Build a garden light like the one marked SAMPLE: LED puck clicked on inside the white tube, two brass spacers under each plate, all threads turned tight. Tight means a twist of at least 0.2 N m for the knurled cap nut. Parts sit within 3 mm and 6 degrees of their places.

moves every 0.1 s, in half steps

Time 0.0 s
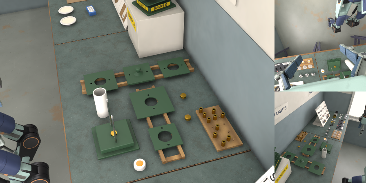C542 R398662401501600500468500595138e352571473

hold
B502498500
B507494499
B513489497
B519483496
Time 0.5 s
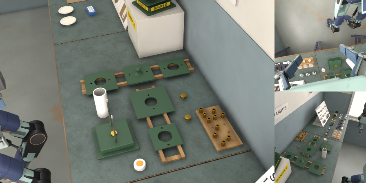C542 R403662399501600500468501595138e355571472

B526478495
B531473494
B534470493
B537467492
B539466492
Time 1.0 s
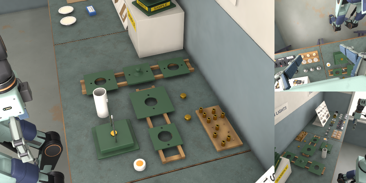C542 R423662388501600500471501596138e376571462

B541464492
B541464492
B540465492
B537468492
B534470493
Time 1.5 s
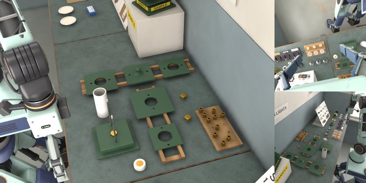C542 R447662373501600500474500596138e402571449

B529474494
B525478495
B519483496
B513489498
B506495499
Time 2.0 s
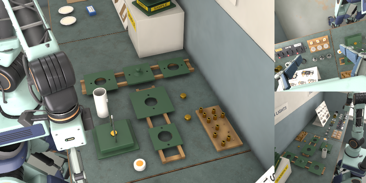C542 R458662365500600500475500597138e417571441

hold
hold
hold
hold
R504486505500502500460
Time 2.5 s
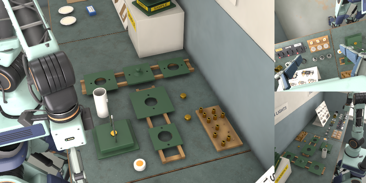C542 R458662366501600500475500597138e417571441

R508478513500504500460
R522500535500506500460
R537534555500510500460
R543558561500514500460
R541568560500514500460
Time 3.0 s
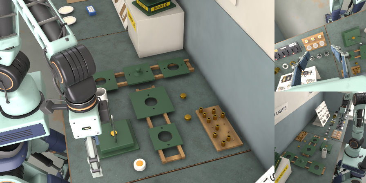C542 R466668378501600499484501599079e416570444

R536570557500514500468
R536570557500514500500
R538570558500514500500
R537568555500512500500
R539570556501512498500
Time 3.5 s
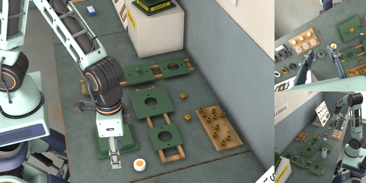C542 R477688393500600499497501600054e424572448

R539570556501514498500
R538572558500514500500
R536572557500514500500
R536574554501514498500e553530522
R533576547501514498500
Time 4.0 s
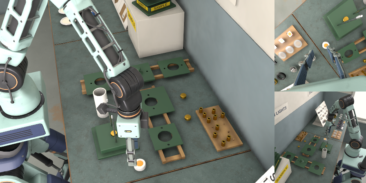C542 R487708408500600500511500599054e438579453

R526574537500512500500
R518566527501510498500
R510550514
R502532504
R500514500
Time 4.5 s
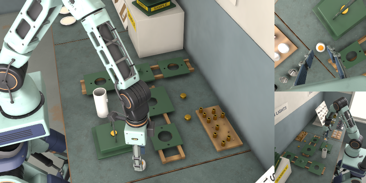C542 R490722413500600500517500599054e448587454

R500502500500502500500
hold
R500500500
R498502499
R496508502500498500500
R497516505
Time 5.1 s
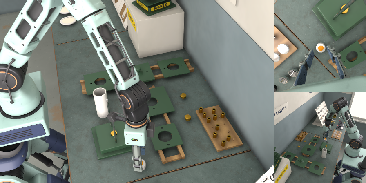C542 R490723414500600500517500599054e449587453

R497524505
R498526503498500499500
R499520502
R499514502
R500508500
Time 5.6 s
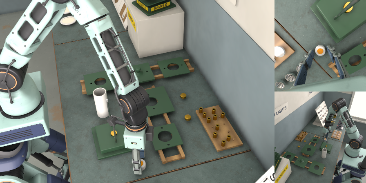C542 R489729414500600500517500599054e451589453

hold
hold
R500500500500500500460
R500500500500500500460
R500500500500500500460
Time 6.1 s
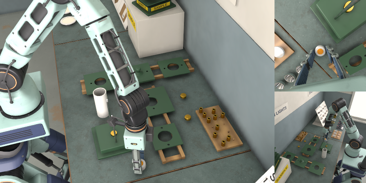C542 R489729414500600500517500599040e452589452

R500500500500500500460
R500500500500500500490
R500500500500500500490
R500500500500500500490
hold
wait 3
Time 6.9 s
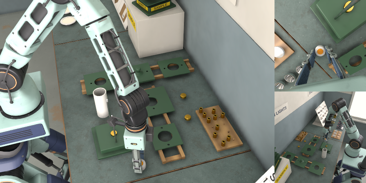C542 R489729414500600500517500599039e452589452

R500480500
R500458500500502500500
R497428505500508500500
R493406510500514500500
R488396518500518500500
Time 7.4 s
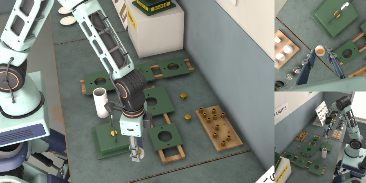C542 R488712416501600500524500597039e442582456

R480396525501518503500
R472402537501518503500
R465410547499518502500
R457416555499518502500
R451426564501518503500
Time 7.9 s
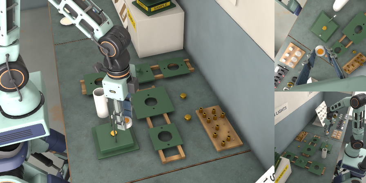C542 R479686428501600499540501592039e414569459

R447444570502518501500
R443466575502518501500
R451516564501518503500
R464564548501518503500
R482596529502518501500
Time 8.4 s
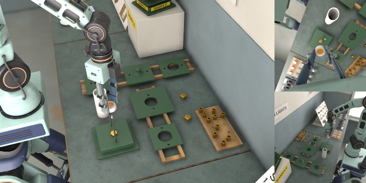C542 R467690444500600499555501583039e396566450

R492604512503518499500
R499600502501516498500
R501588498498512499500
R498568499498508499500e571522542
R500542500e545516523
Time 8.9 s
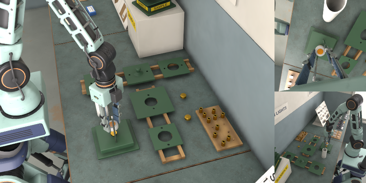C542 R467712445499600499565501576039e419571465

R500518500
hold
hold
hold
R500510500502502501500
R502522501
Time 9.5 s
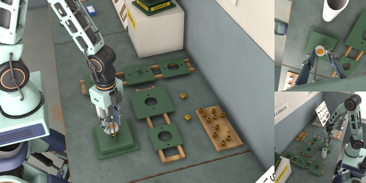C542 R466715445500600500565501576039e423572466

R502526501
R500522500501500498500
R498518499
R500516500
R500514500
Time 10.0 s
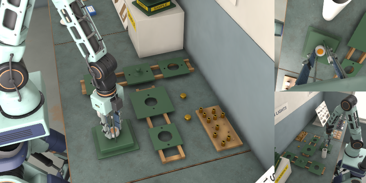C542 R467721445500600500565500576039e429575466

R500512500
R500516500
R500520500
R500524500
R502524501
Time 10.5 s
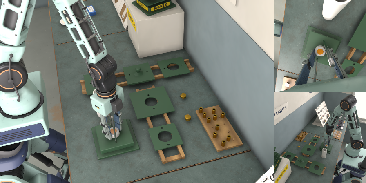C542 R467722445500600500566499575040e430576466

hold
hold
R500512500
R500506500
R500502500
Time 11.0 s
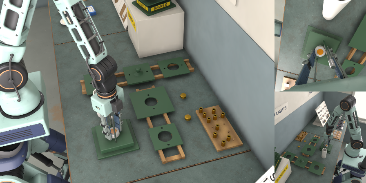C542 R467723445500600500566500575039e430576466

R500498500
R500496500
hold
hold
R500500500
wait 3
R500500500500500500513
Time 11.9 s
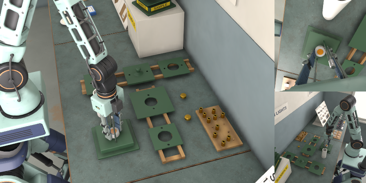C542 R467723445500600500566500576039e430576466

hold
hold
hold
R500492500
R499474502
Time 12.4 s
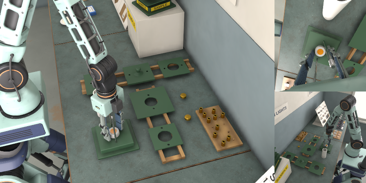C542 R467723445500600500566500576052e429575466

R499448502500500500471
R500420500
R500402500
R500394500
R501394498
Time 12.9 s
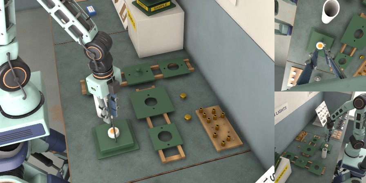C542 R467700445501600501565499576023e406567458

R507392497499498502500
R518400495
R544412496
R571436495
R594472497
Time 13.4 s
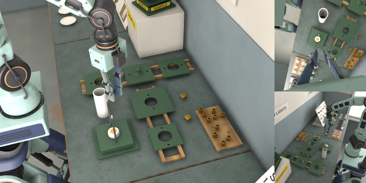C542 R475675444501600500565499576023e397566451

R604504496
R607528493
R602540493
R599546493
R599550493
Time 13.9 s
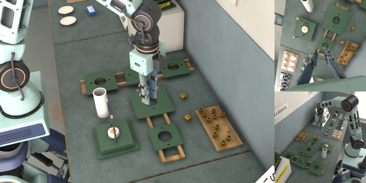C542 R500680442499600500565501576023e429576469

R599550493499498497500
R601550494
R600552496
R598552495
R597550494e577578490
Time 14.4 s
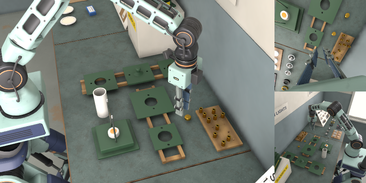C542 R530695441499600500564501577023e454594471

R597552494e575586483
R597556494e570592475
R589562494502498497500e565594469
R573568497
R553566497
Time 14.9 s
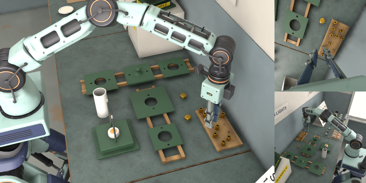C542 R553711439499600501563500577023e473619464

R528552498499500497500
R510530500
R502512501
hold
hold
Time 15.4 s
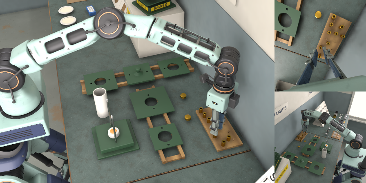C542 R557718439500600500563500577023e476626462

R502510501
R502520504
R501528503
R501528503
R500524500
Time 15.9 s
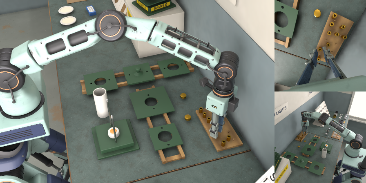C542 R557724440500600500563500577023e476628462

R500518500
hold
hold
hold
R500500500500500500477
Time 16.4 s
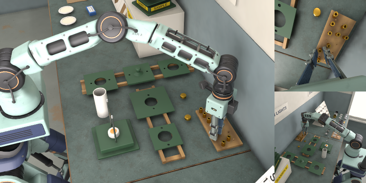C542 R557726440500600500563500577023e477629462

hold
hold
hold
hold
hold
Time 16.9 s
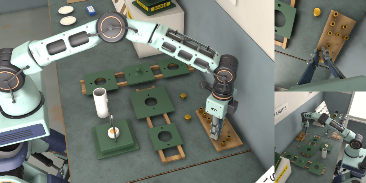C542 R557726439500600500563500577013e477629462

hold
hold
R500480500
R497458501
R481434499500502500500
R461420497500504500500
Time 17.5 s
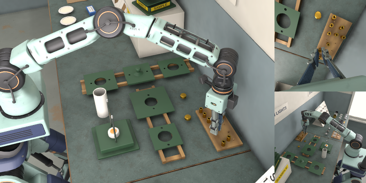C542 R556718440500600500564499577013e474623463

R436418495500506500500
R416432495500508500500
R407444494501508503500
R402450494499506504500e434422522
R402452494501506503500e430426520
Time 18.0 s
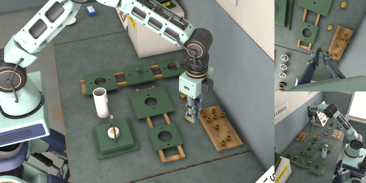C542 R533700438501600501568499573013e457597470

R404452495499506502500
R402454494499506502500
R400452494501506503500
R401452492499508504500
R402452494499508504500
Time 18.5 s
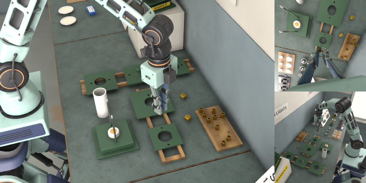C542 R509688437502600501572498569013e434578470

R404452495501506503500
R401450492499506502500
R401454492499506502500
R402462494499506504500
R414490492499506504500
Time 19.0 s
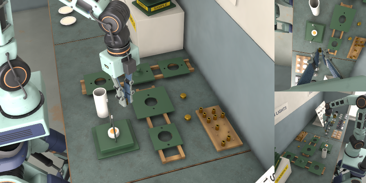C542 R480675435501600500576499564013e402567454

R429516495501506503500
R461528497
R487528498499502502500
R501518498
hold
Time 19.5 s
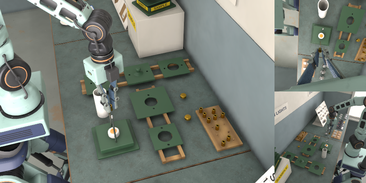C542 R470680434500600500578500562013e395566448

hold
hold
R502512501
R501526503
R501530503501500498500
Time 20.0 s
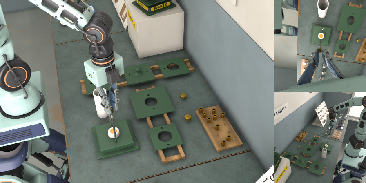C542 R470682434500600500578500562013e397566450

R502526501
R499520497
R500514500
R500508500
hold
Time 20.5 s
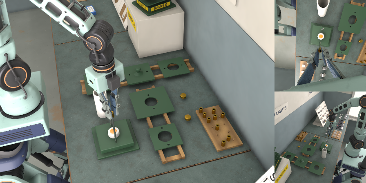C542 R470688435501600501578499562013e401566453

hold
hold
R500510500
R500526500
R502546501
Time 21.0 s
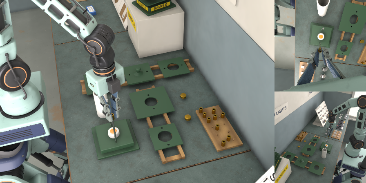C542 R470691435501600501578499562013e404567455

R501562503
R502572501
R502576501
R502574501e573530528
R499570502
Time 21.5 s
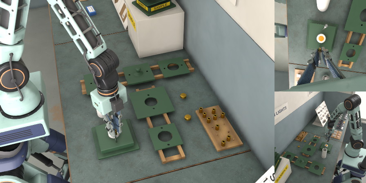C542 R470712435501600501578499562013e423573465

R499556502
R500540500
R500526500
R500518500500500500510
hold
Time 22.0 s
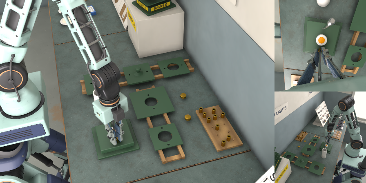C542 R470721435501600500578499562017e433577465

hold
hold
hold
hold
R499482502
R500458500
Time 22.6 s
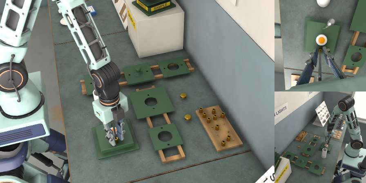C542 R470720435500600501578499562023e432577465

R500428500
R500406500
R500394500
R503396499
R519404501499500502500
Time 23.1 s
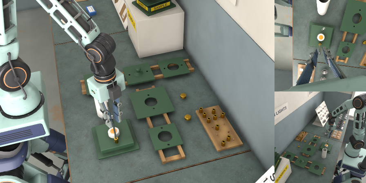C542 R470695435501600501578498562023e407568458

R538416504
R570456512
R595496517
R608522519
R605532516e611548564
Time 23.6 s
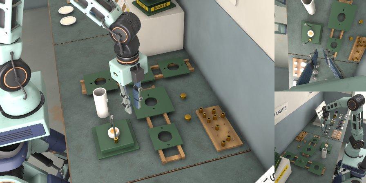C542 R490686438500600500578500562023e420572467

R602534517e602552546
R604536518e595556531
R605536516
R604534515
R605534516
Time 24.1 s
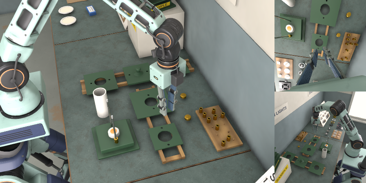C542 R518695442499600500578500562023e446588476

R604534518
R604534518
R602534517
R602538517
R597542514499500497500
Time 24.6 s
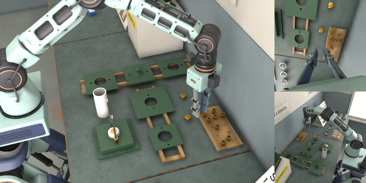C542 R545705447499600500578500562023e466609473

R586552513
R565560511
R539552507
R516536501
R504516501
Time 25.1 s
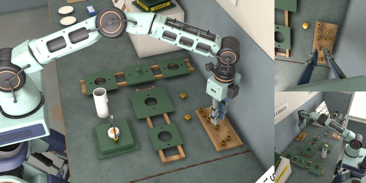C542 R560718449500600500578500562023e476629467

hold
R502500501
hold
hold
R500510500
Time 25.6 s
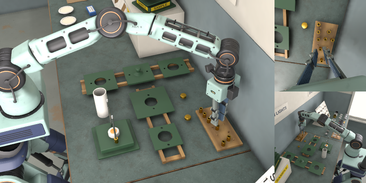C542 R560718449500600500578499562023e476629467

R500520500500498500500
R500528500
R501528498e501516506
R501524498
R500518500
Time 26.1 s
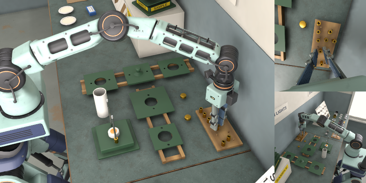C542 R560725449500600500578500563023e477632468

R500508500
hold
hold
R500498500500500500477
hold
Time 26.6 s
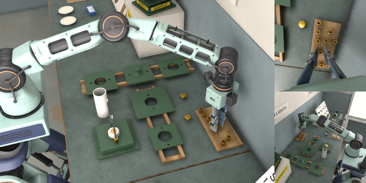C542 R560726449500600500578499563020e477633468

R500500500
hold
hold
hold
hold
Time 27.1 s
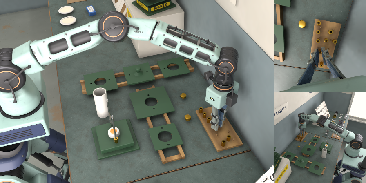C542 R560726449500600500578499563013e477633468

hold
R500482500
R497462501
R483436500
R463420501
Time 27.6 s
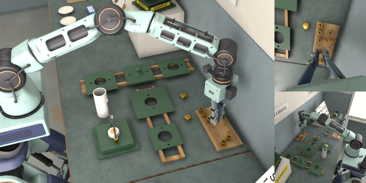C542 R557716449501600500578499563013e475627469

R437420503
R419436505
R409450505e435412538
R405456505
R403456506
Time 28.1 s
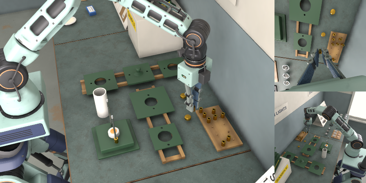C542 R534700451502600500578499563013e458601478

R403456506
R402456505
R403458506501502503500
R403456506
R405456505
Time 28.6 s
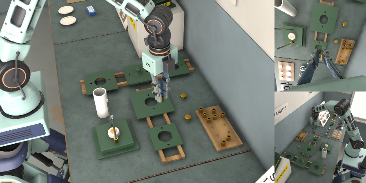C542 R508688453501600501578498562013e435581478

R402456505
R405456505
R403456506
R402456505
R403462504
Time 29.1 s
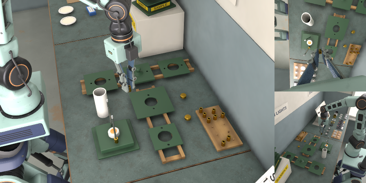C542 R481677454501600501578498563013e405567461

R403470504
R417494501
R436518502
R464530502498502503500
R490528500
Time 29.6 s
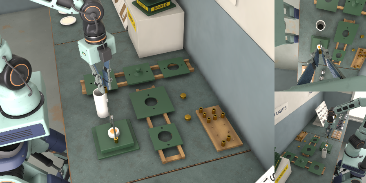C542 R464679455500600500578500562013e388568437

R500516500
hold
hold
hold
R502512501
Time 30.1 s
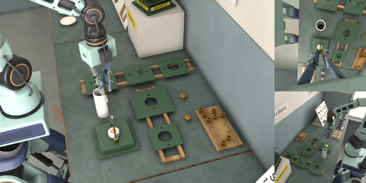C542 R464681455500600500578500562013e389567438

R501526503501498498500
R501530503
R500524500
R500518500
R500514500
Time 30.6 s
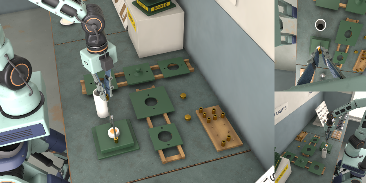C542 R464687455501600500578499563013e392567443

R500508500
hold
hold
hold
R500512500
R500528500
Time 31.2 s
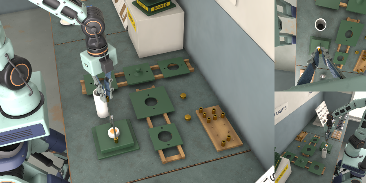C542 R464690455501600501578499563013e394566445

R500546500
R499560502
R501570503
R502576501
R502576501
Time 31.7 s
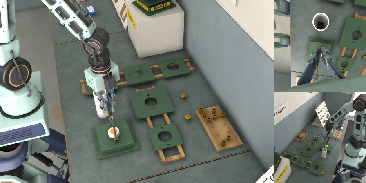C542 R464708455500600500578499563012e408568466

R502572501
R500556500
R500540500
R500526500
R500516500500500500510
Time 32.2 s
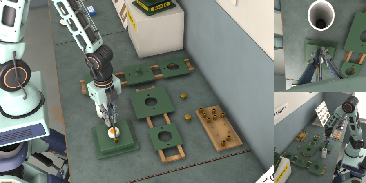C542 R464720455500600500578500563012e423574473

R500508500
hold
hold
hold
hold
R500482500
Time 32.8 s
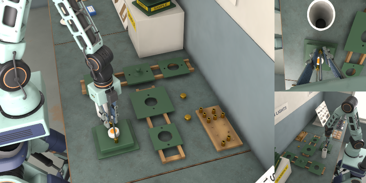C542 R464721455500600500578500563022e424575473

R500458500
R500430500
R499408502
R499396502
R503396499499502502538
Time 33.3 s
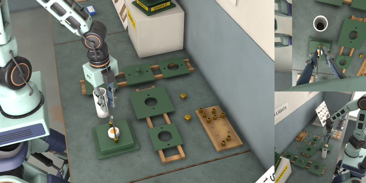C542 R464698456501600501578499563022e403567459

R514404505499506502500
R530418516499512502500
R553460536499516502500
R575502554500516500500
R586530559500516500500
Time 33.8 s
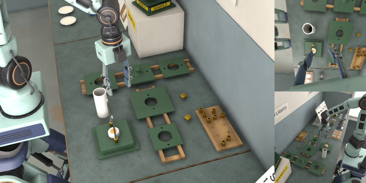C542 R477687465500600500585500553060e401567458

R585540556500518500500
R585544556501518498500
R584546558501518498500
R582546557501518498500
R579550554501518498500
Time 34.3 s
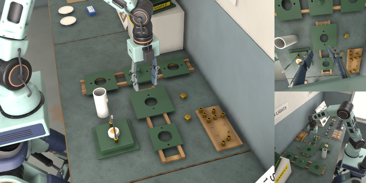C542 R497697478499600500592501539060e425580488

R574556551502516497500
R568564546502516497500
R553572536501516498500
R538576526501514498500e545558533
R520562514
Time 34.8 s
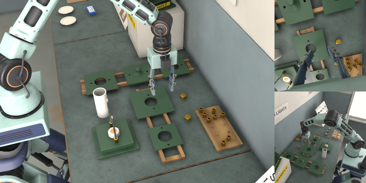C542 R514717489499600500597501524060e441597500

R507540505499504497500
R500516500
R500504500
hold
hold
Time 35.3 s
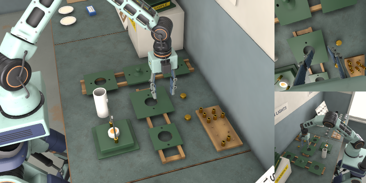C542 R514721490501600500597500523060e443600501

R500510500
R499520502
R499526502502502501500
R498526499
R501520498501500498500
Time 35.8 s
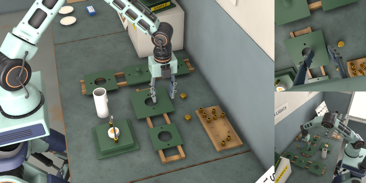C542 R514726490500600500597500522060e445602501

R500514500
R499508502
R500504500
hold
R500500500500500500460
R500500500500500500460
R500500500500500500460
hold
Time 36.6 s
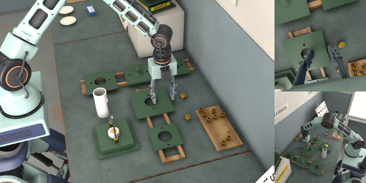C542 R514728490501600501597499523060e446603501

hold
hold
R500500500500500500460
R500500500500500500460
R500500500500500500490
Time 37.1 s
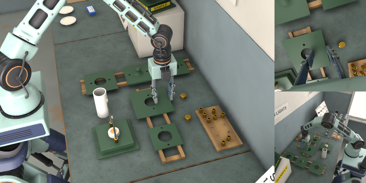C542 R514728490501600501597499523048e446603501

R500500500500500500490
R500500500500500500490
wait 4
R500484500
R500464500
R498434499
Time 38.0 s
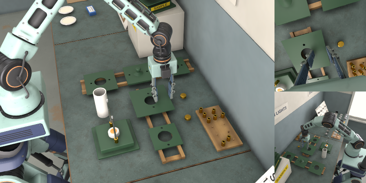C542 R514724490501600501597499523048e444601501

R498412499
R493402493
R487404484
R478410472
R467416460499498502500
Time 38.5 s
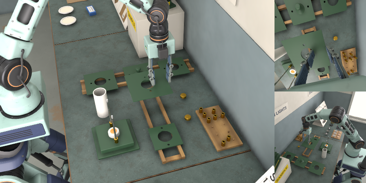C542 R511699486502600501597498523048e433588495

R456430451e451456466
R450440442
R446452434
R442462429
R438470428
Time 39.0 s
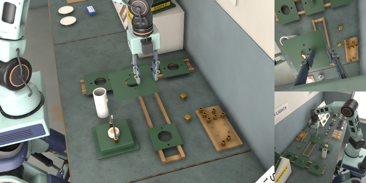C542 R497684470502600501597498524048e418575482

R436474427
R437480425
R441490428499498502500
R451514440
R465536459
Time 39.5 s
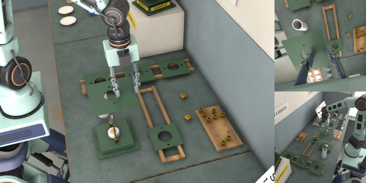C542 R481681451502600501597498525048e405568462

R482538480
R495528494
R501514498
R500504500
hold
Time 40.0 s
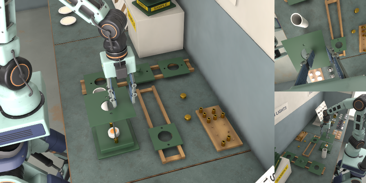C542 R479688448501600500597499525048e407568465

hold
R502506501
R502512501501500503500
R501514503
R500510500
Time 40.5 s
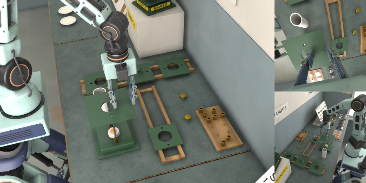C542 R479690448500600501597499525048e410569467

R498506499
hold
hold
hold
R500514500
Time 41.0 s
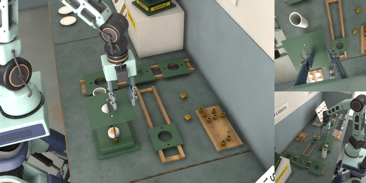C542 R479691448501600501597499525048e410569468

R500532500
R500552500
R500570500501498498500e552524533
R500574500
R499570502
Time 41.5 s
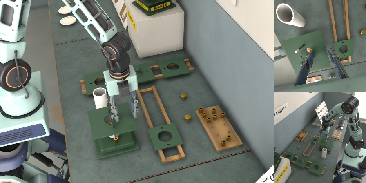C542 R479708448501600501597499525048e422575475

R500562500
R500552500
R500534500
R497520501500500500513
R497508501
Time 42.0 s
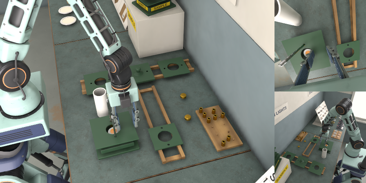C542 R479719448501600501597499525051e432580477

hold
R500500500500500500500
hold
hold
R502484501
R500462500
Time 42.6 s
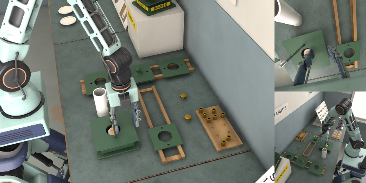C542 R479718448501600501597499525061e432579477

R500434500
R500414500
R500402500
R503398499499500502462
R515408503497498501500e444480471
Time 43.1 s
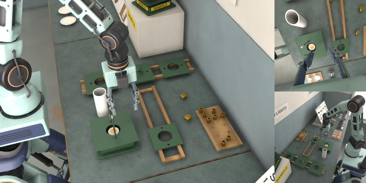C542 R479695448501600501597499525061e413570470

R534420507493496500500
R562456516491494499500
R586492523489492498500
R597520525489492498500
R597532525492492497500
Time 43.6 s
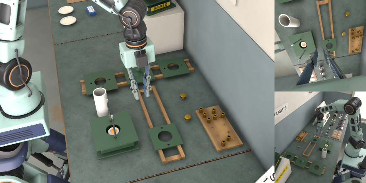C542 R496686453503600493595500531023e420575479

R597536525491490496500
R596534527491490496500
R596532527492492494500
R597534525492492494500
R597534525490490493500
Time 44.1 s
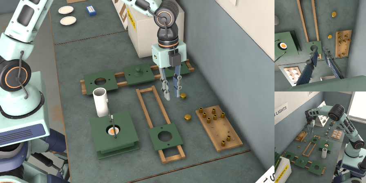C542 R522695459506599485592501538023e441591490

R596534527491490492500e557566527
R595534524493492493500
R595534524492492494500
R593538523492490494500
R590544525493490493500
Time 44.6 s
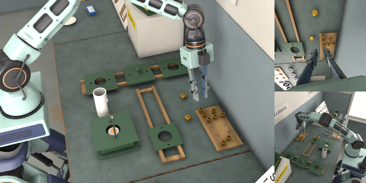C542 R548704466511597477589501546023e457611494

R576554520493492493500
R555556516495494494500
R530548509496496495500
R511532502
R503516499499498497500
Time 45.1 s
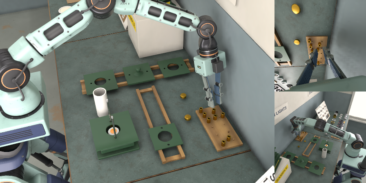C542 R560717469515595473587500550023e466625494

hold
R500500500
hold
R500500500
R500510500
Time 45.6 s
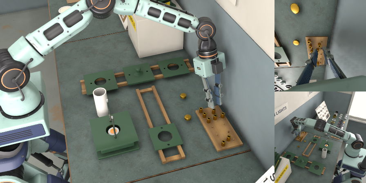C542 R560718469516595473586500550023e465625494

R499520502
R499528502
R502526501
R500522500
R500518500
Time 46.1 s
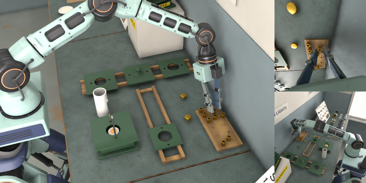C542 R560724470516595473587500550023e466628495

hold
R500502500
R500498500503500499477
hold
R500500500500500500500
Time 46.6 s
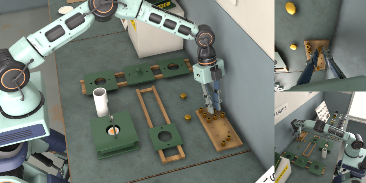C542 R560725470516595474586499550015e467628494

hold
hold
hold
hold
hold
hold
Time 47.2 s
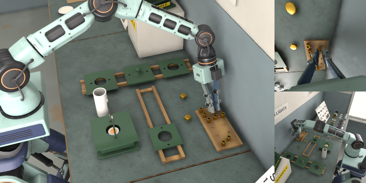C542 R560725470516595474586499550013e467629495

R498502499e504486483
Re509478470
Re509478465
R501502498e507480466
Re509482462
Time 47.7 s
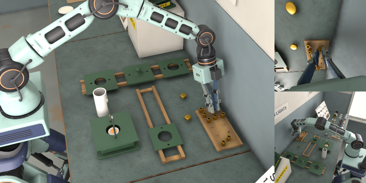C542 R560725470516595474586499550013e468624488

Re509484462
R501490498
R500470500
R488444496
R469422488500502500500e468434490
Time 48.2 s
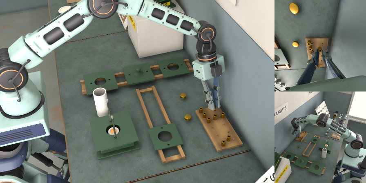C542 R559719469516595474586499550013e467617483

R448420481500504500500
R426430473499504502500
R415446468499504502500
R411454468499506502500
R408456464
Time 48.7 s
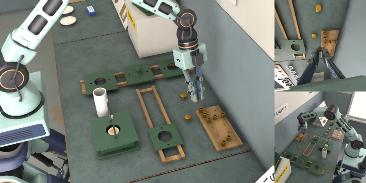C542 R539701462516595473588498547013e450594481

R409456467501504503500
R407456465501506503500
R407458465
R407458465499504502500
R408456464499506502500
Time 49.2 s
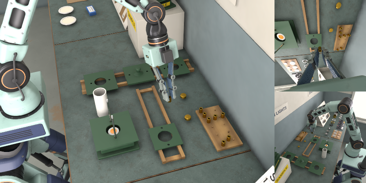C542 R514689453516595473589498545013e428577473

R410456465
R411458468498504503500
R407458465499506502500
R407456465
R407458463501504503500
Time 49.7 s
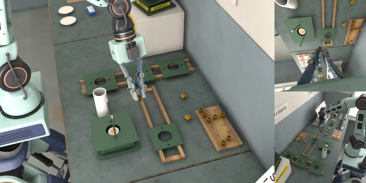C542 R492679445515595472591498541013e403567457

R407462463501506503500
R416484467
R430514474498504503500
R457530485
R485530494499502502500
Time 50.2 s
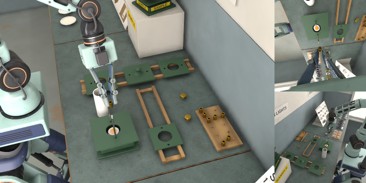C542 R469676436513595472592499539013e385567443

R497520498
R500510500
hold
hold
R503512502
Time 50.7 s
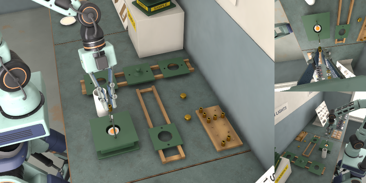C542 R469679436512595472592499538013e386567444

R503524502501500498500
R502528501
R500526500
R500520500
R500514500500498500500
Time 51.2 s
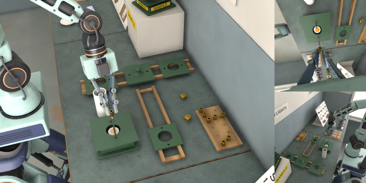C542 R469686436513595472592499538013e390567447

hold
R500502500
hold
hold
R500514500
R500530500
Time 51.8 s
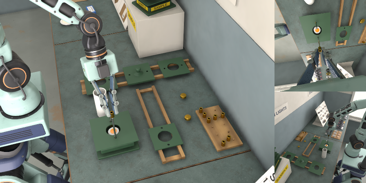C542 R469688436513595472592499539013e392566448

R500550500
R500566500
R500576500
R500576500
R499562502
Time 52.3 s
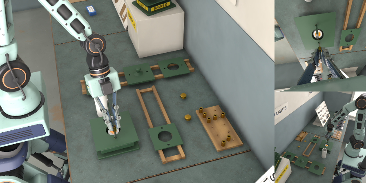C542 R469706436513595472592499539013e409568460

R499546502
R500532500
R500518500500500500510
R500506500
hold
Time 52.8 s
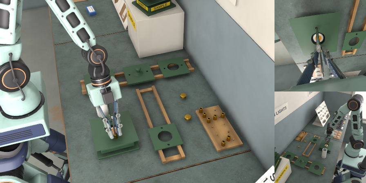C542 R469714436513595472592499539022e417571466

R500500500
hold
hold
R500484500
R500462500
R500434500
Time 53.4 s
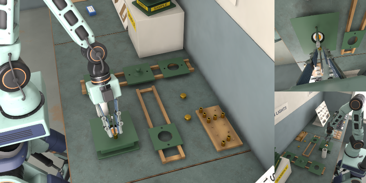C542 R469710436513595472592499539023e413569463

R500414500
R498402499500498500500
R504402501500492500500
R533424508499484502500
R565452518499476502500
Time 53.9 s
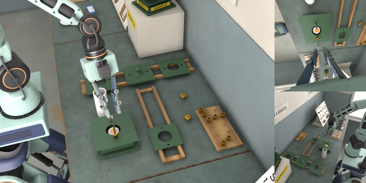C542 R472686437516595474589498545023e391566448

R590486525499470502500
R597510525499468502500
R598524526500466500500
R597528525499466497500
R595528524499468497500
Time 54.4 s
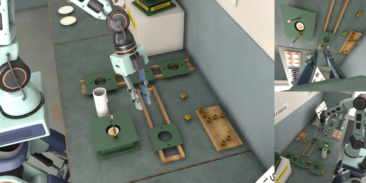C542 R497688444522595478572499569023e411569462

R597528525501468498500
R597528525501466498500
R597528525501466498500
R596528527501468498500
R596528527499468497500
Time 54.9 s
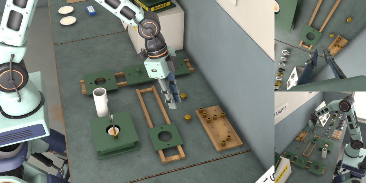C542 R523695451527595486548500588023e433578468

R596528527499466497500
R594528526501466498500
R595526524501468498500
R595528524501468498500
R594534526501466498500
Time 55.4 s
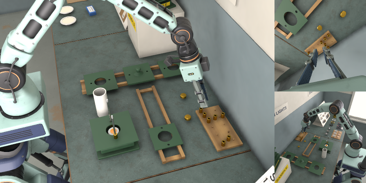C542 R550703458530595494519500598023e453592464

R590538525501468498500
R573546521499472497500
R555554516499478497500
R532546507501486498500
R513532502501492498500
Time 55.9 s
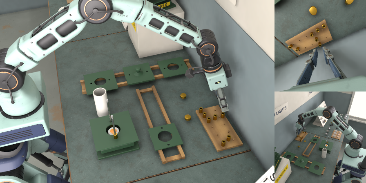C542 R567716463530595501496500600023e468609460

R502514501
hold
hold
hold
R500510500
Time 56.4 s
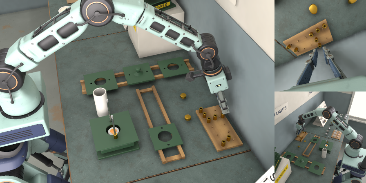C542 R567717463531595502494500600023e468610460

R500520500
R499528502
R499526502
R499524502
R500518500
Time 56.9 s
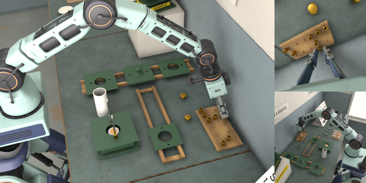C542 R567724463531595502494500600023e470613460

hold
hold
R500500500500500500477
hold
hold
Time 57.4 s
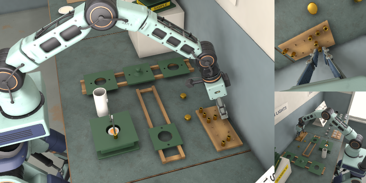C542 R567725463531595502494500600014e470613460

hold
hold
hold
hold
hold
hold
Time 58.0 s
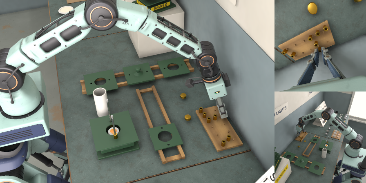C542 R567725463531595502494500600013e470613460

Re497500525
Re497502544
Re497506547
R500500500e497510544
Re495512545
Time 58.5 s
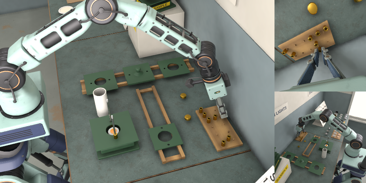C542 R567725463531595502494499600013e470615469

Re495514545
Re497518547
Re497522547
R502498501e495524545
R502492501e495520535
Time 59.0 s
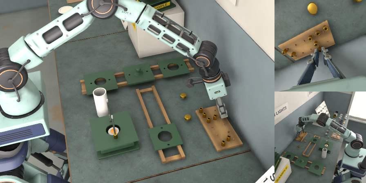C542 R567725463531595502494500600013e469620481

R502478501501500498500
R493458500501496498500
R478432497500490500500
R459422496499484502500
R436432495499480502500
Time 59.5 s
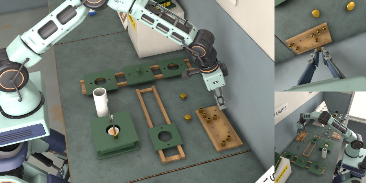C542 R563711463532595504487500599013e463610482

R418446492499478502500
R409454491501476503500
R406458491501476503500e436426480
R405462490501476503500e432432480
R404462492501476503500e429436476
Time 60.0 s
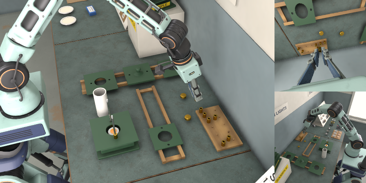C542 R538698461530595511466500594013e445588477

R405462490501476503500
R405462490499478502500
R405462490499478502500
R405462490501476503500
R403462489499476504500
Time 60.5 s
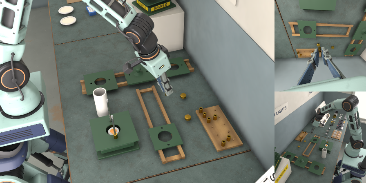C542 R512688458528595517446500584013e423573467

R405462490498476503500
R406462491499476502500
R405460490501476503500
R406462489501478503500
R406464489499478502500
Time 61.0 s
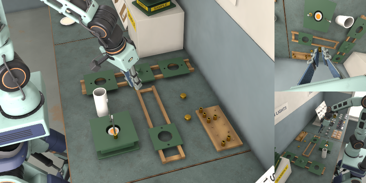C542 R486677456523595522429500571013e395566450

R403466489499476502500
R408480490499478502500e404518434
R424510491501482503500
R448530494501486503500
R476532496
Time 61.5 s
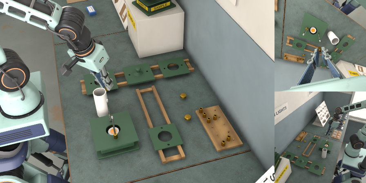C542 R465676454518595526417500556013e374570435

R494524498499498502500
hold
hold
R500500500
hold
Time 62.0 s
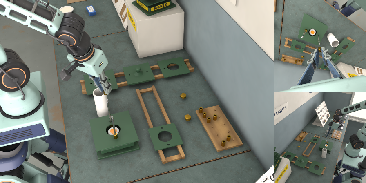C542 R464679454517595526417500556013e375569435

R500506500
R500516500498498499500
R501526503
R501528503
R500524500
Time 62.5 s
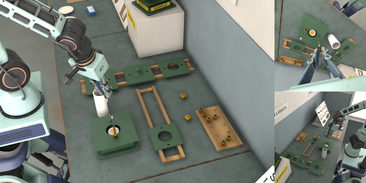C542 R464684454518595526416501555013e379568437

R499518497
R500512500
R500506500
R500502500
hold
hold
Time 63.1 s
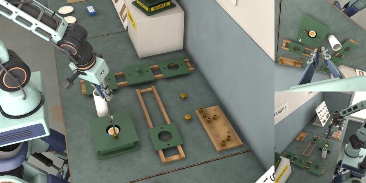C542 R464687454518595525416501555013e381568438

R500516500500492500500
R500534500500484500500
R501548503502476501500
R499556502500470500500
R500560500498468499500e620506619
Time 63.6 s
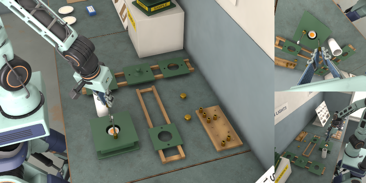C542 R464697454513595529408500540012e396566448

R503566499498464499500e635522622
R503566499500466500500e625536583
R501558498500472500500e598536545
R500542500501482498500
R500526500501492498510
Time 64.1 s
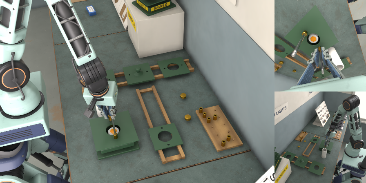C542 R464713454505595531401500514012e425574468

R500512500
hold
hold
hold
hold
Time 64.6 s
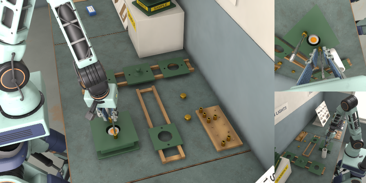C542 R464714454505595531401501513022e427575468

R500482500
R500458500
R499428502
R499408502499500502540
R497406501495502504540
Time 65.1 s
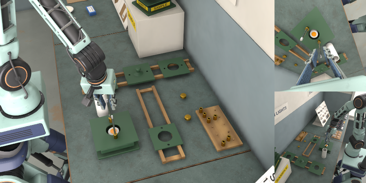C542 R464697454505595530401501513029e408568460

R496414499491506503540
R493434514485510504500e402504403
R487454537479514505500
R481482555475518505500
R477504565474518506500
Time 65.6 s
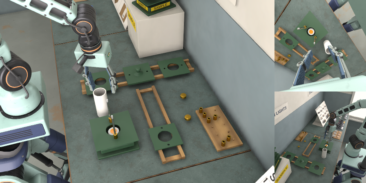C542 R461684463504599512403501525064e385567440

R476518563475518507500
R476528563476518510500
R479536556479518510500
R482544548480518508500
R488542531485512507500
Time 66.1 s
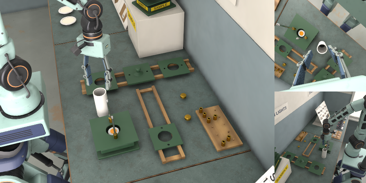C542 R455694478496599489408501540064e397566455

R495536514492506504500
R499522502499504502500
R498508499
hold
R500500500500500500500
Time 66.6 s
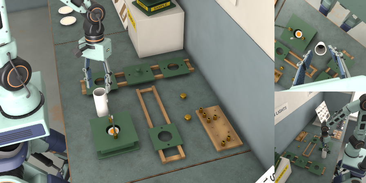C542 R454698479494599488409500542064e402567461

hold
hold
R500508500
R500524500
R499548502
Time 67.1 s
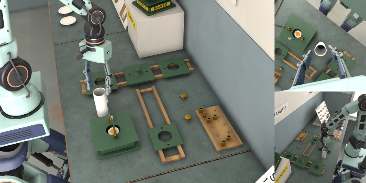C542 R454702479494599487409500542064e403567463

R499568502
R500572500
R500560500
R500542500
R500528500
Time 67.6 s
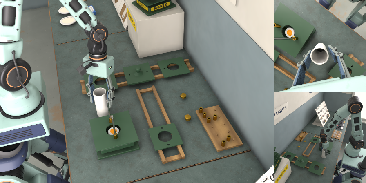C542 R454717479494599487409500542064e415572475

R500516500
hold
hold
R500500500501500498460
R500500500500500500460
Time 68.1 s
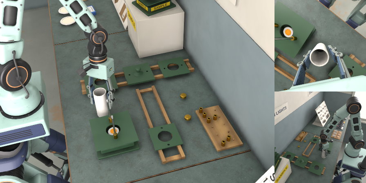C542 R454719479495599488409500542060e417573476

R500500500500500500460
R500500500500500500460
R500500500500500500490
R500500500500500500490
R500500500500500500490
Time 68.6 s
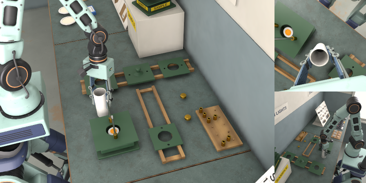C542 R454719479494599487409500542048e417573476

hold
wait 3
R500482500
R501458498
R501426496500498500500
R504404491
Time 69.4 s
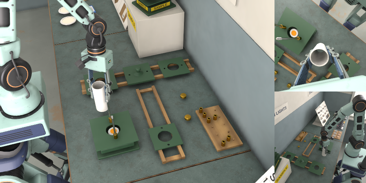C542 R454707479495599488409500541048e410569469

R506396480500498500500
R510396471499498502500
R514400461499498502500
R520404450499498502500
R523412438499498502500
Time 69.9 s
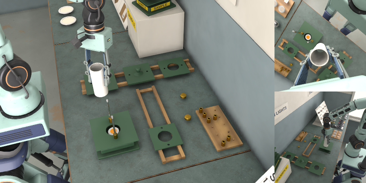C542 R458680468495599488408500539048e392566450

R526420430497498501500
R530436421497496501500
R531458417e497500486
R528510427499498502500
R522564447
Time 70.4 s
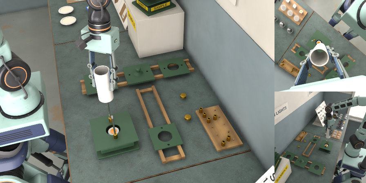C542 R465670450494599488407499537048e389566445

R513596470497496498500
R504608488
R498604499
R502592501500498500500
R500568500
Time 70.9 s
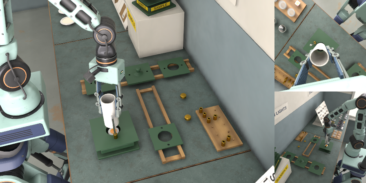C542 R467698446494599487406499535048e406567459

R500542500
R498518499
hold
hold
hold
R501500503
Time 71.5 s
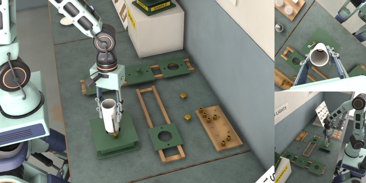C542 R467702445495599487406500535048e411568462

R501504503
R502510501
R502512501
R500510500
R500510500501500498500
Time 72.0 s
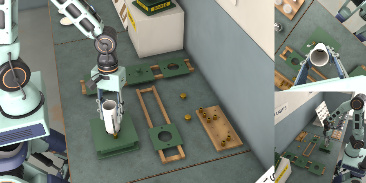C542 R467704446495599487406500535048e413569464

R500510500
R500510500
R500510500
R500510500
R500510500
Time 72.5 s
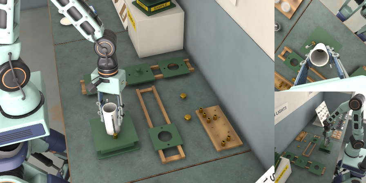C542 R467707446496599487406500535048e415570465

R500512500
R500512500
R500510500
R500510500
R500510500500500500513
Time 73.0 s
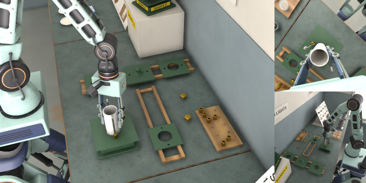C542 R467710446496599487406500535048e418571466

R500508500
hold
hold
hold
hold
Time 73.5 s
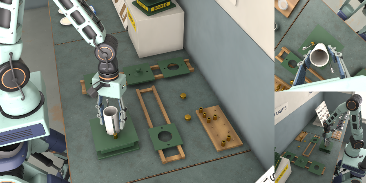C542 R467711446496599487406500535062e419571467

R500482500
R500458500
R500428500
R499410504500504500540
R497414525500514500540
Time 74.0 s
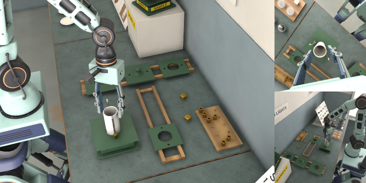C542 R467695447496599488407501537065e406567459

R495432550503524499540
R493476578503530499540
R490516595503532499540
R485538604504534498540
R480542600507534497529
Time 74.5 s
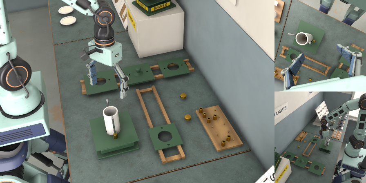C542 R464694470495600492422501562130e402567459

R476542598507534497500
R476542598505532496500
R473544600505532496500
R469542598505534496500e510512556
R469542598505534496500
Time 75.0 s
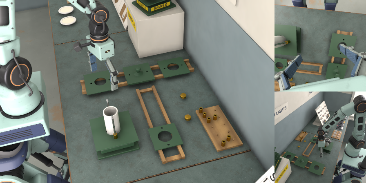C542 R456706496496600496445501583138e407569472

R470544596506534495500
R471548594506534495500
R473550588503532495500
R474558577502528497500
R481562560503524495500
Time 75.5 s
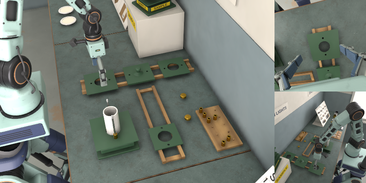C542 R449720519499600499472501596138e409576491

R490552532504516498500
R496536512503508499500
R501518503
hold
hold
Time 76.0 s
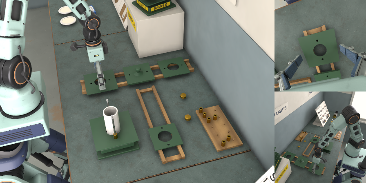C542 R448726522500600500478500597138e412580498

hold
R498508499
R498518499
R498524499
R500524500503502499500
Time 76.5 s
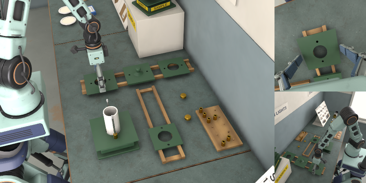C542 R448730522500600500477500597138e414582500

R500522500
R501516498500500500500
R500508500
hold
hold
R500500500500500500460
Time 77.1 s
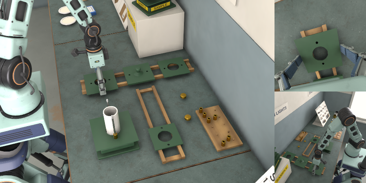C542 R448733522500600501478500598138e416584501

R500500500500500500460
R500500500500500500460
R500500500500500500490
R500500500500500500490
R500500500500500500490
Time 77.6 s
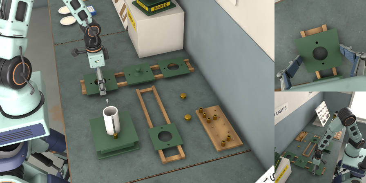C542 R448733522500600501478499598133e416584501

hold
hold
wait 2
R500482500500502500500
R500460500500508500500
R500434500500518500500
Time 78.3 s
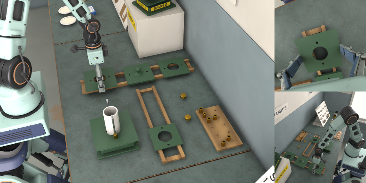C542 R448727522500600501482499598133e414581499

R501416496500528500500
R502408489500536500500
R505412482500538500500
R510416471497536501500
R515424457497536501500
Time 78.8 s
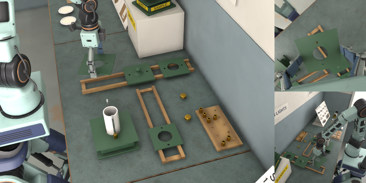C542 R450704517501600501515499599133e401571482

R521436444500536500500
R524448434500536500500
R524460427499536502500
R528468420497538501500
R529478416498536499500
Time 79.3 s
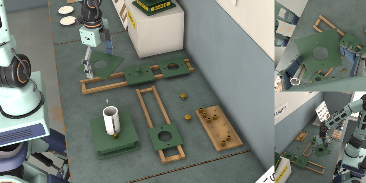C542 R456691497500600501549499587133e399567461

R527484419498536499500
R525484418498536499500
R526484416497536501500
R525484415497536501500e492502458
R522484415498536499500e491504457
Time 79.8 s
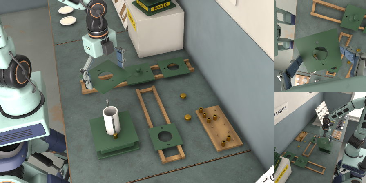C542 R463687474500600501576499565133e396566448

R517484415500536500500e487502462
R516484414500536500500
R511488413498536499500
R508496414498536499500
R505518426497532501500
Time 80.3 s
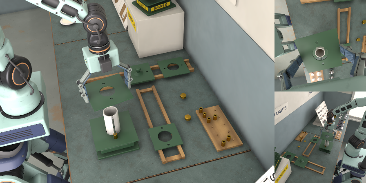C542 R466685450501600502594499535133e392567440

R505540447497526501500
R504544473498516499500
R501532491498508499500
R500516500
hold
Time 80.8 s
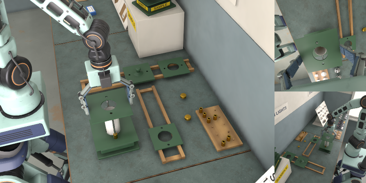C542 R467693445501600500597499525133e400566453

hold
hold
R500502500
R501506498
R501510498
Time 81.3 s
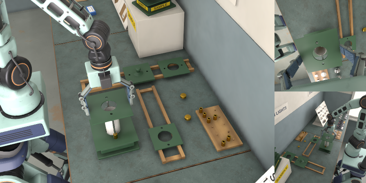C542 R467694445501600500597499525133e401566455

R502512501
R500510500
R500510500
R502510501
R502510501
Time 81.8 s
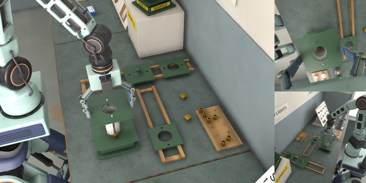C542 R467697445501600500597499525133e404567460

R500510500
R500512500
R500498500
hold
hold
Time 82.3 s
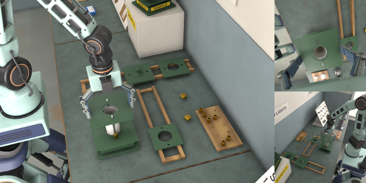C542 R467698445501600500597499525133e405567461

R500500500
hold
hold
R500492500
R500484500
hold
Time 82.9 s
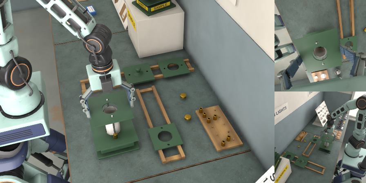C542 R467697445501600500597499525133e404567459

hold
hold
hold
hold
R500504500
R500508500
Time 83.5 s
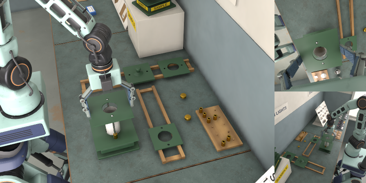C542 R467697445501600500597499525133e404567460

R501510503
R499510502
R500510500498500499500
R500498500
R500498500502500501500
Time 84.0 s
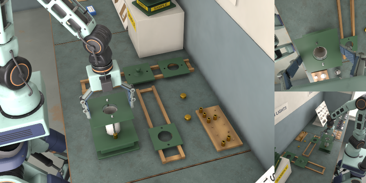C542 R467698445501600499597499525133e405567461

hold
hold
hold
hold
R499490502
R500484500
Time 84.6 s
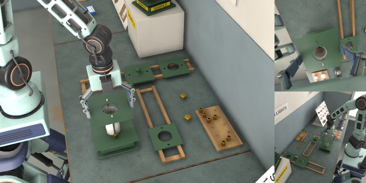C542 R467697445501600500597499525133e404567460

R500488500
hold
hold
hold
R500502500
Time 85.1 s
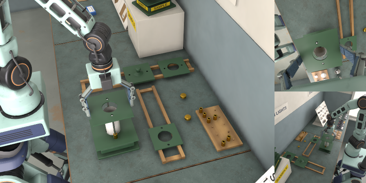C542 R467696445501600500597499525133e403567458

R500506500
R500510500498500499500
R500512500
R500510500
R498510499
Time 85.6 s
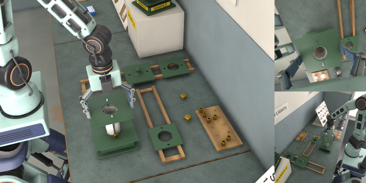C542 R467698445501600499597499525133e405567461

R500500500
hold
hold
hold
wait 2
R500492500
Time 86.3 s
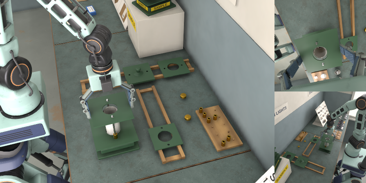C542 R467698445501600499597499525133e405567461

R500484500
hold
R500496500499500502500
hold
hold
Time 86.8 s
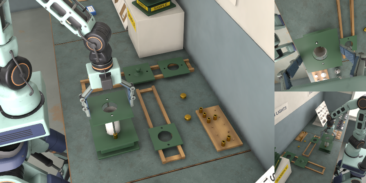C542 R467696445500600499597500525133e403567459

hold
R500504500
R500508500
R500510500
R498512499
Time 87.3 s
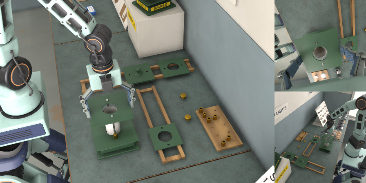C542 R467698445501600499597500525133e405567461

R498512499
R500500500
hold
hold
hold
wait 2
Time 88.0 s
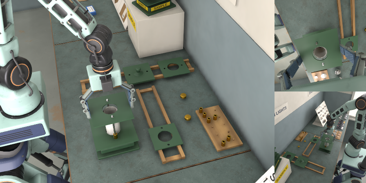C542 R467698445501600499597500525133e405567462

R500492500
R500484500
hold
R500496500
hold
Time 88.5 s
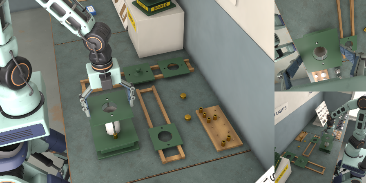C542 R467696445501600499597500525133e403567459

hold
R500502500
R500506500
R500510500
R500510500
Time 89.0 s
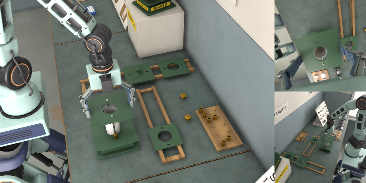C542 R467698445501600499597500525133e404567461

R500510500501502498500
R498510499
R500498500500500500500
hold
hold
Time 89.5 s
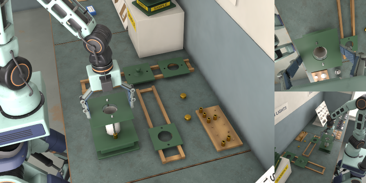C542 R467698445501600499597499525133e405567461

R500500500
hold
hold
R500492500
R498484499
hold
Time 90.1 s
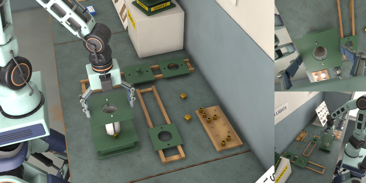C542 R467697445501600499597499525133e403567459

R500496500
hold
hold
hold
R501502498
R499504497
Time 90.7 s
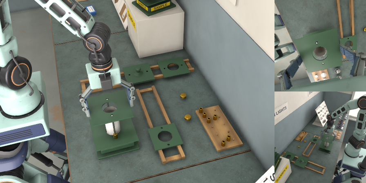C542 R467697445501600499597499525133e403567459

R498506499
R500508500
R500510500
R502510501
R500510500
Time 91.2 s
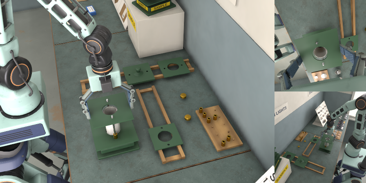C542 R467699445501600499597499525133e406568462

R501510503
R499510502
R500510500
R501508498
hold
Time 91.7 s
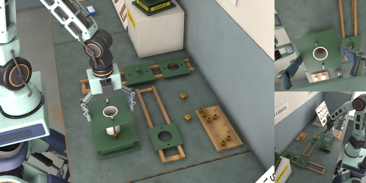C542 R467702445501600499597499525133e409568465

hold
hold
R500512500
R500530500
R500544500
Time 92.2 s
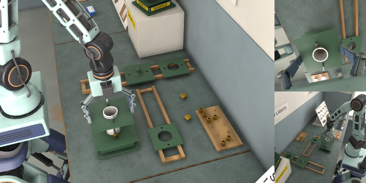C542 R467704445501600499597499525133e412570468

R500552500
R500550500
R500544500
R500532500
R500520500500500500510
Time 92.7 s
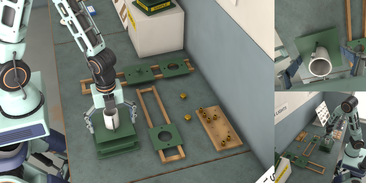C542 R467718445501600498597500525133e425575472

R500508500
hold
hold
hold
hold
R500482500
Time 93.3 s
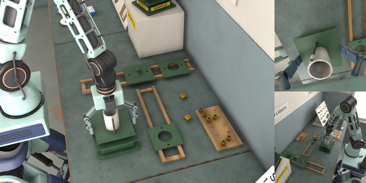C542 R467719445501600498597500525138e426575473

R500458500
R499428502
R502406501500500500460
R502400501500498500460
R504406501499498502460
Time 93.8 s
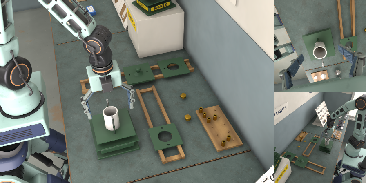C542 R467696445502600499597499526123e405568462

R535428505499498502460
R573458514499498502460
R598492526499496502460
R607514525500494500460
R605526521501494498460
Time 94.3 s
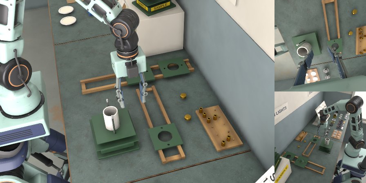C542 R489691450500600498596500529051e416572474

R603530523501494498464
R602532524501494498500
R603532523501494498500
R602530521501494498500
R601528523501494498500
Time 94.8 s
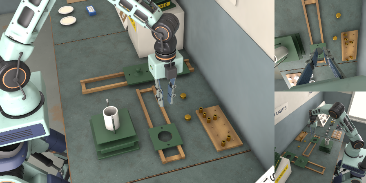C542 R517699456500600499594501534023e442588484

R602528524501494498500
R602530524502494497500
R603534523502494497500
R599536522499494497500
R587546518499496497500
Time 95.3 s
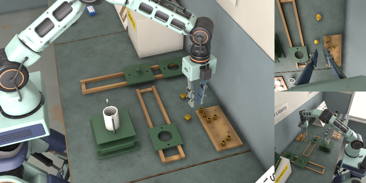C542 R544708462500600499592501539023e462608482

R571556517502496497500
R545552509e533558494
R519538504e515532503
R504518501e505510503
R500506500
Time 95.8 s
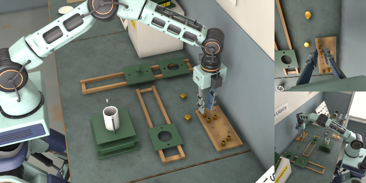C542 R552718464500600500592499540023e470621481

hold
hold
hold
R501510498
R500520500499498502500
R500528500
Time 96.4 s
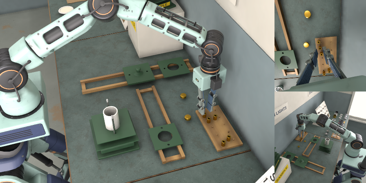C542 R552720464500600500591500541023e470622481

R500530500
R501526498
R501516498
R500508500
hold
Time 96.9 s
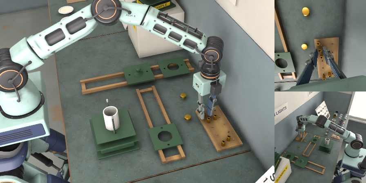C542 R552726464500600500591500541023e471625481

hold
R500500500500500500477
hold
hold
hold
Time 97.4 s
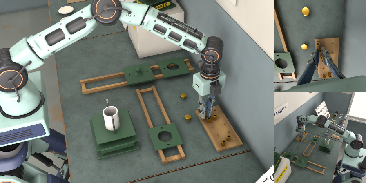C542 R552726464500600500591500541013e471625481

hold
hold
hold
hold
R500480500
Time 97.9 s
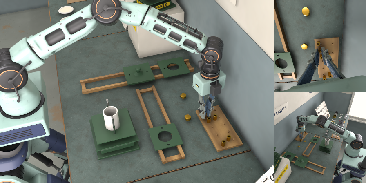C542 R552726464500600500591500541012e471625481

R497458498
R482432495
R463418487
R439420480500502500500
R422434473
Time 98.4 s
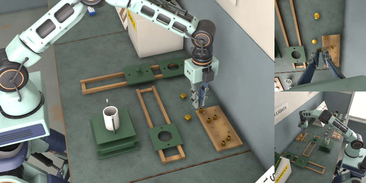C542 R542707460501600500591499540012e463610482

R412444469
R409450467
R409454467
R409454467498502503500e433438495
R407452465e428440492
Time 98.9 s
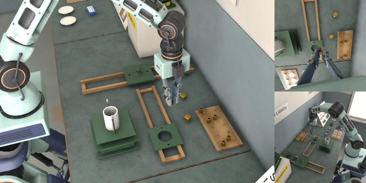C542 R517693451501600500592499540012e444588481

R407452465e423442481
R407452465e420446472
R407452465501502503500e416448464
R409452467
R409452467
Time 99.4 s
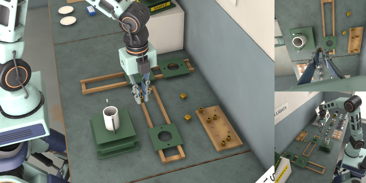C542 R491680442501600500592499539012e420573472

R412456466
R416462467498502503500
R421484470
R432512472
R456526482
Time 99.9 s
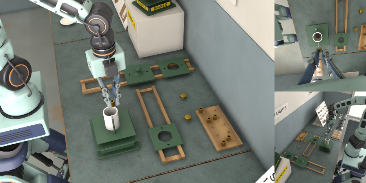C542 R471677435501600500592500538012e393567444

R483530493
R498522499
hold
hold
hold
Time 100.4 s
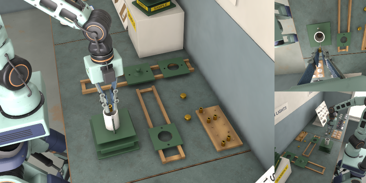C542 R470681434500600499592500538012e394566445

R502512501501500498500
R502526504
R502530504
R502526501
R500520500
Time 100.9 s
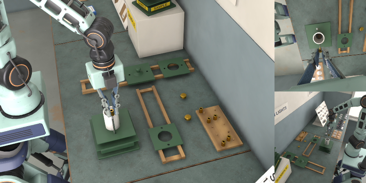C542 R470687435500600499592500538012e399566452

R498514499
R501508498
hold
hold
R500498500
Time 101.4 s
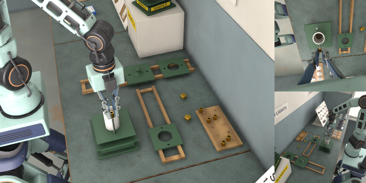C542 R470688435501600499592500538012e401567455

hold
R500502500
R499516502
R501532503e534506545
R502554501e561516564
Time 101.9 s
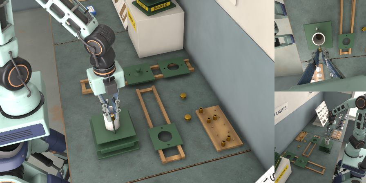C542 R470693435501600500592500538012e405567459

R502572501e576522559
R502572501e571524542
R502558501e555520523
R502538501e535514512
R500522500500500500510e522510508
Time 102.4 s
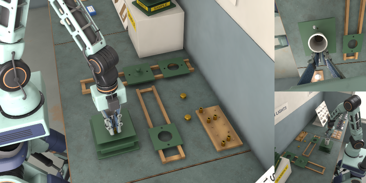C542 R470709435501600499592500538012e422573469

R500508500
hold
hold
hold
hold
R500482500
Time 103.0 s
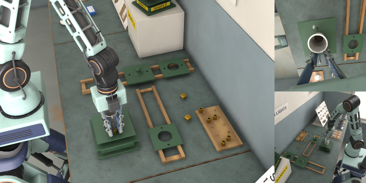C542 R470709435500600499593500538022e423573470

R500460500
R500432500
R502410501
R513406506
R526414511
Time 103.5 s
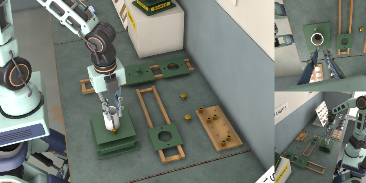C542 R472688436501600500592499538022e404567459

R553452525
R576490538e572520586
R589518544
R591530541
R593536542
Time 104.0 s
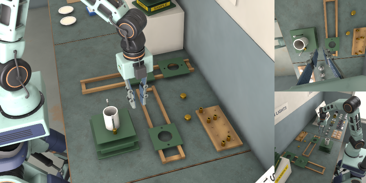C542 R493688446500600499593500538022e421573474

R591536543
R591534543501502498500
R591534543
R591534543
R593534545
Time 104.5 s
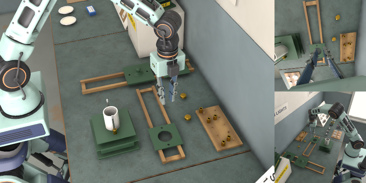C542 R518697457499600500593501537022e442588484

R593534542e563564521
R593536542
R590538542
R588542541
R576550535501502496500
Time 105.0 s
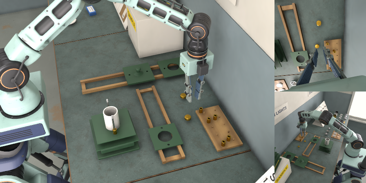C542 R542708469499600500593501537022e460608487

R561558528
R537552516
R515540506
R503520502
hold
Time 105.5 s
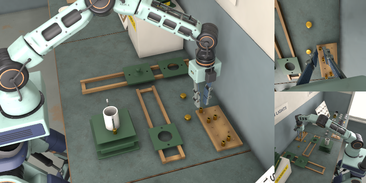C542 R549719472501600500593499536022e467619486

R500500500
hold
hold
R500508500
R498518499
R498526499
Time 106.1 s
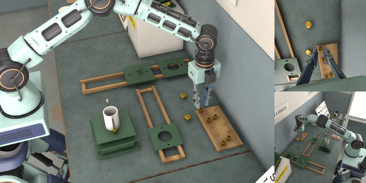C542 R549720472501600500593499536022e467620486

R500528500
R500526500
R500518500
R500510500
hold
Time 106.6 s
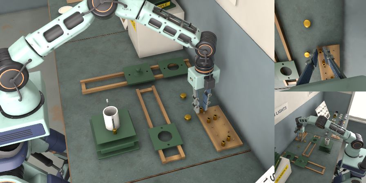C542 R549726472501600500593499536022e468622486

hold
R500500500500500500478
hold
hold
hold
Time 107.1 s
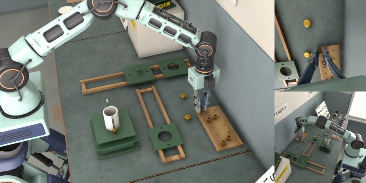C542 R549726472501600500593499536013e468622486

hold
hold
hold
hold
R500480500
R496458499e492482504
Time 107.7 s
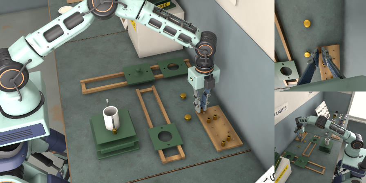C542 R549726472501600500593499536013e468622486

R481434496e476460510
R461420493
R437420489
R419432483499498502500
R410444482
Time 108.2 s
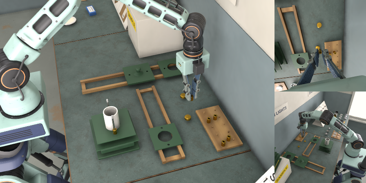C542 R536706469502600500593498537013e455604489

R406448481
R404452480
R404452480
R404454480
R404454480e415442478
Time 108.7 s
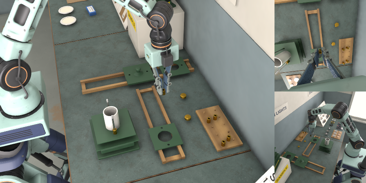C542 R510692464502600500593498537013e433583486

R406452481
R403450482
R404450480
R407452480
R418462482
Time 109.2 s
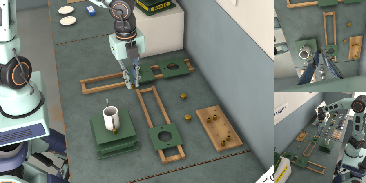C542 R484679459502600500593498537013e405568467

R428472485499498504500e432488334
R437478486e444506359
R438494484497500501500e445512404
R440514485e453510438
R460526492e476504471
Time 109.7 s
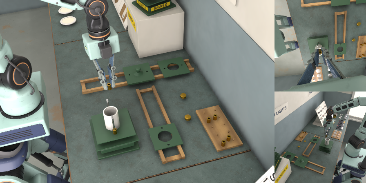C542 R466676455502600499592499538013e389568433

R485528497
R500520500
hold
hold
hold
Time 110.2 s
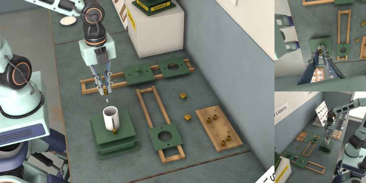C542 R464680455501600499592499538013e389568434

R501512503
R501524503503500499500
R502528501
R500526500
R500522500
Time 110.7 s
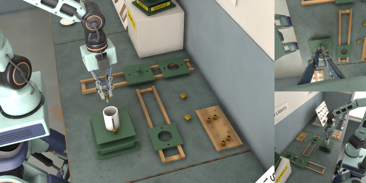C542 R464686455501600500592499538013e392567438

R500514500
R500506500
hold
hold
R500516500
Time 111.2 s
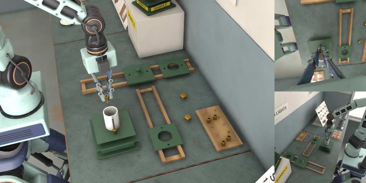C542 R464688455501600500592499538013e393567440

R500534500
R499558504
R501572503
R502570501
R503558499
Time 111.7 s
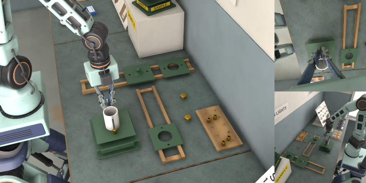C542 R464703456501600500592499538012e405568465

R501540498
R500522500500500500510
R500508500
hold
hold
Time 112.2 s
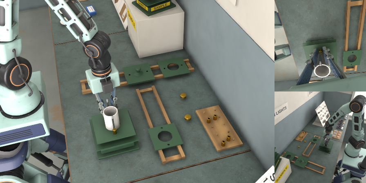C542 R464709455501600500592499538022e411570472

hold
hold
R500482500
R500462500
R499444502
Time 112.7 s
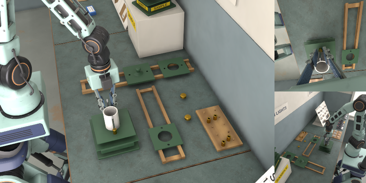C542 R464703455501600500592499538022e407568468

R499436502
R501430503500496500540
R509420508500488500540
R523424523497482501540
R541458553497474501540
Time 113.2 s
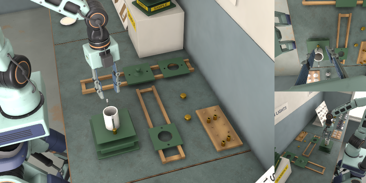C542 R467684459502600500588498547052e394567438

R554496576499468502540
R560516582500466500540e548506681
R559524577500466500540e550522656
R558532571502466501540e556532616
R560536575503464499527
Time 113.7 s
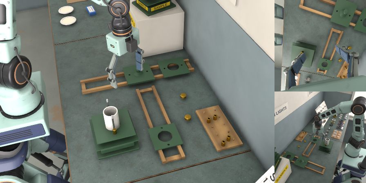C542 R483690480501600500568500573123e408571477

R561536581501464498500
R559534580501464498500
R559534580503464499500
R559534580503466499500
R561534581501466498500
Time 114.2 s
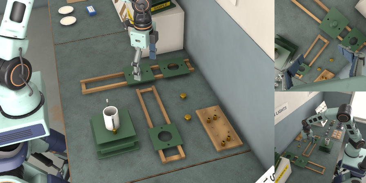C542 R500699502500600500540500591128e423582494

R559534580501464498500
R560534578503464499500
R559532577503466499500
R562534579501466498500
R562534579501464498500e549570534
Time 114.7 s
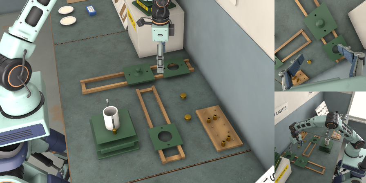C542 R516708524500600500508500600128e438598504

R559538577501464498500e550574530
R555542572501466498500
R547552559503470499500
R537558545503476499500
R522548525501486498500
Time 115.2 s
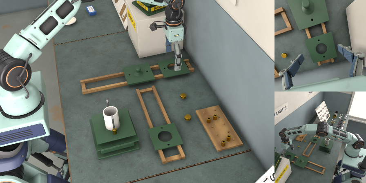C542 R528722540500600500480500598128e451619510

R509532508501492498500
R503514499
hold
hold
R499508502
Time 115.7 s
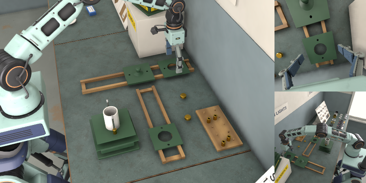C542 R529725541500600500478500597128e453622510

R497518501
R497526501
R497526501501500498500
R498524499
R500516500
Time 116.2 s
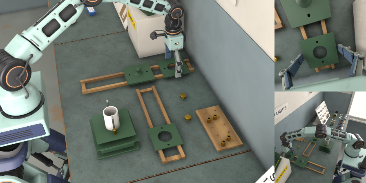C542 R528731541501600501478500598128e453624511

hold
hold
R500500500500500500460
R500500500500500500460
R500500500500500500460
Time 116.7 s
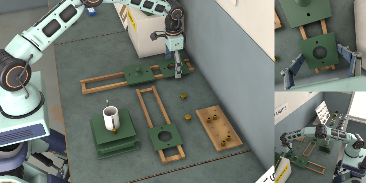C542 R528732541501600501478500598118e453625511

R500500500500500500460
R500500500500500500490
R500500500500500500490
R500500500500500500490
hold
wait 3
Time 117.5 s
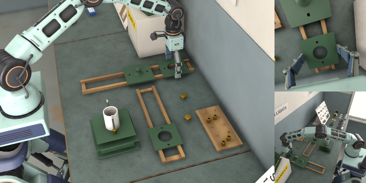C542 R528731541501600501478500598117e453625511

R500482500500504500500
R496460495500508500500
R485436475500518500500
R470426452500528500500
R456430433500534500500e451416486
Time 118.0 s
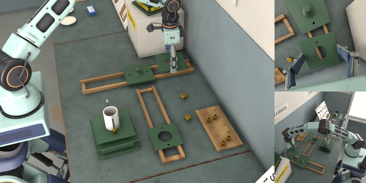C542 R524718534502600501494499600117e448613509

R450444422499536502500
R446456417499536502500
R445460414499536502500
R442460414499538502500
R444458413498538503500
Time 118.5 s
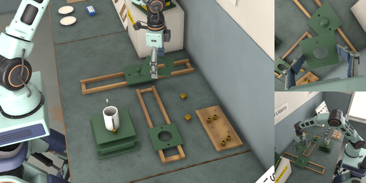C542 R509706511502600501529498596117e434593501

R444458413498538503500
R444460415499536502500
R444460415499536502500e450456463
R445460414499538502500
R447462415499538502500
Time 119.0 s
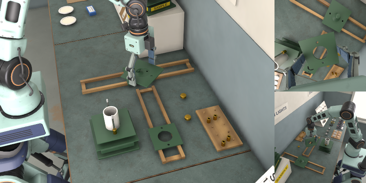C542 R494695487502600501561498579117e420579490

R445460414499536502500
R445458414498536503500
R446458412496538502500
R447460415497538501500
R444462413499538502500
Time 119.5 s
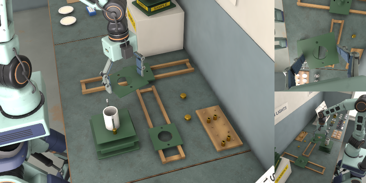C542 R478684464502600500585498553117e404568468

R445474411499536502500e446486342
R448486413499534502500e449502348
R458514427497532501500e466506416
R469546447497526501500
R487550474497516501500
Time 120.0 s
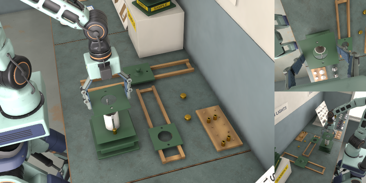C542 R467688445501600500596499528117e394567441

R497536491497508501500
R501518498
hold
R501500498
hold
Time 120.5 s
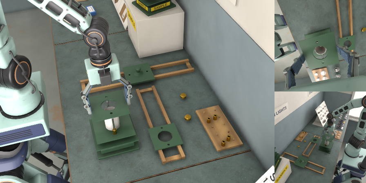C542 R467692445500600499597500526117e398566449

R500500500500502500500
hold
hold
hold
R502502501
R502506501
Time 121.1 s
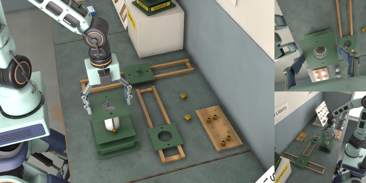C542 R467692445500600499597500525117e399566451

R502510501
R500510500
R500510500
R500510500
R500512500501500498500
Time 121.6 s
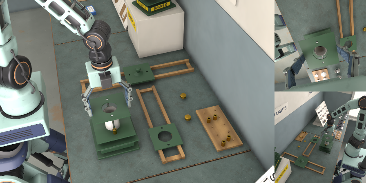C542 R467695445500600499597500525117e402567459

R500512500
R500510500
R502510501
R502510501
R500510500
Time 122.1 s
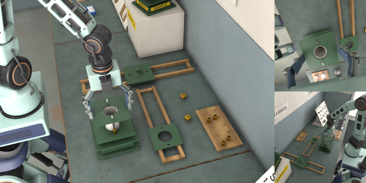C542 R467698445501600500597499525117e405568464

R500510500
R500510500
hold
R500500500
hold
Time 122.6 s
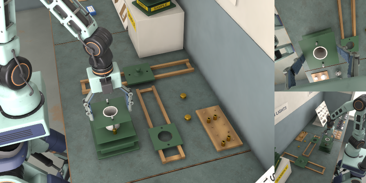C542 R467700445501600500597499525117e407568466

hold
R500514500
R500530500
R502540501
R502542501
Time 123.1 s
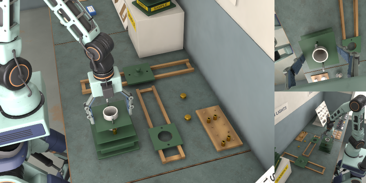C542 R467706445501600500597499525117e413570470

R500534500
R500522500500500500512
hold
R500502500
hold
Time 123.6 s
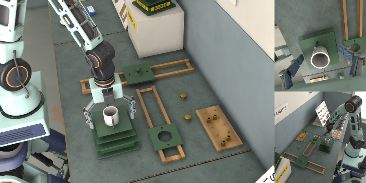C542 R467711445501600500597499525129e419572473

hold
hold
R500482500
R500462500
R499436502
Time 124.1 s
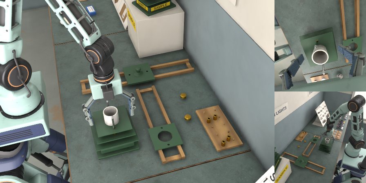C542 R467705445501600500597499525129e414571471

R502418501499500502460
R515414496499502502460
R530422492499504502460
R546452490499506502460e513502523
R557482491500506500460e559516594
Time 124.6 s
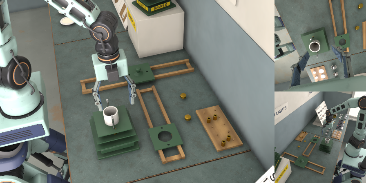C542 R473687444501600500597499522091e402567459

R563504493500506500460
R574512488500506500460
R588518485500506500461
R597526486500506500500
R598528485501508498500
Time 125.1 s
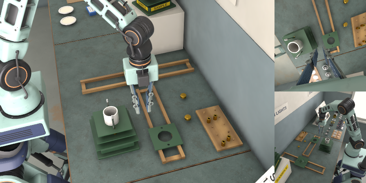C542 R497692440499600500599501516023e428577478

R597526482501508498500
R597524482499508497500
R596524484499508497500
R598524485499508497500
R598524485499508497500
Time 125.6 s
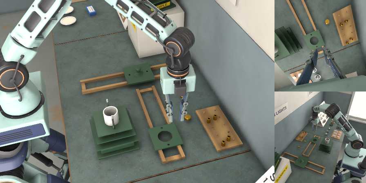C542 R524699436499600500600501508023e452594477

R597524486499508497500
R598524485499508497500
R599524483499508497500
R597526482499508497500
R595532485501508496500
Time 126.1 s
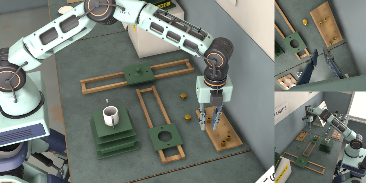C542 R550706431499600500600501501023e471616467

R584542487499508497500
R564550491499506497500
R541546494499504497500
R518534498
R507516500
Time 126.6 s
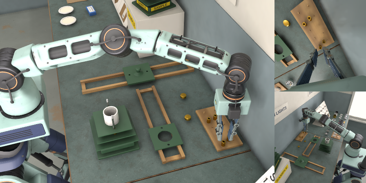C542 R562718430499600501600501497023e479636455

R502504501499502497500
hold
hold
hold
hold
R500510500
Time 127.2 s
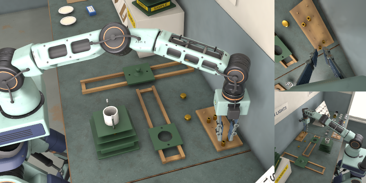C542 R562718430500600500600500496023e479636455

R501522498
R501530498
R500528500
R500522500
R500518500
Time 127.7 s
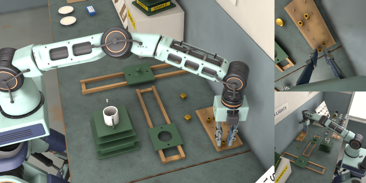C542 R562725429500600500600500496023e480639455

hold
hold
R500500500498498499477
R500500500
R500500500500500500500
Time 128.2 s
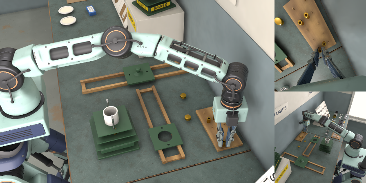C542 R562726429501600500600499497013e480639456

hold
R500500500
hold
hold
hold
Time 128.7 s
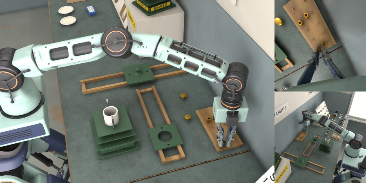C542 R562726429501600500600499497012e480639456

R500484500
R497462501
R483436500500498500500e488452521
R464422502e478426536
R443422502500498500500e464408548
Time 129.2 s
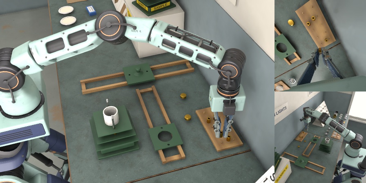C542 R557712430502600500600498498012e477628460

R423434503499496502500
R412446505499496502500
R406454506501496503500
R406458506501496503500
R405456505499496502500
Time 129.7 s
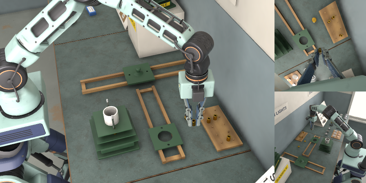C542 R533698431502600500600498501012e461602472

R405456505499496502500
R406456503499496504500
R406456503499496504500
R406456503501496503500e421442506
R403456504501496503500
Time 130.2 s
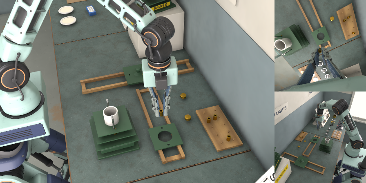C542 R506686432502600500600498505012e439583476

R406456503499496502500
R407456504498496503500
R410456504498496503500
R428466502
R446478501501498503500
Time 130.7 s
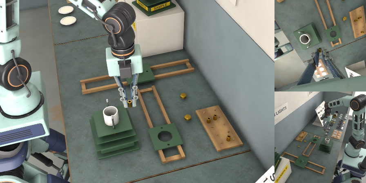C542 R484676434502600500600499509012e412569467

R456482501
R454484500
R450500499499498502500e426496371
R447520500500496500500
R460530502
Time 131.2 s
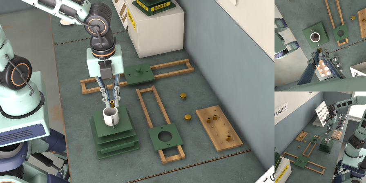C542 R470677434501600500599499511012e392567440

R482530502
R497520501
R502508501
hold
hold
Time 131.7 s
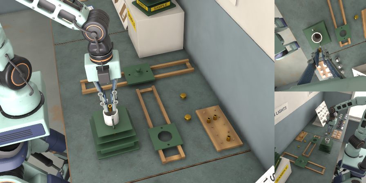C542 R469680434501600499599499511012e392567440

R502512501
R502526504
R501530506500498500500
R502526501
R501520498
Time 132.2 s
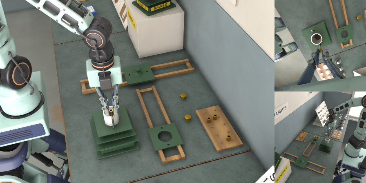C542 R469687435501600500599499512012e398566449

R500514500
R500508500
hold
hold
hold
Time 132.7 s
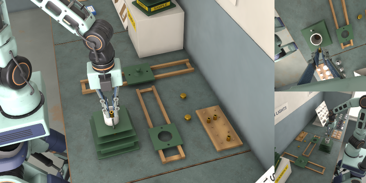C542 R470688435501600500599499512012e401566454

R500510500
R500524500
R502542501
R502558501
R502560501
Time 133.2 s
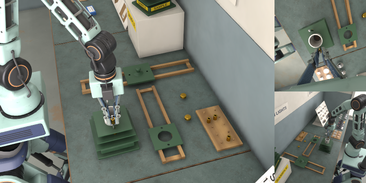C542 R470698435500600500599500512012e411569466

R500538500
R500524500
R502516501500500500510
hold
hold
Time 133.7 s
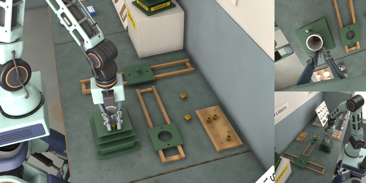C542 R470703435501600500599499512022e417571469

R500500500
hold
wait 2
R500482500
R500462500
R500440500501498498500
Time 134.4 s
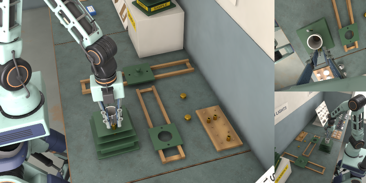C542 R470699435501600500599499512022e413570467

R502424501500496500500
R518430505499488502500
R551448513499476502500
R577476522499468502500
R591504526500464500500
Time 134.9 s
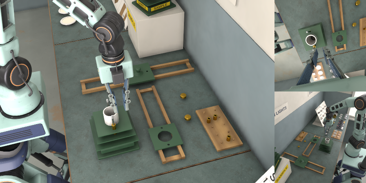C542 R480684438501600499596499528022e409569465

R592526525500464500500
R591532523500464500500e594544547
R591534526501464498500e587546533
R591532526501464498500
R592532525501464498500
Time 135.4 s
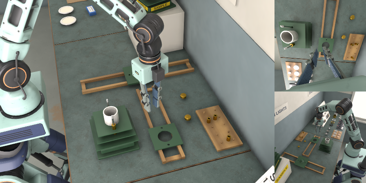C542 R505692445500600500581500559022e434581478

R591532526501464498500
R592532525501464498500
R590530525499466497500
R592532525499464497500
R591532526501464498500
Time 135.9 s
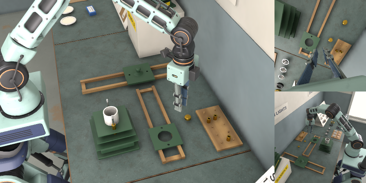C542 R530700452500600500557500582022e454596478

R589534522501466498500e559568492
R588540524501464496500e557572491
R579548523499466497500
R562554516501472498500
R542552509501478498500
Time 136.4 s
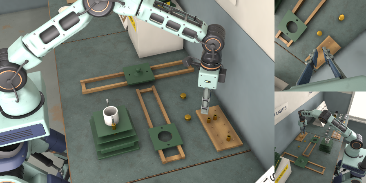C542 R551712458499600500529500596022e469616474

R519540504499488497500
R504522501
hold
R500500500501500498500
R500500500
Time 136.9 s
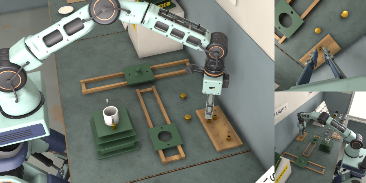C542 R553718458500600500523499597022e471620473

hold
R501506498
R500516500
R500524500
R500530500
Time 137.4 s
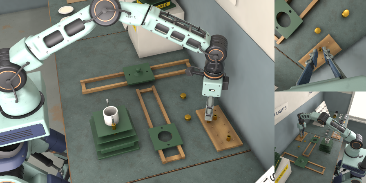C542 R553721458500600501523499597022e472621473

R501526498
R500520500
R500512500
hold
hold
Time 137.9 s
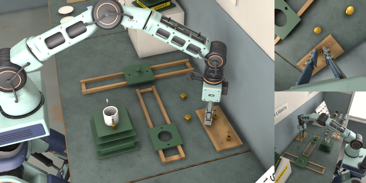C542 R554726458501600501523499597022e473624473

R499500502500500500478
hold
hold
hold
hold
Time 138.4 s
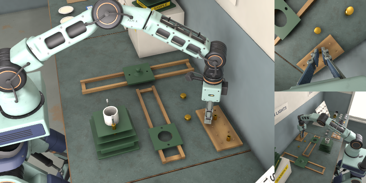C542 R553726458501600500523499597013e473624473

hold
hold
hold
R500482500
R498464499500502500500
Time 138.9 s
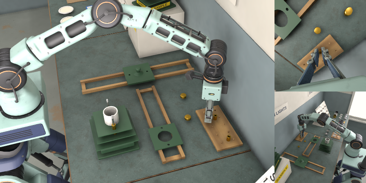C542 R553724458501600501523499597013e473623473

R486438500500508500500
R468422500500516500500
R443424498500522500500e453426526
R426436498499526502500
R415446497499526502500
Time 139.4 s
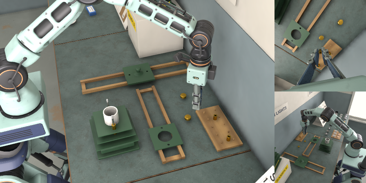C542 R540705458502600500541499591013e462605478

R411452495501526503500
R410456497501526503500
R410458497499526502500
R409458498499526502500
R407458497499526504500
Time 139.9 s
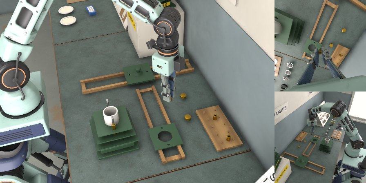C542 R517694457502600500560498580013e441585480

R410458497499526504500
R410456497501526503500
R407454497499526502500e409454477
R407454497499526502500
R410456497499526502500
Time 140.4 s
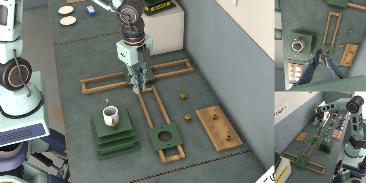C542 R490681456502600500579498561013e415571473

R409458495501528503500
R411466495499526504500
R419472495499522504500e422498349
R429488495499520502500e436508388
R440512495499518502500e454510437
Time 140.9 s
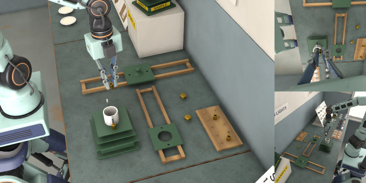C542 R469675455501600501590499544013e391567438

R460528499499514502500e480504476
R484530499
R498520499500502500500
hold
hold
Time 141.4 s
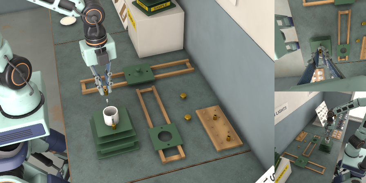C542 R464681455500600500592500538013e389568436

hold
R500502500
R501512503
R499524504
R501528506
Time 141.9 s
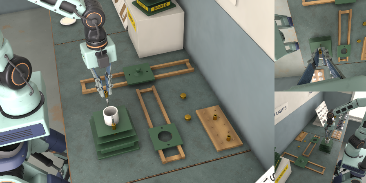C542 R464684456500600500592500538013e391567439

R501526503
R500520500
R501514498
R501508498
hold
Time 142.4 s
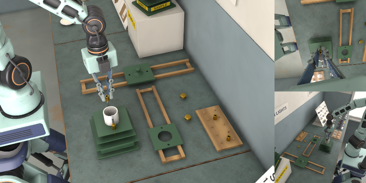C542 R464688456500600500592500538013e394567444

hold
hold
R499512502
R499526502
R502542501
R500558500
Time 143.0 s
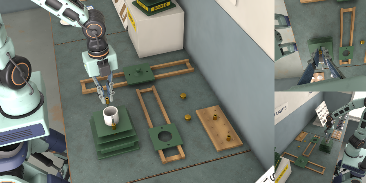C542 R464693456500600500592500538013e397566450

R502550501
R500536500
R500524500
R502516501501500498510
R500508500
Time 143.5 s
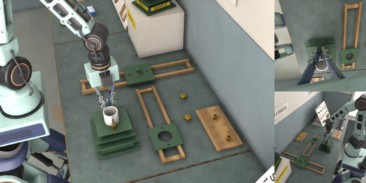C542 R464703456501600500592499538014e406568464

hold
hold
hold
hold
R500482500
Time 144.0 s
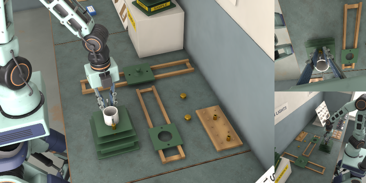C542 R464703455501600500592499538023e406568463

R499458502500498500540
R499430502500500500540
R509414497499502502540e444502384
R539432486499504502540e490502469
R568468479499506502540
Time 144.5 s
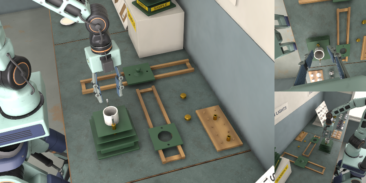C542 R467686454501600501593499537057e395567444

R580498482500506500540e574506650
R577518483498506499540e588522636
R576532477498506499528e600536598
R583542475501506498500e607546571
R590550475501506498500e612554548
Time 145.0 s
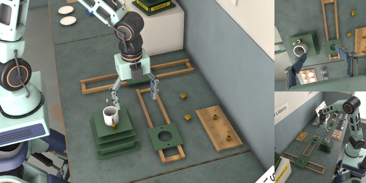C542 R491693448500600500595500531113e420574476

R589558476501506498500
R581566478499506497500
R571576478499508497500
R559584482499508497500
R541586489499506497500
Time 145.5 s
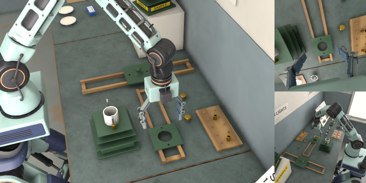C542 R511713442500600500597500525113e448591480

R522576496501504498500
R508554498
R501532498499502497500
R500512500
hold
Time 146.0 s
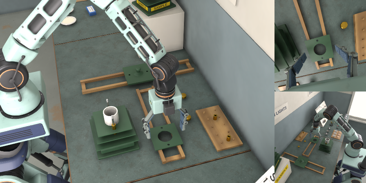C542 R513723442501600500597499523113e455598479

hold
hold
R497510501
R497520501
R498526499
R498526499
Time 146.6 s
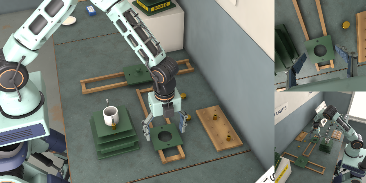C542 R512727442501600500597499523113e457600478

R500520500
R500516500
R500508500
hold
R500500500
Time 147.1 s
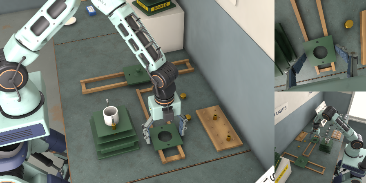C542 R512730442501600500597499523113e458601478

R500500500500500500460
R500500500500500500460
R500500500500500500460
R501500498500500500460
R500500500500500500490
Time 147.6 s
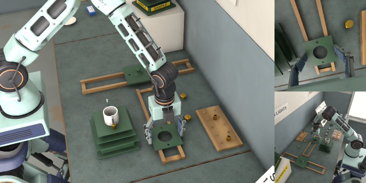C542 R512730442501600500597499523101e458601478

R500500500500500500490
R500500500500500500490
hold
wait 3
R500484500
R500462500e483484508
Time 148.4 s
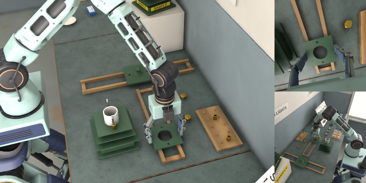C542 R512729442500600500597500523100e458601478

R500432500e469470510
R496410502e459458506
R489400502e450450502
R480402501e444450500
R464408502
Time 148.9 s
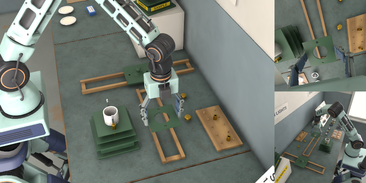C542 R509703442501600500597499523100e446589480

R449414504
R432424504499498502500
R422438504
R411452506
R406464506
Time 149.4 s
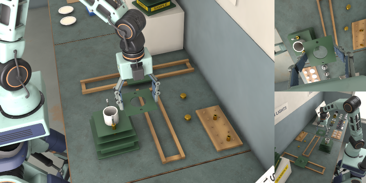C542 R488686443501600500597499524100e420573474

R416476505
R429486505
R436492505
R440510502501498503500
R444530503
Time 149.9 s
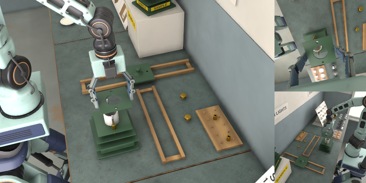C542 R471684444501600500597499525100e397566448

R463536504
R486530503
R497520501500500500500
hold
hold
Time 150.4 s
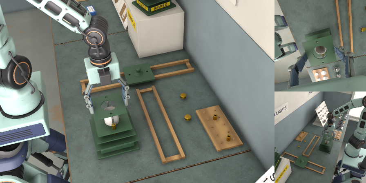C542 R466691445500600500597500525100e397566448

hold
hold
R502502501
R503506502
R502510501
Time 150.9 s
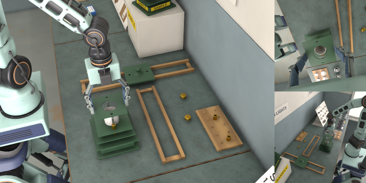C542 R467692445500600500597500525100e398566450

R500512500
R500512500
R502510501
R500510500
R500510500
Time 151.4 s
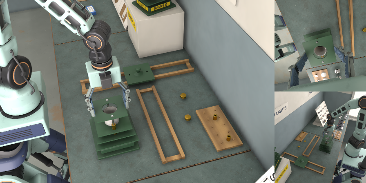C542 R467695445500600500597500525100e402567458

R500510500
R501510503
R502510501
R500510500
R500512500
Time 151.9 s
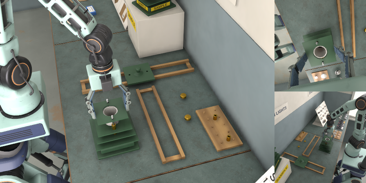C542 R467698445501600500597500525100e405567463

R502510501
R502510501
R500510500
R500512500
R500512500
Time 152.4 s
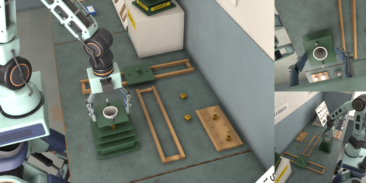C542 R467701445501600500597499525100e408568466

R502510501
R502510501
R500510500
R500510500501500498513
R500506500
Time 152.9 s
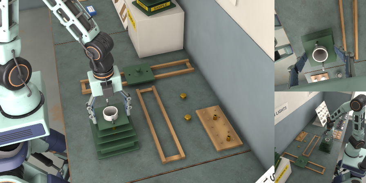C542 R467704445501600500597499525106e411569468

hold
hold
hold
hold
R500482500
R502462501500500500460
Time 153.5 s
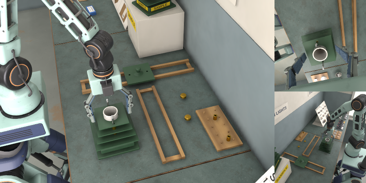C542 R467701445501600501597499525114e410569467

R502442501500498500460
R502430501501496503460
R522436500499492502460
R559456506496486499460e525506551
R587480518496482499460e574518626
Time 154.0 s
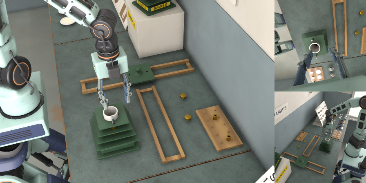C542 R476686447501600499594499533056e401566456

R600506520496478499460
R600524513498478499500
R601530516498478499500
R600530518498478496500
R601530519498478496500
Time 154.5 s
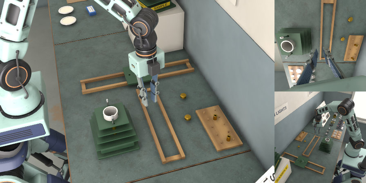C542 R503692452502600497586500552023e428578479

R601528516498478496500
R601528516498478496500
R601528516498478496500
R602528517499478494500e568558508
R600528518499478494500
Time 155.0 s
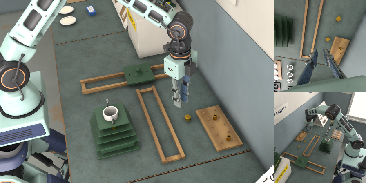C542 R530700456504600495573500568023e449593483

R601528516499478494500
R601530516498478496500
R599534515498478496500
R591542516499480494500
R575552511499482494500
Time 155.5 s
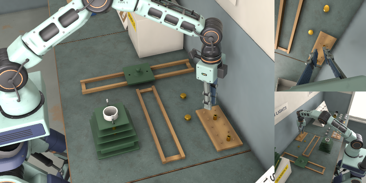C542 R556710461507600495558500581023e467614479

R550552508499486494500
R527542504
R510524500501496496500
R503508499
R500502500
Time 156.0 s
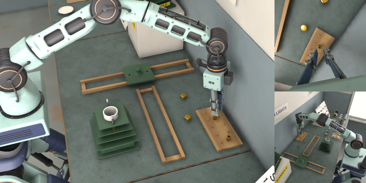C542 R561718461509599495553499585023e471622477

hold
hold
R500510500
R500520500
R500528500499500502500
R500528500
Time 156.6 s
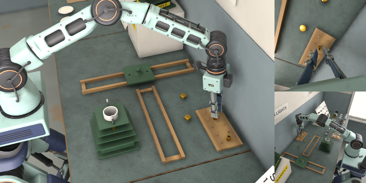C542 R561722461509599495553499585023e472624477

R500524500
R500516500
R498510499
hold
hold
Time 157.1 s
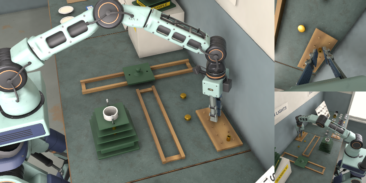C542 R561726461509599495553500585023e473626477

R500498500500500500477
hold
hold
hold
hold
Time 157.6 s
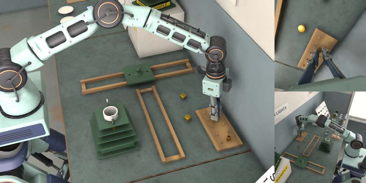C542 R561726461509599495553500585013e473626477

hold
hold
hold
R500482500500502500500
R498462499
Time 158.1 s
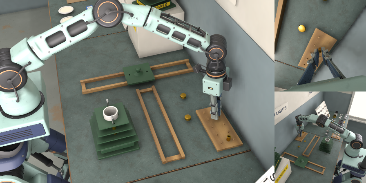C542 R561723461509599495554500584013e473625477

R483436496500506500500e478458511
R465422491500512500500e466438518
R443422485500514500500
R423436478499516502500
R412448476499518502500
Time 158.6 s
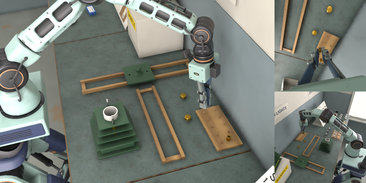C542 R546705457509599494563499577013e462607481

R409454474499518502500
R407456473501516503500
R407456473501516503500
R409458474499518502500
R407458473498518503500e430448500
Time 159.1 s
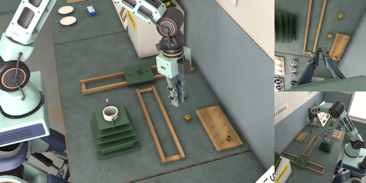C542 R521693450509599492575498566013e442587481

R407456473499516504500e427452493
R407458473501516503500e424452484
R409458474499518502500e418452475
R407456473499518502500e413454464
R407454473498518503500e407456448
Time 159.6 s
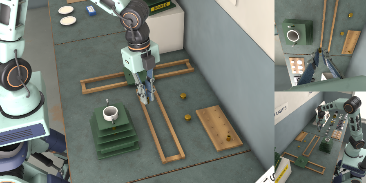C542 R496681443507599491585499553013e419573475

R409456474499516504500e401460422
R424466477501514503500e410470397
R436476480501512503500e423484365
R440480481498512503500
R443494480497510501500
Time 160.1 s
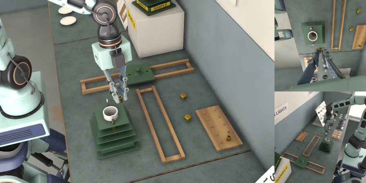C542 R476674437505599491590499543013e395567443

R443518480500510500500
R460530487499508502500
R485530494499504502500
R499520502
hold
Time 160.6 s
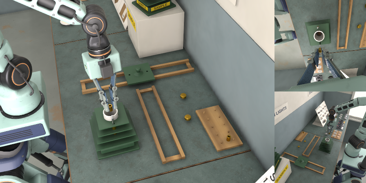C542 R469680435504599490592500539013e390568436

R500500500
hold
hold
R502508501
R503522502501502498500
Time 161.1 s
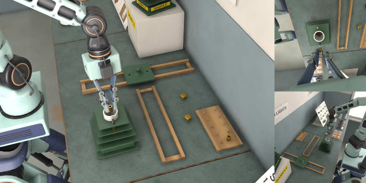C542 R469681435504599491592500538013e390568436

R502528504
R499528502
R500522500
R503516499
hold
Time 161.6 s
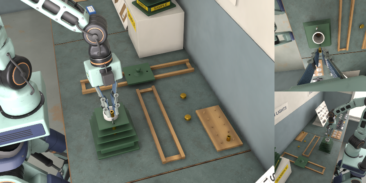C542 R470688435504599491593499538013e395567444

R500504500
hold
hold
R500512500
R499526502
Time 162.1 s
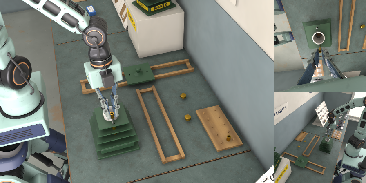C542 R469690435505599491593499538013e396567446

R501532503500498500500e538500582
R502534501e544506595
R502528501e536508568
R502518501500500500510
R502508501
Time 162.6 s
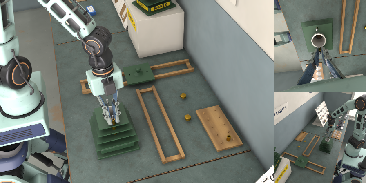C542 R469697435504600491592500538012e405567464

hold
hold
hold
hold
hold
hold
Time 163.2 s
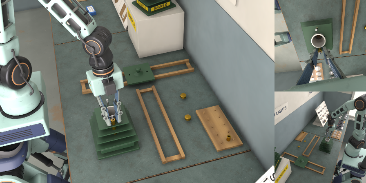C542 R470697436504600491592499539023e406568464

R498482499
R501462498e456490423
R514444500e451494391
R530434499497500501500e467500417
R542454499497498501500e512500532
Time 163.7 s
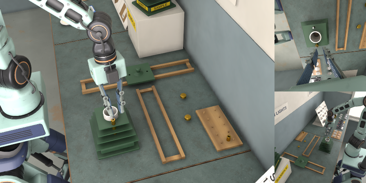C542 R474684435505599491592499539023e397567446

R549484502498498499500e552504626
R555504504498498499500
R563508500498498499500
R576518499498498499500
R594526501497496498500
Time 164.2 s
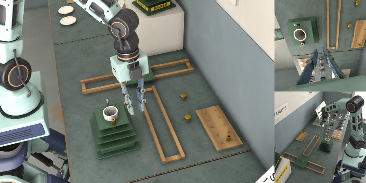C542 R492686436505599489591500541023e416572473

R600532503497496498500
R601532501497496498500
R598530502498496496500
R600528503498496496500
R601528501498496496500
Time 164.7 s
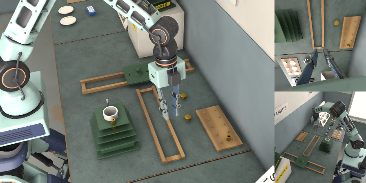C542 R520695436506599487590500544023e442586481

R601528501498496496500
R598528502498496496500e567564502
R598528502496496495500
R600528503496496495500
R600528503498496496500
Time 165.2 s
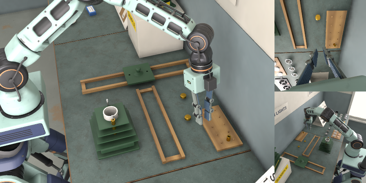C542 R547703437508598485588500547023e461605479

R598532502498496496500
R592540500496496495500
R575550501
R555552501498498496500
R530542502
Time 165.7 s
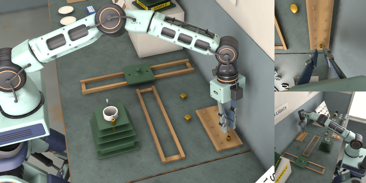C542 R566716437510598483587500549023e475628470

R512526501
hold
hold
hold
R500500500
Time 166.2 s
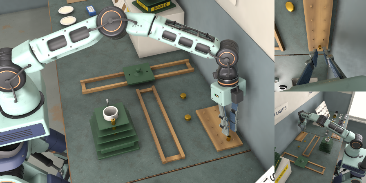C542 R567718437511598483587499549023e476630470

R500504500
R498512499
R498522499
R500528500
R500528500
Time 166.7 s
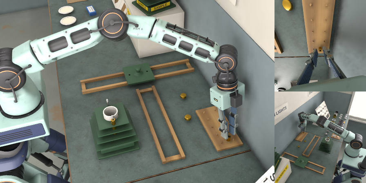C542 R567723437511598483587499549023e477632470

R500522500
R500516500
hold
hold
R500498500498500499478
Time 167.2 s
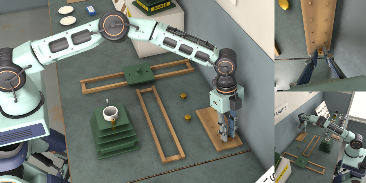C542 R567726437511598482587499549023e477634470

hold
hold
hold
hold
hold
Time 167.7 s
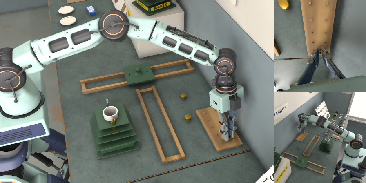C542 R567726437511598482587499549012e477634470

hold
hold
hold
Re501498491
Re501488477
R501502498e502484472
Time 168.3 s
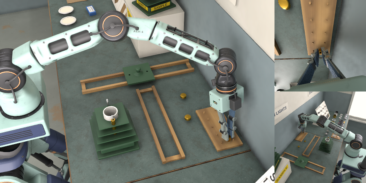C542 R567726437511598482587499549012e477633468

R501502498502500501500e500486471
Re500488468
R500494500
R500478500
R492454502
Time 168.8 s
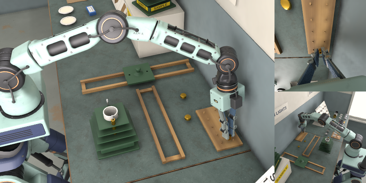C542 R567722437511598482587499549012e477629463

R475430505500502500500
R456420508500506500500
R433428512499508502500
R418444517499506502500
R410454518499506502500
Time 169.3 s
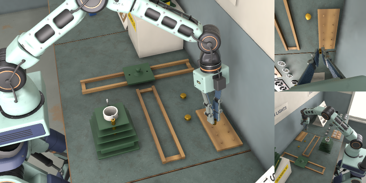C542 R550704440511598481589499545012e465606469

R405458518499508502500
R405462518501508503500
R404462516501508503500
R407462516501508503500
R408462517499508502500
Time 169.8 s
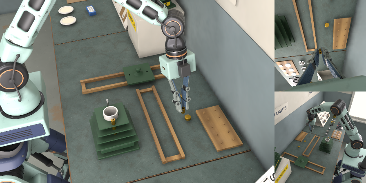C542 R524694445510598481592498539012e444586474

R405462518499508502500
R405460518501506503500
R408460517501506503500
R408462517499508502500
R408462517499508502500
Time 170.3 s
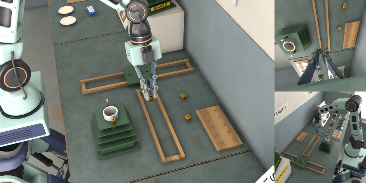C542 R498683450509598480594498534012e419572470

R408460517499508504500
R407460516499508504500
R404462516499508502500
R404466516499508502500
R411480516499508502500
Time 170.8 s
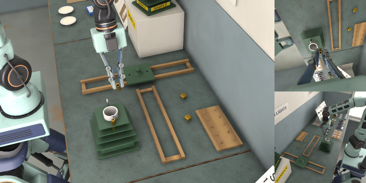C542 R472674455507598480596498528012e394566449

R428510513
R450530509501504503500
R478532504
R497522501
R502510501
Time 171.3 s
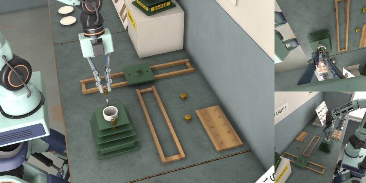C542 R464680456506598480597500525012e389567443

R500502500
hold
hold
R502514501
R501526503
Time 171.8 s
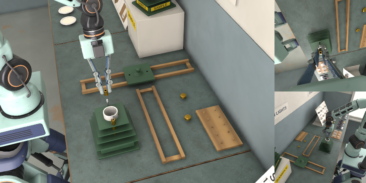C542 R464682456506598480597500525012e390566444

R499530502
R500526500
R500520500
R500516500
R500508500
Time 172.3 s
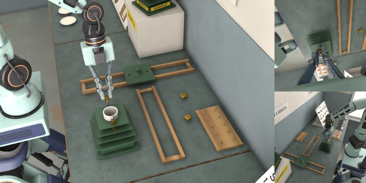C542 R464688457506598480597500525012e393566449

hold
hold
R500512500
R500524500
R500532500
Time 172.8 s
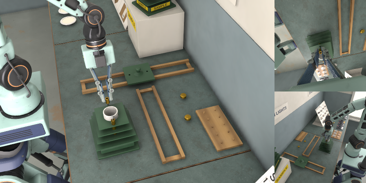C542 R464691457506598480597500525012e395566451

R500534500
R500528500
R500518500501500498510
R500508500
hold
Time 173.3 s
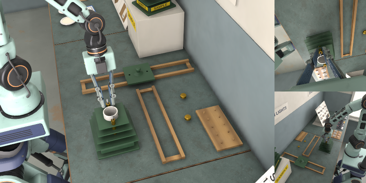C542 R464697457506598480597499525022e399566456

hold
hold
hold
R500482500
R501462503500498500540
R504444512500488500540
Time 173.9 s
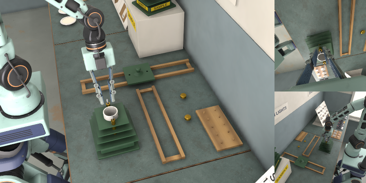C542 R464691457507598480596499527029e396566452

R509438526502478501540
R515462545503472502540
R521492561505468503540
R524516567505466503540
R522526564503466502540
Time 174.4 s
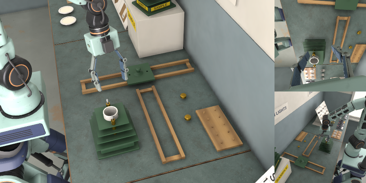C542 R469686471510599486585499553097e395566452

R523528562503466502540
R523528562505466503527
R522530564505464503500
R520530562505466503500
R523528562505466503500
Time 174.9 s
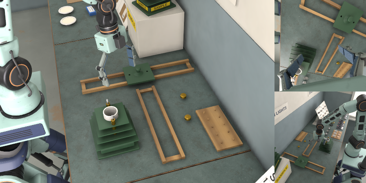C542 R475694488510599492563500577131e405568467

R523528562505466503500
R521530561505466503500
R520528562503466502500
R520528562503466502500
R520528562502466504500
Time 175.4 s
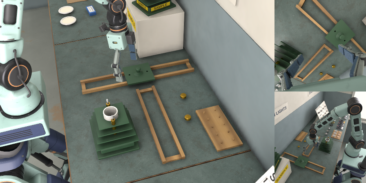C542 R480702506508600497535500594131e415573479

R521530561502466504500
R521530561502466504500
R521530561504466505500
R521530558502466504500
R519536557502466504500
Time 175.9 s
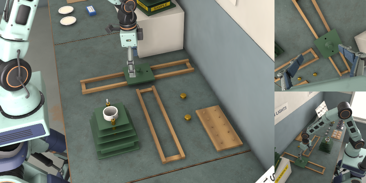C542 R486710521504600500506500600131e426581489

R518540556502466504500
R516546547501470503500
R512550535501474503500
R506544519501482503500
R503530507502490501500
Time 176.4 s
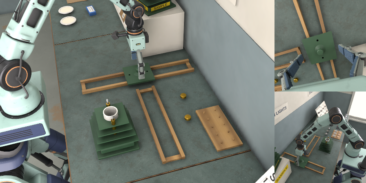C542 R489723532500600500479500598131e437591496

R502514501
hold
hold
hold
R498508499
R498518499
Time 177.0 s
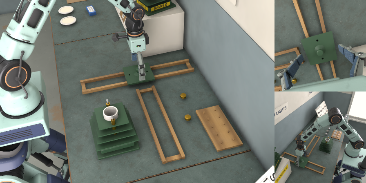C542 R489725532500600501478499598131e438592497

R500524500
R499526502
R499522502
R500516500
hold
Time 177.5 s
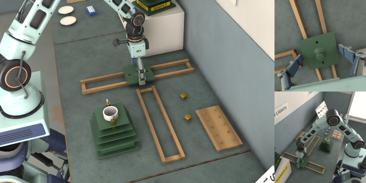C542 R489730532500600501478499598131e440595499

hold
R500500500500500500460
R500500500500500500460
R500500500500500500460
R500500500500500500460
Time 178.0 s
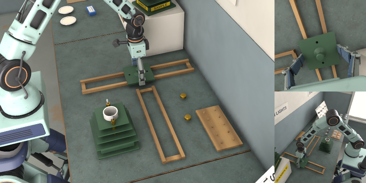C542 R489731532500600501478499598119e441596499

R500500500500500500490
R500500500500500500490
R500500500500500500490
hold
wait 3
R500482500500502500500
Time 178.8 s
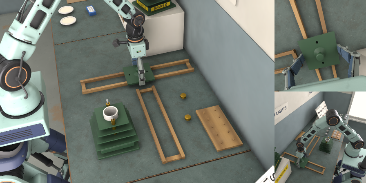C542 R489731532500600501478499598119e441595499

R498460499500508500500
R497434491500518500500
R493416478500528500500
R490414462500536500500
R487424448500538500500
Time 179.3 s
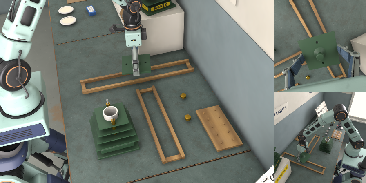C542 R487712526501600501502499600119e432585492

R484438438499536502500
R483446430499536502500
R482456424499536502500
R478462422499536502500
R478468419499536502500
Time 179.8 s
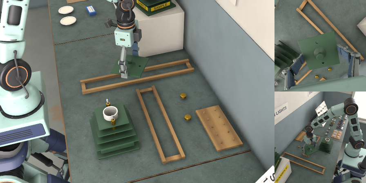C542 R482699506500600501536499593119e420575479

R477470416498536499500
R478472415498536499500
R479472418499538502500
R479472418499538502500
R479472418499536502500
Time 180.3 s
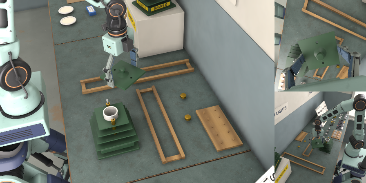C542 R477693485501600501564499577119e410569466

R477472416499534502500
R479472418499534502500
R481472419498536499500
R479472418498538499500
R477476416499536502500
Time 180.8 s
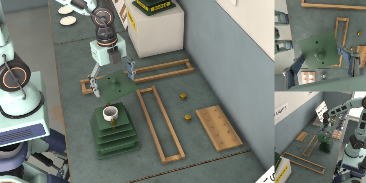C542 R470685460501600501588498548119e398566453

R479486418499534502500
R482508427499532502500
R485528444500528500500
R493536468498518499500
R498530489497508501500
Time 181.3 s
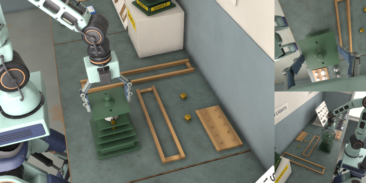C542 R467690445501600501597499525119e396566451

R500516500
hold
hold
hold
hold
R501502498
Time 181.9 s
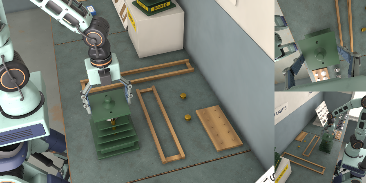C542 R467691445500600500597500525119e398566452

R501506498
R500510500
R499510502
R500508500
R500508500
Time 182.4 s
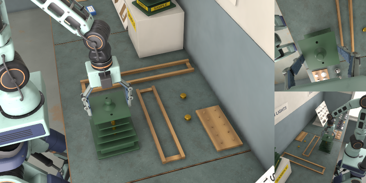C542 R467694445500600500597500525119e401567454

R500510500
R500510500
R500508500501500498500
R500508500
R500508500
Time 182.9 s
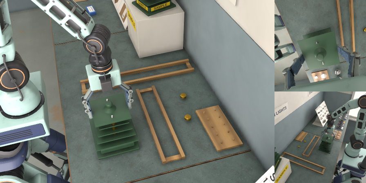C542 R467697445501600501597499525119e403567455

R500510500500500500512
hold
hold
hold
hold
hold
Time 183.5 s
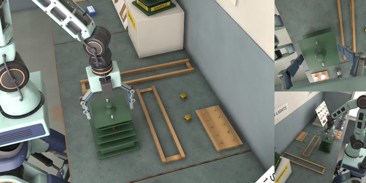C542 R467699445501600501597499525131e404567455

R500484500
R500462500500498500460
R500434500500494500460
R502410501500488500460
R508402503499482502460e444500461
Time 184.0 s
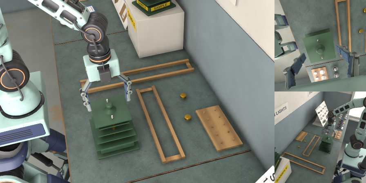C542 R467685445502600501596498529110e393566449

R523404506499480502460
R550434515501478503460
R576468523499478502460
R590510528499478502469
R590536528500478500500
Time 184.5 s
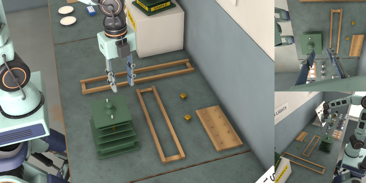C542 R482671450500600500588500548039e402567455

R585552525501478498500
R582560525501478498500
R582566522501478498500
R579566523499478497500
R581566524499478497500
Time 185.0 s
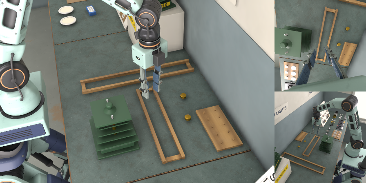C542 R504687456500600500576500565037e428576469

R581566524501478498500
R582566522501478498500
R579568523499478497500
R576570523501478496500
R573572521502480497500
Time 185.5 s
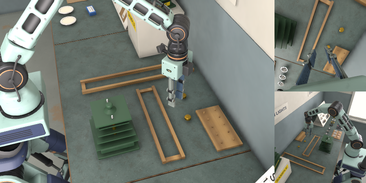C542 R526705463500600500561500579037e451592474

R559576516501480498500
R543574512499484497500
R524556507499490497500
R509536501
R503518499501498498500
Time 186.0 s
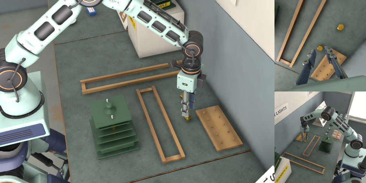C542 R536721465500600500551500586037e462604475

hold
R500500500
hold
R500502500
R500514500
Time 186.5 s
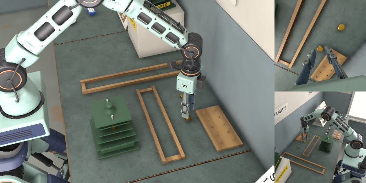C542 R536722465500600500550499586037e462605474

R498528499
R499530497e507514507
R501524498
R500514500
hold
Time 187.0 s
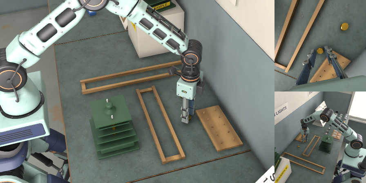C542 R536728465500600500550499586037e464608475

hold
R500500500501500498464
hold
hold
hold
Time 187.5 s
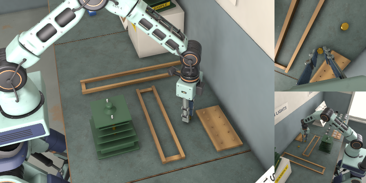C542 R536728465501600501550499586024e464608475

hold
hold
hold
hold
R500482500
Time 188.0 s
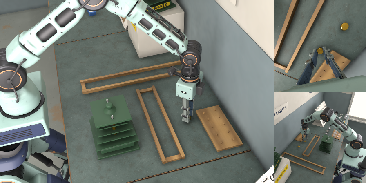C542 R536728465501600501550499586024e464608475

R496460499
R478434492
R461420483
R442418472499498502500
R428430467
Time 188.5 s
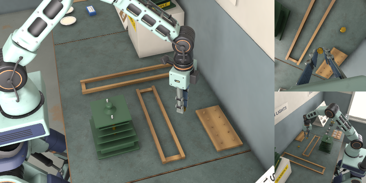C542 R528711461502600501550499587024e454594473

R420436464
R417440462501498503500
R416442464
R417444462
R417444462499498502500
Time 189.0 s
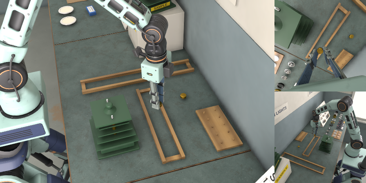C542 R505695452501600501549498587024e432577466

R415442461
R417442462
R417444462501498503500
R415446461
R416452459
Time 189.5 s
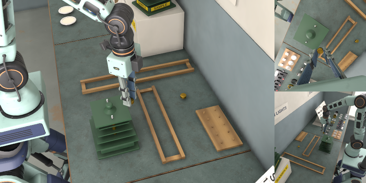C542 R482679441502600501547498588024e406567455

R424480465
R437508471
R465524483499498502500
R487528494
R498518499499500502500
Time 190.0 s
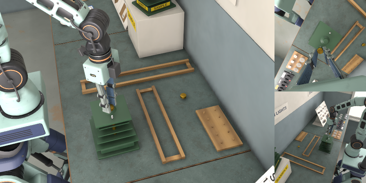C542 R469681435501600501546498589024e394566450

hold
hold
hold
R502512501
R503522502
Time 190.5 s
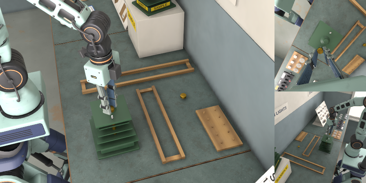C542 R469682435501600501546499589024e395566450

R503524499
R500520500
R500516500
R500514500
R500512500
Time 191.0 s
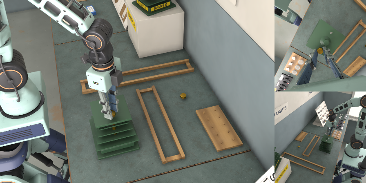C542 R469688435501600501547499589024e400566452

R500510500
hold
hold
R500502500500546500500
R500502500500592500500
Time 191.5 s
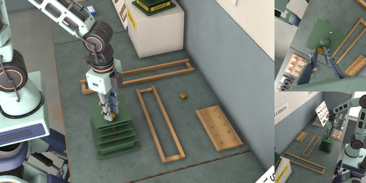C542 R469689435501600501558499582024e401566452

R500502500500610500500
R500502500502612501500
R500502500502612501500
R500502500500610500500
R500502500500610500500
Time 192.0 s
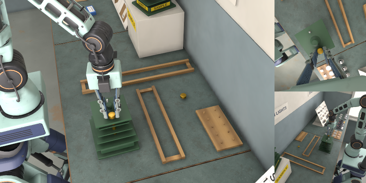C542 R469689435501600501600499491024e400566452

R500502500502594501510
R500502500500516500507
R500502500500434500500
R500500500500398500500
R500500500500390500500
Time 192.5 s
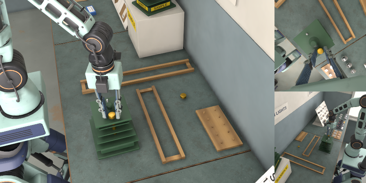C542 R469689435501600501600499497031e401566452

R500500500498390499500
R500498500498390499500
R500498500500390500500
R500500500500406500469
R500502500500482500500
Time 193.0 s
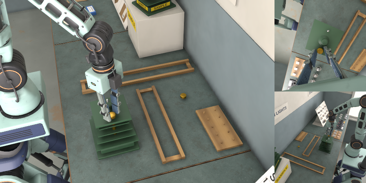C542 R469689435501600501557499582031e401566452

R500500500500566500500
R500500500500604500500
R500500500502608501500
R500500500502610501500
R500500500500612500500
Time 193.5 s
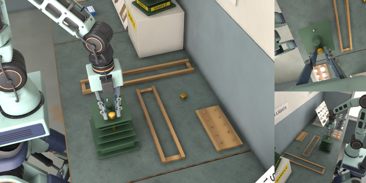C542 R469689435501600501599499512025e401566452

R500500500500610500500
R500500500500594500506
R500500500500516500500
R500500500500436500500
R500500500500398500500
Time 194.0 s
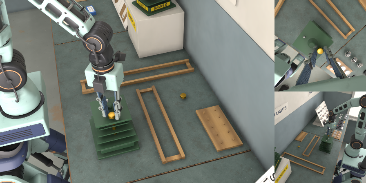C542 R469689435501600501597499476031e401566452

R500500500500390500500
R500500500500390500500
R500500500501388498500
R500500500499390497500
R500500500498404499469
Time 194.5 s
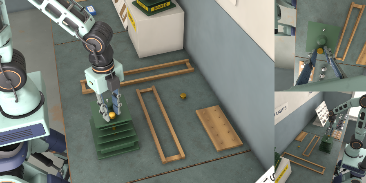C542 R469689435501600501570498572031e400566452

R500500500500480500500
R500502500502564501500
R500500500502604501500
R499500502499610502500
R499500502499612502500
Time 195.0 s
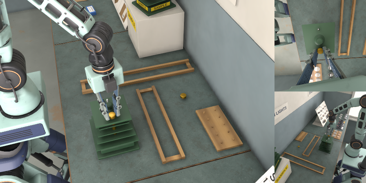C542 R469689435501600501594499533023e401566452

R500500500502612501500
R500500500502610501500
R502500501502594501510
R501500503500518500508
R501500503500436500500
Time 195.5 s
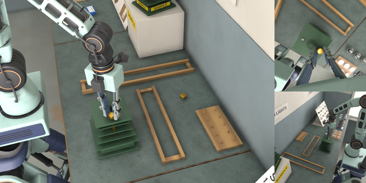C542 R470689435501600501591499459029e401566452

R500500500500396500500
R499500497500390500500
R500502500500392500500
R500500500498390499500
R500500500498390499500
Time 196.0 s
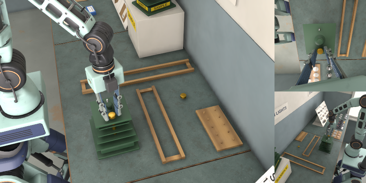C542 R470689435501600501583499556031e401566452

R500500500500406500469
R500500500500480500500
R500500500500564500500
R499500502502604501500
R499500502502610501500
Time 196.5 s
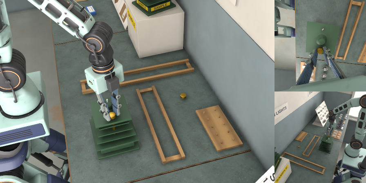C542 R469689435501600501580499560024e401566452

R499500502500610500500
R499500502500612500500
R502500501502610501500
R502500501502594501510
R501500503500516500507
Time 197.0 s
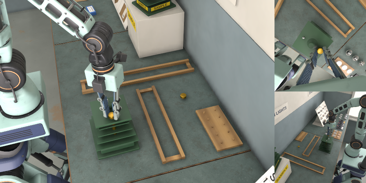C542 R469689435501600501590499456025e401566452

R500500500500434500500
R498500499500398500500
R500500500500392500500
R500500500500388500500
R500500500500388500500
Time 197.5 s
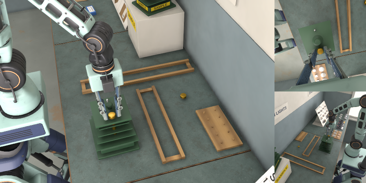C542 R469689435501600501593499538031e401566452

R500500500500390500500
R500500500500398500500
R500500500500436500500
hold
hold
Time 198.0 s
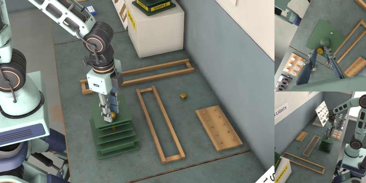C542 R469689435501600501546499589031e401566452

hold
R500500500500546500469
R500500500500592500500
R500500500500608500500
R500500500500610500500
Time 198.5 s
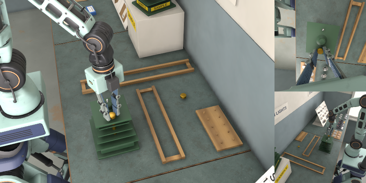C542 R469689435501600501585499552024e401566452

R500500500500612500500
R500500500500610500500
R500500500502610501500
R500500500502594501510
R500500500500516500508
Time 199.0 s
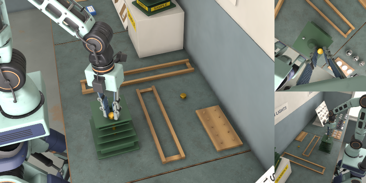C542 R469689435501600501589499455027e401566452

R500500500500434500500
R500500500500396500500
R500500500500390500500
R500500500500390500500
R500500500498390499500
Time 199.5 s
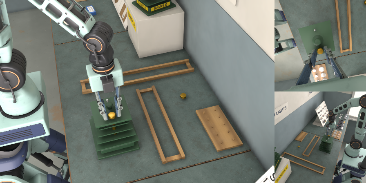C542 R469689435501600501593499537031e401566452

R500500500499388497500
R500500500500406500469
R500500500500484500500
R500500500500566500500
R500500500502604501500
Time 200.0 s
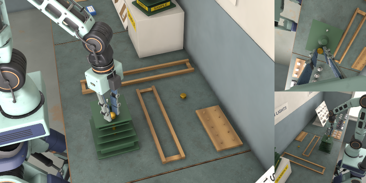C542 R469690435501600501573499568025e401566452

R500500500502610501500
R499500502502610501500
R499500502500610500500
R501500503500608500500
R502500501502594501510
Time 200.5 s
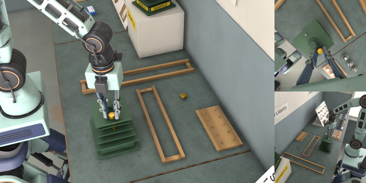C542 R469690435501600500596499472024e401566452

R502500501502518501507
R500500500500434500500
R498498499498398499500
R500498500498390499500
R500500500500388500500
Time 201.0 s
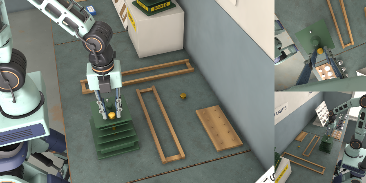C542 R469689435501600500598499517031e401566452

R500502500500390500500
R500500500500392500500
R500500500500404500469
R500500500500482500500
R500500500500564500500
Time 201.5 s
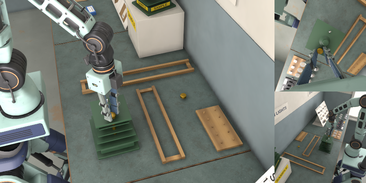C542 R469689435501600501560499580024e401566452

R500500500500604500500
R500500500500612500500
R500500500502612501500
R500500500502610501500
R500500500502612501500
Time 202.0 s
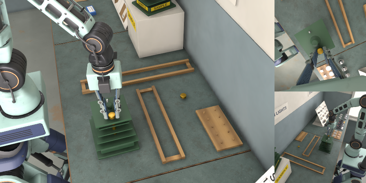C542 R469690435501600501600499492023e401566452

R500500500500596500510
R502500501500516500508
R499500502500434500500
R500500500500396500500
R500500500500390500500
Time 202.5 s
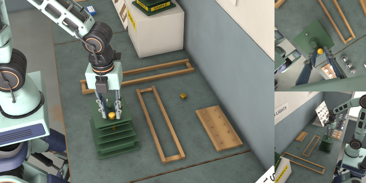C542 R469690435501600501600499496031e401566452

R500500500500388500500
R500500500498388499500
R500500500498392499500
R500500500500404500469
R500500500500480500500
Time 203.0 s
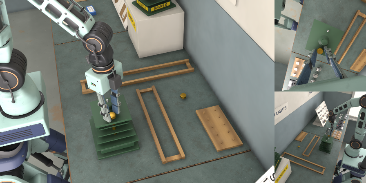C542 R469690435501600501557499582030e401566452

R500500500500564500500
R499500502500604500500
R500500500502612501500
R500500500502610501500
R500500500502610501500
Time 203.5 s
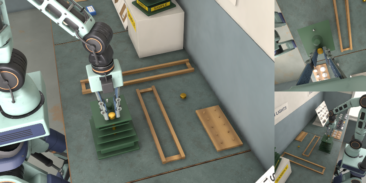C542 R469690435501600501599499513024e401566452

R502500501502610501500
R501498503501596503510
R501498503499520502507
R500500500500436500500
R499502497500396500500
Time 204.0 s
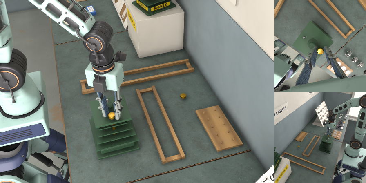C542 R469689436501600501597499475031e401566452

R500500500500388500500
R500500500500390500500
R500500500499390497500
R500500500499392497500
R500500500500398500500
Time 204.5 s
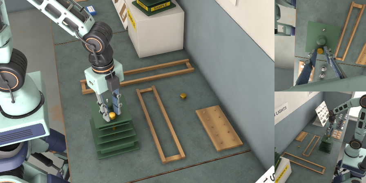C542 R469689435502600501570498572031e400566452

R500500500499436502500
R500500500500476500500
hold
hold
R500500500500548500469
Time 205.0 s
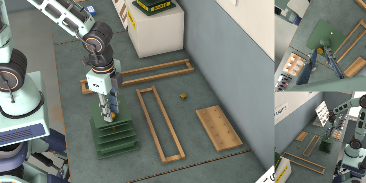C542 R469689435501600501546499589031e401566452

R500500500500594500500
R500500500501610503500
R502500501502610501500
R500500500500610500500
R500500500500610500500
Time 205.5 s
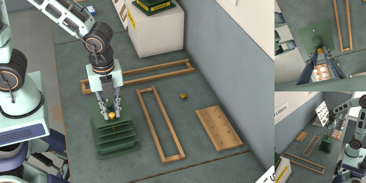C542 R469689435501600501599499512023e401566452

R500500500502610501500
R500500500502594501510
R500500500500518500508
R500500500500436500500
R500500500500398500500
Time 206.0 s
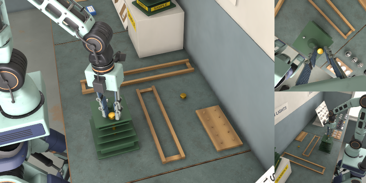C542 R469689435501600501597499476031e401566452

R500500500500388500500
R500500500498388499500
R500500500498388499500
R500500500500392500500
R500500500500406500469
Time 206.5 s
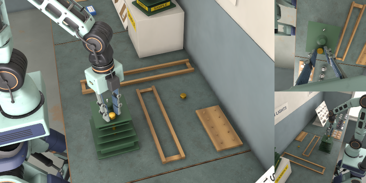C542 R469689435501600501570499572031e401566452

R500500500500482500500
R500500500500566500500
R500500500502602501500
R500500500502610501500
R500500500500610500500
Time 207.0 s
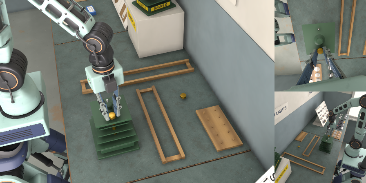C542 R469690435501600501594499534024e401566452

R499500502500612500500
R502500501502610501500
R502502501502594501510
R502500501500516500507
R500500500500434500500
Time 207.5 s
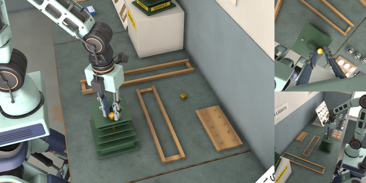C542 R470690435502600501592499460031e401566452

R497500501500398500500
R500500500500390500500
R500500500500388500500
R500500500498390499500
R500500500498390499500
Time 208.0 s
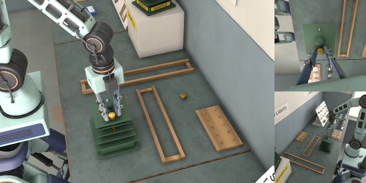C542 R469690435501600501583499556031e401566452

R500500500500404500469
R500500500500484500500
R500500500500566500500
R500500500500604500500
R500500500502612501500
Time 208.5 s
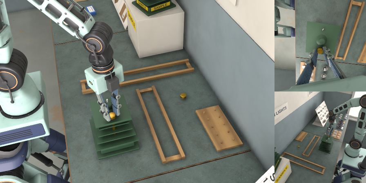C542 R469690435501600500586499552024e401566452

R500500500502610501500
R500500500502612501500
R500500500500610500500
R500500500500594500510
R500500500500518500507
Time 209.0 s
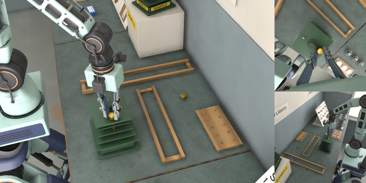C542 R469690435501600501590499456023e401566452

R500500500500436500500
R500500500500398500500
R500500500500390500500
R500500500500388500500
R502500501498390499500
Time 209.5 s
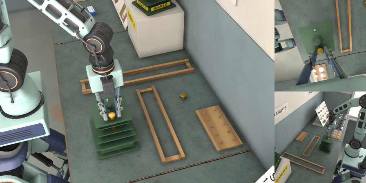C542 R469690435501600501593499537031e401566452

R502500501498390499500
R499500502500406500469
R500500500500482500500
R500500500500566500500
R502500501500602500500
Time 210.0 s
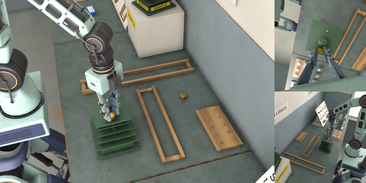C542 R469690435501600501573499568024e401566452

R500500500502610501500
R500500500502612501500
R500500500500610500500
R500500500500612500500
R500500500500596500510
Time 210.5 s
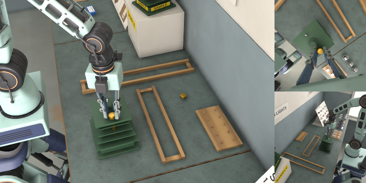C542 R469690435501600501596499471024e401566452

R500500500500518500507
R500500500500434500500
R500500500500396500500
R500500500500392500500
R500500500500390500500
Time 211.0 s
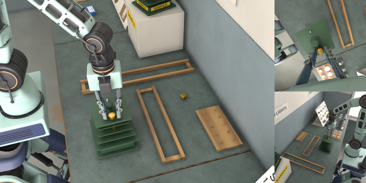C542 R469690435501600501599499517031e401566452

R500500500498388499500
R500500500498390499500
R500500500500396500500
R500502500500436500500
hold
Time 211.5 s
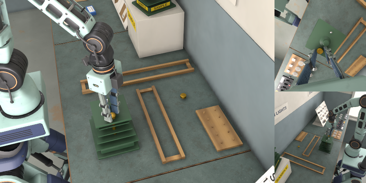C542 R470690435501600501547499588031e401566452

hold
R500498500500500500500
hold
R500500500500508500469
R500500500500546500500
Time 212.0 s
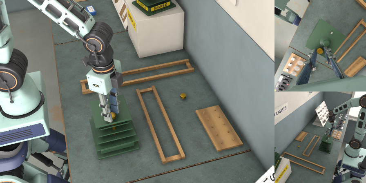C542 R469690435501600501548499588030e401566452

R500500500502588501500
R502500501502606501500
R500500500500612500500
R500500500500612500500
R500500500502612501500
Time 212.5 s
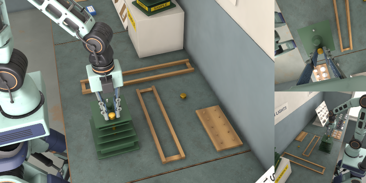C542 R469690435501600501599499512023e401566452

R500500500502610501500
R500500500500592500510
R500500500500516500508
R500500500500436500500
R500500500500398500500
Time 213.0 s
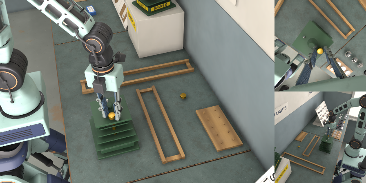C542 R469690435501600501597499476031e401566452

R499500502500390500500
R500500500500390500500
R500500500498390499500
R500500500498388499500
R500500500500406500469
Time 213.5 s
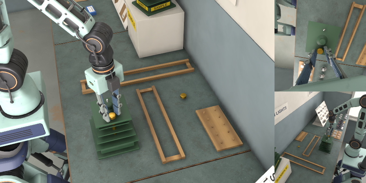C542 R469690435501600501569499572031e401566452

R500500500500484500500
R500500500500566500500
R500500500500602500500
R500500500502610501500
R500500500502610501500
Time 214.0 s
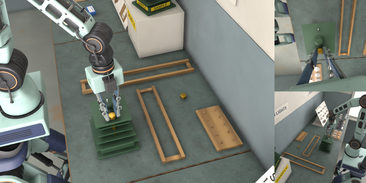C542 R469690435501600501594499533024e401566452

R500500500502612501500
R500500500500610500500
R500500500502594501510
R500500500502516501507
R500500500500436500500
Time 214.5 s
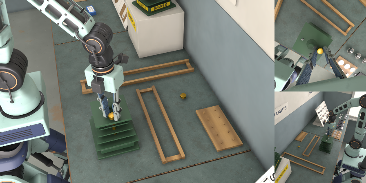C542 R469690435501600501591499460031e401566452

R501500503498398499500
R500500500498390499500
R500500500498388499500
R500500500500390500500
R500500500500388500500
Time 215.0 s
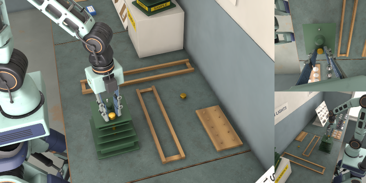C542 R469690435501600501583498555031e401566452

R500500500500404500469
R500500500500482500500
R500500500500564500500
R500500500500604500500
R500500500500610500500
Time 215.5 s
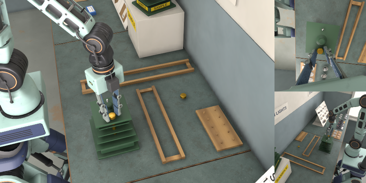C542 R469690435501600501586499551031e401566452

R500500500502610501500
R500500500502610501500
R500500500500608500500
R500500500500596500507
R500500500500518500500
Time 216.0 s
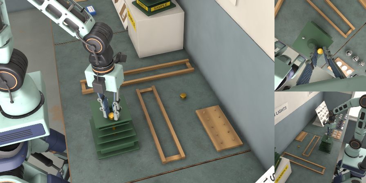C542 R469690435501600501590499456024e401566452

R500498500500436500500
R500498500500396500500
R500500500500392500500
R500502500500390500500
R500500500498390499500
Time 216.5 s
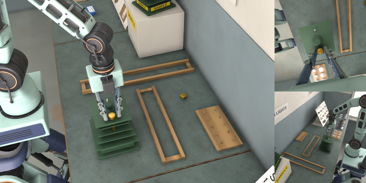C542 R469690435501600501593499538031e401566452

R500500500499390497500
R500500500500406500469
R500500500500482500500
R502500501500566500500
R500500500502604501500
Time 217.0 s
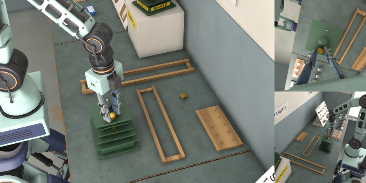C542 R469690435501600501573498568031e401566452

R500500500502610501500
R500500500500610500500
R501500503500610500500
R500500500502610501500
R500500500502596501507
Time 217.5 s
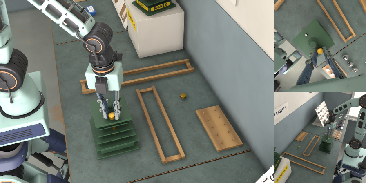C542 R469690435501600501596499471024e401566452

R502500501500518500500
R500500500500434500500
R500500500500398500500
R500500500500392500500
R500500500498388499500
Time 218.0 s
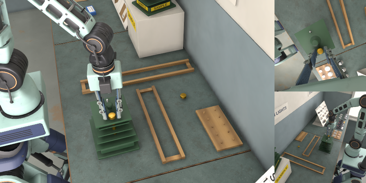C542 R470690435501600501599499517031e401566452

R500500500498388499500
R499500502500388500500
R500500500500398500500
R500500500500436500500
R500500500500476500500
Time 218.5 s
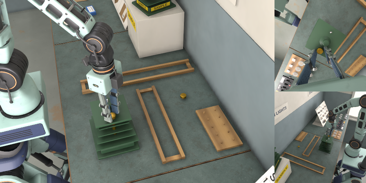C542 R469690435501600501548499588031e401566452

hold
hold
R498500499500548500469
R500500500500594500500
R500500500500610500500
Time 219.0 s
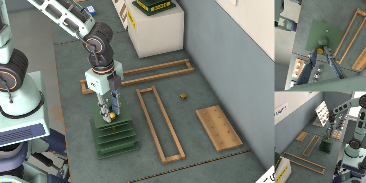C542 R469690435501600501573499568026e401566452

R500500500502610501500
R500500500502608501500
R500500500500610500500
R500500500500612500500
R500500500502596501510
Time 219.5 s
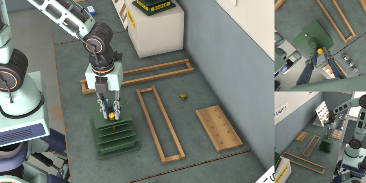C542 R469690435501600501596499471023e401566452

R500500500500518500507
R500500500500436500500
R500500500500396500500
R500500500500388500500
R500500500498390499500
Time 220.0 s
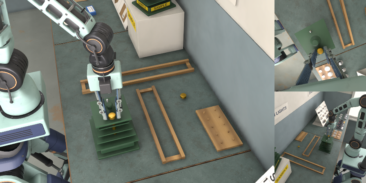C542 R469690435501600501598499517030e401566452

R500500500498388499500
R500500500500390500500
R500500500500406500470
R500500500500484500500
R500500500500564500500
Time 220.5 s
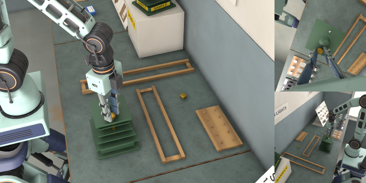C542 R469690435501600501556499583026e401566452

R500500500502602501500
R500500500502610501500
R500500500500612500500
R500500500500612500500
R500500500502610501500
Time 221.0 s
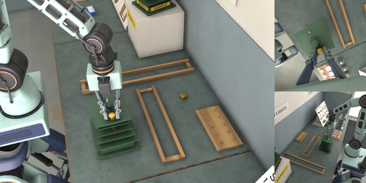C542 R469690435501600501600499492024e401566452

R500500500502596501510
R502500501500520500507
R502500501500434500500
R499500502500396500500
R500500500500388500500
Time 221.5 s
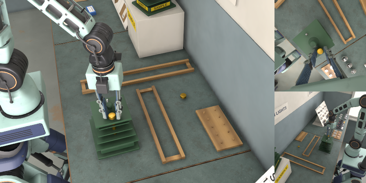C542 R470690435501600501600499496031e401566452

R500500500498388499500
R500500500498390499500
R498500499500392500500
R498500499500404500469
R500500500500480500500
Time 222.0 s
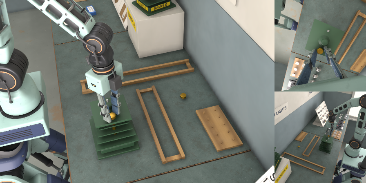C542 R469690435501600501556499583030e401566452

R500500500500566500500
R502500501500604500500
R502500501500610500500
R500500500502610501500
R500500500502612501500
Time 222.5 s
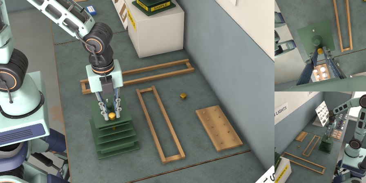C542 R469690435501600501599498512023e401566452

R500500500502610501500
R500500500502594501510
R500500500500518500508
R500500500500434500500
R500500500500396500500
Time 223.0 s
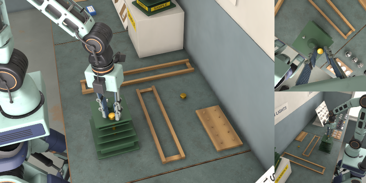C542 R469690435502600501597499476031e401566452

R500500500500390500500
R500500500498390499500
R500500500498388499500
R500500500500388500500
R500500500500404500469
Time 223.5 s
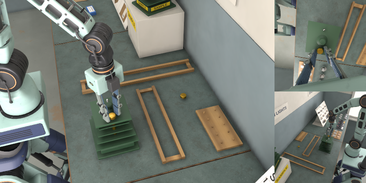C542 R469690435501600501569498572031e401566452

R500500500500482500500
R500500500500564500500
R501500503500602500500
R500500500500612500500
R500500500502610501500
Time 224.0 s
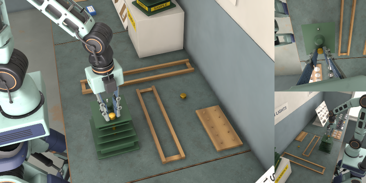C542 R469690435502600501594498533024e401566452

R500500500502610501500
R502500501502610501500
R502500501501594503510
R502500501502520501507
R500500500500436500500
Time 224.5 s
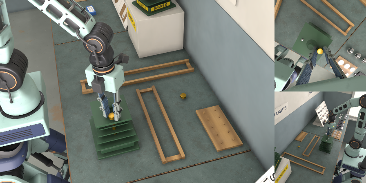C542 R470690435501600501591499459031e401566452

R497500501500396500500
R499500502500388500500
R500502500500390500500
R501500498498390499500
R500500500498390499500
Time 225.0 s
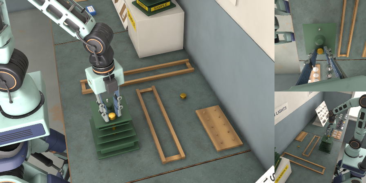C542 R470690435501600501583499556031e401566452

R500500500500398500500
R500500500500434500500
hold
hold
R500500500500500500500
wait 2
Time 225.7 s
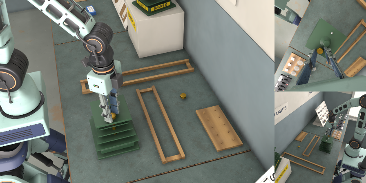C542 R469690435501600501546499589031e401566452

R500500500500546500469
R500500500502594501500
R500500500502610501500
R502500501500608500500
R500500500500610500500
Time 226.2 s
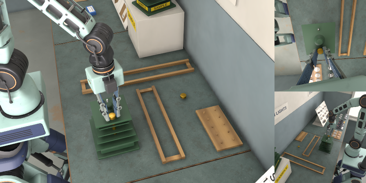C542 R469690435501600501594499533024e401566452

R500500500502612501500
R500500500502612501500
R500500500500596500510
R500500500500518500508
R500500500500442500500
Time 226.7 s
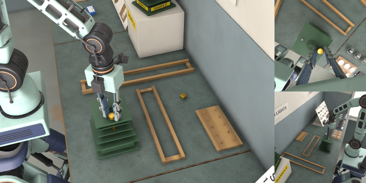C542 R469690435502600500589499455029e401566452

R500500500500428500500
R500500500500446500500
R500500500500462500500
R500500500500464500500
R500500500500464500500
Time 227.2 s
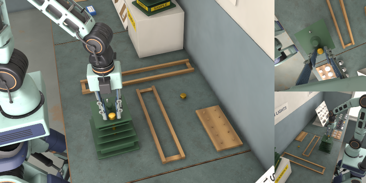C542 R469690435501600501600499509031e401566452

R500500500500458500500
R500500500500434500500
R500500500500406500500
R500500500498392499500
R500500500498404499469
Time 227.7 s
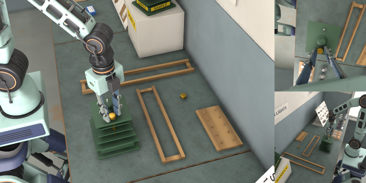C542 R470690435501600501569499572031e401566452

R499500502500482500500
R500500500502566501500
R500500500502604501500
R502500501500610500500
R500500500500608500500
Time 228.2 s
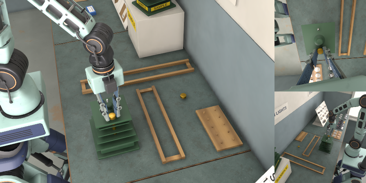C542 R469690435501600501595499533024e401566452

R500500500500606500500
R500500500500490500500
hold
hold
hold
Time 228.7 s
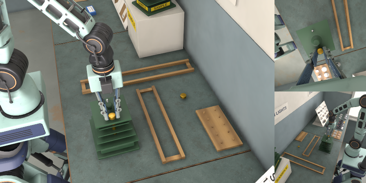C542 R469690435501600501598499518023e401566452

hold
R500500500500520500500
R500500500500542500500
R500500500500552500500
R500500500500550500500
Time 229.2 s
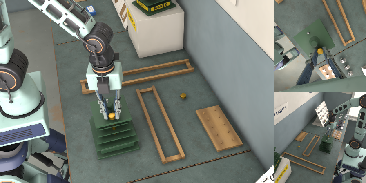C542 R469690435501600500599499490023e401566452

R500500500500532500500
R500500500500514500500
hold
hold
R500500500500502500510
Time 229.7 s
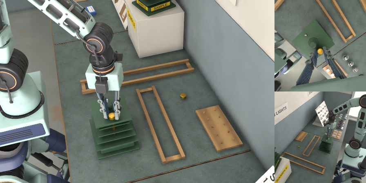C542 R469690435501600500598499481023e401566452

R500500500500502500506
hold
hold
R500496500
R500482500
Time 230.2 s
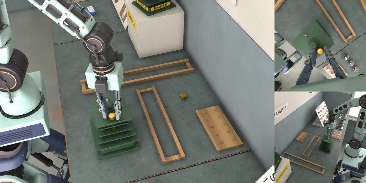C542 R469690435501600500598499480030e401566452

R503464502500498500507
R519450518500492500500
R539448534500486500500
R559480552500482500500
R570516565500478500500
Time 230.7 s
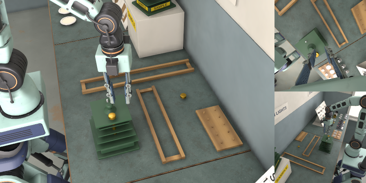C542 R479681444501600500600499491037e401566453

R574538568500478500500
R573542567500478500500
R571542566501478498500
R573542567501476498500
R573542567501476498500
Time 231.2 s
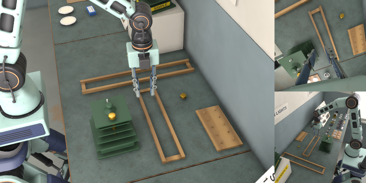C542 R499692463500600500599500513037e424572459

R574544568501478498500
R574542565501478498500
R574542565501478498500
R574544568501478498500
R573544567499476497500
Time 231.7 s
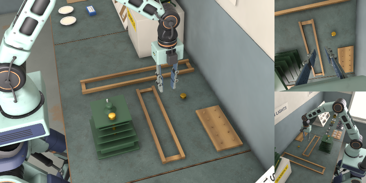C542 R519704481499600500594500533037e445585466

R571546563499476497500
R567550561501478498500
R557558551501482498500
R545562541501484498500
R526552523502488497500
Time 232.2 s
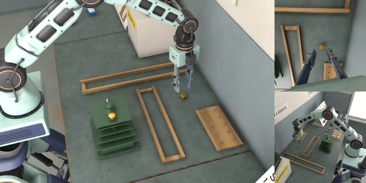C542 R534719496499600500587501550037e461603474

R511534505501494496500
R501516498
hold
hold
hold
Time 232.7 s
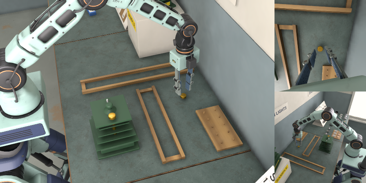C542 R535722496501600500586499551037e463605475

R501516496
R501530496
R502532497
R500524500
R500514500
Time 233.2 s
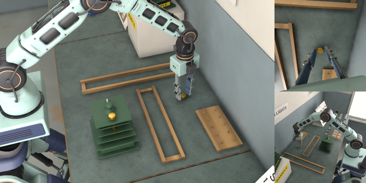C542 R535728495501600500586499551037e465608475

hold
hold
R500500500502500501464
hold
hold
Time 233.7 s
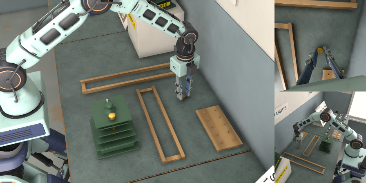C542 R535729495500600501586499551024e465609475

hold
hold
hold
hold
hold
R500482500
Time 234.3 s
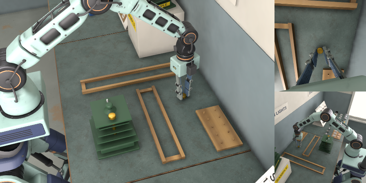C542 R535729495500600501586499551023e465609475

R497462498500498500500
R481438489500492500500
R465424481499488502500
R448422469499486502500
R433432459499484502500
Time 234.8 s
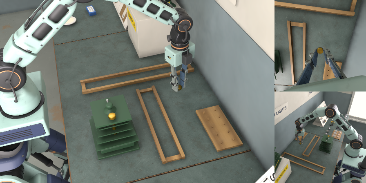C542 R528712491501600501581499558023e456595471

R424442455499484502500
R421446456501484503500
R423448457501484503500
R421448453501482503500
R420450454499482502500
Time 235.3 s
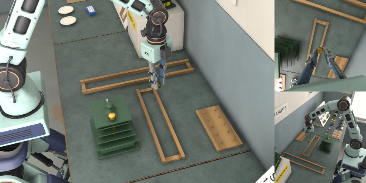C542 R507697479501600501571498570023e435578462

R420450454499484502500
R421448453501484503500
R422448454501484503500
R424450455499484502500
R423450457498484503500
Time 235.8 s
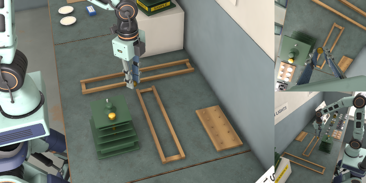C542 R485683466501600501559498581023e410568456

R420452454499484504500
R422460454501484503500
R431488460499486502500
R447516468499488502500
R472528484
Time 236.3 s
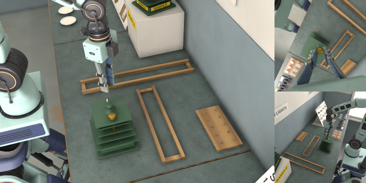C542 R466678455500600501547499588023e388566453

R492528494
R498516499
R500504500500498500500
R500500500
hold
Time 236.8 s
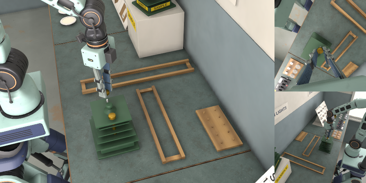C542 R464681454500600501546499589023e389566453

R500502500
R500512500
R501522503
R501524503500502500500
R500520500
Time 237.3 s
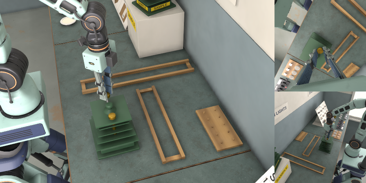C542 R464685455500600501547500589023e392566454

R500516500
R500514500
R500512500
R500510500
R500506500
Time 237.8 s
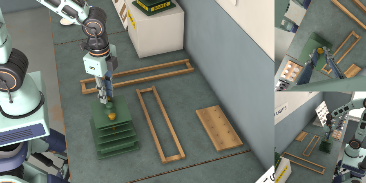C542 R465689454500600501547499588023e395566454

hold
hold
R500502500500546500500
R500502500500592500500
R502502501500608500500
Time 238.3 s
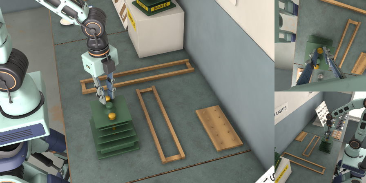C542 R464689454500600501580499560023e395566454

R502502501499610502500
R502502501499612502500
R502502501499612502500
R502502501500610500500
R503502502500594500510
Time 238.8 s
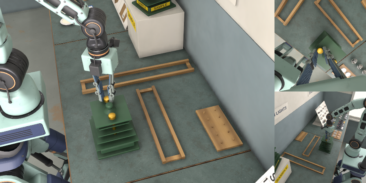C542 R464689454500600501596500471023e395566454

R503502502500518500507
R501502503500436500500
R497500501501398498500
R498500499501390498500
R500500500500390500500
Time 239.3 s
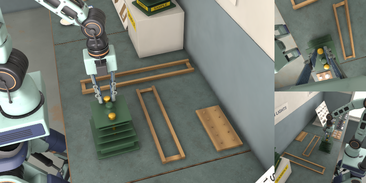C542 R464690455500600501596500527030e395566454

R502500501500390500500
R500500500501390498500
R500500500501404498470
R500500500500480500500
R500500500499566502500
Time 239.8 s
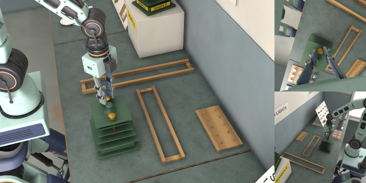C542 R464690455500600501566499575024e395566454

R500500500499602502500
R500500500500612500500
R500500500500610500500
R500500500499612502500
R500500500499610502500
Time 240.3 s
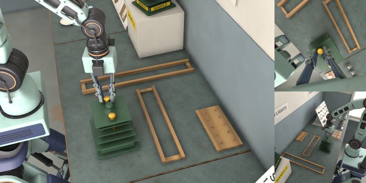C542 R464690455500600501598500481024e395566454

R500500500499594502510
R500500500500518500507
R500500500500434500500
R500500500500398500500
R500500500500390500500
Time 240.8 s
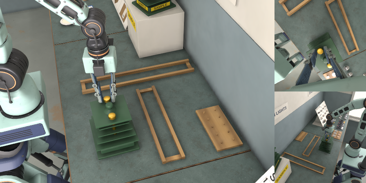C542 R464690455500600501600500507031e395566454

R500500500502390501500
R500500500502390501500
R502500501501388498500
R500500500501404498469
R500500500500484500500
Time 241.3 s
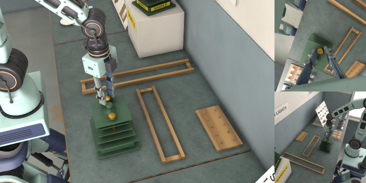C542 R464690455500600501556499583027e395566454

R500500500499566502500
R500500500499602502500
R500500500500610500500
R500500500500612500500
R502500501499610502500
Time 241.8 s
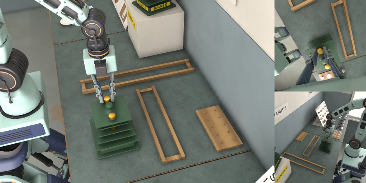C542 R464690455500600501600500502023e395566454

R502500501499610502500
R502500501499594502510
R500500500500518500508
R500500500500436500500
R500500500500396500500
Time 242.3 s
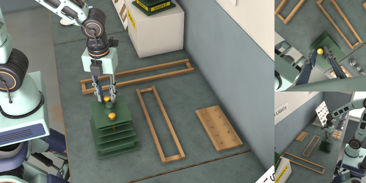C542 R464690455500600501597500476031e395566454

R500500500500390500500
R500500500500388500500
R500500500500388500500
R500500500503390499500
R500500500503404499469
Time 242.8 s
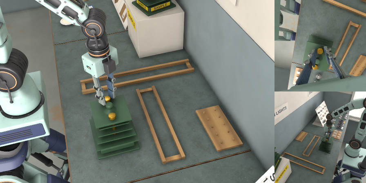C542 R464690455500600501563499577031e395566454

R500500500500482500500
R500500500497564501500
R500500500499604502500
R500500500500612500500
R500500500500612500500
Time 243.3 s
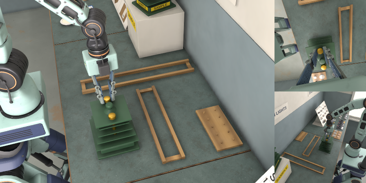C542 R464690455500600501597500523024e395566454

R500500500499610502500
R502500501499612502500
R502500501499596502510
R502500501500518500507
R502500501500436500500
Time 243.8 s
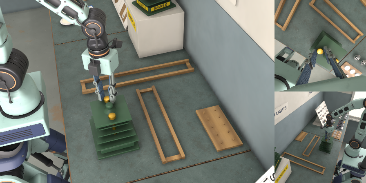C542 R465690455500600501594500467031e395566454

R498500499500396500500
R498500499502390501500
R499500502502388501500
R502500501501390498500
R500500500501392498500
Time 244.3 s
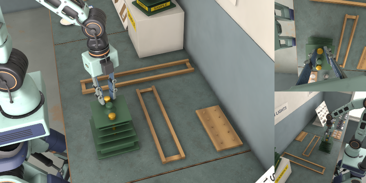C542 R464690455500600501577499564031e395566454

R498500499500396500500
R500502500500436500500
R500500500500478500500
R500500500
hold
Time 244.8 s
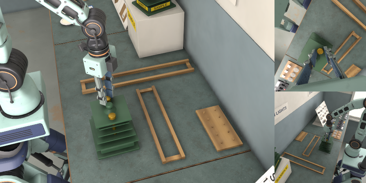C542 R464690455500600501546499589031e395566453

R500500500500508500469
R500500500500546500500
R500500500500588500500
R500500500500606500500
R500500500500610500500
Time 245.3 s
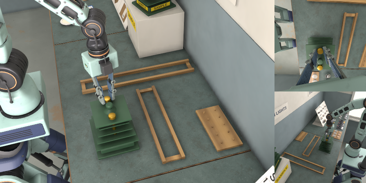C542 R464690455500600501591499542024e395566454

R500500500499610502500
R502500501499610502500
R502500501499610502500
R500500500499596502510
R500500500502516501507
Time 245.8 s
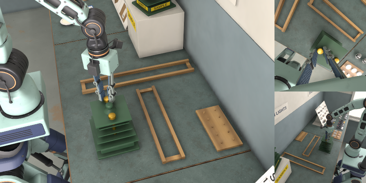C542 R464690455500600501589500454030e395566454

R500500500502434501500
R500500500500396500500
R500500500500390500500
R500500500501388498500
R500500500501390498500
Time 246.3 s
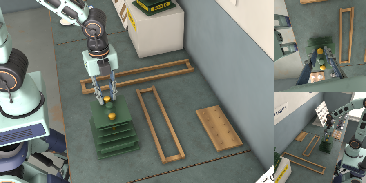C542 R464690455500600501593500537031e395566454

R500500500500390500500
R500500500500404500469
R500500500500482500500
R500500500500564500500
R500500500500604500500
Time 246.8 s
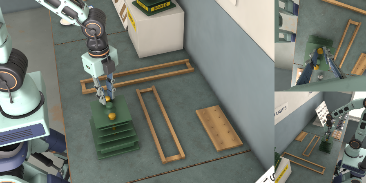C542 R464690455500600501580499560024e395566454

R500500500500612500500
R500500500499610502500
R502500501499610502500
R502500501499610502500
R500500500499596502510
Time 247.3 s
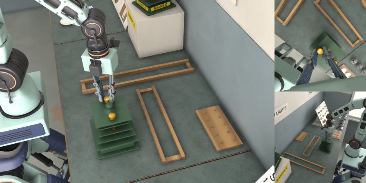C542 R464690455500600501593500462024e395566454

R500500500500516500508
R500500500502434501500
R499500502502398501500
R500500500500390500500
R500500500501390498500
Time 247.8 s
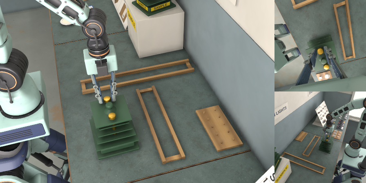C542 R464690455500600501596500528031e395566454

R500500500501392498500
R500500500501390498500
R500500500500404500469
R500500500500480500500
R500500500499564502500
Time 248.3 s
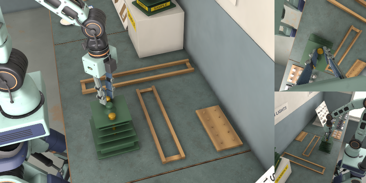C542 R464690455500600501566499575025e395566453

R500500500499604502500
R500500500500610500500
R500500500500612500500
R500500500499610502500
R500500500499612502500
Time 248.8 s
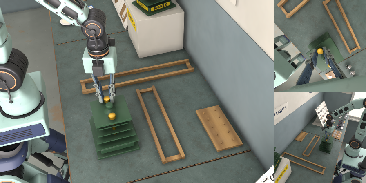C542 R464690455500600501598500481024e395566454

R500500500499594502510
R500498500500518500507
R500498500500436500500
R499500502500396500500
R502502501500392500500
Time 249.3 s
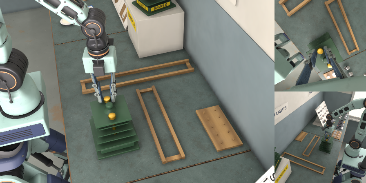C542 R464690455500600501600500507031e395566454

R500500500500388500500
R500500500500388500500
R500500500500388500500
R500500500502404501469
R500500500502484501500
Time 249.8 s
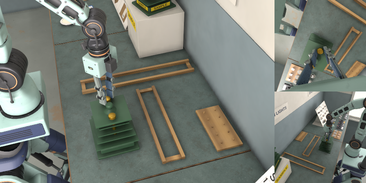C542 R464690455500600501556500583025e395566453

R500500500500566500500
R500500500498602499500
R500500500500610500500
R500500500499610502500
R500500500499610502500
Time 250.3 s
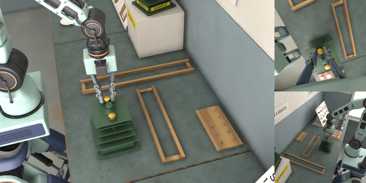C542 R464690455500600501600500502023e395566454

R500500500499612502500
R500500500499594502510
R500500500500518500507
R500500500500434500500
R500500500500396500500
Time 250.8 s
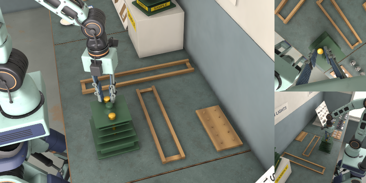C542 R464690455500600501599500486031e395566454

R500500500500390500500
R500500500502390501500
R500500500502390501500
R500500500501388498500
R500500500501396498500
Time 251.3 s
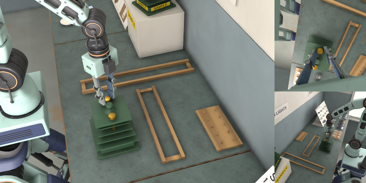C542 R464690455500600501563499578031e395566453

R500500500500436500500
R502500501500476500500
hold
hold
R500500500500548500469
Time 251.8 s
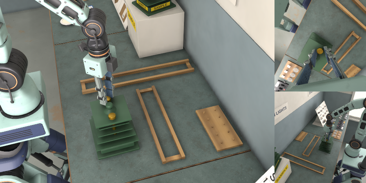C542 R464690455500600501550499587031e395566453

R500500500499594502500
R498500499499610502500
R500500500499610502500
R500500500500612500500
R500500500500610500500
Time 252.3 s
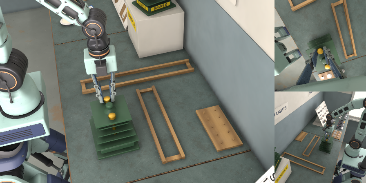C542 R464690455500600501600500501025e395566454

R500500500500610500500
R500500500499594502506
R500500500500518500500
R500500500500434500500
R500500500500398500500
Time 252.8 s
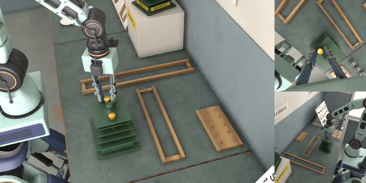C542 R464690455500600501597500476031e395566454

R500500500500390500500
R500500500501390498500
R500500500501388498500
R500500500501392498500
R500500500500406500470
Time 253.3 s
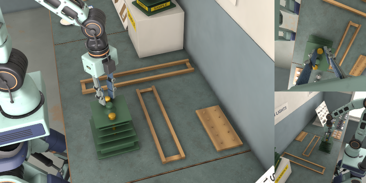C542 R464690455500600501563499578031e395566453

R500500500500482500500
R500502500500564500500
R500500500500604500500
R500500500499610502500
R500500500499612502500
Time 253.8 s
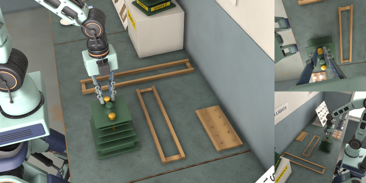C542 R464690455500600501597500522023e395566453

R500500500499610502500
R502500501499610502500
R502500501499594502510
R502500501502516501508
R500502500502434501500
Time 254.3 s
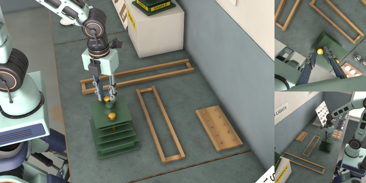C542 R464690455500600501594500467031e395566454

R498500499500398500500
R500500500501392498500
R500500500501390498500
R500500500500388500500
R500500500500390500500
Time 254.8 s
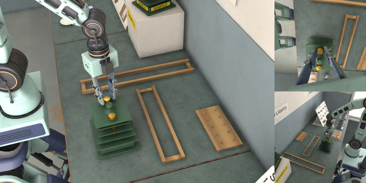C542 R464690455500600501577500564031e395566453

R500500500500404500469
R500500500500482500500
R500500500500566500500
R500500500500604500500
R500500500500612500500
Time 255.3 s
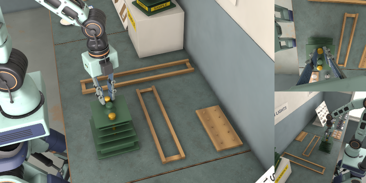C542 R464690455500600501585500552024e395566453

R500500500499612502500
R500500500499610502500
R502500501499612502500
R502500501499594502510
R502500501500516500507
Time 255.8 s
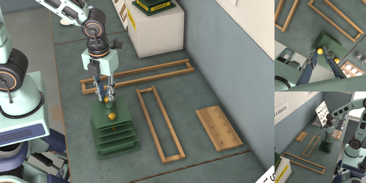C542 R464690455500600500589500454028e395566454

R500500500502436501500
R498500499502396501500
R500500500501388498500
R500500500501388498500
R500500500500390500500
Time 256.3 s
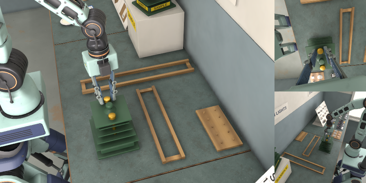C542 R464690455500600501588499547031e395566453

R500500500500392500500
R500500500501406498469
R500500500500480500500
R500500500499566502500
R500502500499604502500
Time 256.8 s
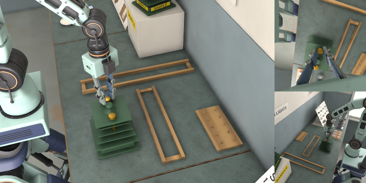C542 R464690455500600501580500560024e395566453

R500502500500612500500
R500500500500610500500
R499502502499610502500
R501502503499610502500
R502502501499594502510
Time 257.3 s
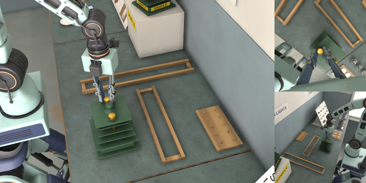C542 R464690455500600501593500463024e395566454

R502500501500520500507
R500500500500436500500
R498500499500396500500
R500500500500390500500
R500500500502390501500
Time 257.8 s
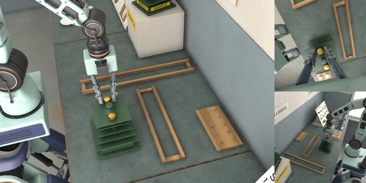C542 R464690455500600500596500528031e395566454

R500500500503388499500
R500500500501390498500
R500500500501396498500
R500500500500436500500
R500500500500478500500
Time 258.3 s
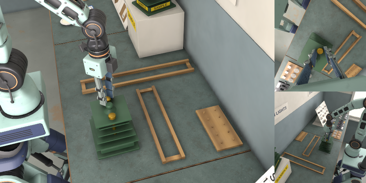C542 R464690455500600501547499588031e395566453

hold
hold
R500500500499546502469
R500500500499594502500
R500500500500610500500
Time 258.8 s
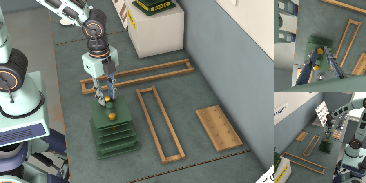C542 R464690455500600501580500560031e395566453

R500500500500608500500
R500500500499612502500
R500500500499612502500
R500500500499610502500
R500500500500594500507
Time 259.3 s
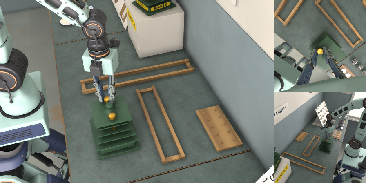C542 R464690455500600501593501462024e396566454

R500500500500518500500
R500500500500434500500
R500500500500398500500
R500500500501390498500
R500500500501388498500
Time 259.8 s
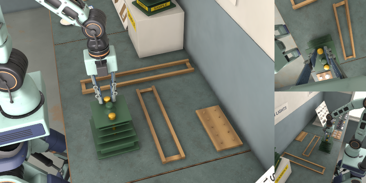C542 R464690455500600501596500527031e395566454

R500500500501388498500
R500500500500390500500
R500500500500406500469
R500500500500482500500
R500500500500564500500
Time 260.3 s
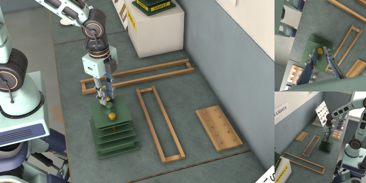C542 R464690455500600501566499575024e395566453

R500500500500604500500
R500500500499612502500
R500500500499612502500
R500500500499610502500
R502500501499612502500
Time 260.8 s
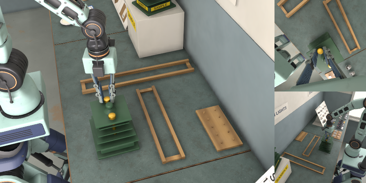C542 R464690455500600501598500481024e395566454

R502500501499596502510
R502500501500518500507
R500500500500434500500
R498500499500398500500
R500500500502390501500
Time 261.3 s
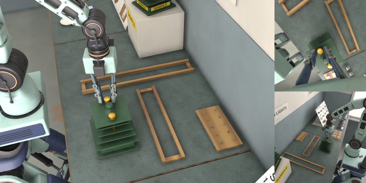C542 R464690455500600501600500507031e395566454

R500500500502390501500
R500500500501392498500
R500500500501390498500
R500500500500404500469
R500500500500482500500
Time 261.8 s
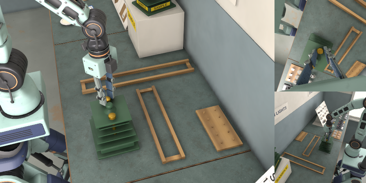C542 R464690455500600501556500583025e395566453

R500500500500566500500
R499500502500604500500
R499500502499610502500
R499500502499612502500
R501500503499610502500
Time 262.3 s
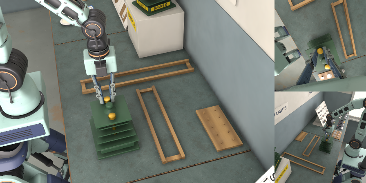C542 R464690454500600501600500501023e395566453

R501500503500610500500
R501500503500594500510
R502500501500518500507
R502498501500436500500
R500500500502398501500
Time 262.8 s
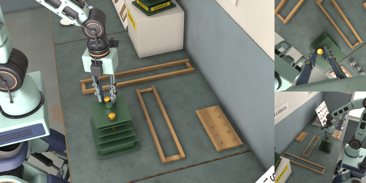C542 R464690455500600501599500485031e395566454

R500500500503390499500
R500500500501388498500
R498500499501388498500
R498500499500388500500
R500500500500406500469
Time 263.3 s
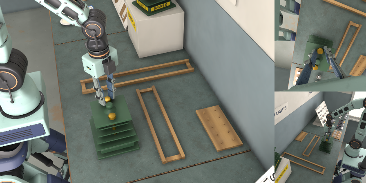C542 R464690455500600501563499578031e395566453

R502500501500482500500
R500500500500564500500
R500500500500602500500
R500500500499612502500
R500500500499612502500
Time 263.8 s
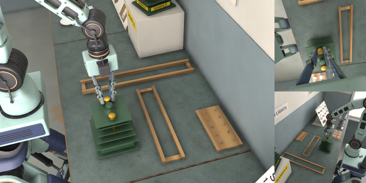C542 R464690455500600501597500523023e395566453

R500500500499610502500
R500500500499612502500
R500500500499596502510
R500500500500518500508
R500500500500434500500
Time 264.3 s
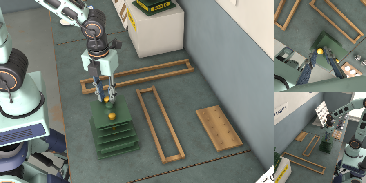C542 R464690455501600501594500467031e395566454

R500500500500396500500
R500500500500390500500
R500500500500390500500
R500500500500392500500
R500500500500390500500
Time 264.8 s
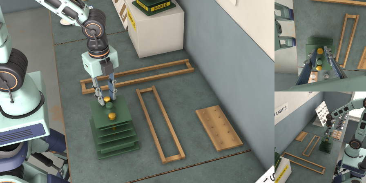C542 R464690455500600501577500564031e395566453

R500500500501396498500
R500500500500436500500
R500500500500476500500
hold
hold
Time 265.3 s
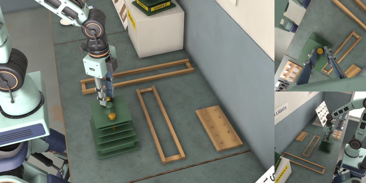C542 R464690455500600501546499589031e395566453

R500500500500546500469
R500500500499594502500
R500500500499612502500
R500500500500610500500
R500500500500608500500
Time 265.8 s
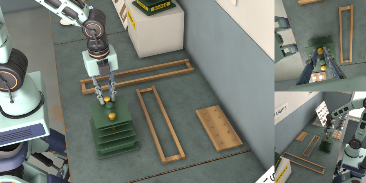C542 R464690455500600501597500523024e395566453

R500500500500612500500
R500500500500612500500
R502500501499594502510
R502500501500516500507
R500500500500436500500
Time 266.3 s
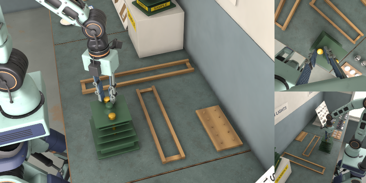C542 R464690455500600501594500467031e395566454

R498498499500398500500
R500500500500390500500
R500500500501388498500
R500500500503390499500
R500500500500390500500
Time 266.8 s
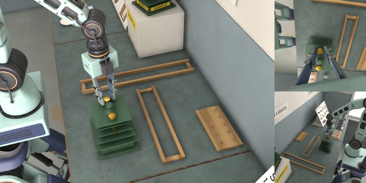C542 R464690455500600501576499565031e395566453

R500500500500406500469
R500500500500484500500
R500500500500566500500
R500500500499604502500
R500500500499608502500
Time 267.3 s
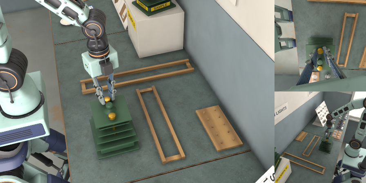C542 R464690455500600501591500542023e395566453

R500500500499610502500
R500500500500612500500
R500500500499612502500
R500500500499594502510
R500500500500518500508
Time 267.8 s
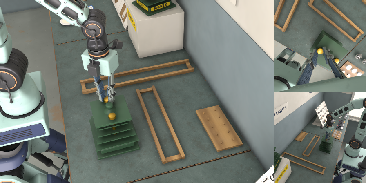C542 R464690455500600501589500454023e395566454

R500500500500436500500
R500500500500396500500
R500500500500390500500
R500500500500388500500
R500500500501392498500
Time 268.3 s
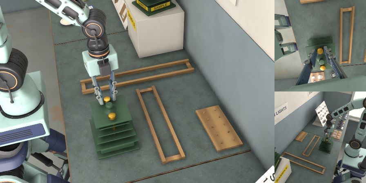C542 R464690455500600501588500547031e395566453

R500500500501390498500
R500500500500404500469
R500500500500482500500
R500500500500566500500
R500500500500602500500
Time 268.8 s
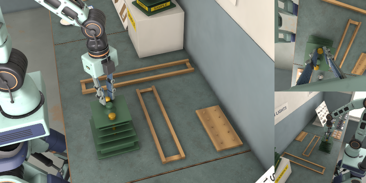C542 R464690455500600501580499560024e395566453

R500500500499610502500
R500500500499612502500
R500500500500610500500
R500500500500610500500
R500500500500596500510
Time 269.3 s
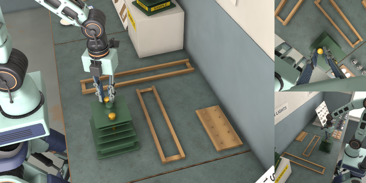C542 R464690455500600501593500463023e395566454

R500500500500520500507
R500500500500434500500
R500500500500398500500
R500500500500392500500
R500500500500390500500
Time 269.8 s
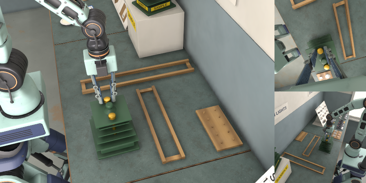C542 R464690455500600501596500527030e395566453

R500500500500388500500
R500500500503388499500
R500500500503404499470
R500500500500484500500
R500500500499564502500
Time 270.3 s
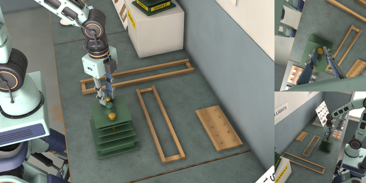C542 R464690455500600501567499575025e395566453

R502500501499602502500
R500500500499610502500
R500500500498612499500
R500500500499610502500
R500500500499612502500
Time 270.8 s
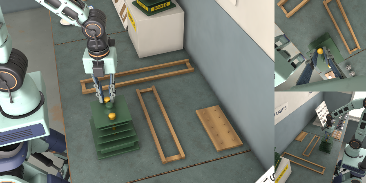C542 R464690455500600501598500482023e395566454

R500500500499602502510
R500500500500550500508
R500500500500496500500
R500498500500468500500
R500500500500462500500
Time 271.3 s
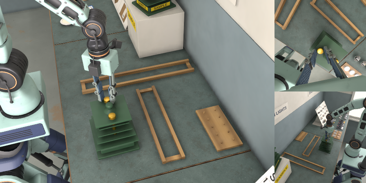C542 R464690455500600501594500465031e395566454

R500500500500464500500
R500500500500458500500
R500500500500432500500
R500500500501406498500
R500500500501394498500
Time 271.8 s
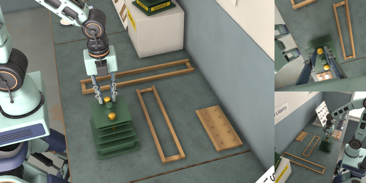C542 R464690455500600501596499527031e395566453

R500500500500390500500
R500500500500388500500
R500500500500398500500
R500500500500438500500
R500500500500478500500
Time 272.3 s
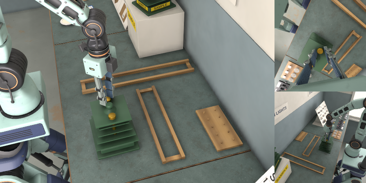C542 R464690455500600501547500589031e395566453

hold
hold
R500500500500548500469
R500500500500594500500
R500500500500610500500
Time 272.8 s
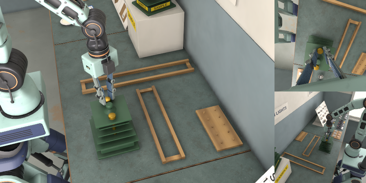C542 R464690455500600501580499560024e395566453

R500500500500608500500
R500500500500610500500
R500500500499606502500
R500500500500486500500
hold
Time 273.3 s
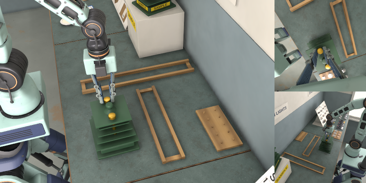C542 R464690455500600501600500509023e395566454

hold
hold
hold
R500500500500520500500
R500500500500542500500
R500500500500552500500
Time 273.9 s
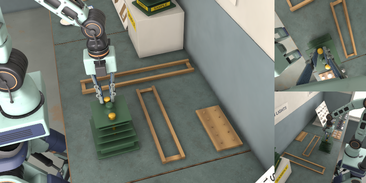C542 R464690455500600501600499505023e395566453

R500500500500550500500
R500500500500532500500
hold
hold
R500500500500502500510
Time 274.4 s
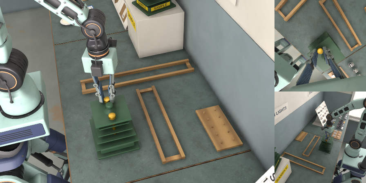C542 R464690455501600501598500482023e395566454

R500500500500502500506
hold
hold
hold
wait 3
Re501500491
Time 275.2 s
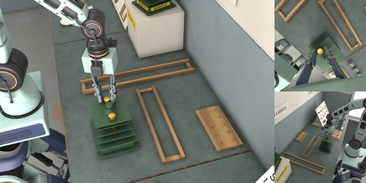C542 R464690455501600501598500481029e395566454

hold
hold
hold
Re501500491
hold
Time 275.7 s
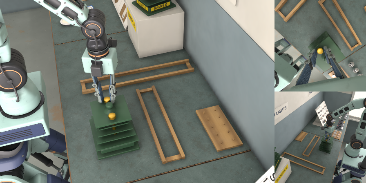C542 R464690455501600501598500481029e395566452

hold
R500496500e497502491
R500484500
R500468500
R501442498
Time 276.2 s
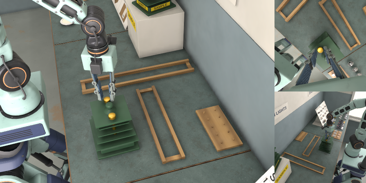C542 R464687455501600501598500481029e392566448

R500422500
R500420500
R500430500
R500452500
R500472500
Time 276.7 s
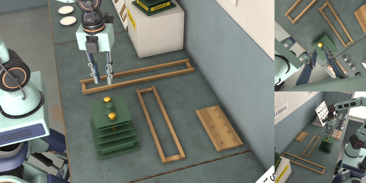C542 R464668454501600501598499481029e382567442

R500488500
hold
hold
hold
hold
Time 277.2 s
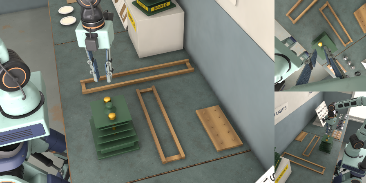C542 R464666454501600501598500481029e382567442

hold
hold
hold
hold
hold
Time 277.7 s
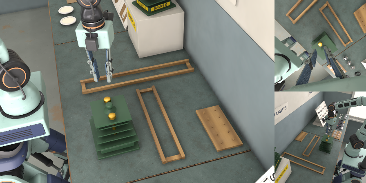C542 R464666454501600501598500481029e382567442

done
